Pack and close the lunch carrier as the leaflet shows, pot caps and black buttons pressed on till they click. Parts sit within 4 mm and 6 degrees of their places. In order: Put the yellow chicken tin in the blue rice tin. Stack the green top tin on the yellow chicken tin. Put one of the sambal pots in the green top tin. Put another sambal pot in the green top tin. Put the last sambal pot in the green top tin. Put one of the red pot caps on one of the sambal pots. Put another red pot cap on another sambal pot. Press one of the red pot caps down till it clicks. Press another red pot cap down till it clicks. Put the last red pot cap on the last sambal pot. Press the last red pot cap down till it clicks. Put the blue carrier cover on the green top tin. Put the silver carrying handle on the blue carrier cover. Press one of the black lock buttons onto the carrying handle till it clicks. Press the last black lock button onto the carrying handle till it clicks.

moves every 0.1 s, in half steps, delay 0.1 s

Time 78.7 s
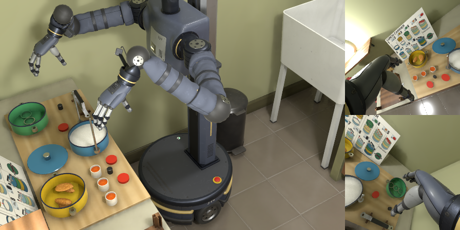C542 R371742598500600500415500447096t515488623i521606624m504606625r487607622l472604602e378741675 L444732512500600500585500553096t515512623i521394624m504394625r487393622l472396602e529731517

hold
R500496500 L500496500
R500488500e500488500 L500488500e500488500
R500482500e500482500 L500482500e500482500
Le500488500
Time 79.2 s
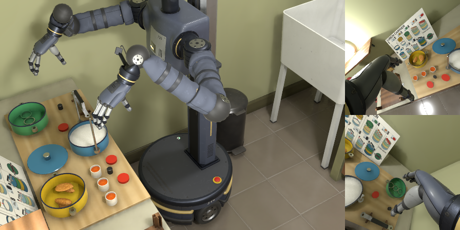C542 R371740598500600500415500447096t515488623i521606624m504606625r487607622l472604602e378740675 L444730512500600500585500553096t515512623i521394624m504394625r487393622l472396602e528731517

hold
L500500500
hold
hold
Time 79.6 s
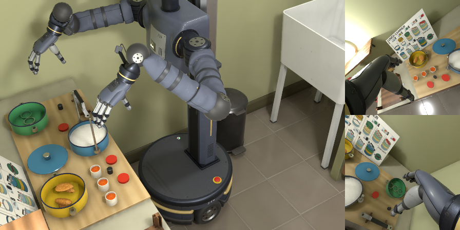C542 R371740598500600500415500447096t515488623i521606624m504606625r487607622l472604602e378738675 L444729512500600500585500553096t515512623i521394624m504394625r487393622l472396602e529729517

hold
B500500502
B500500507
B500500514
B500500521
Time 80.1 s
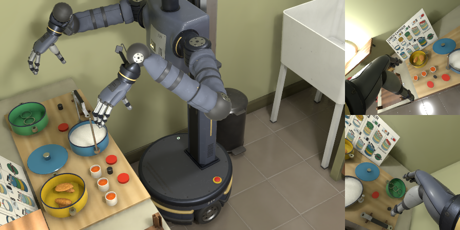C542 R371740597500600500415500447096t515488623i521606624m504606625r487607622l472604602e377738674 L445729511500600500585500553096t515512623i521394624m504394625r487393622l472396602e529729517

L503500500 B500500527
R503498500 B500500533
L503500500 B500500539
R501500498 B500500544
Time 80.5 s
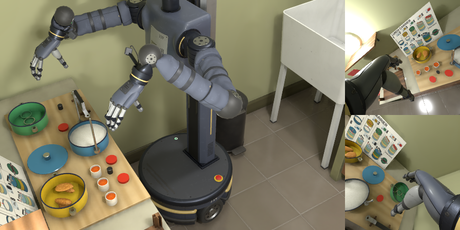C542 R376740587500600500420500440096t515488623i521606624m504606625r487607622l472604602e376738665 L456729507500600500580500560096t515512623i521394624m504394625r487393622l472396602e540729519

R501500498 B500500550
B500500555
B500500560
B500500564
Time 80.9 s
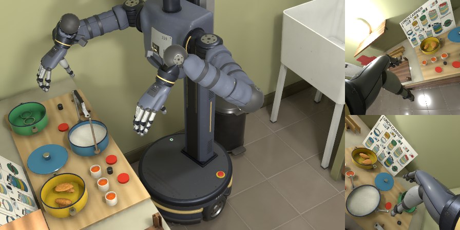C542 R387740570500600500429500429096t515488623i521606624m504606625r487607622l472604602e376738646 L478729502500600500571500571096t515512623i521394624m504394625r487393622l472396602e560729526

B500500568
L502500501 B500500572
R503498500 B500500575
L502498501 B500500578
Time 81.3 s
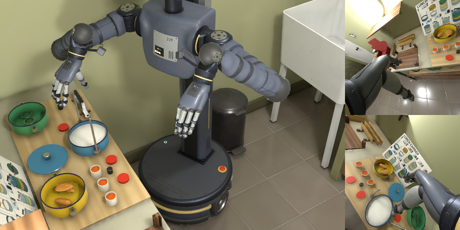C542 R407740548500600500445500417096t515488623i521606624m504606625r487607622l472604602e381738621 L510729501500600500555500583096t515512623i521394624m504394625r487393622l472396602e584729540

L502498501 B500500581
B500500583
R500500500 L502500501 B500500585
B500500586
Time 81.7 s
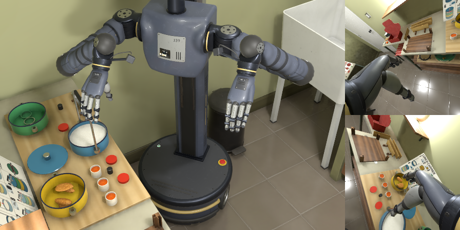C542 R435740529500600500466500406096t515488623i521606624m504606625r487607622l472604602e393738593 L546729507500600500534500594096t515512623i521394624m504394625r487393622l472396602e609729563

B500500587
B500500587
B500500587
B500500587
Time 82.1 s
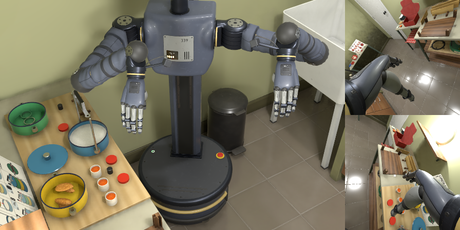C542 R470740516500600500491500400096t515488623i521606624m504606625r487607622l472604602e412738567 L583729523500600500509500600096t515512623i521394624m504394625r487393622l472396602e629729594

B500500585
B500500584
B500500582
B500500579
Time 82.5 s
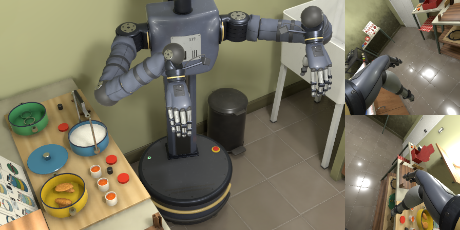C542 R506740512500600500517500401096t515488623i521606624m504606625r487607622l472604602e437738547 L614729548500600500483500599096t515512623i521394624m504394625r487393622l472396602e641729628

B500500575
R497500500 B500500572
B500500569
B500500565
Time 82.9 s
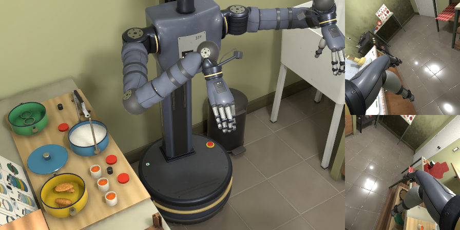C542 R539740517500600500538500408096t515488623i521606624m504606625r487607622l472604602e463738536 L635729576500600500462500592096t515512623i521394624m504394625r487393622l472396602e643729660

L498498499 B500500560
B500500555
B500500550
L498500499 B500500545
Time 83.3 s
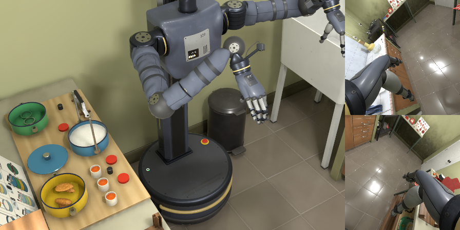C542 R563740526500600500555500416096t515488623i521606624m504606625r487607622l472604602e486738530 L648729601500600500445500584096t515512623i521394624m504394625r487393622l472396602e640729685

B500500539
R498500499 L498500499 B500500533
B500500527
R497500498 B500500522
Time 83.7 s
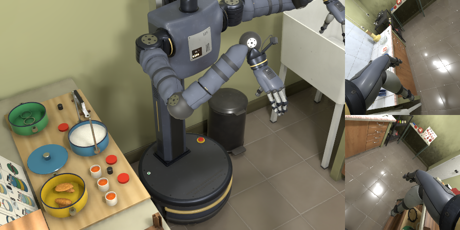C542 R578740534500600500564500423096t515488623i521606624m504606625r487607622l472604602e501738529 L653729619500600500436500577096t515512623i521394624m504394625r487393622l472396602e636729702

B500500515
L498500496 B500500508
R498500499 B501500501
B506500491
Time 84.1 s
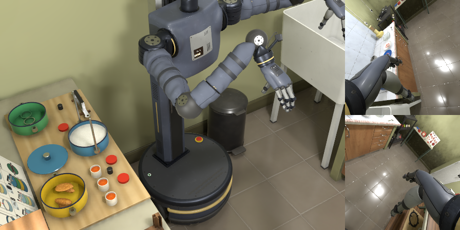C542 R584740538500600500568500427096t515488623i521606624m504606625r487607622l472604602e507738529 L654729626500600500432500573096t515512623i521394624m504394625r487393622l472396602e633729708

R498500499 B515500479
B524499466
R502504491 B533499454
L502502491 B540498445
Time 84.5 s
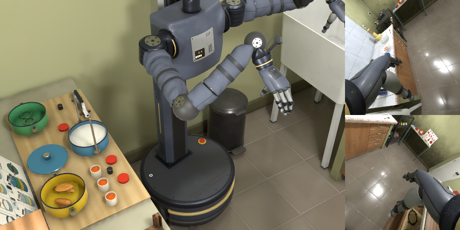C542 R580739530500600499564500423096t515488623i521606624m504606625r487607622l472604602e503738525 L656729614500600499436501577096t515512623i521394624m504394625r487393622l472396602e640729696

R498502493 L500500493 B546497437
B550497430
L496498495 B554496426
B556496423
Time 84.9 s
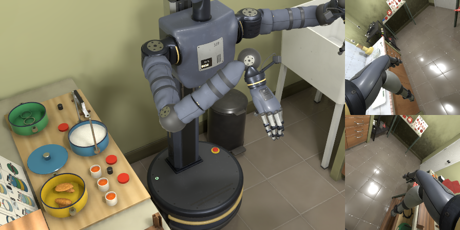C542 R568740502500600500549500413096t515488623i521606624m504606625r487607622l472604602e491738512 L658729571500600500451500587096t515512623i521394624m504394625r487393622l472396602e657729655

L497500498 B556496422
B555496425
B553496427
B549497433
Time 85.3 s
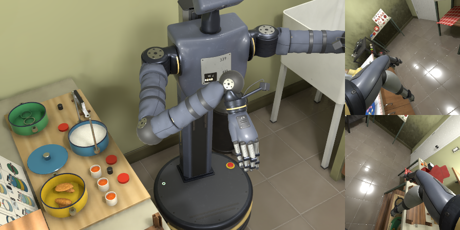C542 R545740471500600500527500404096t515488623i521606624m504606625r487607622l472604602e472738499 L648729517500600500473500596096t515512623i521394624m504394625r487393622l472396602e667729600

B543497441
B537498450
B530498460
L502498507 B521499472
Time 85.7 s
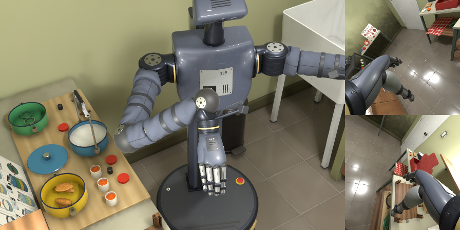C542 R522740451500600500509500400096t515488623i521606624m504606625r487607622l472604602e456738492 L632729478500600500491500600096t515512623i521394624m504394625r487393622l472396602e665729556

R504498505 B512499484
R505496506 L506496509 B504499493
B500499492
L501498506 B498499485
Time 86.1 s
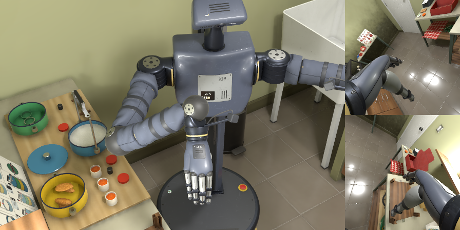C542 R514740446500600500504500400096t515488623i521606624m504606625r487607622l472604602e451738490 L626729466500600500496500600096t515512623i521394624m504394625r487393622l472396602e663729542

B498499475
R494502498 L494500495 B498499466
L495500496 B497499458
R497500500 B496499452
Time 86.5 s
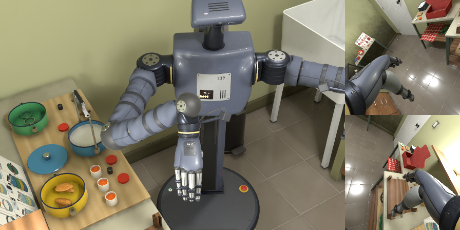C542 R506740448500600500497500400096t515488623i521606624m504606625r487607622l472604602e445738496 L618729462500600500503500600096t515512623i521394624m504394625r487393622l472396602e660729535

B496500445
L499498502 B496500438
L496500499 B495500433
B495500428
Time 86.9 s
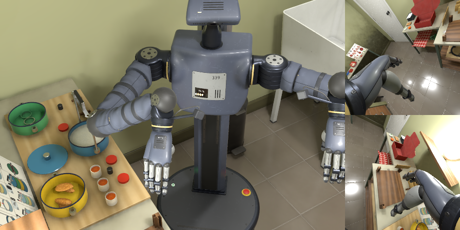C542 R484740456500600500482500402096t515488623i521606624m504606625r487607622l472604602e431738512 L597729451500600500518500598096t515512623i521394624m504394625r487393622l472396602e650729516

R498500503 B495500424
B494500420
B493500417
B493500415
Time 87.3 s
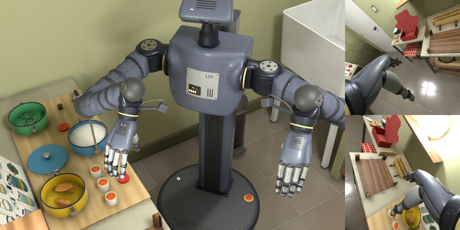C542 R455740471500600500461500408096t515488623i521606624m504606625r487607622l472604602e417738538 L565729442500600500539500592096t515512623i521394624m504394625r487393622l472396602e631729494

L499498502 B494500414
B494500414
B494500415
B494500417
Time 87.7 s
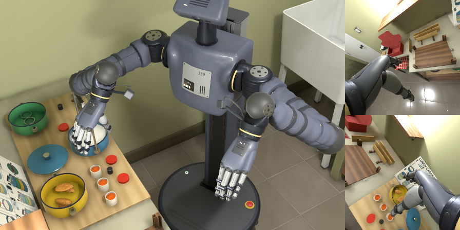C542 R429740496500600500439500421096t515488623i521606624m504606625r487607622l472604602e408738570 L527729440500600500561500579096t515512623i521394624m504394625r487393622l472396602e605729474

B494500420
B494500424
B494499428
B495499434
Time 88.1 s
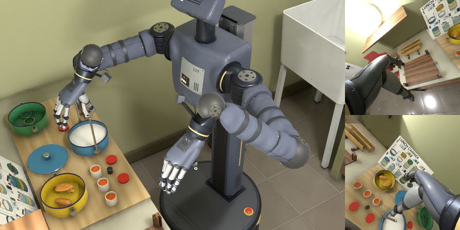C542 R410740524500600500422500437096t515488623i521606624m504606625r487607622l472604602e407738601 L493729447500600500578500563096t515512623i521394624m504394625r487393622l472396602e576729462

B495499440
R501500498 L501500498 B496499447
B496499454
R501498498 L503500500 B497499462
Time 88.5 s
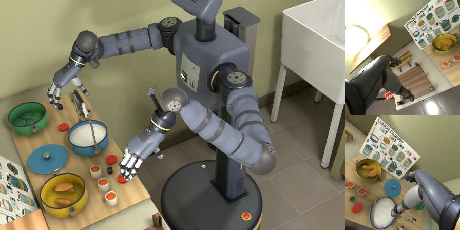C542 R401740548500600500412500452096t515488623i521606624m504606625r487607622l472604602e411738625 L468729458500600500588500548096t515512623i521394624m504394625r487393622l472396602e553729458

B497499471
R501498498 L503500500 B498499480
L502500497 B499499489
R501500496 L502500497
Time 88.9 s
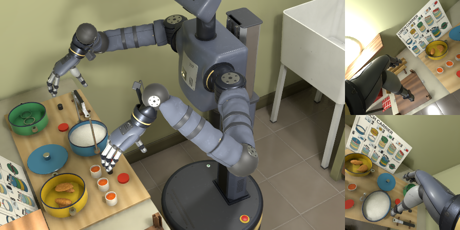C542 R397740561500600500408500460096t515488623i521606624m504606625r487607622l472604602e415738636 L457729465500600500592500540096t515512623i521394624m504394625r487393622l472396602e541729457

hold
R501500498
hold
hold
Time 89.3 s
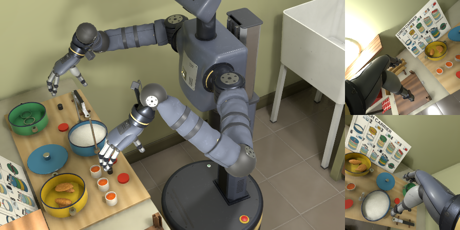C542 R397740561500600500408500461096t515488623i521606624m504606625r487607622l472604602e416738637 L456729465500600500592500539096t515512623i521394624m504394625r487393622l472396602e540729457

hold
hold
R488510513499494502500t500506501i500494501m500493500r500493500l500495503e499502529 L488514509499500502500t500494501i500506501m500507500r500507500l500505503 B500500500
R474522528498488506500t500512501i500488501m500488500r500488500l500491505e498502560 L477528521498502506500t500489501i500512501m500512500r500512500l500509505
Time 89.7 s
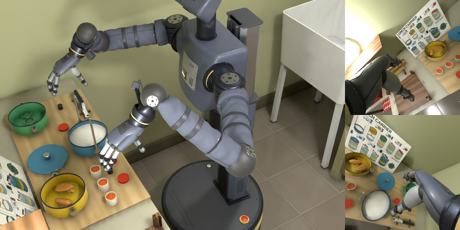C542 R397740561500600500408500461096t515488623i521606624m504606625r487607622l472604602e416738637 L456729465500600500592500539096t515512623i521394624m504394625r487393622l472396602e540729457

R456536547495482506500t500512501i500487501m500488500r500488500l500491504e502520581 L462544534497502508500t500488501i500513501m500512500r500512500l500509504
R444544558494476508500t500512500i500489500m500488500r500488500l501490504e510536592 L452554542496502509500t500488500i500511500m500512500r500512500l501510504
R439550562494474508500t500512500i500489500m500488500r500488500l501492503 L445562544494504511500t500488500i500511500m500512500r500512500l501508503
R439550562493474510500t500512500i500489500m500488500r500488500l500487502e524550585 L445566544496504512500t500488500i500511500m500512500r500512500l500513502
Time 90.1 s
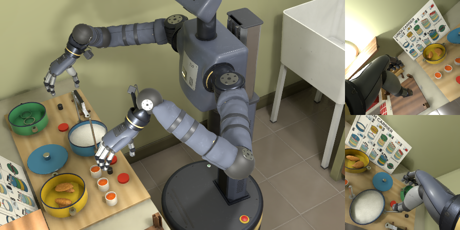C542 R389746570495600497414495449074t515502624i521590626m504592625r488592622l472593608e416742652 L449738471495600498592505538074t515498624i521410626m504408625r488408622l472407608e539732457

R439550562493474510500t500512500i500489500m500488500r500488500l500487500e529548579 L448566544496502512500t500488500i500511500m500512500r500512500l500513500
R441550563493474510500t500511500i500488500m500488500r500488500l500491499 L450564545496502512500t500489500i500512500m500512500r500512500l500509499
R440550565491474508500t500509500i500488500m500488500r500488500l500491499 L447564545496502512500t500490500i500512500m500512500r500512500l500509499
R438550564492474507500t500509500i500494500m500495500r500495500l500495500 L447564545496504512500t500491500i500506500m500505500r500505500l500505500
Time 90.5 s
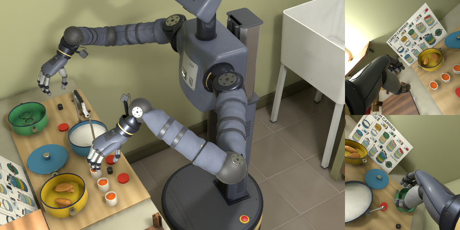C542 R376757583490599491426486434043t515517624i521576626m504576625r488576622l473577609e422751670 L437752480487599495592514536043t515483624i521424626m504424625r488424622l473422609e533738458

R438550564492476507500t500503500i500495500m500495500r500495500l500495500 L447564545496504512500t500497500i500505500m500505500r500505500l500505500
R439550562490474507500t500503500l500496500 L446566542496502512500t500497500l500504500
R439550562490474507500t500502499i500497499m500499499 L446566542496502512500t500498499i500503499m500501499
R438550564490474507500t501510498i500494498m500497499 L448564544496502512500t500490498i500506498m500503499
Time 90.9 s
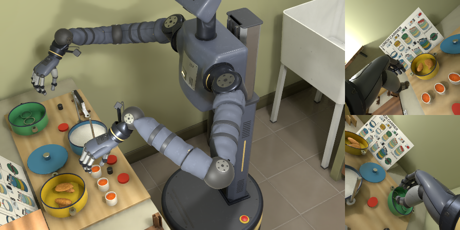C542 R363768596487598483441479422028t515524625i521567626m504568625r488568622l472570609e429756681 L425765490478597492591523533028t515476625i521433626m504432625r488432622l472430609e525746460

R439552562491474506500t500502500i500499500m500499500 L448564544496502512500t500498500i500501500m500501500
R443556557491476506500t500507499i500496500m500497500 L448564544496504512500t501492499i500504500m500503500e459540525
R456560542494482505500t499497501i500503501m500501501 L451566539496504512500t500503501i500497501m500499501e463538527
R473562527498488503500 L461564533496502509500
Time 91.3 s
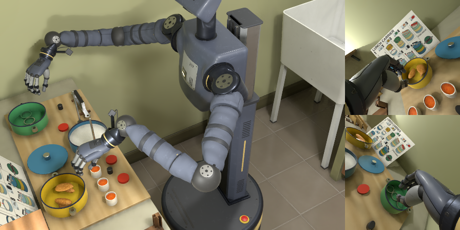C542 R350779609487595473457470415019t515530624i521563625m504566625r488567622l472569609e430760681 L414779499470595490590532530019t515470624i521436625m504435625r488433622l472431609e516756465

R488556513t500496501m500501500 L476554522498500506500m500499500
R496544505 L490542510
R499526502 L499524502
hold
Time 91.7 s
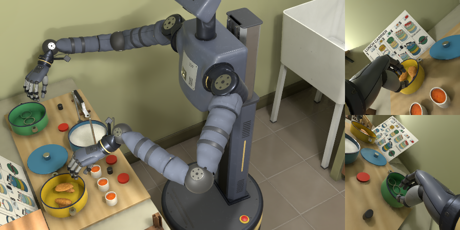C542 R346791613488595471462469413023t515528624i521566625m504566625r488567622l472569609e431764678 L407791504466593489589536529023t515472624i521434625m504434625r488433622l472431609e512763469

R501500498
R503498500500498500500
hold
hold
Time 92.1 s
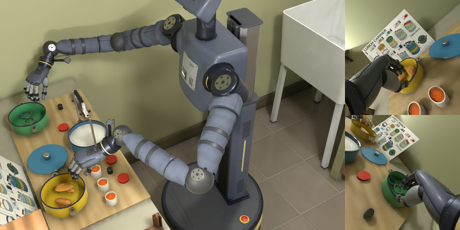C542 R346792613488595471463469413023t515527624i521566625m504566625r488567622l472569609e431764678 L407792504465593489588536529024t515473624i521434625m504434625r488433622l472431609e512764470

R500500500 L501516498499500502500
L501534498
L501548498
L500552500t500495500i500505500m500504500r500504500l500504500
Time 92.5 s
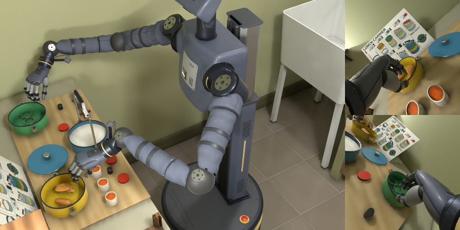C542 R346792613488595471463469413023t515527624i521566625m504566625r488567622l472569609e431764678 L408795504465593488588537529024t515473624i521434625m504434625r488433622l472431609e513765470

L501548498m500505500r500505500l500505500
L500538500t500495500i500506500m500505500r500505500l500505500e505510504
L502522501t500496500i500506500m500505500r500505500l500505500
Lt500496500i500506500m500505500r500505500l500504500
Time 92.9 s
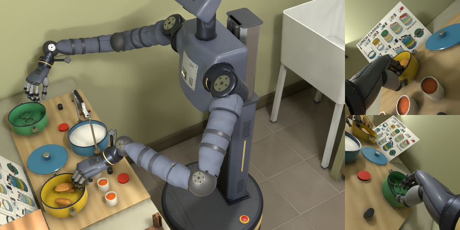C542 R346792613488595471463469413023t515527624i521566625m504566625r488567622l472569609e431764678 L408805504465593488588537529014t515468624i521439626m504439625r488438622l472436609e514769472

Lt500496500i500506500m500505500r500505500l500505500
Lt500496500i500503500m500505500r500505500l500505500
Lt500495500i500501499m500505500r500505500l500505500
Lt499500500i500503499m500503500r500506500l500505500
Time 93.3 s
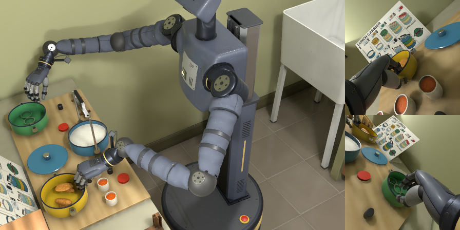C542 R346792613488595471463469413023t515527624i521566625m504566625r488567622l472569609e431764678 L408806504465593488588537529004t515463625i521443626m504445625r488444622l472442609e514769472

Lt501484494i499513496m500503498r500506500l501501500
Lt504469485i499520492m500506496l501503499
L500496500t506457473i498527486m501509494l501504499
L500474500t504462477i495523488m501506496r501505497l500503499
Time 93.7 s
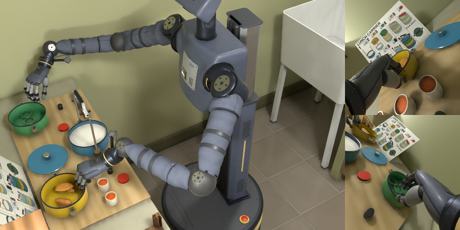C542 R346792613488595471463469413023t515527624i521566625m504566625r488567622l472569609e431764678 L408806504465593488588537529000t517461624i524446626m504450623r487450622l473444609e514769472

L499446502t503459473i493523487m500506496r501506497l499504499
L500412500t503460475i496526487l500504499
L502394501t503462476i497527486r501505497
L500384500r501504498l501503499e481450486
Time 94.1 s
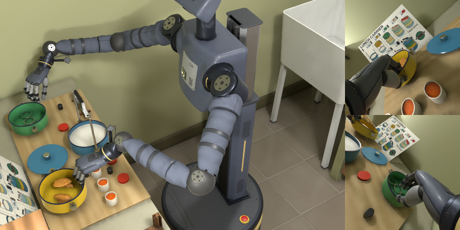C542 R346792613488595471463469413023t515527624i521566625m504566625r488567622l472569609e431764678 L408797504466593489589536529000t518459623i521445626m504450623r487452621l472446609e513766470

L502386501e481446486
L501388506e477450491
L504390515e472454497
L505394534e461456506
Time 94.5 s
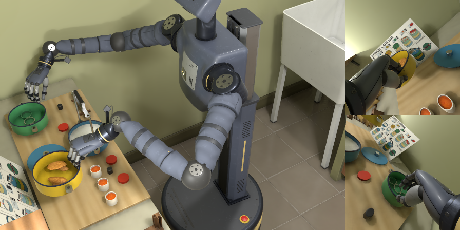C542 R346792613488595471463469413023t515527624i521566625m504566625r488567622l472569609e431764678 L408773504465593489588536529000t518459623i521445626m503451622r488453621l473447609e509755468

L509404552499502502500t501462476l500501500e456460512
L513424574e446468522
L513442589e435472534
L517464602e431480543
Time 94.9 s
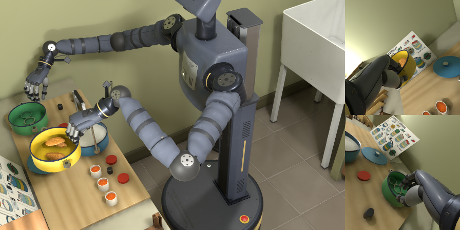C542 R346792613488595471463469413023t515527624i521566625m504566625r488567622l472569609e431764678 L409753514465593489589536529000t518459623i521445626m503451622r488453621l473447609e499747470

L519480606497500500500l501502499e430486551
L519492609e431490556
L518496607
L518496610
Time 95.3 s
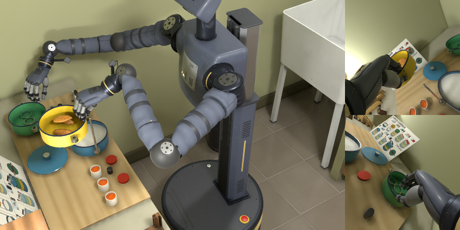C542 R346792613488595471463469413023t515527624i521566625m504566625r488567622l472569609e430765678 L413749537466593489589536528000t518459623i521445626m503451622r488453621l473447609e485743481

L518498610e438486574
L519498609499502502500e445458574
L519498606t500462476m501506497e453430567
L518510593e461432563
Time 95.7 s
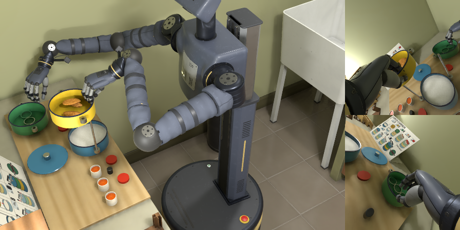C542 R346792613488595471463469413023t515527624i521566625m504566625r488567622l472569609e431764678 L417749560465593489589536528000t518459623i521445626m503451622r488453621l473447609e471739497

L514524575e474448553
L508536546e486464532
L504540518e496478512
L502526501e500494500
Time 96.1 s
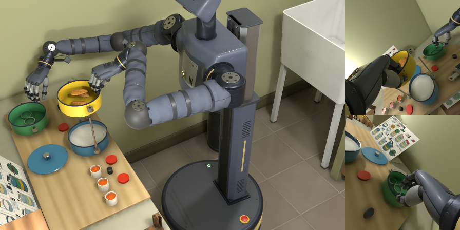C542 R346792613488595471463469413023t515527624i521566625m504566625r488567622l472569609e431764678 L420754576465593489589537528000t517459623i521445626m504451623r488453621l473447609e465728508

Le501496498
hold
Lt499463477l500502499
hold
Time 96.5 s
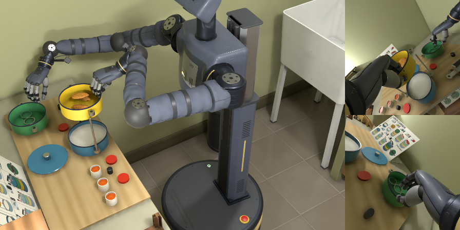C542 R346792613488595471463469413023t515527624i521566625m504566625r488567622l472569609e430765678 L420758576465593489589536528000t517459623i521445626m504451623r488453621l473447609e465727508

hold
hold
L503496500496500502500
L503496500
hold
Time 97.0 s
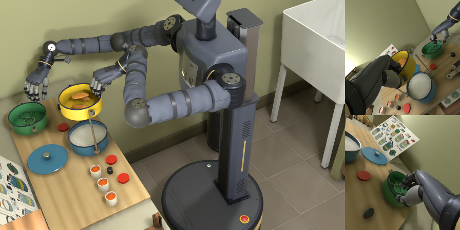C542 R346792613488595471463469413023t515527624i521566625m504566625r488567622l472569609e430765678 L420757576465593489589536528000t517459623i521445626m504451623r488453621l472447608e465726508

hold
L501500498500506500500e504494491
L500504497501510498500e509488482
L500504497501512498500t498463477e510486480
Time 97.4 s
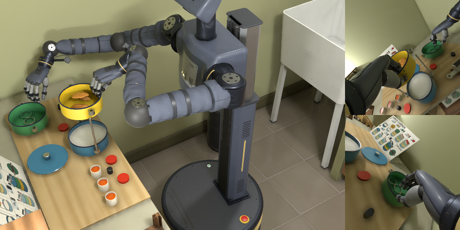C542 R346792613488595471463469413023t515527624i521566625m504566625r488567622l472569609e430765678 L420758576466593489590536526000t517459623i521445626m504451623r488453621l472447608e466726508

L501504498500510497500e508484486
L501502498
L500500500499502502500
hold
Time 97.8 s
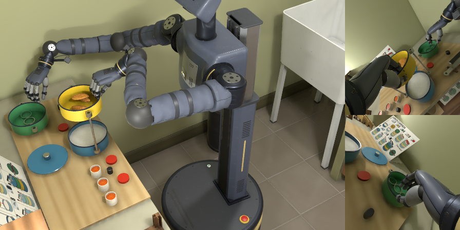C542 R346792613488595471463469413023t515527624i521566625m504566625r488567622l472569609e431764678 L420759576467594492592534520000t517459623i521445626m504451623r488453621l472447608e467724504

L503496500
R501502498 L503496500
R502514497499502502500 L503500500
R502532497 L502506501
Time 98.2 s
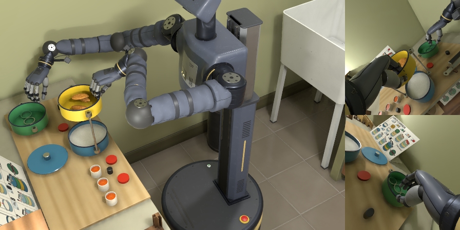C542 R346792613488595471463469413023t515527624i521566625m504566625r488567622l472569609e431764677 L420759576467594492592534520000t517459623i521445626m504451623r488453621l472447608e467724504

R503546500 L502516501500500503500t497463477
R500550500t500505500i500495500m500496500r500495500l500496500 L500524500
R502546501t500506500m500495500l500495500 L501526498
R501536498i500494500m500495500r500494500l500495500 L503524500
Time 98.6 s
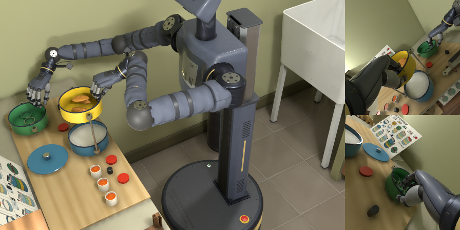C542 R346801613487595471462468413021t515528625i521565626m504565625r488565622l472568609e432768676 L420763576467594492592534520000t517459623i521445626m504451623r488453621l472447608e467726504

R502520501t500505500i500494500m500495500r500494500l500495500 L503512500
R502506501t500504500i500494500m500495500r500494500l500496500 L502504501
Rt500505500i500494500m500495500r500494500l500495500
Rt500505500i500496500m500495500r500494500l500495500
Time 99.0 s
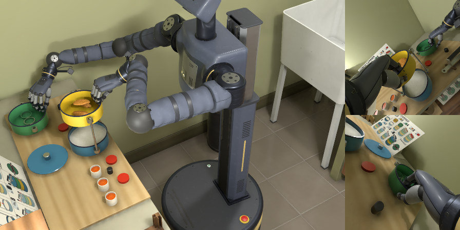C542 R346806613487595470462468413007t515535625i521557626m504558625r488557622l472561609e433770675 L420766576467594492592534520000t516459623i521445626m504451623r488453621l472447609e467728504

Rt500505500i500499499m500495500r500495500l500495500
Rt500502499i500498499m500497500l500495500
Rt501518493i499487496m500497498r500496500
Rt504532484i498479492m500494496l501498499
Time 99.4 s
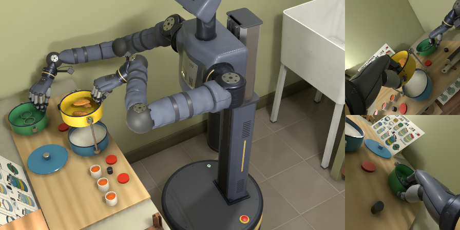C542 R346806613487595471462468413001t515538625i521557626m504552625r487551622l472556609e433770675 L420766576467594492592534520000t516459623i521445626m504451623r488453621l472447609e467728504

Rt506544473i498472486m501491494l502496499 L503500500t496463477i498528485
Rt504538479i496477489m501495497r501495497l500497499 L503522500e499508502
Rt501532484i495481491m500498499r501495497l499497499 L501548498e499518502
Rt501530484i498480490m500497498 L500572500e499534502
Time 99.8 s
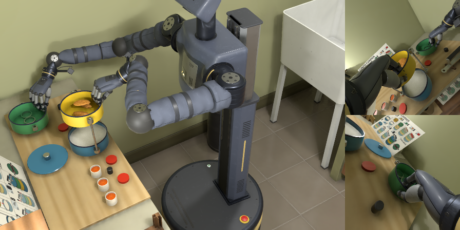C542 R346806613487595471462468413000t517541624i522554626m505550623r487549622l473554609e433770675 L420768576467594492592534520000t516459623i521445626m504451623r488453621l472447609e467729504

Ri499479490m500496498r501496498e499498504 L500584500e499546504
L502580501e500544507
R500492500 L504568501e501536506
R503472500 L504550501e501530506
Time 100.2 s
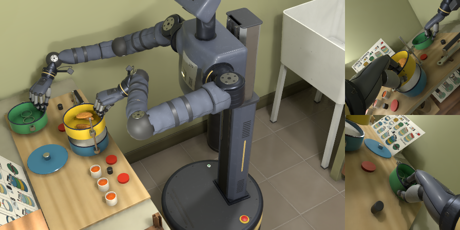C542 R346806613487595471462468413000t518541624i522555626m504550623r488548622l473553609e432769676 L419785576467594492592534520000t516459623i520445626m504451623r488453621l472447608e467738505

R501442498t498529484 L500530500500500500500t497472485i499521490m501504498r501503499e502518501
R503414500 L501514498t498490496i500508497m500501499r500501500l500501500e500508503
R503392500t498531483 L503498500t500501500i500499500m500499500r500499500l500499500
R502384501t499535480i497477488m500495497r501495497 L503474500t500502500i500498500m500498500r500498500l500498500
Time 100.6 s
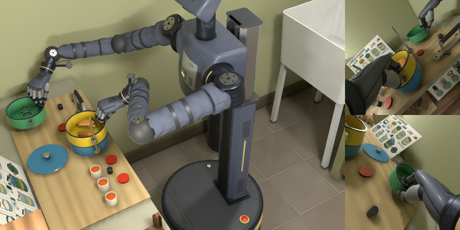C542 R346796612487595471462468413000t519541624i522554626m504550623r488548622l473554609e431766678 L419793576467594493592534521000t516460623i520445626m504450623r488452622l472447609e467742505

R501384498t500539477i496474487m500494497r501494497 L500446500t499502500i500497500m500497500r500496500l500498500
R507386498t501540475i497473486 L501416498t499503500i500496500m499496500r500495500l500495500e498454496
R518386493m501494496 L502398494t499509500i500492499m500489501r500484501l500490500e500438490
R537394483t500539475i498472485e495462514 L503392480500498497500m500490502r500487500l499490500e510436480
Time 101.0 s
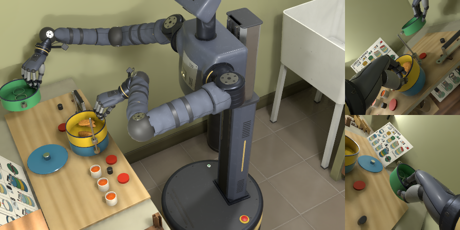C542 R347772612487595471462468413000t518542623i521555626m504550623r488548621l473553609e428757679 L419783576467594493592534521004t516464624i521442626m503447623r488448621l472444609e467737504

R556408474 L505396464502498494500t499505501i500496500m501492502r500491500l500492500e519442467
R575428466 L505412439502498491500
R591452458499502502500 L507434416503496490500
R598472451 L506458400505494486500m500499500
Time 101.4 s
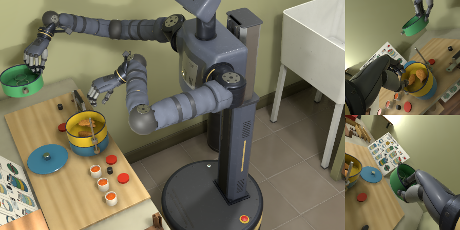C542 R358752607487595471462468413000t518542623i520555626m505550623r488548621l473553608e428751683 L420761568470595493593530522021t515471625i521435625m504436625r488435622l472433609e471725497

R601486450 L508480392503496485500
R603494452t499538476m500494497l500499500 L508498389503496485500e574504420
R604498453 L508506389503494485500e575506429
R604498453500500500500 L508508389505494484500e576508437
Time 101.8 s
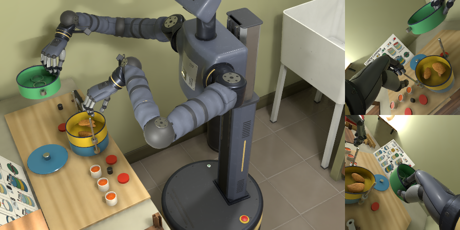C542 R379749597486595471461468414000t518542623i520555626m505550623r488548621l473553609e432751689 L422756546481598495595520526021t515471625i521435626m504435625r488435622l472433609e485724480

R604500453 L508512389505494484500e575512446
R603498452 L506524390505494486500e576514451
R600500452498502499500 L507538396504496488500
R591510458 L507558410504496488500
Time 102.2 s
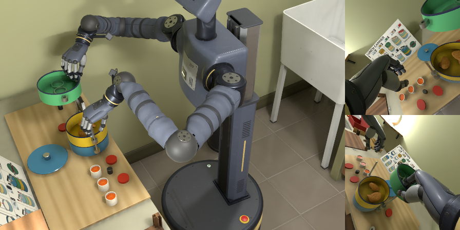C542 R401749587486595472461468414000t518542623i520555626m505550623r488548621l473553609e432751688 L424759522492600498595508530021t515471625i521435626m504435625r488435622l472433609e501726468

R575524466t498538476i498472485r501494497l500499500 L505578426503496490500
R544538480 L504596451
R519542491 L503600472500498497500
R506528499t497538476r502495498l500498499 L501584488
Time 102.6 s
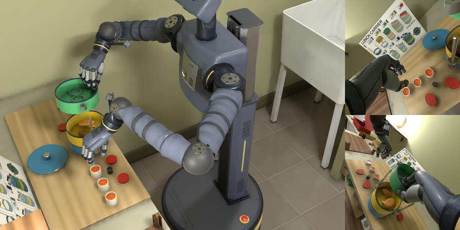C542 R417754579486595472460468414000t518542623i521555626m505550623r487548621l473553609e430754684 L425775506499600500595501532021t515471625i521435626m504435625r488435622l472433609e511734463

L500562497500500500500e504522501
L502532501
L502510501
Rr501494497
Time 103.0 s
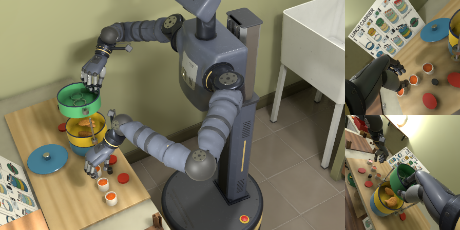C542 R417757579486595472460468414000t518542623i521555626m505550623r488548622l473552608e431756685 L425789505500600500595500533021t515471625i521435626m504435625r488435622l472433609e513739463

R499498502499500502500
hold
hold
Rt496538476
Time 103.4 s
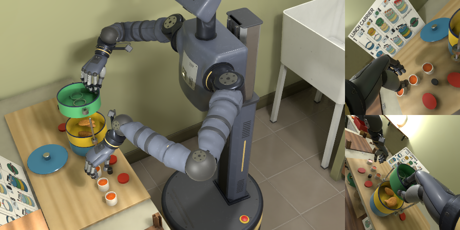C542 R417757579486595471460468414000t518542623i521555626m505550623r488548622l473552608e432756686 L425789505500600500595500533021t515471625i521435626m504435625r488435622l472433609e513739463

Lt500501500i501498500
Lt500510501i501488502m500493501r500504497l500501500
Lt500524502i502476502m501480503r501519484l503513495
Lt500534499i502467499m502467501r502525465l507526480
Lt500530497i502476498m502468499r503519457l507526462
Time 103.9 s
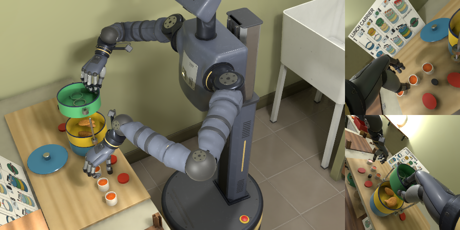C542 R417757579486595471460468414000t518542623i521555626m505550623r488548622l473552608e432756686 L425789505500600500595500533055t515488627i522416628m505421628r488450610l474442605e513739463

Rt495538477m500495498l501498500 Li501484497m501479498r501504468l503512463
Lm501491498l500502475
Lr500500495l499498490
Lr500500498l500500496
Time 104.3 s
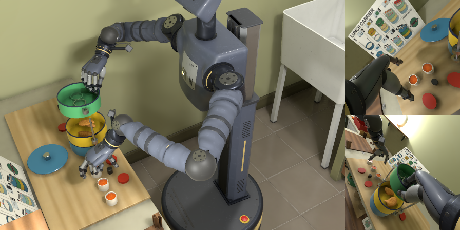C542 R417757579486595471460468414000t518542623i521555626m505550623r488548622l473552609e432756686 L425789505500600500595500533096t515512623i524396625m506394625r490460571l479461563e513739463

R500500500502496501500 L501502498t500487501i500508500m500508500r500500496l500500498
R497504500504492498500 L501506498t500483501i500512500m500512500
R497506500505488496500 L500512500t500486501i500512500m500512500
R496504502505488496500 L500516500t500488500i500512500m500512500
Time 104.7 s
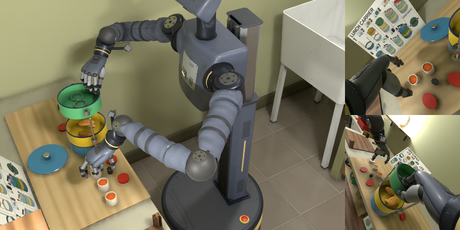C542 R417758579488596473463471412000t518541623i521555626m505550623r488548622l473552609e431756685 L425790505500600500595500533078t515498624i523407625m507403625r490460567l479461560e513740463

R496502502504490498500 L500518500t500493500i500513500m500512500
R499500502 L502520501t500494500i500505500m500512500
L502522501t500496500i500504500m500505500
L500520500t501500500i500501500m499500500
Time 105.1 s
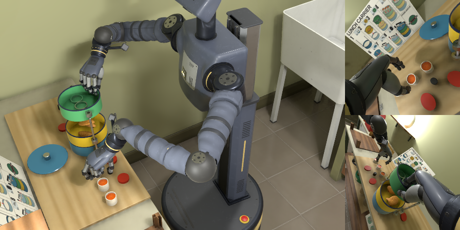C542 R416759579491596475468474409000t518541623i521555626m505550623r488548622l473552609e431755685 L425794505500600500595500533056t515489624i523418625m507418625r490460566l479461560e513741463

L500518500t501489499i500507499m500504499r500500498l500500499
L500518500t500498500i500501500m500502500r500500499l501500500
L500514500t500489499i500506500m500507499r500500499l500500499
L502510501t500503500i500498500m500500501r500500501l500500501
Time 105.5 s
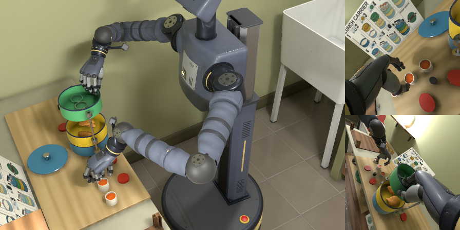C542 R416759580491596475468474409000t518541623i521555626m505550623r488548622l473552609e431755685 L425798505500600500595500533046t515483624i523422625m506421625r490460565l479461559e513744463

L502506501t500504500i500498500
hold
Rt494538476r501494496l501497499 Lm500499500
hold
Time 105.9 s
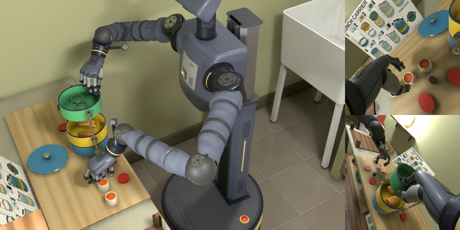C542 R417759580491596475468474409000t517541623i521555626m505550623r488548622l473552609e431755685 L425799505500600500595500533049t515485624i523421625m506421626r490460566l478461560e513744463

Ll500500499
Rr500495497
hold
hold
L502500501
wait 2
L500500500
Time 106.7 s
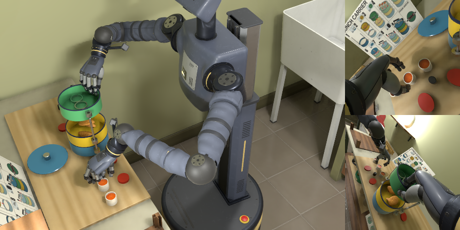C542 R417759580491596475468474409000t517541623i521555626m505550623r487547621l473551609e431755685 L425799505500600500595500533050t515486624i523421625m506421626r490460566l478461559e513744463

hold
R500502500500500500500
R500508500
R500518500502500501500
R502526501
R502528501
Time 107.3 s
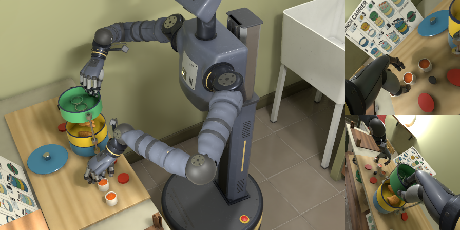C542 R416762579491597476468475409000t517541623i521555626m505550623r487547621l473551609e431756685 L425799505500600500595500533050t515486624i523421625m506421626r490460566l478461559e513744463

R502526501r502494497l500497499
R500514500
hold
Rr501496498l500497499
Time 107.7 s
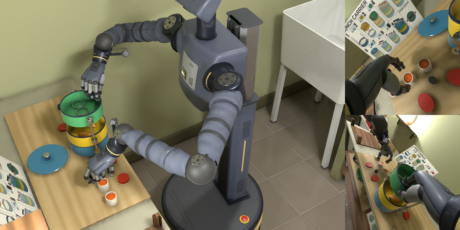C542 R416766580491597476468475409000t517541623i521555626m505550623r488547621l473551609e433758686 L425799505500600500595500533050t515486624i523421625m506421626r490460566l478461559e513744463

hold
R502502501t494536479i498475487m500497498r500496498 L500502500
R500520500t491529484i498479490m500499499r500497499 L500516500
R500540500t490524488i499481492m499500500r500498499 L500530500t500496500i500504500m500505500
R500552500t491521490i499483493m500501501 L500534500t500495500i500505500
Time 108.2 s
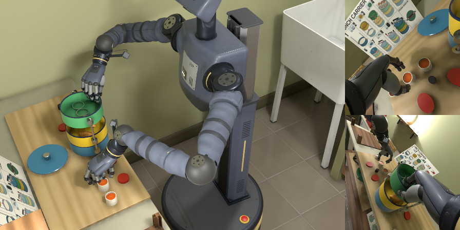C542 R417769579491597476468475409000t517541624i521555626m504550623r488548621l472551609e434759687 L425802505500600500595500533049t515485624i523421625m506421626r490460566l478461559e513745463

R500552500t492519492 L500530500t500495500i500505500m500505500
R499540502t494517492r500498499l501498499 L502518501t500496500i500505500m500505500
R500526500t495513495i500489496r500499499 Lt500496500i500505500m500505500
R502512501t497505498i499496499r500499500l499499500 Li500504500m500506500
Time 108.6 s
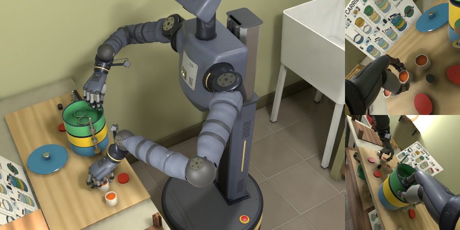C542 R416779579491597476468475409000t516540624i522554626m504551624r488548621l473551609e437763689 L425807505500600500595500533037t515480624i523428625m506428626r490460566l478461559e513748464

R502502501500500500500t498500500i499501500m500501500r500501500l499501500 L501500498t500501500i500502500m500501500
Rt498498500i498502500m500503500r500502500l499502500 Lt500494499i500502500m500503499r500500499
Rt498497499i499503499m500504500r500504500l499503500 Lt501486498i500504499m500505498r500500497l501499498
Rt499497499i499504499m500505500r500505500l499505500 Lt501481496i499507498m500508497
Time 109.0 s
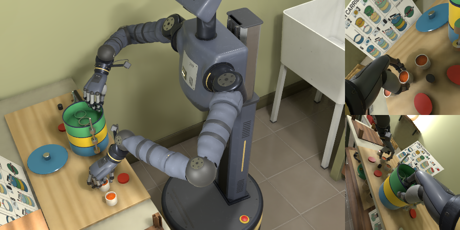C542 R416780580491597476468475409002t516537624i520557626m505553624r488549621l472552609e437763689 L425807505500600500595500533034t515480624i524430625m506430626r490460566l478461559e513748464

Rt499490500i500509500m500510501r500513500l500511500 Lt501483496r500500497l501499497
Rt500492501i501507500r500512500l501508500 Lt501482496i499509498m500510497r500500497
Rt500495501r500510500l500508500 Lt501483496r500500497l500500498
Rt500499500m500502500l500506500 Lr500500497l500500498
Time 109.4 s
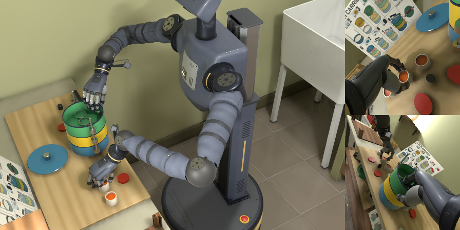C542 R416780580491597476468475409020t515529624i520565626m504563625r488562621l472562609e437763689 L425807505500600500595500533032t516478624i524430625m506430625r490460562l479460556e513748464

R500496500i501500500l500504500
R500480500 Lr500499497l500499498
R499460502
R492446507501504498500 Ll500499498
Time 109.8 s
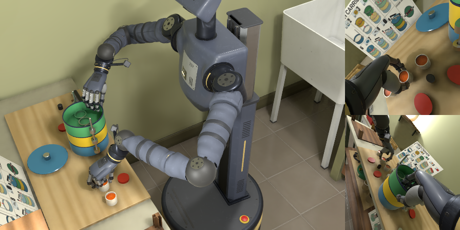C542 R416777580491597476468475409021t515529624i521565626m504564625r488566621l473567609e437762689 L425807505500600500595500533032t516478624i524430625m507430625r490460558l479459553e513748464

R485440517503510500500 Lr500499498l500499498
R470442530504518498500
R455448544507524498500
R445460554509530494500 Lr499498499
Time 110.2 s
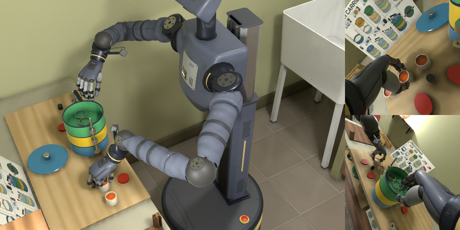C542 R412765584490597479459477412021t515529624i521565626m504564625r488566621l473567609e434757689 L425807505500600500595500533032t516478624i524430625m507430625r490459556l478458551e513748464

R442468559509532494500
R439472559509534494500
R439472559509534494500e501470516
R439474559508534493500 Le498494499
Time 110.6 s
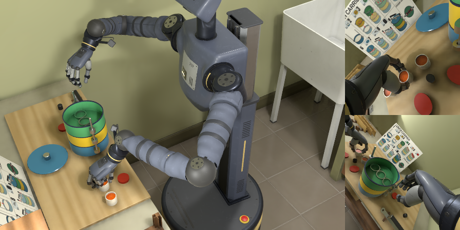C542 R399758597491599488438485423021t515529624i521565626m504564625r488566621l473567609e434751692 L425807505500600500595500533032t516478624i524430625m507430626r490457556l478458551e513748464

R439474559508532493500
R439474559508532493500
R439474559508534493500
R440474558509534492500
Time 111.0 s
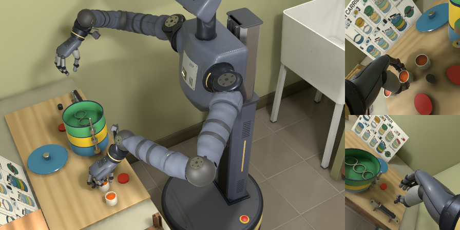C542 R386753611494600495420492440021t515529624i521565626m504564625r488566621l473567609e434745694 L425807505500600500595500533032t516478624i524430625m507430626r490457556l478458551e513747464

R442474554506532492500
R454480546505526494500
R468486533504518495500
R483492517
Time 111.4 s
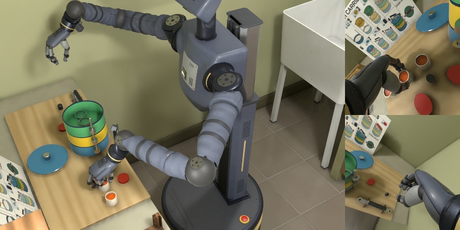C542 R375748622500600499409500458021t515529624i521565626m504564625r488566621l473567609e432742692 L425807505500600500595500533032t516478624i524430625m507430626r490457556l478458551e513747464

hold
hold
hold
R500500500500502500500t500499500i500502500m500501500
Rt500490502i500512502m500507502r500495498l500499500
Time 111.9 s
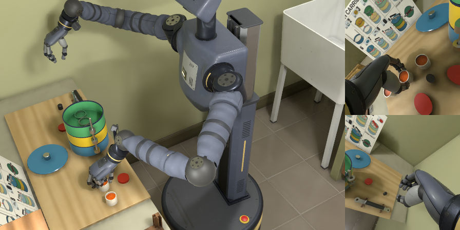C542 R374747623500600500408500460021t515529624i521565626m504564625r488566621l473567609e431742691 L425807505500600500595500533032t516478624i524430625m507430626r490457556l478458551e513747464

Rt500476502i501523502m500521503r501480485l503487495
Rt500466499i502532499m501533501r502474466l507474479
Rt500470497i502524498m502532498r502483456l506474461
Ri501516497m502520497r501495467l503489462
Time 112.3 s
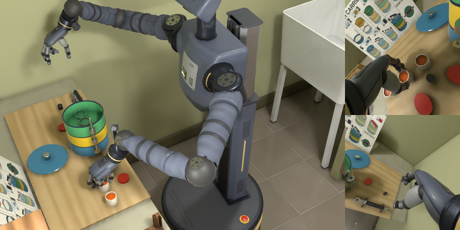C542 R374747623500600500408500461079t515500626i523595627m505592628r490540594l478545594e431742691 L425807505500600500595500533032t516478624i524430625m507430626r490457556l478458551e513747464

Rm501509498
Rr500500495l500501490
Rr500500498
Rr500500498l500499497
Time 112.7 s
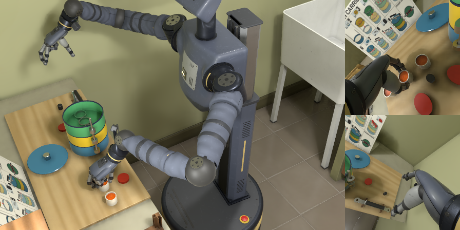C542 R374747623500600500408500461096t515488623i523605625m506606625r490539569l479539562e431742691 L425807505500600500595500533032t516478624i524430625m507430626r490457556l478458551e513747464

Rt500512501i500491500m500491500r500501497l500500498 L500486500
Rt500511501i500488500m500488500 L500462500
Rt500512500i500488500m500488500 L500434500
R502498501t500512500i501488500m500488500 L502408501
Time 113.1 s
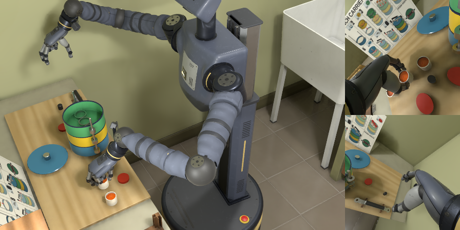C542 R374747623500600500408500461081t515499624i523594625m506596625r490540566l479539559e431742691 L425802505500600500594500533032t516478624i524430625m507430625r490457556l478458551e513746464

Rt500513500i500487500m500488500 L500394503e496452495
Rt500507500i500495500m500488500 L500390500e495448496
Rt500505500i500496500m500495500 L499390502e494450498
Rt501500500i500499500m500501500 L498392506e486452502
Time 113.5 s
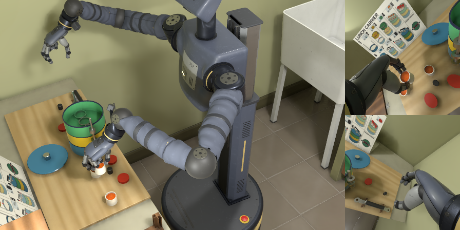C542 R374747623500600500408500461056t515511624i524582625m506581625r490540566l479539559e431741691 L425779505500600500594500533032t516478624i524430625m507431625r490457556l478458551e513737462

Rt501505500i500496500m500499500r500500499 L493394520e476452509
R500500500t500502500i500499500r500501500 L487400535e463450517
Rt500505500i500497500m500497500r500500499 L480414555
Rt499500500i500501500r500500501 L471430573500502500500
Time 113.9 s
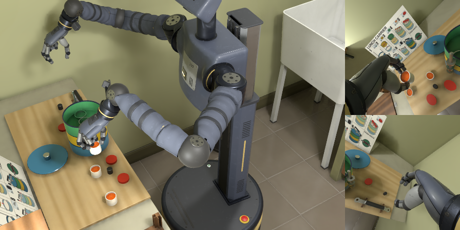C542 R374747623500600500408500461050t515514624i524579625m506580625r490540566l479539559e431742691 L423757510500600500595500533032t516478624i524430625m507431625r490457556l478458551e508726464

Ri500501500 L466454589
Ri500501500 L463474597500502500500
Rt500499500 L462488601
L462494601500502500500e427480568
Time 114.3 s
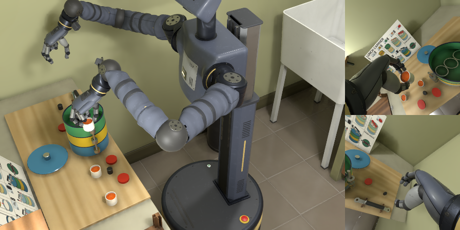C542 R374747623500600500408500461050t515514624i524579625m506579625r490540567l479539559e431742691 L416749530500600500595500531032t516478624i524430625m507431625r490457556l478458551e492720474

Rr500500499 L462500601e432484572
L462506601500502500500e437488575
L466524597
L467544588
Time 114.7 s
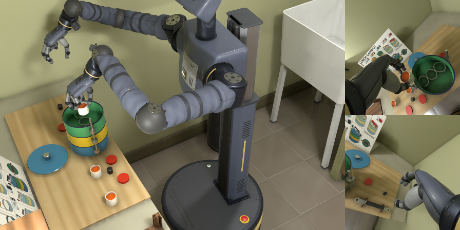C542 R374747623500600500408500461050t515514624i524579625m506579625r490540566l479539559e431741691 L408750551501600500595499530032t516478624i524430625m507431625r490457556l478458551e477716490

L475570568502502501500
L482588544
L493588522e489542512
L498570509
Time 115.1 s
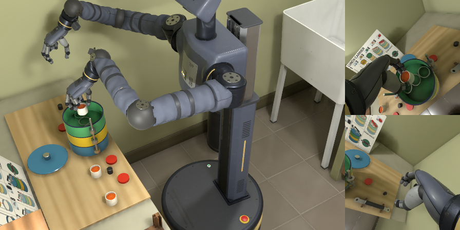C542 R374747623500600500408500461050t515514624i524579625m506579625r490540566l479539559e431742691 L403765565501600500596499529032t516478624i524430625m507431625r490457556l478458551e469723502

L500544503
L500520500
L501504498
hold
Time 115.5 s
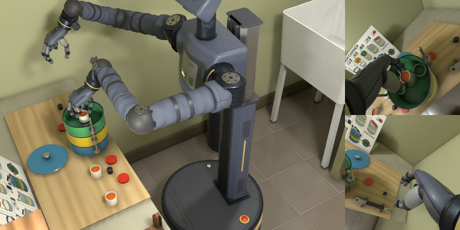C542 R374747623500600500408500461050t515514624i524579625m506579625r490540566l479539559e431741691 L403773565500600500596500529032t516478624i524430625m507431625r490457556l478458551e468728502

hold
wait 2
L500498497
L500500497499500502500
L501504498
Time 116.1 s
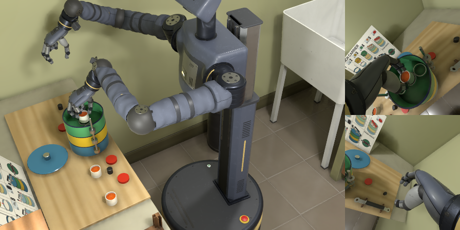C542 R374747623500600500408500461050t515514624i524579625m506579625r490540566l479539559e431741691 L403773565500600500596500529032t516478624i524430625m507431625r490457556l478458551e468728502

L500510500
L500514500
L500514500
L503512500
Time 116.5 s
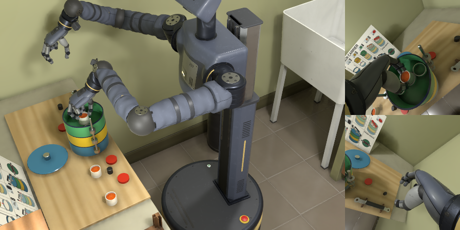C542 R374747623500600500408500461050t515514624i524579625m506579625r490540566l479539559e431741691 L403775565499600500596501529032t516478624i524430625m507431625r490457556l478458551e468729502

L501508498
hold
L500500500
hold
Lt501486497i498507499m500506498
L500498500t500495499i499502499m500502499
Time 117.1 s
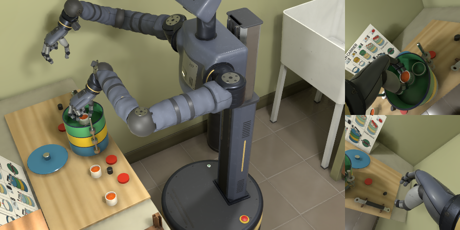C542 R374747623500600500408500461050t515514624i524579625m506579625r490540566l479539559e431741691 L403777565499600500596501529032t516478624i524430625m507431625r490457556l478458551e468730502

Lt500501500i500499500m500499500
L500498500t500502500i501498500m500498500
L501494498t500503500i500497500m500497500
L502476497t500504500i500496500m500496500
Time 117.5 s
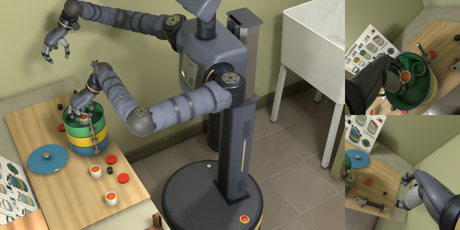C542 R374747623500600500408500461050t515514624i524579625m506579625r490540566l479539559e431741691 L403777565499600500596501529036t516480624i524428625m506429626r490457556l478458551e468730502

L507460490m500495500r500502504l501502502
L521456468500502500500t500504500i500495500m500494500l500501503
R504500495 L534460443500504500500r500502507l501502505e535474446
R512500474502498501500 L546468424501506498500l500501504
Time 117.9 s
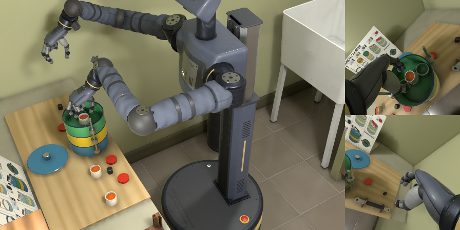C542 R374747623500600500408500461050t515514624i524579625m506579625r490540566l479539559e431741691 L405770562499600500596501529045t515484624i524424625m507423626r490459559l478459553e470727498

R521502448502496501500 L550472415501506498500r500500504l500500502
R531502421500494500500 L553474412500506500500r500500502l500500502
R541506404500492500500e469502445 L553476412498506499500r500500502
R544508396500492500500e468500436 L551474414498506499500r500500502
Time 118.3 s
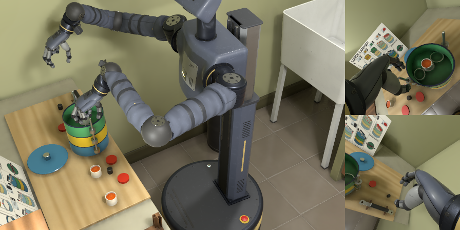C542 R378748613500600500409500458050t515514624i524579625m506579625r490540566l479539559e428743685 L415764545499600500597501525049t515486624i524421625m507421626r490460564l478460557e483724482

R546506394500492500500 L553474415501506498500l500500501
R544506396500490500500 L554476413501506498500
R544506396500490500500 L553476412500506500500l501500501
R544506396500492500500 L551476414500506500500e598496455
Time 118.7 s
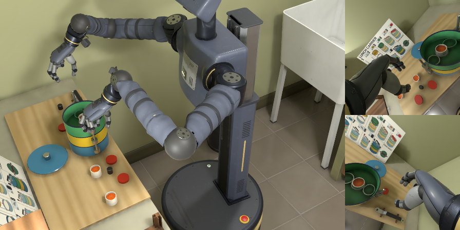C542 R387749591500600500412500452050t515514624i524579625m506579625r490540566l479539559e421743670 L426758526500600500598500520050t515486624i524421625m507421626r490460566l478460559e501724468

R544506396500492500500 L551476414500506497500l501501501
R544506396500492500500 L553474415500506497500
R544506396498492499500 L551474414500506500500
R544506396498492499500 L551476414500506500500
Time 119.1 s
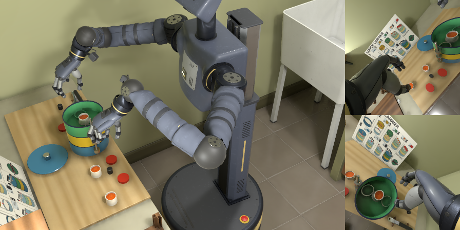C542 R396751568500600501415500447050t515514624i524579625m506579625r490540566l479539559e416743651 L438753507500600500599500516050t515486624i524421625m507421626r490460566l479461560e521724460

R544506396499492502500e502488410 L551476418500506500500
R544510396499492502500e507488413 L540480435500506500500
R545516399500490500500e512490417 L529486454
R541530404500492500500e513486428 L514492478
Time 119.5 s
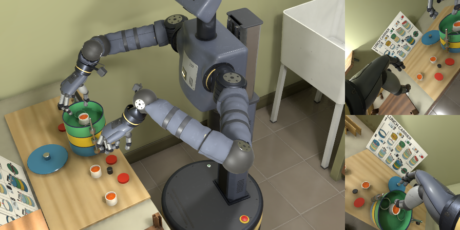C542 R406752546500600500418500442050t515514624i524579625m506579625r490540566l479539559e417741631 L448748490499600500599501511050t515486624i524421625m507421626r490460566l479461560e540726457

R535550412497492500500e515496439 L503498492
R529570427497494500500e517522453
R524590443e518542466
R516604465498498499500e514552488
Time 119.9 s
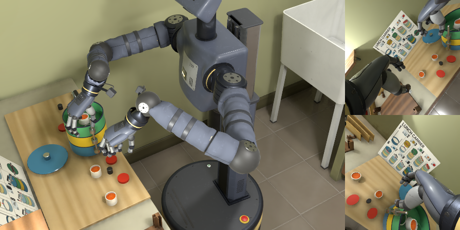C542 R413762527500600501422500438050t515514624i524579625m506579625r490540566l479539559e420741617 L450747487500600500599500511050t515486624i524421625m507421626r490460566l479461560e543726457

R509610482
R502612494499498502500
R500608500
R500588503
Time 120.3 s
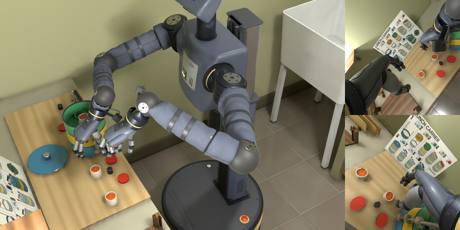C542 R416785521500600500423500436050t515514624i524579625m506579625r490540566l479539559e423753616 L449747487500600500599500511050t515486624i524421625m507421626r490460566l479461560e542726457

R502564501
R502534501
hold
hold
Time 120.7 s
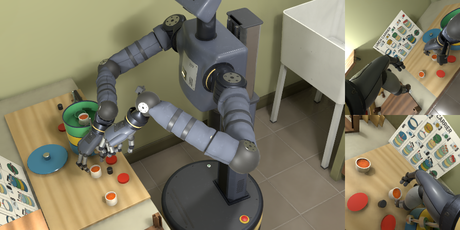C542 R416800521500600500423500436050t515514624i524579625m506579625r490540566l479539559e425761617 L449747487500600500599500511050t515486624i524421625m507421626r490460566l479461560e542726457

hold
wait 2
R498498499
hold
R500498500
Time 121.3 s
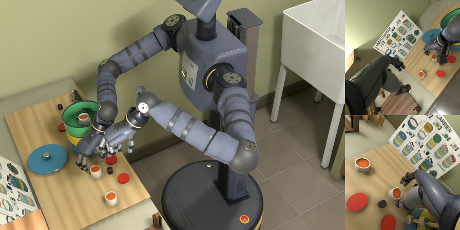C542 R416799521500600500423500436050t515514624i524579625m506579625r490540566l479539559e425761617 L449747487500600500599500511050t515486624i524421625m507421626r490460566l479461560e542726457

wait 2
R500516503
R499532504500502500500t500504500i500496500m500496500e502510507
R499538504t500505500i500495500m500495500
R500530503t500505500i500495500m500495500
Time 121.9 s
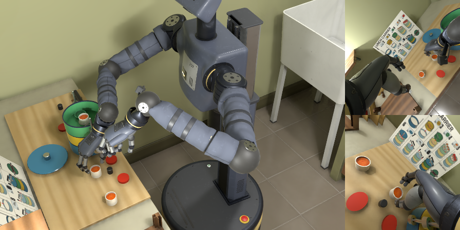C542 R416803522500600500423500437048t515515624i524578625m506578625r490540566l479539559e425762618 L449747487500600500599500511050t515486624i524421625m507421626r490460566l479461560e542726457

R503518500t500504500i500495500m500495500
Rt500504500i500495500m500495500
Rt500504500i500495500m500495500
Rt500499500i500499500m500495500
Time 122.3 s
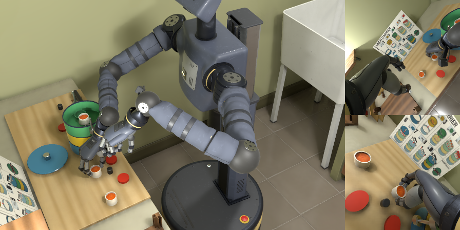C542 R416807522500600500422500437036t515520624i524572625m506571625r490540566l479539559e426764618 L449747487500600500599500511050t515486624i524421625m507421626r490460566l479461560e542726457

Rt501505499i500498499m500498499
Rt501513498i499495499m500496498r500500497l500501498
R500496500l501500497
R500474500i499495499r500500497l501501497
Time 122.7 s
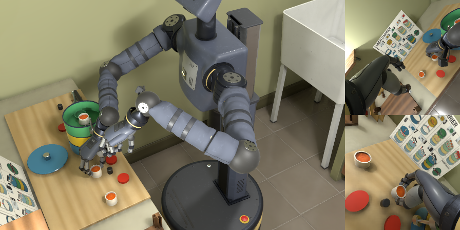C542 R416807522500600500422500437034t515521624i524571625m506570625r490540565l479539559e426764618 L449747487500600500599500511050t515486624i524421625m507421626r490460566l479461560e542726457

R500446500t500512497i499492498m500493498r500500497l501501498
R500418500r500500497l500500498
R500400503t501513497r500500497l500500498e484448488
R500388500t501514497r500500497l500500498e484440488
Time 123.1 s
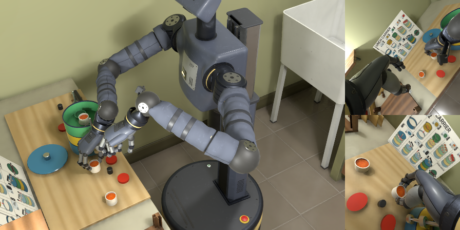C542 R416797522500600500422500437033t515522624i523570625m506570625r490540561l479540555e425759618 L449747487500600500599500511050t515486624i524421625m507421626r490460566l479461560e542726457

R499388502t501515497r500501497l500501498e487440488
R500390507501502498500l500501498e490442490
R497390518501504498500t501516497i499492499m500493498l500501498e490442497
R492394531500508500500r500501499e489446504
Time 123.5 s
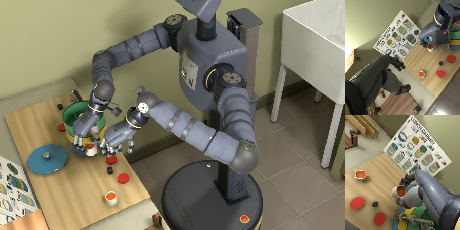C542 R416773522500600500422500437033t515522624i523570625m506570625r490541558l478541552e422747615 L449747487500600500599500511050t515486624i524421625m507421626r490460566l479461560e542726457

R488402546500510500500e484436525
R486420562500514500500t501516496i499491498m499492497r499501499e478418546
R484440573500518500500t501517496r499501499e482430559
R481464576501518498500e486462559
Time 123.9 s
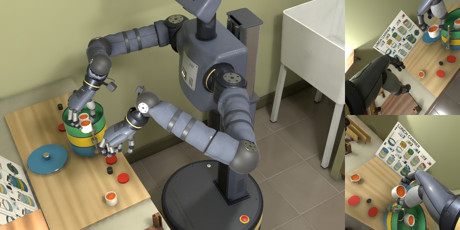C542 R414753532500600500418500443033t515522624i523570626m506570625r490542557l478541551e418733620 L449747487500600500599500511050t515486624i524421625m507421626r490460566l479461560e542726457

R484486573501518498500r500501499e490488554
R485524571500518500500
R486560567500516500500
R487588548503512500500
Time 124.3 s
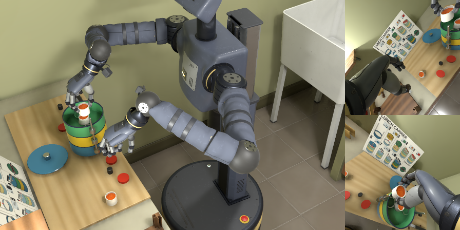C542 R410750547500600499411500455032t515522624i524570626m505569625r490543556l478541551e416729633 L450747487500600500599500511050t515486624i524421625m507421626r490460566l479461560e542726457

R494598525
R498586509
R502562501500500500500
R500532500
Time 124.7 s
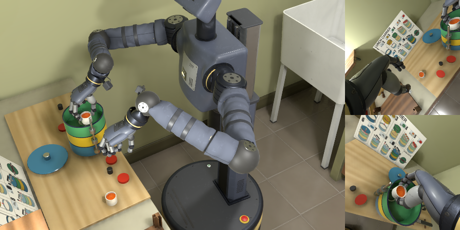C542 R409769554500600500408500460032t515522624i524570626m505569625r490543556l478541551e416740641 L449747487500600500599500511050t515486624i524421625m507421626r490460566l479461560e542726457

R500510500
hold
hold
R503506500498500499500 L494522501500496500500e503498500
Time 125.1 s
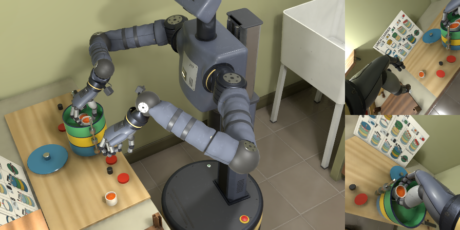C542 R409773554500600500408500460032t515522624i524570626m505569625r490543556l478541551e416743642 L449747487500600500599500511050t515486624i524421625m507421626r490460566l479461560e542726457

R503512500 L486546502500490500500
R502512501 L476570502500482500500
R502510501 L470588503500478500500
R500512500 L468598503500476500500
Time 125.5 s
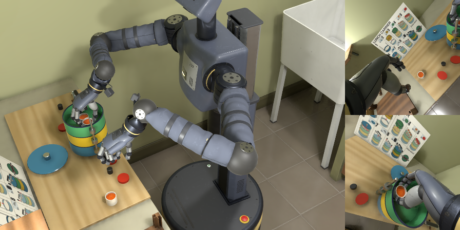C542 R409775554501600499408500460032t515522624i524570626m505569625r490543556l478541551e416744642 L446759488500600500598500520050t515486624i524421625m507421626r490460566l479461560e541727457

R500514500 L468600503500476500500
R500514500 L470598503500476500500
R500512500 L470598503499476502500
L470596503499478502500e457530508
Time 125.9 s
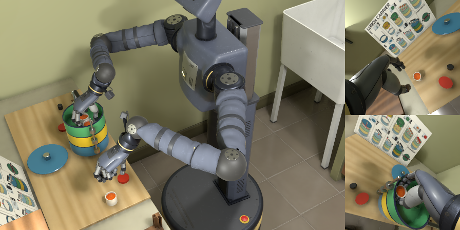C542 R409778554501600499408500460032t515522624i524570626m505569625r490543556l478541551e416746643 L439780488501600500593499537050t515486624i524421625m507421626r490460566l479461560e534734457

L475590504500480500500
L484572501500488500500
L494554501499494502500
L500526500
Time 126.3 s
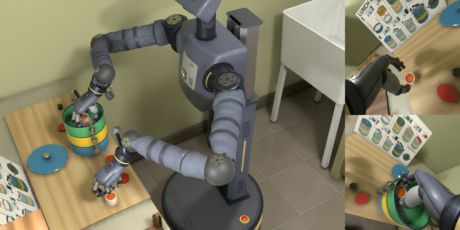C542 R409778554501600499408500460032t515522624i524570625m505569625r490543556l478541551e417746643 L434797489500600500588499548050t515486624i524421625m507421626r490460566l479461560e526740459

L500508500
L500500500
hold
hold
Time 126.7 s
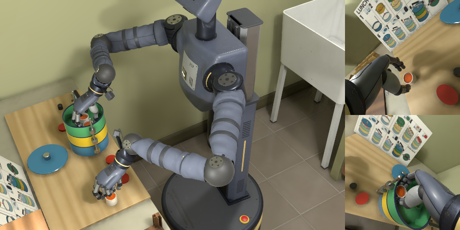C542 R409778554501600499408500460032t515522624i524570625m505569625r490543556l478541551e417746643 L434800489500600500587500549050t515486624i524421625m507421626r490460566l479461560e526742459

hold
R502502501
hold
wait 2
R500500500t500509498i500495499m500496499 L500514500
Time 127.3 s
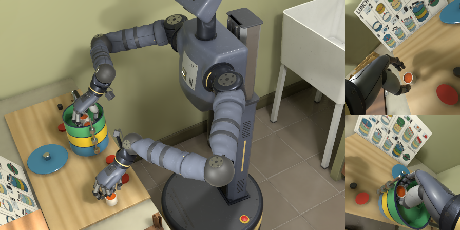C542 R409778554500600499408500460032t515522624i524570625m505569625r490543556l478541551e417746643 L434800489500600500587500549050t515486624i524421625m507421626r490460566l479461560e526742459

Rt501500500i500499500m500499500 L500530500t500496500i499504500m500505500
R500498500t500499500i500502500m500501500 L500536500t500495500i499505500
R500494500t500498500i500503500m500503500 L500530500t500495500i500505500m500506500
R500474500t500497500i500504500m500504500e497480498 Lt500496500i500505500m500506500
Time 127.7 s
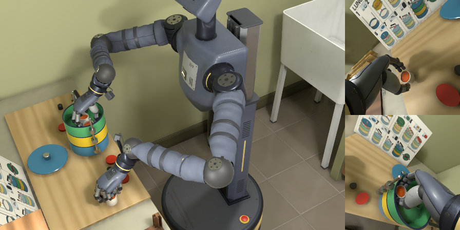C542 R409778554501600500408500460036t515520624i524572626m505571625r490543556l478541551e417746643 L434805488500600500587500549042t515482624i523425625m507425626r490460566l479461560e526744460

R498448503t500500499i499500500m500500499e494468501 L499504502t500496500i500505500m500506500
R488424516t500493500i500508500m500508500r500499502l500499502e494462511 Lt499496500i500505500m500506500
R475416534t500493500i500508500m500508500r500498506l501498505e495458526 Lt499500500i501500500m500501499
R458430556r500500505l500499504e499464549 L502500501501500498500t500493498i500502499m500504498r500500499l500500499
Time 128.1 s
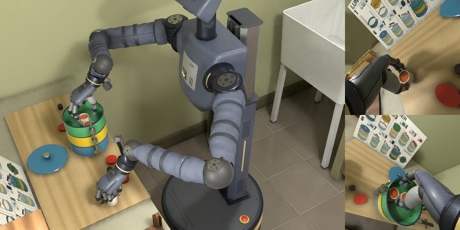C542 R408766557500600499408500460046t515516624i524578626m506577625r490542557l478541552e416740643 L434807489500600500587500549035t515481625i524430626m507430626r490460566l479461560e525745460

R447452572m501503500r500499503e503480570 Lt501486497i499505498m499506497r500500497l500500497
R437470582r500500502l500500502e509490579 Lt502482496i499508498m499509497
R434480586r500500502e514494582 Lr500500497l501500497
R434484586r500500503 Li499508499r500500497
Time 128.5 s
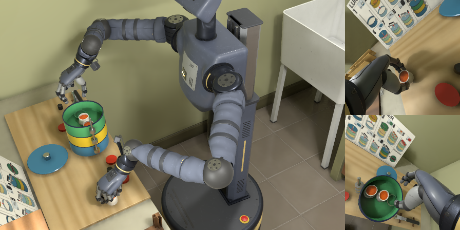C542 R396757572501600499408500460054t515512624i524582626m506582625r490541562l478540556e416735657 L434807489500600500587499549033t515478624i524430625m506431625r490460563l479461557e525745460

R435486584l500500502 Lr500500497l501499498
R435486584r500500502 Lr500500497l500499498
R434484586r500500502
R436484587r500499501l501500501 Lr500499497l500500498
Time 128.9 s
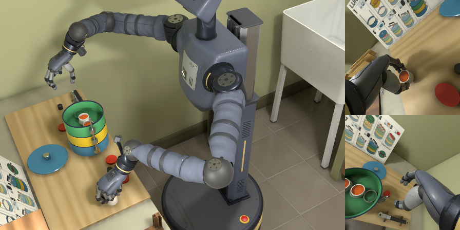C542 R382753590501600499408501460055t515512624i524582626m506582625r490541565l478540558e421735672 L434807489500600500587499549033t515478624i524430625m506431625r490460560l479460554e525745460

R436486587
R434486586e521488543 Lr500499498l500499498
R435486584l500499501
R435484584502502501500
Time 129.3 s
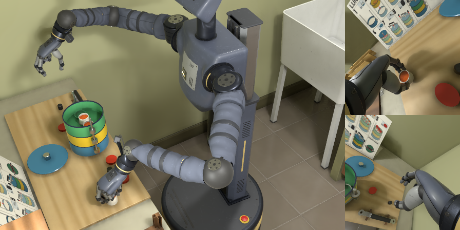C542 R368750609501600499408501460055t515512624i524582626m507582625r490540566l479540559e426734683 L434807489500600500587499549033t515478624i524430625m506431625r490459557l479460552e525745460

R438486581 Lr500499499l500499499
R451488566
R466490547
R482494524 Lr499499499
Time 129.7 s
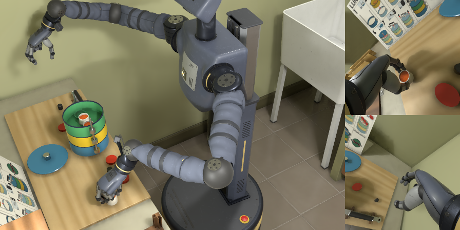C542 R356748625501600500408501460055t515512624i524582626m506582625r490540566l478539560e428733687 L434807489500600500587499549033t516478624i524430625m506431625r490458556l478458551e525745460

R494498508
hold
hold
L500474500e498484499
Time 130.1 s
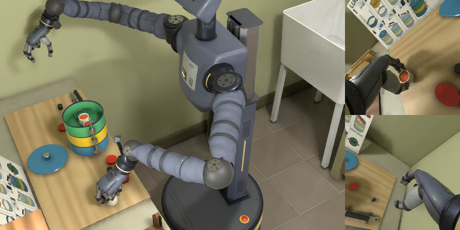C542 R355747627500600500408500461055t515512624i524582626m506582625r490540566l478539560e428732688 L434807489500600500587499549033t516478624i524430625m506431625r490457556l478458551e525745460

L500446500e504472495
L500418500e504468495
L499402504e502462494
L494392511500500500500
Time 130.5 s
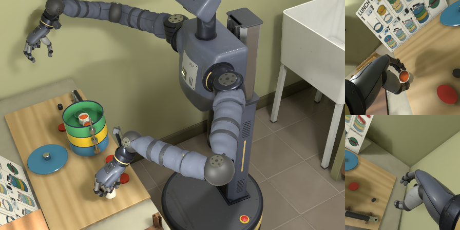C542 R355747627500600500408500461055t515512624i524582626m506582625r490540566l478539560e428732688 L434794489500600500587500549033t516478624i524430625m506431625r490457556l478458551e526741459

L490394520
L483400537
L478408553500498500500
L471422566
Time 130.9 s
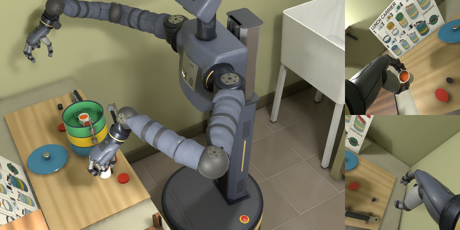C542 R355747626500600500408500461055t515512624i524582626m506582625r490540566l478539560e428732688 L432772495500600500587500549033t516478624i524430625m506431625r490457556l478458551e521733459

L466434577500496500500e416464533
L462448589t500484497i498509498e409462542
L460458595500498500500e409468550
L459468596500498500500m501507499e411474556
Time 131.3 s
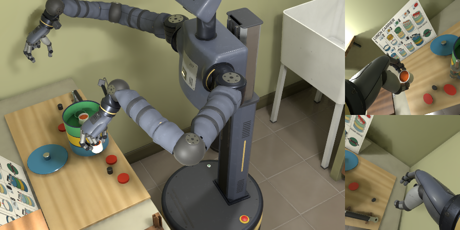C542 R355747627500600500408500461055t515512624i524582626m506582625r490540566l478539560e428732688 L424759512500600500586500551033t515479624i523430625m506431625r490457556l478458551e505726466

L457468595500496500500e412474565
L459470596500496500500e418472571
L460468598500496500500
L460470598
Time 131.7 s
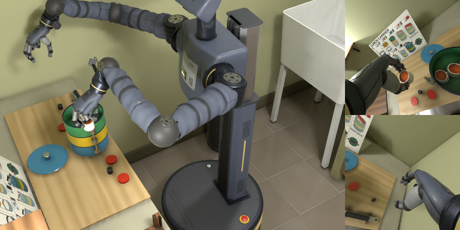C542 R355747627500600500408500461055t515512624i524582626m506582625r490540566l478539560e428732688 L415752533500600500585500553033t515479624i523430625m507431626r490457556l478458551e486720479

L459470596500498500500e437472585
L459472596499496502500e449452589
L459476596500496503500e457452592
L459492596e458474598
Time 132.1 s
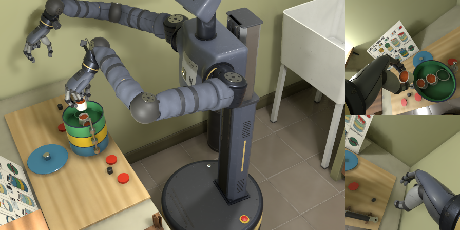C542 R355747627500600500408501461055t515512624i524582626m506582625r490540566l478539560e428732688 L407746553500600500583500555033t515479624i523430625m507431626r490457556l478458551e473712498

L460514595500498500500e464486595
L466546579500496500500e472496581
L473574560t502483496m500508497e477520558
L485594534e480550527
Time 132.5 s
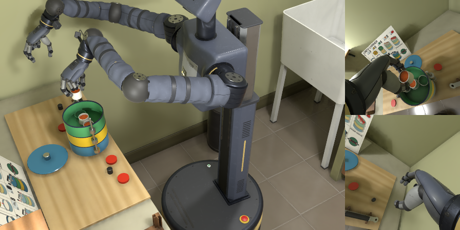C542 R355747627500600500408500461055t515512624i524582626m506582625r490540566l478539560e428732688 L399752572501600500582500557033t515479624i523430625m507431626r490457556l478458551e465708518

L494598515e484564508
L499584504e491552498
L500560503
L502530501
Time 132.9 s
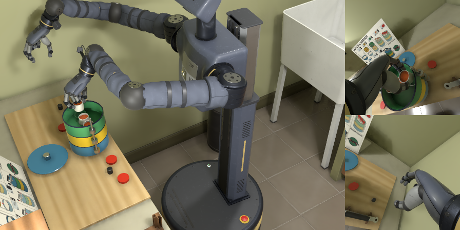C542 R355747626500600500408501461055t515512624i524582626m507582625r490540566l478539560e428732688 L397771575500600500582500557033t515479624i523430625m507431626r490457556l478458551e462719522

hold
hold
hold
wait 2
L500504497
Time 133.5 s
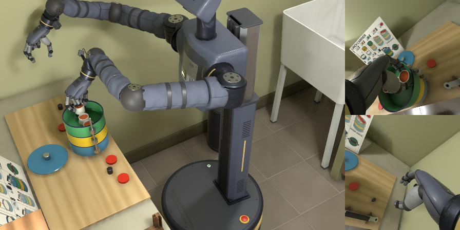C542 R355747627500600500408500461055t515512624i524582626m506582625r490540566l478539560e428732688 L397773576500600500582500557033t515479624i523430625m507431626r490457556l478458551e462722521

L499510494
L499512494
L500510497
L500510500
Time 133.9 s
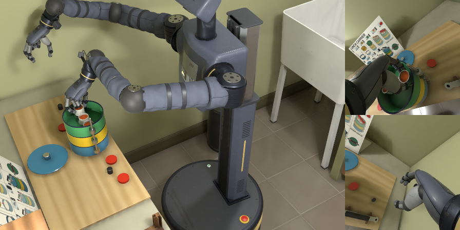C542 R355747627500600500408500461055t515512624i524582626m507582625r490540566l478539560e428732688 L397775575500600500582500557033t515479624i523430625m507431626r490457556l478458551e462722521

L502512501
L502514501
L501512498e500518497
L501506498
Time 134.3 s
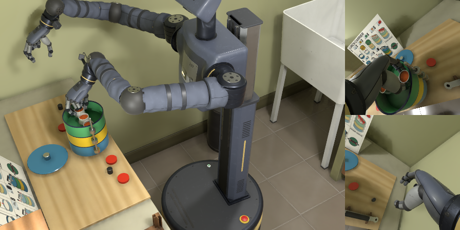C542 R355747627500600500408500461055t515512624i524582626m506582625r490540566l478539560e428732688 L397778575500600500582500557033t515479624i523430625m507431626r490457556l478458551e461724521

L500502500
L500500500
hold
Lt501487497i500506498m499506498
Lt500496499i500502499m500502499
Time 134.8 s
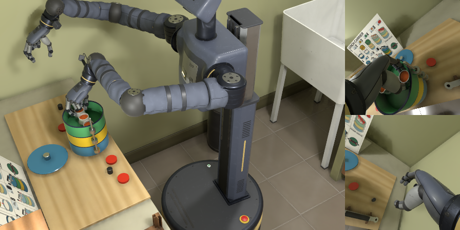C542 R355747627500600500408500461055t515512624i524582626m506582625r490540566l478539560e428732688 L397778575500600500582500557033t515479624i523430625m507431626r490457556l478458551e461726521

L500498500t500501500i500499500m500499500
Lt500502500i499498500m501498500
L500492500t500503500i499497500m500497500
L501470498t500504500i500496500m500496500
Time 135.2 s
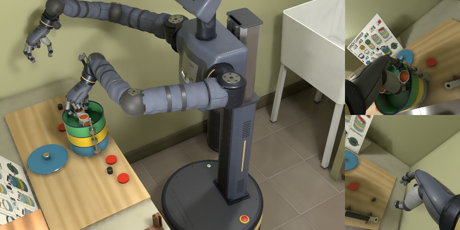C542 R355747627500600500408500461055t515512624i524582626m507582625r490540566l478539560e428732688 L397778575500600500582500557037t515481624i523429625m507429626r490457556l478458551e461726521

L504446495i500496500m500494500r500501502l500501502
L517424480500504500500t500506500i501492500m500491500r500501504l500501503
R502502497499498502500 L531414461500508500500t500504500r501503505l501503504
R507518483500492500500 L548430438500514500500r500501506l501501505e534460421
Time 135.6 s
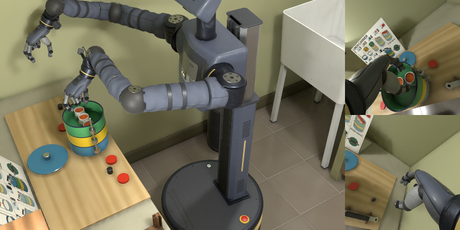C542 R355747627501600500408500461055t515512624i524582626m507582625r490540566l478539560e428732688 L398768573500600500583500556048t515485624i523423625m507422626r490458558l478459552e462721518

R514540468500486500500 L560454422500518500500e546472400
R521564451500478500500 L565472411500518500500r500499503l500500503e557488393
R526580442500472500500 L567480410501518498500r500500502e566496394
R528588436500470500500 L568484411500520497500r500500502l500500502e573504397
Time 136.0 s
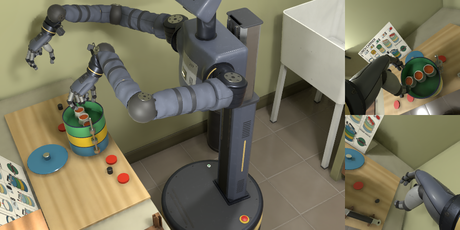C542 R357755621500600500413500452055t515512624i524582626m507582625r490540566l478539560e429735688 L410756558499600500589501546054t515488624i524418625m507418626r490459564l478461558e472715499

R528588436500470500500 L570484412500520497500e581506403
R530588435500470500500 L571488411501520498500e594504410
R530588435499470502500 L569488409500518500500e602510416
R528588436499470502500 L568500411500518500500e605524426
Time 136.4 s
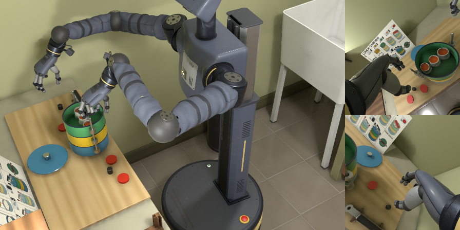C542 R363774607500600501426501433055t515512624i524582626m507582625r490540566l478539560e428743685 L425753539500600500594500533055t515488624i524418625m507418626r490459566l478461559e489716477

R528588436500470500500 L566518414500518497500e610532432
R527588440498472499500 L556548424500516497500e605540446
R525584446498476499500 L545572439500514500500e593544462
R516574465500484500500 L531594461500510500500
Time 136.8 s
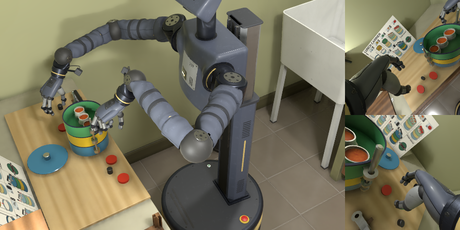C542 R369793593500600500442500419055t515512624i524582626m507582625r490540566l478539560e426751679 L438757521500600500598500521055t515488624i524418625m507418626r490459566l478461560e512722463

R506556485499492502500 L518606479
R500532497 L509612492
L501612498
R500498500500500500500 L500612500e500544503
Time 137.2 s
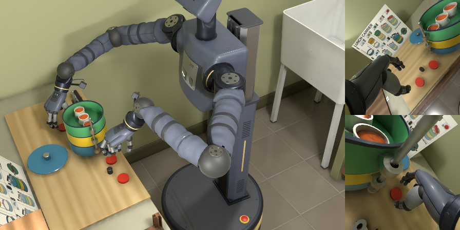C542 R371805588500600500449500414055t515512624i524582626m507582625r490540566l478539560e426756676 L443779515500600500599500516055t515488624i524418625m507418626r490459566l478461560e523733459

L500608500
L500588500
L502564501
L502532501
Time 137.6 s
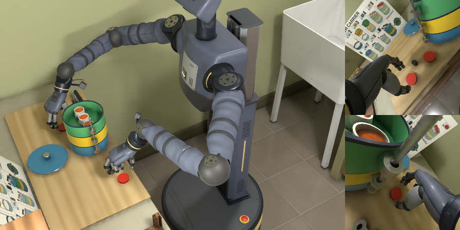C542 R371805588500600500449500414055t515512624i524582626m507582625r490540566l478539560e426756676 L443801515500600500599500516055t515488624i524418625m507418626r490459566l478461560e523743460

hold
L500500500
hold
R500502500
R502514501
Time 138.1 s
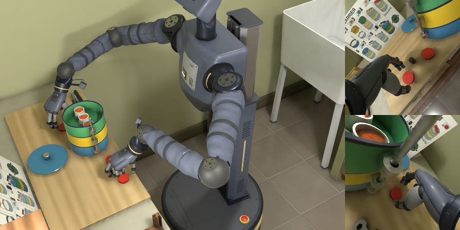C542 R371805588500600500449500414055t515512624i524582626m507582625r490540566l478539560e426756676 L443805515500600500599500516055t515488624i524418625m507418626r490459566l478461560e523745460

R502528501t500505500i500496500m500496500
R502532501i500495500m500495500
R502528501t500505500i500495500m500495500
R500516500t500504500i500494500m500495500
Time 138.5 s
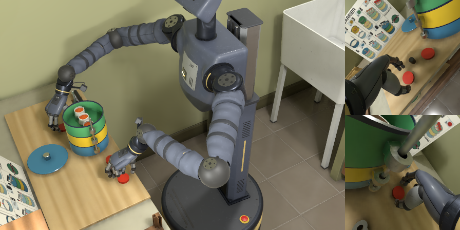C542 R371810588500600500449500414048t515515624i524578626m506578625r490540566l478539560e427758676 L443805515500600500599500516055t515488624i524418625m507418626r490459566l478461560e523745460

R500506500t500504500i500494500m500496500
Rt500504500i500494499m500496500
Rt500499500i500493499m500501500
Rt500502500i500498500m500499500
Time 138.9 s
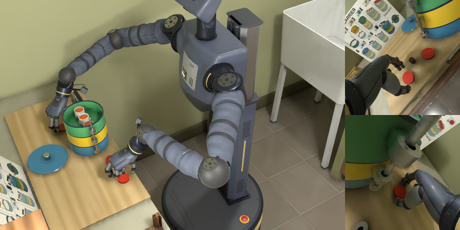C542 R371812588500600500449500414041t515518624i524574626m506574625r490540566l478539560e427759675 L443805515500600500599500516055t515488624i524418625m507418626r490459566l478461560e523745460

Rt501507499i499497499m500497499r500500499l501501498
R500498503t501513498i499495499m500494499r500500497
R499476502t501514498i499494499l501500497
R498446499t501514498i499493499m500494499r500500497l501500497
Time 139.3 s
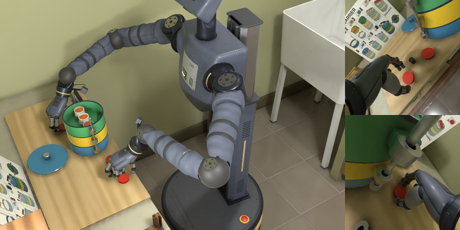C542 R371812589500600500449500414039t515519624i524573625m506573625r490540565l479539558e427759676 L443805515500600500599500516055t515488624i524418625m507418626r490459566l478461560e523745460

R498414499r500500497e489462504
R501396498i499492499r500500497l500500498e488452506
R500386500r500500497l500500498
R503388500
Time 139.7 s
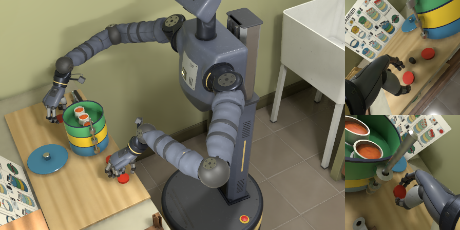C542 R371796589500600500448500414039t515519624i524573626m506573625r490540561l479539555e425752677 L443805515500600500599500516055t515488624i524418625m507418626r490459566l478461560e523745460

R501386498r500501497l500501498
R505388496500502500500
R516390485498508499500
R532400474497514500500r499501499l500501499
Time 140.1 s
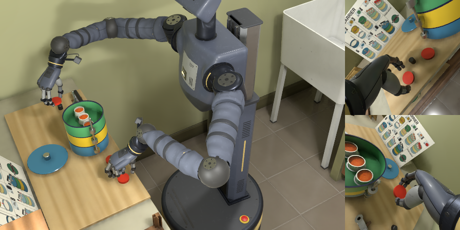C542 R372771588500600500448500415039t515519624i524573626m506573625r490540558l479540553e423743676 L443805515500600500599500516055t515488624i524418625m507418626r490459566l478461560e523745460

R549422457498524503500
R565448446496532505500e487468473
R572476439495536504500r500502499l500501499
R574496437494536505500
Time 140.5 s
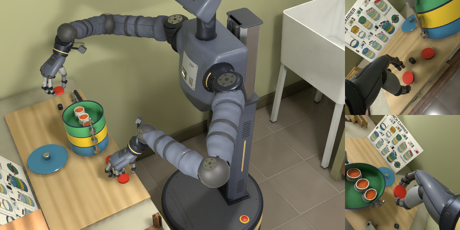C542 R381755580498600498435497424039t515519624i524573626m506573625r490541557l478541552e420736671 L443805515500600500599500516055t515488624i524418625m507418626r490459566l478461560e523745460

R575512436494536505500
R575520436496538505500
R575524436496538505500
R572528436495536506500
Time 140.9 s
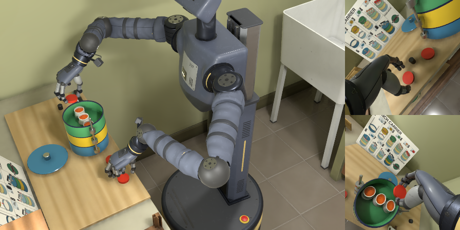C542 R397756566492600495417491445039t515519624i524573626m506573625r490543556l478542551e417735659 L443805515500600500599500516055t515488624i524418625m507418626r490459566l478461560e523745460

R558540448498528506500
R541552465499520504500
R522556484
R509550494500504500500e502520494
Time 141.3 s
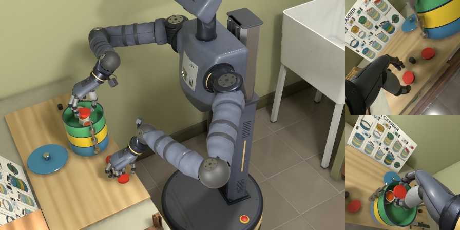C542 R409764555487599495408486464039t515519624i524573626m506573625r490543556l478542551e415739642 L443805515500600500599500516055t515488624i524418625m507418626r490459566l478461560e523745460

R503530500
hold
hold
R500500500
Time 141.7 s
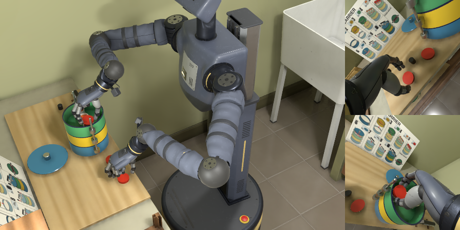C542 R410771554487599495407486466039t515519624i524573626m506573625r490543556l478542551e416742641 L443805515500600500599500516055t515488624i524418625m507418626r490459566l478461560e523745460

hold
R499510502
R499520502
R499520502
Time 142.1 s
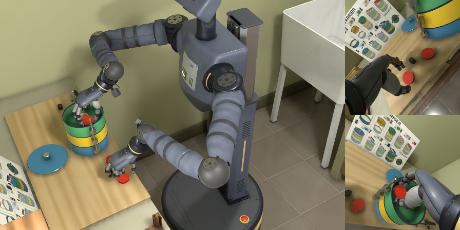C542 R410772554487599495407486466039t515519624i524573626m506573625r490543556l478542551e416742642 L443805515500600500599500516055t515488624i524418625m507418626r490459566l478461560e523745460

R500512500
R497504498
R494502498501500498500
R494504498502500494500
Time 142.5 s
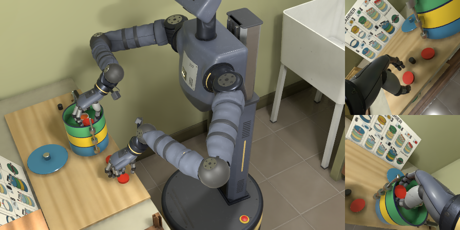C542 R410775554487599496407486466039t515519624i524573626m506573625r490543556l478542551e416744642 L443805515500600500599500516055t515488624i524418625m507418626r490459566l478461560e523745460

R496506499504500488500
R496506499505500484500
R497506500506500482500
R500504500504500488500
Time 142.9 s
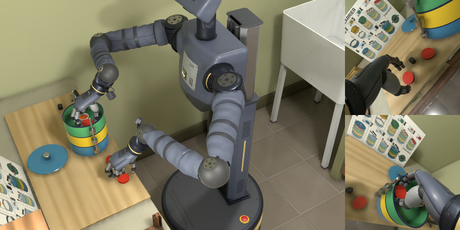C542 R409776554496600499406496465039t515519624i524573626m506573625r490543556l478542551e416744642 L443805515500600500599500516055t515488624i524418625m507418626r490459566l478461560e523745460

R500502500
hold
hold
Rt501507499i500496499m500497499 L498514499500502500500
R500500500t500501500i500499500m500499500 L498528499t500495500i500504500m500505499
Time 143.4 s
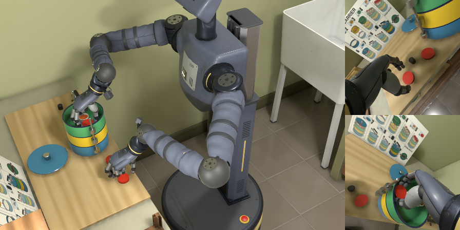C542 R409776554500600500406500465039t515519624i524573626m506573625r490543556l478542551e416744641 L443805515500600500599500516055t515488624i524418625m507418626r490459566l478461560e523745460

R500498500t500498500i500502500m500502500 L500532500i500505500
R500496500t500497500i500503500m500503500 L500526500t500495500i500505500m500505500
R500484500t500497500i500504500m500504500 L500516500t500496500i500505500m500504500
R500474500t500506500i500494500m500495500r500497510l501497509 Lt500496500i500504500m500504500
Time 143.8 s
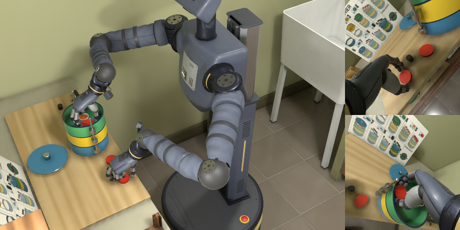C542 R409776554500600500406500465043t515517624i524575626m506575625r490543556l478542551e416744641 L443811515500600500599500515045t515484624i524423625m507423625r490459566l478461560e523748461

R500480500t500513500i500487500m500488500 Li500504500m500505500
Rt500513500m500488500 Lt500499500i500504500m500505500
R500502500t500505500m500494500 Lt500499500i500499500m499500500
Rt500504500m500497500 Lt500493499i500501500m499502499r500500499l501500499
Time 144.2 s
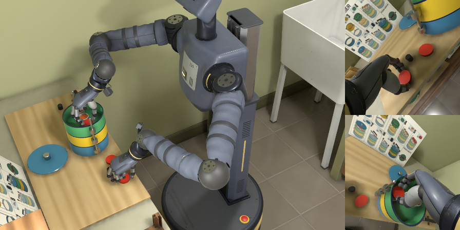C542 R409772554500600500406500465024t515527625i524565626m506566626r490540565l479539560e416742640 L443812515500600500599500515041t515483625i524427625m507427625r490459566l478461560e523748461

R500504500t501504499i499497499m500497499l500500499 Lt501487498i499504499m500503499r500500497l501500497
Rt500502500i499500500m500499500l501500500 Lt501485498i499506499m500505499
R498504499 Lt501487498r500500497l501500497
R498504499i500501500 Lt501486498i500506499m500507498r500500497
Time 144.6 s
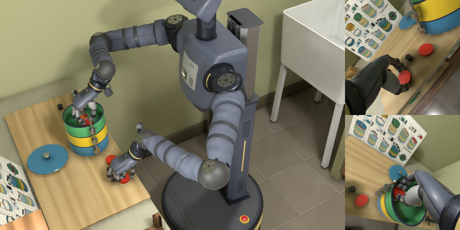C542 R409773554500600500406500465016t515531624i523562625m506563625r490540566l479539559e416743641 L443812515500600500599500515039t515482624i523428625m506427625r490459563l479461557e523748461

R500512500 Ll500500498
R500520500 Lr500500497l500500498
R500526500t500501500
R499534502 Li499506499r500499497l500499498
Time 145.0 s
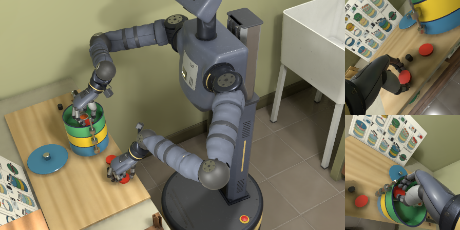C542 R409774554499600499406499465018t515530625i523563625m506563625r490540566l479539560e416743641 L443812515500600500599500515038t515481624i524428625m506427625r490460560l479460554e523748461

R499534502
Re502506501
Lr500499498l500499499
R499534502t501501500
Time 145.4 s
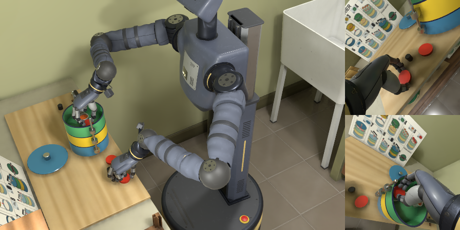C542 R409774554499600499406499466018t515530624i523563625m506563625r490540566l479539560e416743641 L443812515500600500599500515038t515481624i524428625m506427625r490459558l479460552e523748461

Ri501500501
hold
L494502498
L491504496
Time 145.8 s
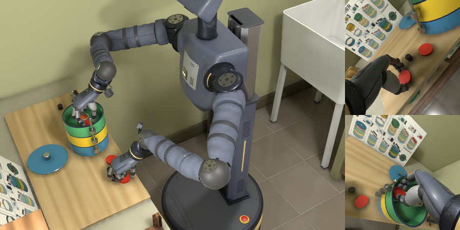C542 R409774554499600498406498466017t515530624i524563626m507563625r490540566l479539560e416743641 L443812515500600500599500515038t515481624i524428625m506427625r490458556l478459552e523748461

hold
hold
hold
R499510502t501502500 L494482498
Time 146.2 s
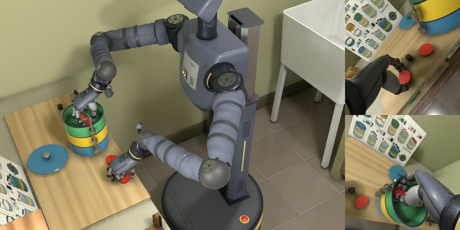C542 R409774554499600498406498466017t515530624i524563626m507563625r490540566l479539560e416743641 L443812515500600500599500515039t515482624i524428625m506428625r490458556l478459551e522748461

R496484505t501497500i501505500m499504501 L494456498
R487446515t500490500i500510499m499509500 L497426498e499458494
R475416534m500508500 L500406500
R463424557500498500500i499504500 L502394504
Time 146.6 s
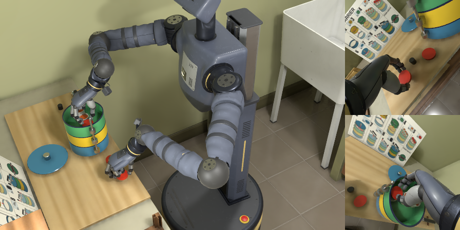C542 R407769555500600500406500466025t516527624i525568626m506567626r490540566l479539560e416740642 L442803514500600500599500516038t515481624i524428625m506428625r490458556l478459551e523744460

R449450576 L499394504
R438472584e508486583 L492398507
R434484586500498500500e513490589 L487400515500502500500
R436488587 L479406529
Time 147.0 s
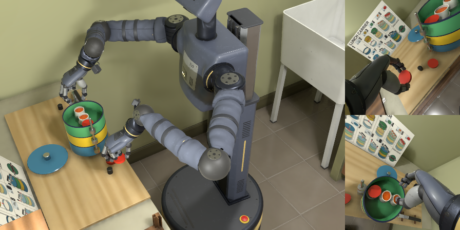C542 R398757570500600500406500465035t515521624i524572626m506572626r490540566l479539560e416735656 L442781515500600500599500516038t515481624i524428625m506428625r490458556l478459551e522734459

R437488588500498500500 L471414543499502502500e441458519
R435486589 L458426556499504504500e430454528
R435488589500498500500 L450440565499504504500
R437488588 L444456573498506506500
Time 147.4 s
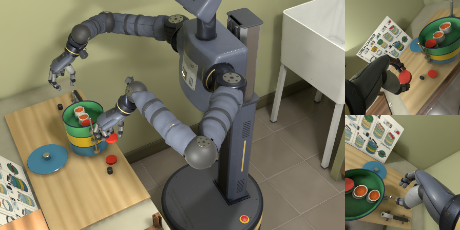C542 R384754589500600500407500463035t515521624i524572626m506572626r490540566l479539560e421734673 L435762523498600500599502513038t515481624i524428625m506428625r490458556l478459551e511725463

R436486587 L440468578500506507500
R436486587500498500500 L439478579500506507500
R436486587 L439482579500504507500
R437488588 L439484582500504507500t499486498m500506499r499499500l500499499e429486562
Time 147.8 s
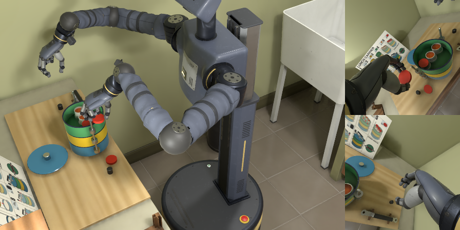C542 R370751608501600500408500462035t515521624i524572626m506572626r490540566l479539560e426734684 L423754540494600499599506509038t515481624i524428625m506428625r490458556l478459551e493720474

R437488588502498501500 L438490581500506507500e436484567
R439488586e511492518 L440508578500506507500
R439486582e509488514 L448532571501504508500
R451488566499500502500 L462564551501504506500t502487498m500507498
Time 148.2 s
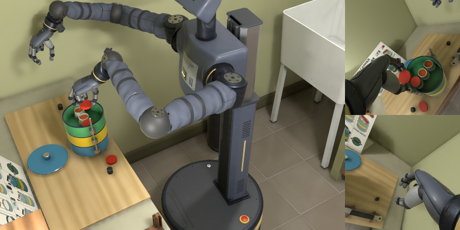C542 R357749627501600500408501461035t515521624i524572626m506572626r490540566l479539560e429733689 L409753557489599499599511505038t513481624i524428625m506427625r490457556l478458551e478718488

R466494547 L476582529
R483496523 L489576512500500503500
L498556503
R500498500 L503530500
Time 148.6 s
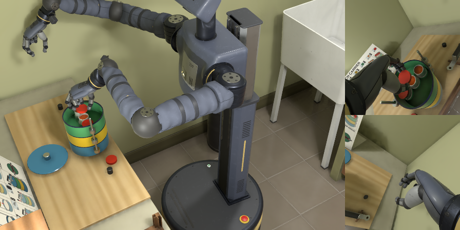C542 R349747637500600500408500461035t515521624i524572626m506572626r490540566l479539560e430732690 L403767565487599499599513504038t514481625i524428625m507427625r490457556l478458551e473726495

hold
hold
R501500498 L500500500
hold
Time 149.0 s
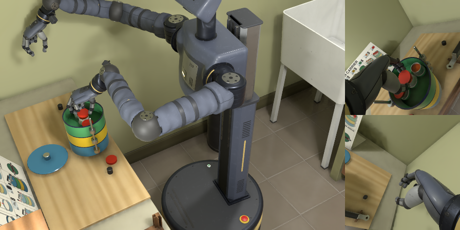C542 R349747638500600500408500461035t515521624i524572626m506572626r490540566l479539560e430732690 L403771565486599499599514504038t514481625i524428625m507427625r490457556l478458551e473728494

hold
L503498500
L504498501
hold
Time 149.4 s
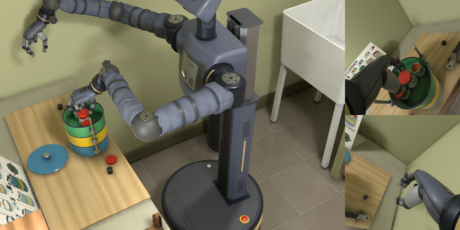C542 R349747637500600500408500461035t515521624i524572626m506572626r490540566l479539560e430732690 L404771565486599499599514504038t514481625i524428625m507427625r490457556l478458551e473728494

hold
Lt502486497
L503508500
L503516500
L503518500
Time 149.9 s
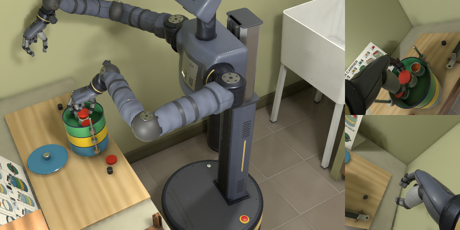C542 R349747637500600500408500461035t515521624i524572626m506572626r490540566l479539560e430732690 L404772565486599499599514504038t515481624i524428625m507427625r490457556l478458551e473729494

L500512500
L496506499
L493502500
L493504500500500493500
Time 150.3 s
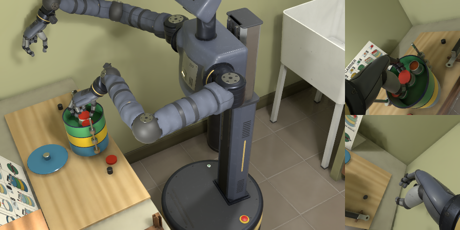C542 R349747637500600500408500461035t515521624i524572626m506572626r490540566l479539560e430732690 L404774565486599499599514504038t515481624i524428625m507427625r490457556l478458551e473730494

Re499500502 L496506499501500488500e494492508
L498506499500500483500
L500506500501500481500
L499504502502502487500
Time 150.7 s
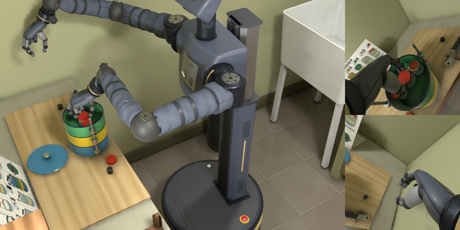C542 R349747637500600500408500461035t515521624i524572626m506572626r490540566l479539560e430732690 L403776565494600500600506504038t515481624i524428625m507427625r490457556l478458551e472729496

L500500500
L501498498500500500500
hold
L500500500t501490498i499505499m500505498
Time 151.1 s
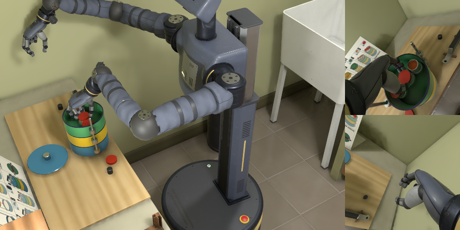C542 R349747637500600500408500461035t515521624i524572626m506572626r490540566l479539560e430732690 L403776565500600501600500503038t515481624i524428625m507427625r490457556l478458551e471729497

Lt500497500i500502500m500502500
L500498500t500501500i500499500m500499500
Lt500502500i500498500m500498500
L501494498t500503500i500496500m500496500
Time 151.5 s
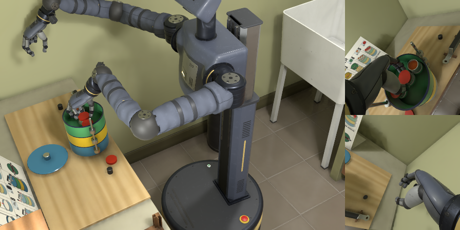C542 R349747637500600500408500461035t515521624i524572626m506572626r490540566l479539560e430732690 L403776565500600500600500504041t515483624i524427625m507427625r490457556l478458551e471729497

L503484500t500503500
L503476502t500494500i500505500m500505500r501503510l501503509
L502482501t500487500i500512500m500512500
Lt500487500i500512500m500512500
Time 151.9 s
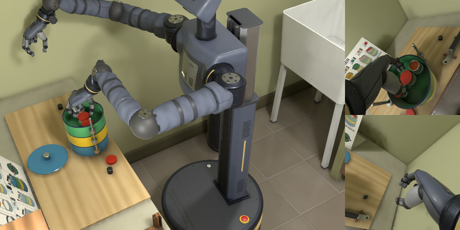C542 R349747637500600500408500461035t515521624i524572626m506572626r490540566l479539560e430732690 L403773565500600501600500504044t515484624i524425625m507425625r490459559l478459553e471728497

L500502500t500490500i500505500m500506500
L500504500t500496500i500503500m500503500
Lt500498499i499503499m500503499
L501502498t501490497i499507498m499507498r500499498l500500498
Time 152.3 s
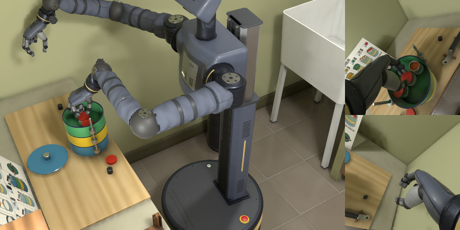C542 R349747637500600500408500461035t515521624i524572626m506572626r490540566l479539560e430732690 L403772565500600500600500504019t515470625i524436625m507436626r491460566l479461560e471727497

L501504498t500499500i500499500m499500500r499500500l501500500
L500506500t500502501i500498501m500498501l500500501
L500512500r500500501l500500501
L500518500
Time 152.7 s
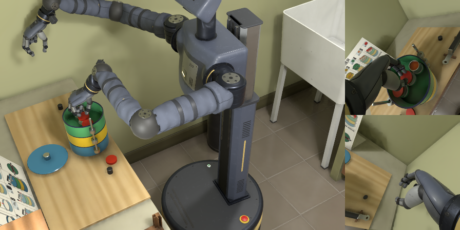C542 R349747637500600500408500461035t515521624i524572626m506572626r490540566l479539560e430732690 L403773565500600500600500504014t515467624i524438625m506438625r490460566l479461559e471728497

L503526500
L501534498i500499500m500499500
L501534498
Lt500502501m500499501
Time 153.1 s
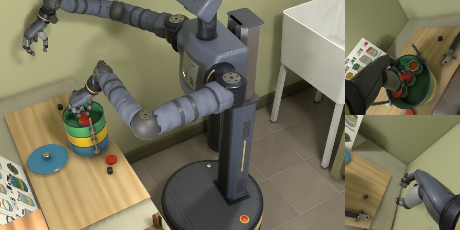C542 R350747637500600500408500461035t515521624i524572626m506572626r490540566l479539560e430732690 L403774565498600501600502503015t515468624i523438625m506438625r490460566l479461560e471729496

Li501500500
Lt500503501
L501530498
L502512497498498496500
L505492494498496496500t500509502i500494501m501493501e502486497
L516466482500490497500t500520501i501484500m501483500e511470486
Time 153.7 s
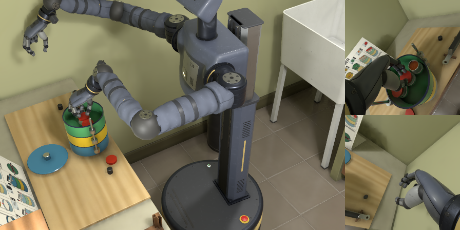C542 R349747638500600500408500461035t515521624i524572626m506572626r490540566l479539560e430732690 L404774565499600500600501504015t515467624i524437625m506437625r490460566l479461560e471729497

L532442467500484500500t500523500i500480500m500479500
L549434454499478502500t500513499i499488500m499488500
L555436446500472500500t500503499i499496500m499497500
L558444441500468500500
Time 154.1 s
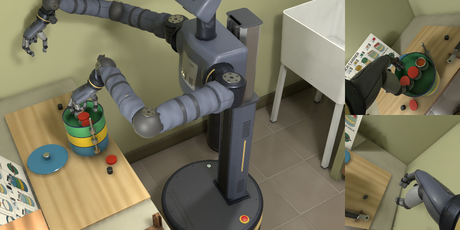C542 R349747637500600500408500461035t515521624i524572626m506572626r490540566l479539560e430732690 L410764559500600500599500515057t515490625i524418626m506417626r490460566l479461560e475722492

L561454438500466500500
L562480436500466497500e539482461
L558512441500468497500e537492463
L545554456498478499500e526518472
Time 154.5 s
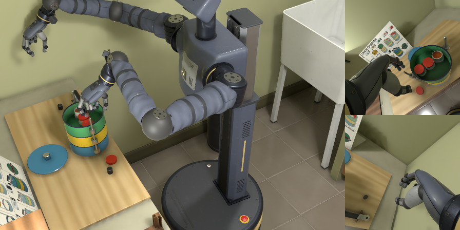C542 R349747637500600500408500461035t515521624i524572626m506572626r490540566l479539560e430732690 L422755546499600500592501538055t515488624i524418626m506418626r490460566l479461560e483717483

L525584473498486499500
L511600488
L502604497
L503604500
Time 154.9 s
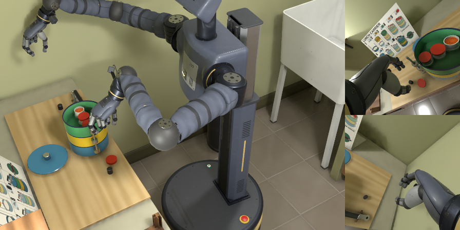C542 R349747637500600500408500461035t515521624i524572626m506572626r490540566l479539560e430732690 L429771539500600500587500549055t515488624i524418626m506418626r490460566l479461560e486724479

L503602500e498552503
L500600500e499546502
L500596500e499546504
L500578500
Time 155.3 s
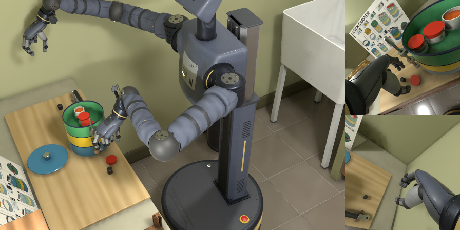C542 R349747637500600500408500461035t515521624i524572626m506572626r490540566l479539560e430732690 L429793539500600500587500549055t515488624i524418626m506418626r490460566l479461560e486736479

L500554500
L502528501
hold
L500500500
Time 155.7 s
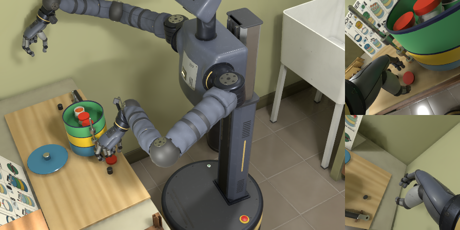C542 R349747637500600500408500461035t515521624i524572626m506572626r490540566l479539560e430732690 L429805539500600500587500549055t515488624i524418626m506418626r490460566l479461560e486743480

hold
L500502500
L501516498
L500528497501498498500t500494500i500504500m500505500
L500532497i500505500
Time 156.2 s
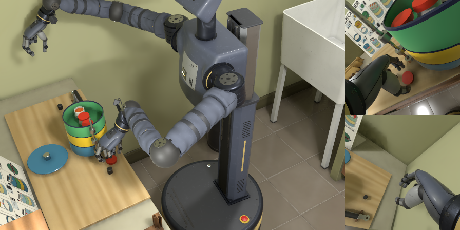C542 R349747637500600500408500461035t515521624i524572626m506572626r490540566l479539560e430732690 L429808539500600500587500549055t515488624i524418626m506418626r490460566l479461560e486743480

L500526500t500495500i500505500m500506500
L502516501t500496500i500505500m500506500
Lt500497500i500505500m500506500
L502504501t500497500i500506500
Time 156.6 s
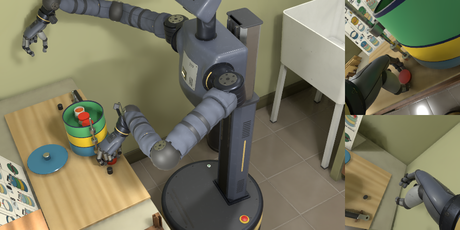C542 R349747637500600500408500461035t515521624i524572626m506572626r490540566l479539560e430732690 L429812539500600500587500550042t515482624i524425626m506424626r490460566l479461560e486747480

Lt500501500i500501500m500506500
Lm500506499
Lm500506499
L503500502m500506499
L502478501t500495499i500503499m500502499
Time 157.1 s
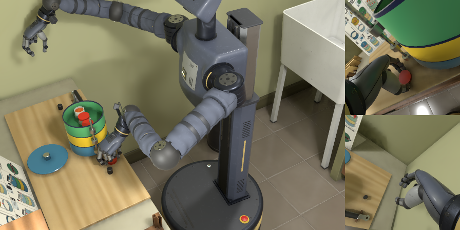C542 R349747637500600500408500461035t515521624i524572626m506572626r490540566l479539560e430732690 L428812539500600500587500550042t515484624i524426626m506428626r490460566l479461560e486747480

L500448500t500490499i499507499m500502499r500500498l500500498e499470494
L500416500t501484498i499507499m500504498r500500497l501500497e498450493
L501396498t501486498m500506498r500500497e500438490
L501388498i499507499m500507498r500500497l501499497e502438491
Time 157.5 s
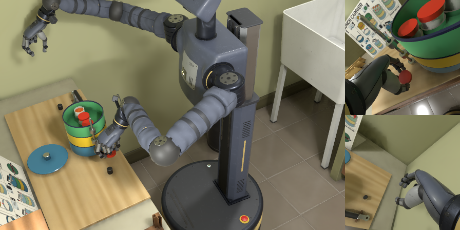C542 R349747637500600500408500461035t515521624i524572626m506572626r490540566l479539560e430731690 L429799539500600500587500550039t515481624i524427625m506428625r490460564l479461557e486741479

Re499500502 L500386500500500500500r500500497e501440496
R500498500500498500500 L500386500r500500497l500500498e502442497
Re498502499 L499388502r500500497l500500498e502440501
L494388508e496440509
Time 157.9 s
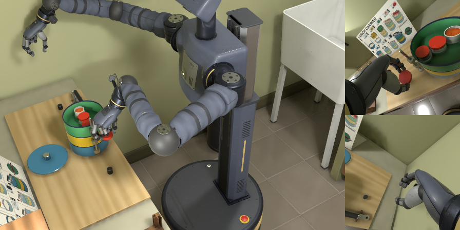C542 R349747638500600500408500460035t515521624i524572626m506572626r490540566l479539560e430731690 L429774539500600500587500550038t515481624i524427626m506428625r490460560l479460554e486728478

L486394519499498502500t500487498r500499497l500499498e484442525
L465414541496494505500e462450549
L448446564496492505500e444462573
L437484578495492506500m500506499r499499499l500499499e436480587
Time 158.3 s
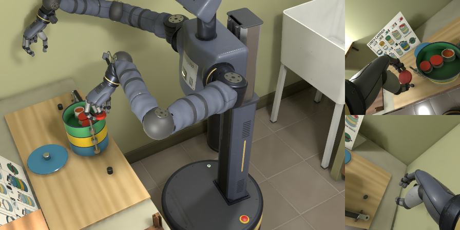C542 R349747637500600500408500460035t515521624i524572626m506572626r490540566l479539560e430732690 L424754545498600499585502552038t515481624i524428626m506428625r491459557l479459552e483716484

L432518582494490508500e437498592
L433540580494490508500e441514593
R501500498 L436548580496492509500r500498499e448522594
L437552578496492509500e456522597
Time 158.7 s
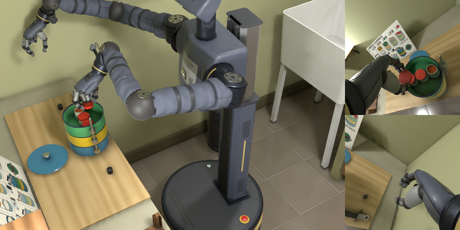C542 R349747638500600500408500460035t515521624i524572626m506572626r490540566l479539560e430732690 L409758562494600495581508558038t515481624i524428626m506428626r490458556l478458551e469714503

L441552573496492509500
L456550552497494508500
L476546529499496504500
L491528508
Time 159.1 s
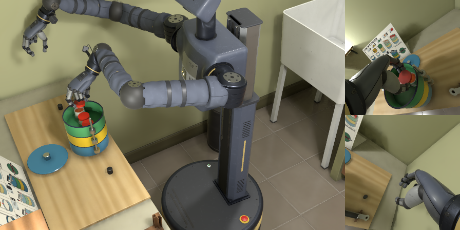C542 R349747638500600500408500460035t515521624i524572626m506572626r490540566l479539560e430732690 L398769576490599491578513561038t515481624i524428626m506428626r490457556l478458551e462720522

hold
hold
hold
L500512500500500503500
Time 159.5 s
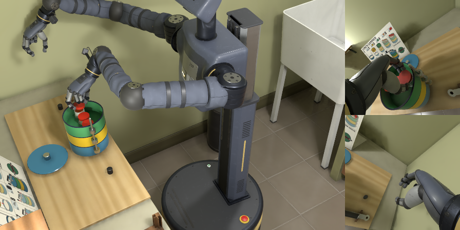C542 R349747637500600500408500460035t515521624i524572626m506572626r490540566l479539560e430732690 L398771576489599492578514562038t515481624i524428626m506428626r490457556l478458551e461722524

L500520497502500504500
L500518497
L500512497
L497506498499500502500
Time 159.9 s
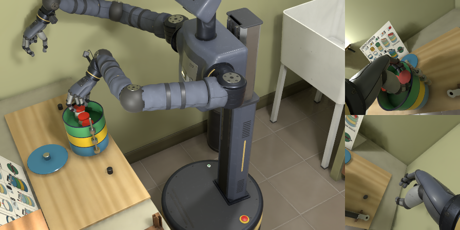C542 R349747637500600500408500460035t515521624i524572626m506572626r490540566l479539560e430732690 L398774576487599493577515562038t515481624i524428626m506428626r490457556l478458551e461724523

L494502495500500500500
L494502495504500495500
L496506495507500490500
L500508497512500487500
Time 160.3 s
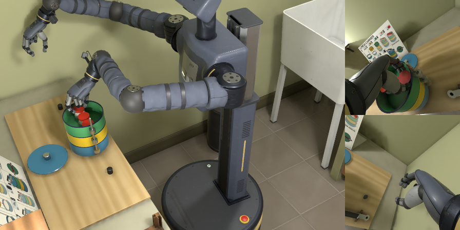C542 R349747638500600500408500460035t515521624i524572626m506572626r490540566l479539560e430732690 L397775575489599494578512562038t515481624i524428626m506428626r490457556l478458551e461725523

L500508497513500485500
hold
L500502500502500497500
L502502501t502487498
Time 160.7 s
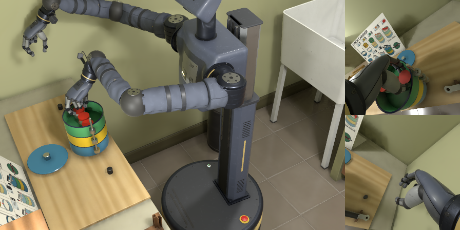C542 R349747637500600500408500460035t515521624i524572626m506572626r490540566l479539560e430732690 L397776575497600501578502562038t515481624i524428626m506428626r490457556l478458551e461726522

hold
Lt501490499i500506499m500505499
Lt500497500i500502500m500502500
L500500500t500501500i500499500m500499500
L500498500t500502500i499498500m500498500
L500496500t500503500i500497500m500497500
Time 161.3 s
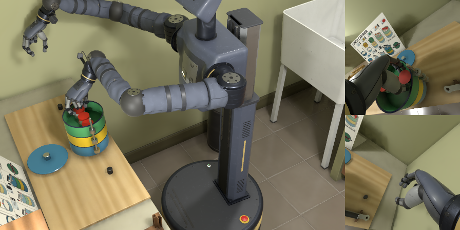C542 R349747637500600500408500460035t515521624i524572626m506572626r490540566l479539560e430732690 L397776575497600501578501562041t515483625i524426626m506427626r490457556l478458551e461726522

L500484500500500497500t500504500i500496500m500496500
L500476503498500496500t500494500i500506500m500506500r500503510l501503508
L500482503498502496500t500486500i500513500m500513500
hold
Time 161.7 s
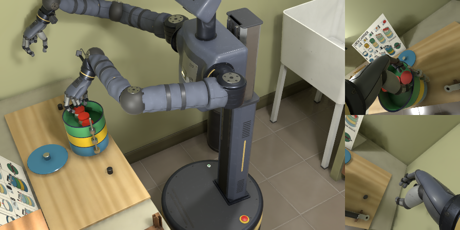C542 R349747637500600500408500460035t515521624i524572626m506572626r490540566l479539560e430732690 L397773576499600500578500562039t515482625i524428626m506428626r490459561l479461556e461725523

L500500497500500500500t500495499m500506499l500500502
L500502497t500496499r500500501
Lt500496499i500503499m500503499
L500504500t501488498i499507498m500506498r500500498l500499498
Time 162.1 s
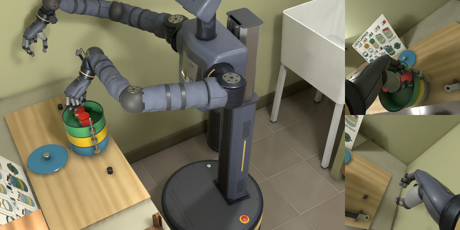C542 R349747637500600500408500460035t515521624i524572626m506572626r490540566l479539560e430732690 L397773575500600500578500562019t515471624i524437626m506437625r490460566l479461560e461725523

Lt500501501i500501500m501500500r500500501l501500500
L500504500t501495499i500502499m500501499r500500499l500500499
L500512500t500504501i500496501m500496501r500500501l500500501e501498498
L502520501i500497501
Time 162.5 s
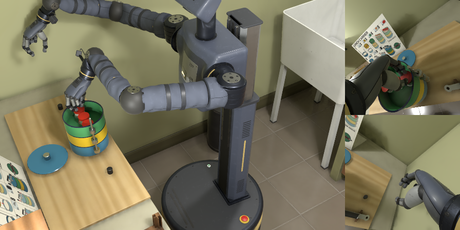C542 R349747637500600500408500460035t515521624i524572626m506572626r490540566l479539560e430732690 L397774575500600500578500562010t516466623i523441624m506440624r490460565l479461559e461725523

L503526500i500496501
L501534498t500505502i501496501
L500534500t499506502i501495501
Lt499507502m501498501
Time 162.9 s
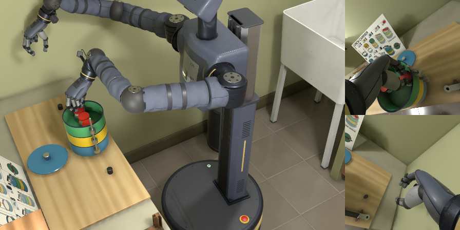C542 R350747638500600500408500460035t515521624i524572626m506572626r490540566l479539560e430732690 L397774575498600500578501562011t515465623i523440624m506438624r490460566l479461559e461725523

L498534499t499509503i501495502m501498502
Lt499510503i501494502
R494506495 L498530499t499511503m500497502
R497514478500506500500 L498512499t499512503i501493502
R500524456501510498500 L501486496t499517502i501489502m500493502
R505536432501516498500 L509450484500502497500t499522501i501484501m500487502
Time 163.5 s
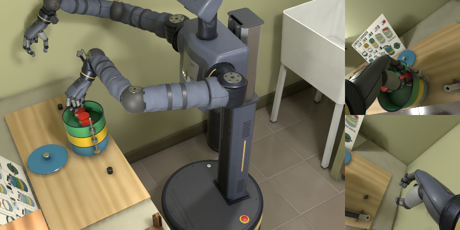C542 R350748636500600500408499462035t515521624i524572626m506572626r490540566l479539560e430732690 L397774575499600500578501562012t516465624i524438625m506438625r490460566l479461559e461725523

R515542416500520500500 L519420467500506500500t500511500i500492500m500492500
R520542408500522500500 L538426446499510502500t500499499i499500499m500498499e527458430
R520544405500522500500 L549448427500514500500t500494499i499504499e537468410
R517548403500522500500 L553470415500516500500t500494499e545482402
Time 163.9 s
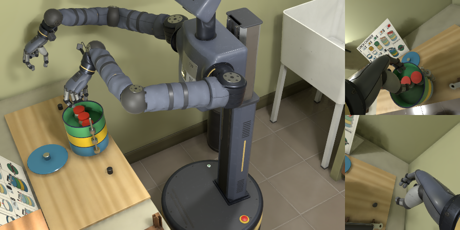C542 R352756620500600500403500474035t515521624i524572626m506572626r490540566l479539560e425735683 L401761569499600500581500559041t515483625i524426626m506427626r490460566l479461559e464718514

R513548405500522500500 L554484410500516500500
R514548406500522500500 L555490412501516498500
R518546409502520501500e479514427 L557492413500518497500
R518546409502520501500e481510421 L557500413498518499500
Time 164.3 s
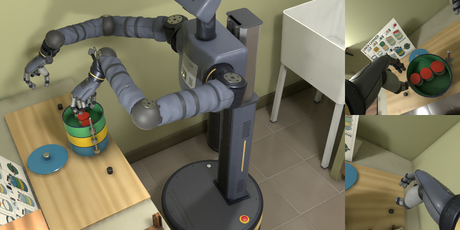C542 R355767599501600500400501491035t515521624i524572626m506572626r490540566l479539560e420739669 L412757551499600500587501549034t515478624i523429625m506428626r490460566l479461559e475717493

R516546407500522500500 L554512413500516500500
R516548405500522500500 L549536420501514498500
R516548407500522500500 L542556429501512498500
R516548407500522500500 L534578448498510499500e560540455
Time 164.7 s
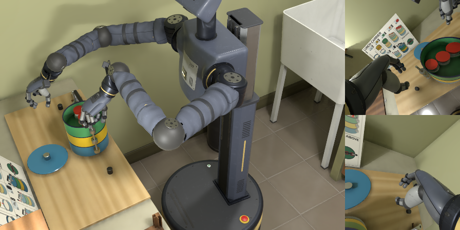C542 R358776579500600500400500506035t515521624i524572626m506572626r490540566l479539560e416742651 L424760532499600500593501538034t515477624i523429625m506428626r490460566l479461559e492721474

R516546407499522502500 L522592467498506499500e540542472
R515546409499522502500 L512600484500504500500e521546485
R515548409500522500500 L505604494
R515550412500520500500 L501604498
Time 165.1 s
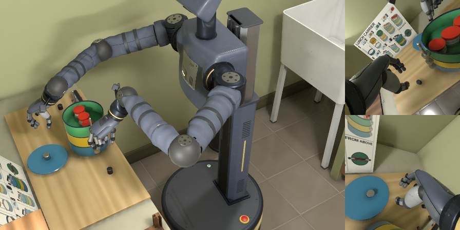C542 R361786559500600500403500523035t515521624i524572626m506572626r490540566l479539560e418746628 L429778524500600500594500533034t515477624i523429625m506428626r490460566l479461559e502730467

R514548421500518503500 L500596500
R510550450500512503500 L502580501
R505544476 L502556501
R501526496500502500500e510504487 L499528502
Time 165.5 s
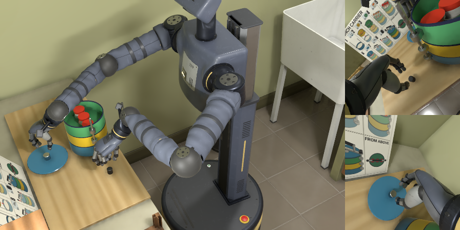C542 R364797543500600500406500535035t515521624i524572626m506572626r490540566l479539560e426748607 L429799524500600500595500532034t515477624i523429625m506428626r490460566l479461559e502741468

Re502496497
hold
L503500500
R500500500
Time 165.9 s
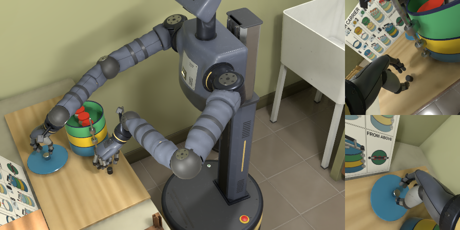C542 R364801543500600500407500536035t515521624i524572626m506572626r490540566l479539560e427749605 L429802524500600500595500532034t515477624i523429625m506428626r490460566l479461559e502743468

hold
R500506500
R502518501
R502528501497500500500
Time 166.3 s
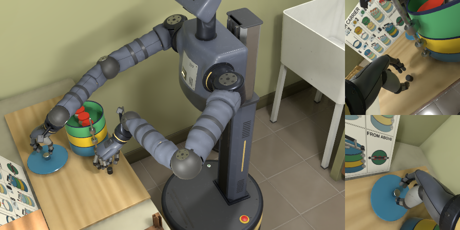C542 R364801543500600500407500536035t515521624i524572626m506572626r490540566l479539560e427749605 L429802524500600500595500533034t515477624i523429625m506428626r490460566l479461559e502743468

R499528502
R499526502t500505500i500494500m500494500e501502498
R500522500e501496496
R500516500t499505500i500494500m500494500
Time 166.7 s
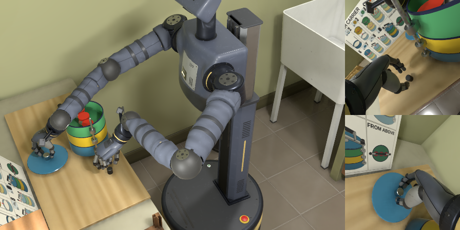C542 R364807543500600499407500536033t516522624i524570626m506571626r490540566l479539560e427751605 L429802524500600500595500533034t515477624i523429625m506428626r490460566l479461559e502743468

Rt499504500i500494500m500494500
Rt500504500i500494500m500494500
Rt500504500i500494499m500499499
R502500501t501507498i499496498m500496497r500500499l500500499
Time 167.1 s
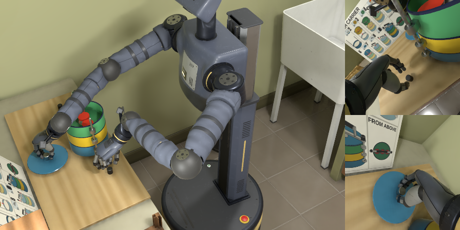C542 R364809543500600499407500536020t515527625i524563626m506563626r490540566l479539560e428751605 L429802524500600500595500533034t515477624i523429625m506428626r490460566l479461559e502743468

Rt501515495i499493497m500492496r500500497l500500497
Rt501515495
R500488500t501514496r500500497l501500497
R500466500r500500497
R500436500l501500498
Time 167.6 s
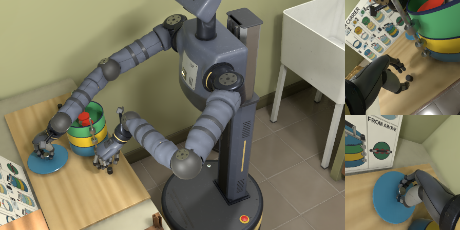C542 R364809543500600499407500536018t515529624i524562625m507563625r490540563l479539557e427751605 L429802524500600500595500533034t515477624i523429625m506428626r490460566l479461559e502743468

R500412500r500500497l500500498
R499398502t501516495i498493498m499492497l500500498
R500396500t502518494i498491497m499491496r500501497l500500498e489444504
R502396501t502520494m499490496l500501498
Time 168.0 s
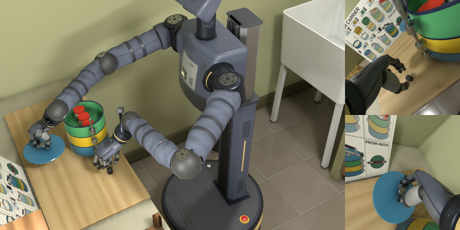C542 R364792543500600499407500536018t515529624i524562625m506563625r490540559l479539554e425744607 L429802524500600500595500533034t515477624i523429625m506428626r490460566l479461559e502743468

R502396501i498490497
R509398504501496498500r500501499l500501499
R520400510501492498500l500501499
R535408521500486500500
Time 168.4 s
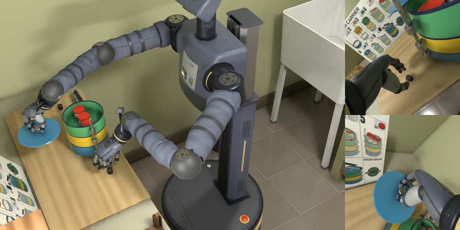C542 R365770543500600499406500535017t515530624i524562625m506563625r490541557l479540552e423732608 L429802524500600500595500533034t515477624i523429625m506428626r490460566l479461559e502743468

R552422531500478500500r499501499l500501499e476474567
R566442541500472500500e473472584 Le497494500
R577466547501468498500e476478589
R584486547501466498500t501519494r500501499e481494586
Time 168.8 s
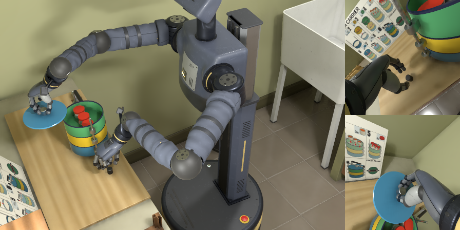C542 R375753549499600499402500521017t515530624i523562625m505563625r490542556l478542551e418726621 L429802524500600500595500533034t515477624i523429625m506428626r490460566l479461559e502743468

R584502547501464498500e487496582
R583510546501464498500e491492586
R583516546501466498500e496498576
R569528538501474498500
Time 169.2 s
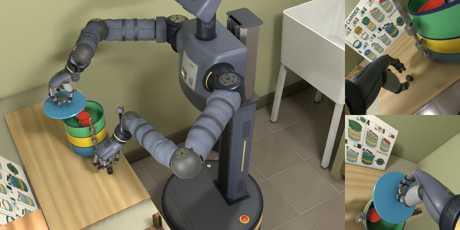C542 R393752559499600500400499495017t515530624i523562625m505563625r490543556l478542551e415724639 L429802524500600500595500533034t515477624i523429625m506428626r490460566l479461559e502742468

R543544522500482497500
R520554510
R506552502
R500536500501500498500
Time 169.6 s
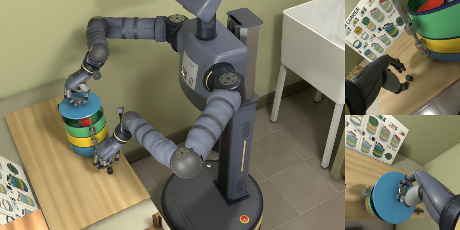C542 R403760565499600500402499481017t515530624i523562625m505563625r490543556l478542551e415729648 L429802524500600500595500533034t515477624i523429625m506428626r490460566l479461559e502742468

R502516501
R502502501
hold
hold
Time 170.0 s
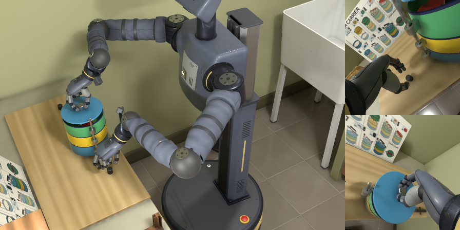C542 R403765565500600500402500481017t515530624i523562625m505563625r490543556l478542551e415731648 L429802524500600500595500533034t515477624i523429625m506428626r490460566l479461559e502742468

R502506501497500500500
R503512502494500501500
R503514502
R502510501
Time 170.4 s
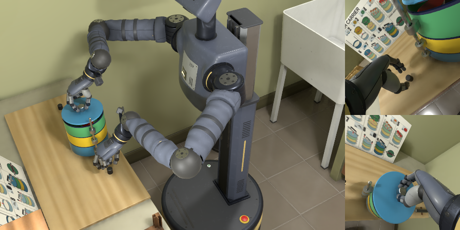C542 R403767565500600498402499481017t515530624i523562625m505563625r490543556l478542551e415732650 L429802524500600500595500533034t515477624i523429625m506428626r490460566l479461559e502742468

R500512500
R500512500
R500508500
hold
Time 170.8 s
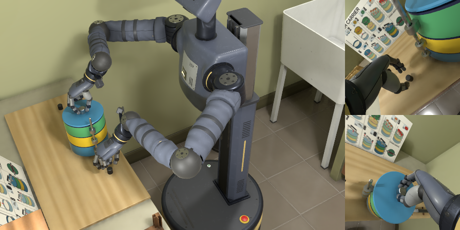C542 R403769565500600498402499481017t515530624i523562625m505563625r490543556l478542551e415734650 L429802524500600500595500533034t515477624i523429625m506428626r490460566l479461559e502742468

hold
Rt501519494m500491497r500501500
Rt500515496i499492498m500493498
Rt500505499i500497499m500498499r499500500
Rt500499500i500501500m500501500r500499500
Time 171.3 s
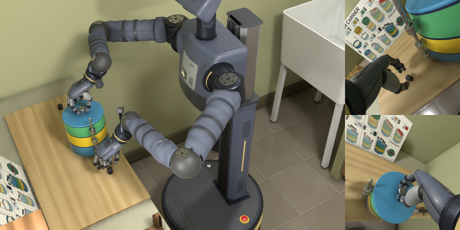C542 R403769565500600498402499481018t514529624i524562626m506563625r490543556l478542551e415734650 L429802524500600500595500533034t515477624i523429625m506428626r490460566l479461559e502742468

R500496500t500498500i500502500m500502500
R500492500t500497500i499503500m500503500
R502474501t500497500i500504500m500504500
R500454503500498500500t501497500i500506500m500504500r500499504l500498504
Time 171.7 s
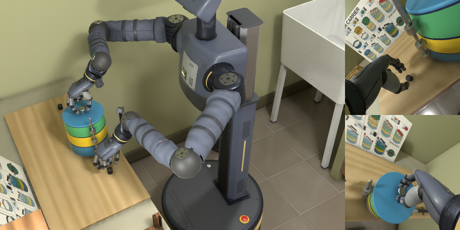C542 R403768565500600498402499481024t514526624i523565626m506566625r490542556l478542551e415734650 L429802524500600500595500533034t515477624i523429625m506428626r490460566l479461559e502742468

R495430516500496500500r500499503l500499503e501460516 Le501500498
R488422536500494500500m501502500r500499507l501498506
R480438565500492500500l501499504
R473470587501488498500r500500503l500500503
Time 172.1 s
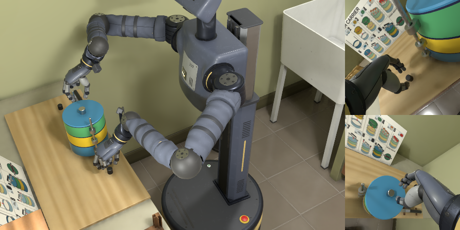C542 R402754570499600498403499478031t515524624i524570626m506570626r490541562l478539556e416727653 L429802524500600500595500533034t515477624i523429625m506428626r490460566l479461559e502742468

R468496598501486498500r500500502l500500502
R468512598502484501500r500500502
R469518596502484501500e543516606
R469520596503484500500r500500501l501500501e551510602
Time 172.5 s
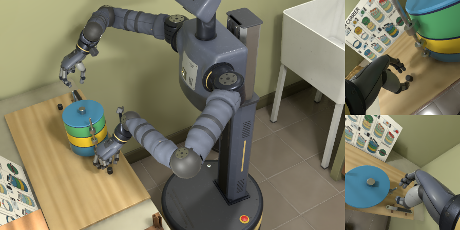C542 R395753591500600499405499467031t515523624i524570626m506570626r490541565l478539559e421729674 L429802524500600500595500533034t515477624i523429625m506428626r490460566l479461559e502742468

R470524595501486498500
R471534593500486500500
R473548587500488500500
R476562577502488501500
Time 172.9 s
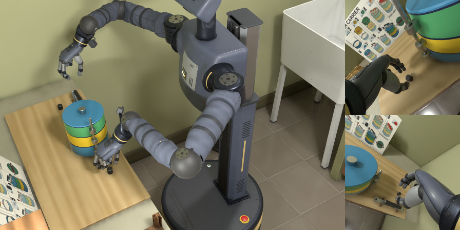C542 R389760611500600499410500457031t515523624i524570626m507570626r490541566l479539559e433732694 L429802524500600500595500533034t515477624i523429625m506428626r490460566l479461559e502742468

R479578562502490501500
R484590545500494500500
R490596530500496500500
R495594516
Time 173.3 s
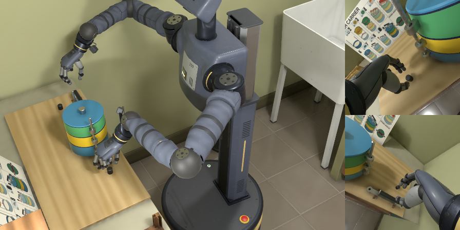C542 R385777623500600500412500452031t515523624i524570626m507570626r490541566l479539559e444735705 L429802524500600500595500533034t515477624i523429625m506428626r490460566l479461559e502742468

R498578506
R499556502
R500530500
R501508498500500500500
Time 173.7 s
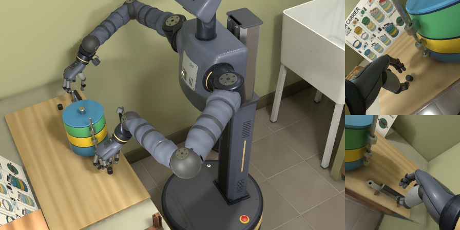C542 R384792624500600500413500451031t515523624i524570626m507570626r490541566l479539559e446739707 L429802524500600500595500533034t515477624i523429625m506428626r490460566l479461559e502742468

hold
R500498500
R502502501
R502516501
R502532501500502500500t500504500i500495500m500495500
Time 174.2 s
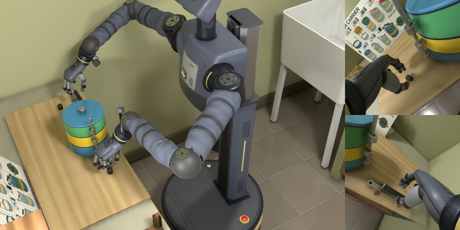C542 R385793624500600500413500451031t515523624i524570626m507570626r490541566l479539559e446739707 L429802524500600500595500533034t515477624i523429625m506428626r490460566l479461559e502742468

R500536500i500494500e498502499
R500532500t500504500i500494500m500494500
R500518500t500504500i500494500m500494500
R503508500i500494500m500494500
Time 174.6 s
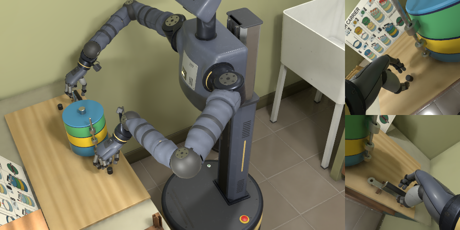C542 R385799625500600500412500452022t515527624i524564626m506565626r490541566l479539559e445740706 L429802524500600500595500533034t515477624i523429625m506428626r490460566l479461559e502742468

Rt500504500i500494499m500494499
Rt500499500m500494499
Rt500505499m500498499 L500500500
Rt501514496i499495498m499496498r500500498l500500498
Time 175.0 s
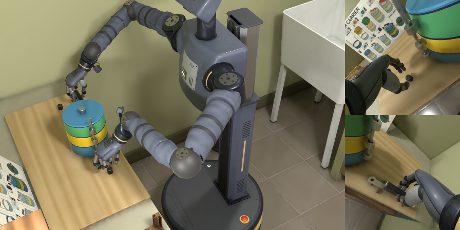C542 R385800625500600500412500452015t515528625i524559625m507559625r490541566l479539559e445740706 L429802524500600500595500533034t515477624i523429625m506428626r490460566l479461559e502742468

R500496500t502522493i498492497m499493496r500500497
R500474500t502522493i498491497m499491496r500500497l501500497
R500446500i498489497m500490496r500500497
R500416500i498489496r500500497l501501498
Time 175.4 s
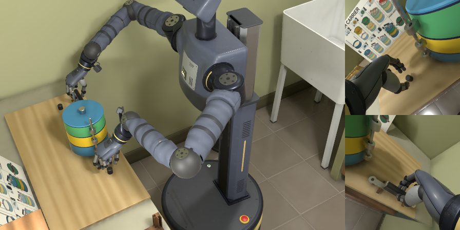C542 R385798625500600500412500452012t515531624i523559625m506559625r490541563l479539557e445739706 L429802524500600500595500533034t515477624i523429625m506428626r490460566l479461559e502742468

R500396500r500500497l500500498
R501386498m499490495r500500497l500500498
R502388494
R505390484r500501497l500501498
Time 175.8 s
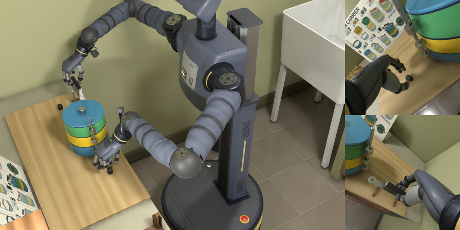C542 R385778624500600500412500452012t515531624i523558625m507558625r490540559l479539554e445735707 L429802524500600500595500533034t515477624i523429625m506428626r490460566l479461559e502742468

R510394470e466476472
R515406449e453476456
R519420430501498498500r499501499l500501499e445476440
R525440412e441476429
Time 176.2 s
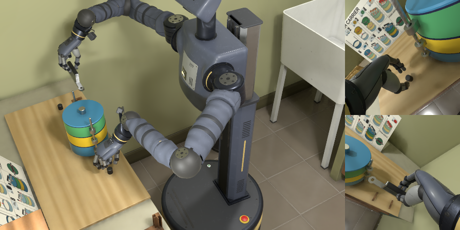C542 R387756618500600500412500452012t515531624i523558625m507558625r490541557l479540552e439731701 L429802524500600500595500533034t515477624i523429625m506428626r490460566l479461559e502742468

R530456403501500498500
R532472397501500498500
R531482394
R531488394501498498500
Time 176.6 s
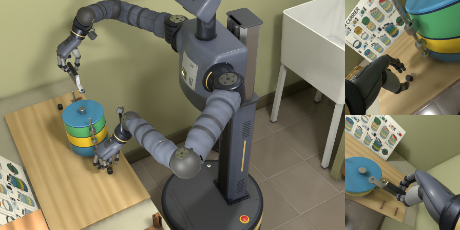C542 R392746598501600501413501451012t515531624i523558625m507558625r490542556l478541551e426726684 L429802524500600500595500533034t515477624i523429625m506428626r490460566l479461559e502742468

R531490394
R534490393e471480401
R532492399500500500500e480476406
R523504428
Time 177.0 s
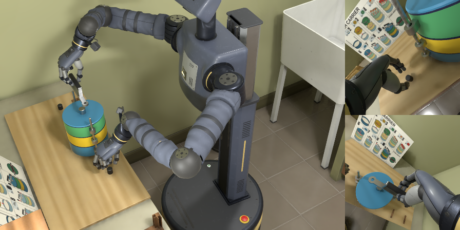C542 R399744575502600502413503450012t515531624i523558625m507558625r490542556l478541551e418723663 L429802524500600500595500533034t515477624i523429625m506428626r490460566l479461559e502742468

R514520458
R505518484498500499500
hold
hold
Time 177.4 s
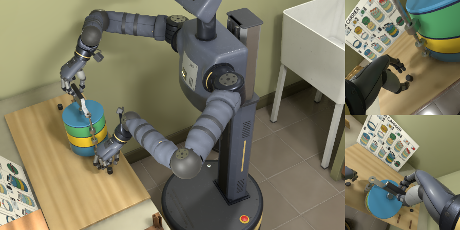C542 R402746564503600502413503450012t515531624i523558625m507558625r490542556l478541551e416722653 L429802524500600500595500533034t515477624i523429625m506428626r490460566l479461559e502742468

hold
R503504500502500494500 L501518498
R503508502504502491500 L500534500t500497500i500504500m500505500
R500510503 L502540501t500496500i500505500m500506500
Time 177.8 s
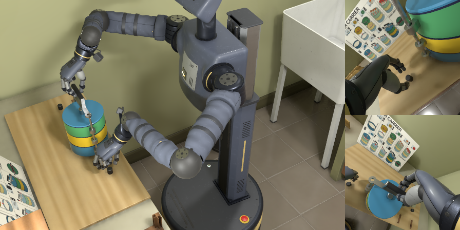C542 R403747564504600502413505450012t515531624i523558625m507558625r490542556l478541551e416722653 L429803524499600500595500533034t515477624i523429625m506428626r490460566l479461559e502743468

R500510500501500498500 L502534501t500496500i500505500m500506500
R502512501 L502520501t500496500i500505500m500506500
R502514501 Lt500496500i500505500m500506500
R500516500 Lt500496500i500505500m500506500
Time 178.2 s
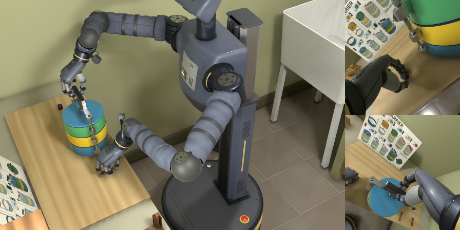C542 R403749565507600503413508451012t515531624i523558625m507558625r490542556l478541551e416723652 L429810524500600500595500533022t515473624i523435625m506436626r490460566l479461559e502747469

R500516500i499490497m499491496r500501499 Lt500496500i500505500m500506499
R500510500 Lt500501500i500506500m500501499
Lt500495498i500502499m500503498
Lt501486496i499504498m499506497r500500498l500500498
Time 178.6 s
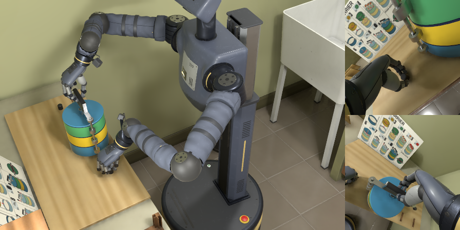C542 R403752565507600503413508451012t515531624i524558626m506558625r490543556l478541551e416725653 L429810524500600500595500533016t515472625i524440626m507441626r490460566l479461559e502747469

Lt502482495i499505497m499507497r500500497l501500497
R502500501 Lt502485496i499507498r500500497
R502508501 Lt501486496m500508497r500500497l501499497
R500516500t501516495i499493497m499493497 Lr500500497
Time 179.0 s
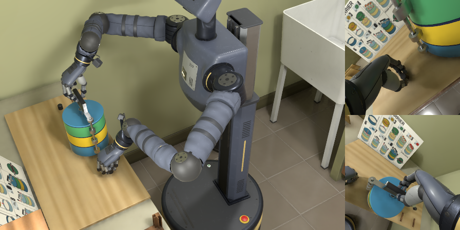C542 R403753565507600503413508451012t515531624i524558626m506558625r490543556l478541551e416725653 L429810524500600500595500533013t516469624i524440625m506441625r490460563l479461557e502747469

R500512500t500506499i500497499m500498499 L500500500i498507497r500500497l500500498
Rt500499500i500501500m500501500 L500496500r500500497l500500498
R500498500t500498500i500502500m500502500 L500478500
R500492500t500497500i499503500m500503500 L500454500m500507497r500499497l500499498
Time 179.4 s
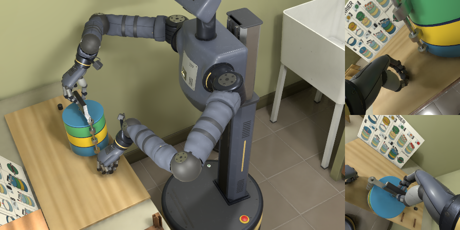C542 R403755565507600503413508451015t515530625i524559626m506560626r490543556l478541551e416727653 L429810524500600500595500533013t516469624i524440625m506442625r490460560l479460554e502747469

R502470501t500496500i500504500m500504500 L500430500e499462494
R497452508t500497500i500506500m500505500r500498502l500499502 L502410501e496446495
R477450531500506500500t500495500i500509500m500508500r500498506l500499503 L500400503t500485496r499499499l500499499
R458468556499510502500t500497500r500500505 L497400508500500497500
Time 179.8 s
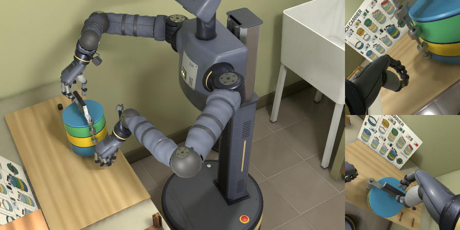C542 R403749565507600503413508451023t515526625i524564626m506564626r490542556l478541552e416724653 L429796524499600500594501533013t516469624i524440625m507441625r490459557l479459552e502739467

R448502574499512502500r500500503l501499505 L489400514t501483494i499509497m499508496r500498499
R445540578500514503500r500500502e514522572 L483404523500502500500t501481493m499510496
R445556578500514503500r500500502l501499504e519526576 L476408529500502500500t501481493i498510497
R444558576499514504500r500500502l500500502 L470412537
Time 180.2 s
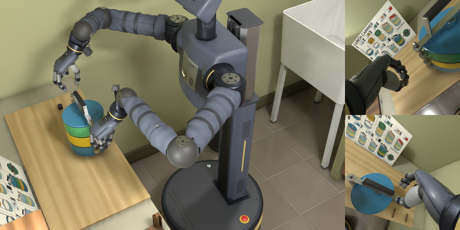C542 R392749579506600502409506459033t515523625i524571626m506570626r490541562l479539557e418725665 L427775527500600500595500532012t516468624i524440625m506441625r490457556l478458551e499729469

R443558577498514503500r500500502 L466420547500502500500t501482494
R445558578498514503500r500500502l500500501 L461428553500504500500
R445558578499514504500 L461442553e454458546
R445558578500514503500r500499501 L466458547500502500500e462466541
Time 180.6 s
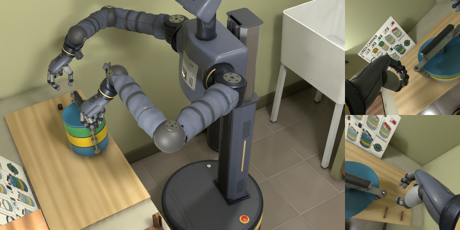C542 R380761595504600500405504468033t515523625i524571626m506571626r490541565l478539559e423732679 L420758536500600500595500531012t516468624i524440625m506441626r490457556l478458551e489720477

R444558576500514503500r500499501 L476484532e473486530
R447562572499514504500 L486508519e484502515
R454572563499512504500 L493512510e491510506
R461584553500510503500 Le497506500
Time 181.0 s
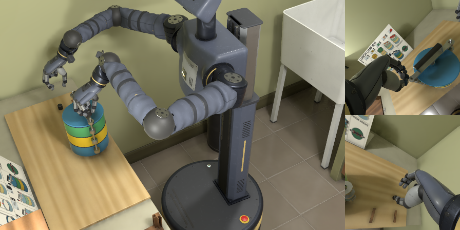C542 R368774612502600500402502478033t515523625i524571626m506571626r490540566l479539560e429737689 L415753544500600500595500530012t516468624i524440625m506441626r490457556l478458551e483716484

R470594540500508503500 L500500500
R483598527
R492584514
R496562505
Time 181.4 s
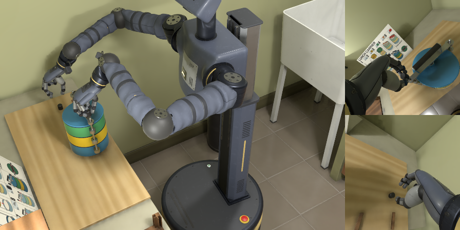C542 R362794621500600500401500483033t515523625i524571626m506571626r490540566l479539560e432742692 L414754544500600500595500530012t516468624i524440625m506441626r490457556l478458551e482717484

R500532500e498504496
hold
hold
hold
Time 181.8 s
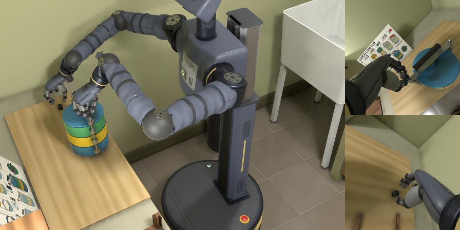C542 R361802622500600500401500484033t515523625i524571626m506571626r490540566l479539560e432744692 L414754544500600500595500530012t516468624i524440625m506441626r490457556l478458551e482717484

L503506500
L504512501
L504512501
L503510500
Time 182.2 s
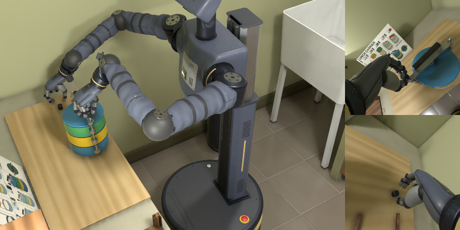C542 R361802622500600500401500484033t515523625i524571626m506571626r490540566l479539560e432744692 L415755544500600500595500530012t516468624i524440625m506441626r490457556l478458551e482718484

L500514500
L500518500
Lt500482494
hold
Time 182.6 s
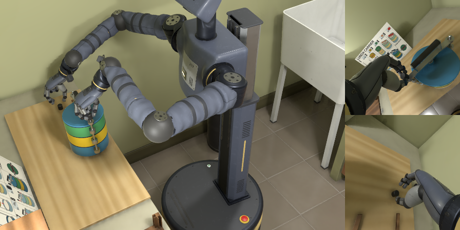C542 R362802622500600500401500484033t515523625i524571626m506571626r490540566l479539560e432744692 L415758544500600500595500530012t516468624i524440625m506441626r490457556l478458551e482719483

L502500501
hold
hold
hold
L500508500
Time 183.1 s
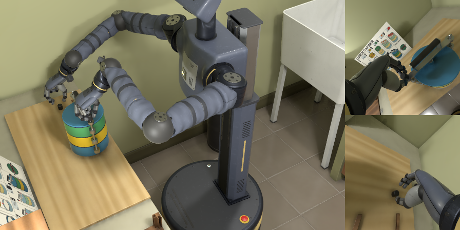C542 R361802622500600500401500484033t515523625i524571626m506571626r490540566l479539560e432744692 L415759544500600500595500530012t515468624i524440625m506441626r490457556l478458551e482720483

L500514500
L500516500
L500516500
L503516500
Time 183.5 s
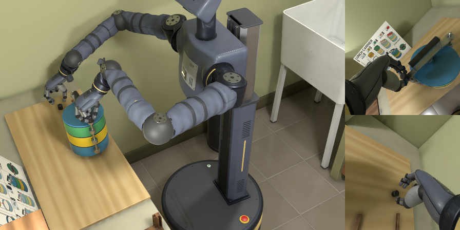C542 R362802622500600500401500484033t515523625i524571626m506571626r490540566l479539560e432744692 L415761544500600500595500530012t515468624i524441625m506441626r490457556l478458551e482721483

L503520500
L500520500i498511496m500511495
hold
L502518501
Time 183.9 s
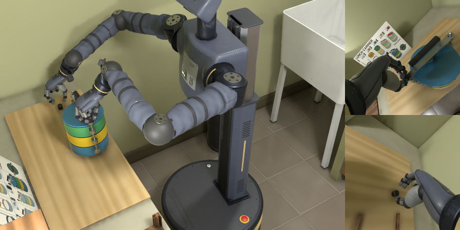C542 R362802622500600500401500484033t515523625i524571626m506571626r490540566l479539560e432744692 L415762544499600500595501530012t515469624i524441625m506442625r490457556l478458551e482721483

L502518501500502497500
hold
hold
R498514499500502500500 L502506501
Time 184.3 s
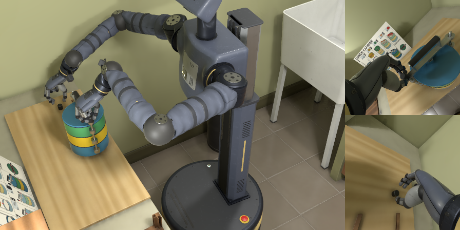C542 R362802622500600500401500484033t515523625i524571626m506571626r490540566l479539560e432744692 L415762544499600500596501529012t515469624i524441625m506442625r490457556l478458551e482721483

R498526499 L502494501
R500530500 L502492501
R500524500t500505500i500494500m500495500 L502494501
R503522500t500506500m500494500
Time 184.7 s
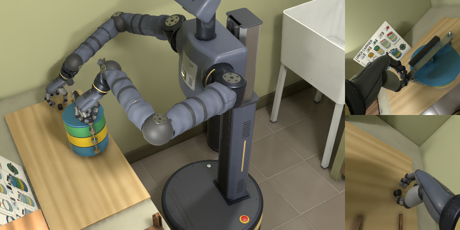C542 R361807622500600500401500485033t515523625i524571626m506570626r490540566l479539560e432746691 L415761544500600500596500529013t515469624i524441625m507441626r490457556l478458551e482721483

R503520500t500505500i500493500m500494500
R502512501t500505500i500493500m500494500
Rt500505500i500493500m500494500
Rt500505500i500493500m500494500
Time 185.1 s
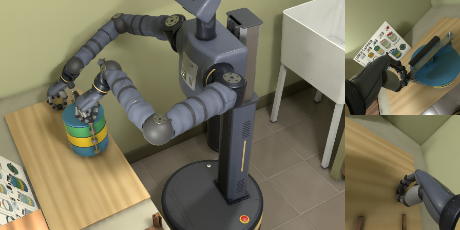C542 R361811622500600500401500484017t515529625i524561626m506562626r490540566l479539560e432748691 L415761544500600500596500529013t515469624i524441625m507441626r490457556l478458551e482721483

Rt500501499i500497499m500498499
Rt501509497i499495498m500495497r500500499l500500499
Rt502518494i498493497m499492496r500500497l501500497
R500496500t502524492i498490496m499490495 Lt500485495i498507497m499507496
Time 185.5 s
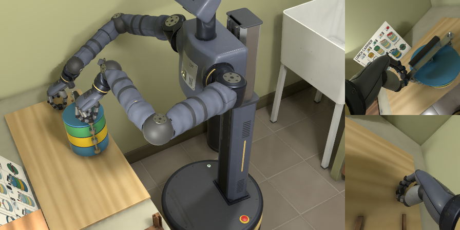C542 R362811622500600500401500484014t515530624i524558626m507560625r490540565l478539559e432747691 L415761544500600500596500529013t515469624i524441625m507442626r490457556l478458551e482721483

R500474500t502522492r500500497l501501497 Lt500495499i499502499m500503499
R501446498t502521493i498489496m500489495r500500497 Lt500501500i500499500m500499500
R506418495r500500497l500500498 Lt500502500i500498500m500498500
R512400487r500500497l500500498 L502492501t500503500i500497500m500497500
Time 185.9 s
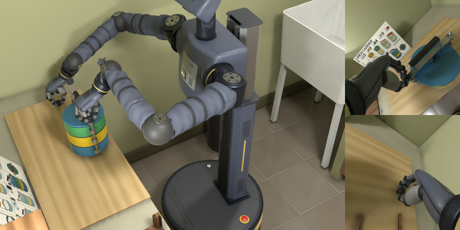C542 R362803621500600500401500484012t515532624i525558625m506560625r490540561l479540556e432746691 L415761544500600500596500529016t515471624i524439625m506440626r490457556l478458551e482721483

R518394479e491464496 L503478500t500503500i500496500m500496500
R527398470r500501497l500501498e489464492 L505466494500498500500t500503500i500495500m500493499r500501502l500501502
R536406457500498497500 L515460479500492500500t500510500i500488500m500486499r500501504l501502503
R545414446 L526462462500486500500i500488500l501502505
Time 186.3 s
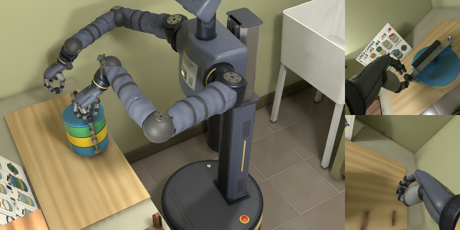C542 R366781616500600500401500484012t515532624i525558625m507560625r490540558l479540553e431739691 L415756543500600500595500530026t515475624i524434625m506433625r490458557l478459552e483719483

R551422438500498500500r500501499l500501498 L539470444500480500500r500501506l500501504e537482470
R555430432500498500500 L548478431500474500500l500500503e549486461
R559436430 L552482426500472500500r500501504l500500502e553486462
R561440428501498498500r499501499 L548486431501474498500l500500502
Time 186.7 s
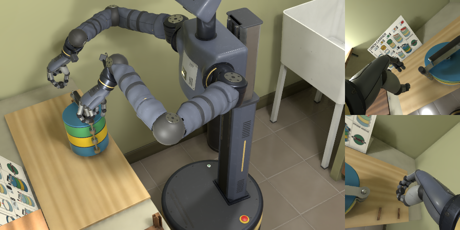C542 R377765603500600499401500483012t515532624i525558625m507560625r490542557l478542551e426734685 L424750531499600500589501545044t515483624i524423625m506424625r490459564l478460557e490715477

R559440430500496500500 L538488446501480498500r500500502
R557446433e477466441 L525492463500486497500
R542472449 L511496481498492499500l501500501
R525498469 L504498495
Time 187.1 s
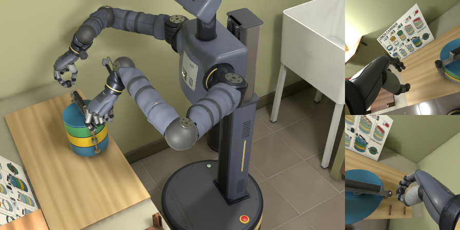C542 R390753588500600500402499481012t515532624i525558625m507560625r490542556l478542551e421729672 L431747520500600500582500557045t515483624i524423625m506423625r490459566l478460559e499714471

R512508487
R505506496500498500500
hold
R500500500
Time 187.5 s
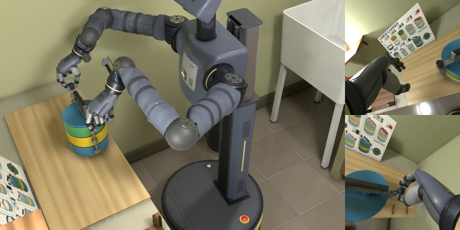C542 R392754585500600500402500480012t515532624i525558625m507560625r490542556l478542551e419728668 L431747520500600500582500557045t515483624i524423625m506423625r490459566l479460559e500715471

hold
R500506500501500498500
R502512501
R503512502
R502510501
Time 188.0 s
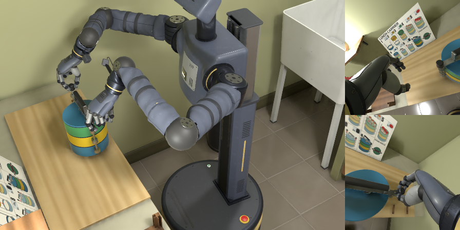C542 R392756585500600500402500480012t515532624i525558625m507560625r490542556l478542551e419728668 L431747520500600500582500557045t515483624i524423625m506423625r490459566l479460559e500714471

R500514500t504521493i497489496m499490496r500501500
R500518500
R500512500
hold
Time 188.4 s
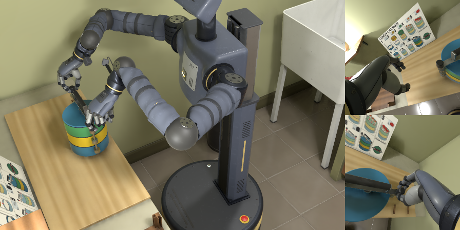C542 R392758585500600500402500480012t516533624i525559626m506560625r490543556l478542551e419730669 L431747520500600500582500557045t515483624i524423625m506423625r490459566l479460559e500714471

Rt502514496i497491497m500492497
hold
Rt501514496
R502508501t502516494i498489496
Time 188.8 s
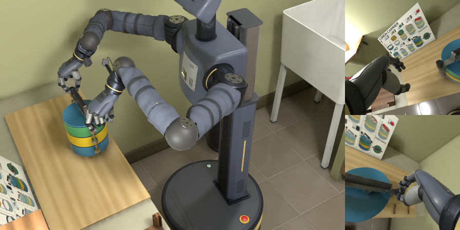C542 R392759585500600500402500480012t516532624i524559626m506560626r490543556l478542551e419730669 L431747520500600500582500557045t515483624i524423625m506423625r490459566l479460559e500714471

R502514501t501514496i498491497m500493497
R502518501t501515495i498490496m500492496
R503516500t501517494i498489496m500491496
R502516501t502520493i498488496m500491496
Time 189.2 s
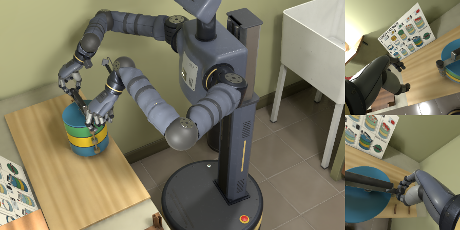C542 R392761585500600500402500480012t516532624i523559626m506560625r490543556l478542551e419731669 L431747520500600500582500557045t515483624i524423625m506423625r490459566l479460559e500714471

R502520501t502521493m499490496
R500520500t502520493
Ri498488495
hold
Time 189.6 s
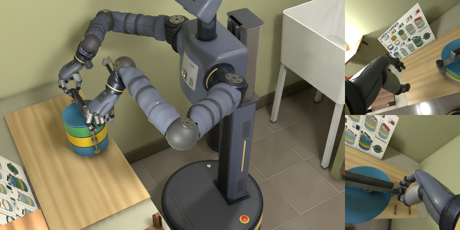C542 R392762585499600499402499480011t515532624i524558626m505560625r490543556l478542551e419732670 L432747520500600500582500557045t515483624i524423625m506423625r490459566l479460559e500714471

hold
R502504501
R502492501
R500492500
Rt501517495i497490497m501492497
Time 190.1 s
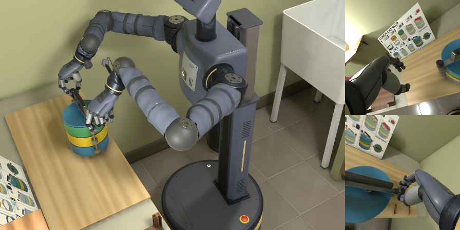C542 R392762585501600500402501480011t515532624i525558625m505560625r490543556l478542551e419732669 L431747520500600500582500557045t515483624i524423625m506423625r490459566l479460559e500715471

Rt502520493i497489496m500491496
Rt502521493
Rt501516495i498491497m500493497
Rt500505499i499497499m500498499
Rt500499500i500501500m500501500
Rt500498500i500502500m500502500
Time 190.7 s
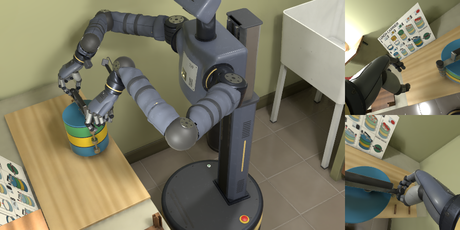C542 R392761585500600500402500480014t515531625i524559626m506561626r490543556l478542551e419731669 L431747520500600500582500557045t515483624i524423625m506423625r490459566l479460559e500714471

Rt500497500i500503500m500503500
Rt500497500i500504500m500504500
Rt500494500i500509500m500507500r500498503l500499504
Rt500497500i500506500r500497504l500499503
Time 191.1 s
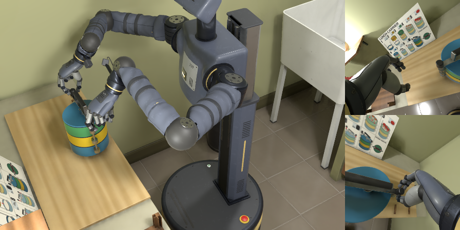C542 R392761585500600500402500480022t515527625i524564626m506565626r490543556l478542551e419731669 L431747520500600500582500557045t515483624i524423625m506423625r490459566l479460559e500714471

Rm500503500r500498506l501498506
Rr500500503l501499503
Rr500500502l500500503
Rr500500502l500500502
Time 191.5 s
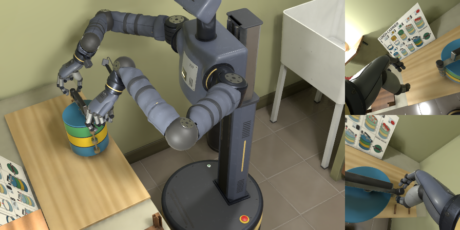C542 R392761585500600500402500480029t515525625i524569626m506569626r490540562l478540557e419731669 L431747520500600500582500557045t515483624i524423625m506423625r490459566l479460559e500714471

R502496501l501499502
R500480503r500500502l501500501
R499462504500498500500t500497500i500503500m500503500r500500502l500500501
R495448514500494500500t500492500i500508500m500507500l500500501
R490442527500488500500e509474524
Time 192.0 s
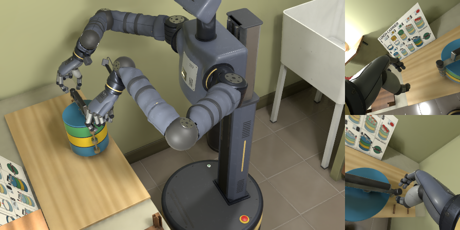C542 R392757586500600500402500480030t515524625i524570626m506570626r490540565l479539559e419730669 L431747520500600500582500557045t515483624i524423625m506423625r490459566l479460559e500714471

R485438544500480500500e518472546
R481440556500476500500e522484554
R483452550499478502500e521492545
R487466535499484502500
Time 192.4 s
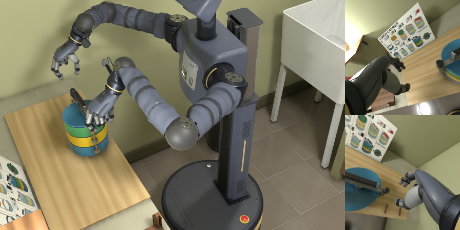C542 R389744594500600500406500467044t515517625i524577626m506576626r490540566l478539560e423725677 L431747520500600500582500557045t515483624i524423625m506423625r490459566l479460559e500714470

R495484516500492500500
R499494504
hold
hold
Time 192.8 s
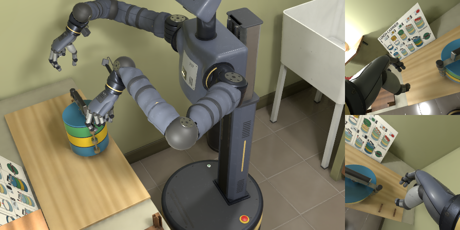C542 R388740599500600500408500460044t515517625i524577626m506576626r490540566l478539560e425724681 L431747520500600500582500557045t515483624i524423625m506423625r490459566l479460559e500714470

hold
hold
hold
hold
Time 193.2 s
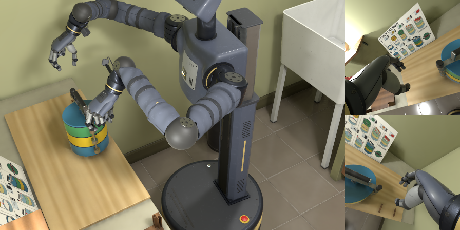C542 R388740599500600500408500460044t515517625i524577626m506576626r490540566l478539560e425724681 L431747520500600500582500557045t515483624i524423625m506423625r490459566l479460559e500714470

hold
hold
hold
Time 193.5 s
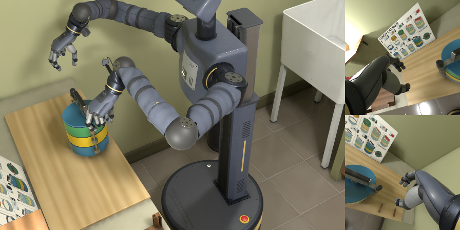C542 R388740599500600500408500460044t515517625i524577626m506576626r490540566l478539560e425724681 L431747520500600500582500557045t515483624i524423625m506423625r490459566l479460559e500714470

hold
R500500500
done
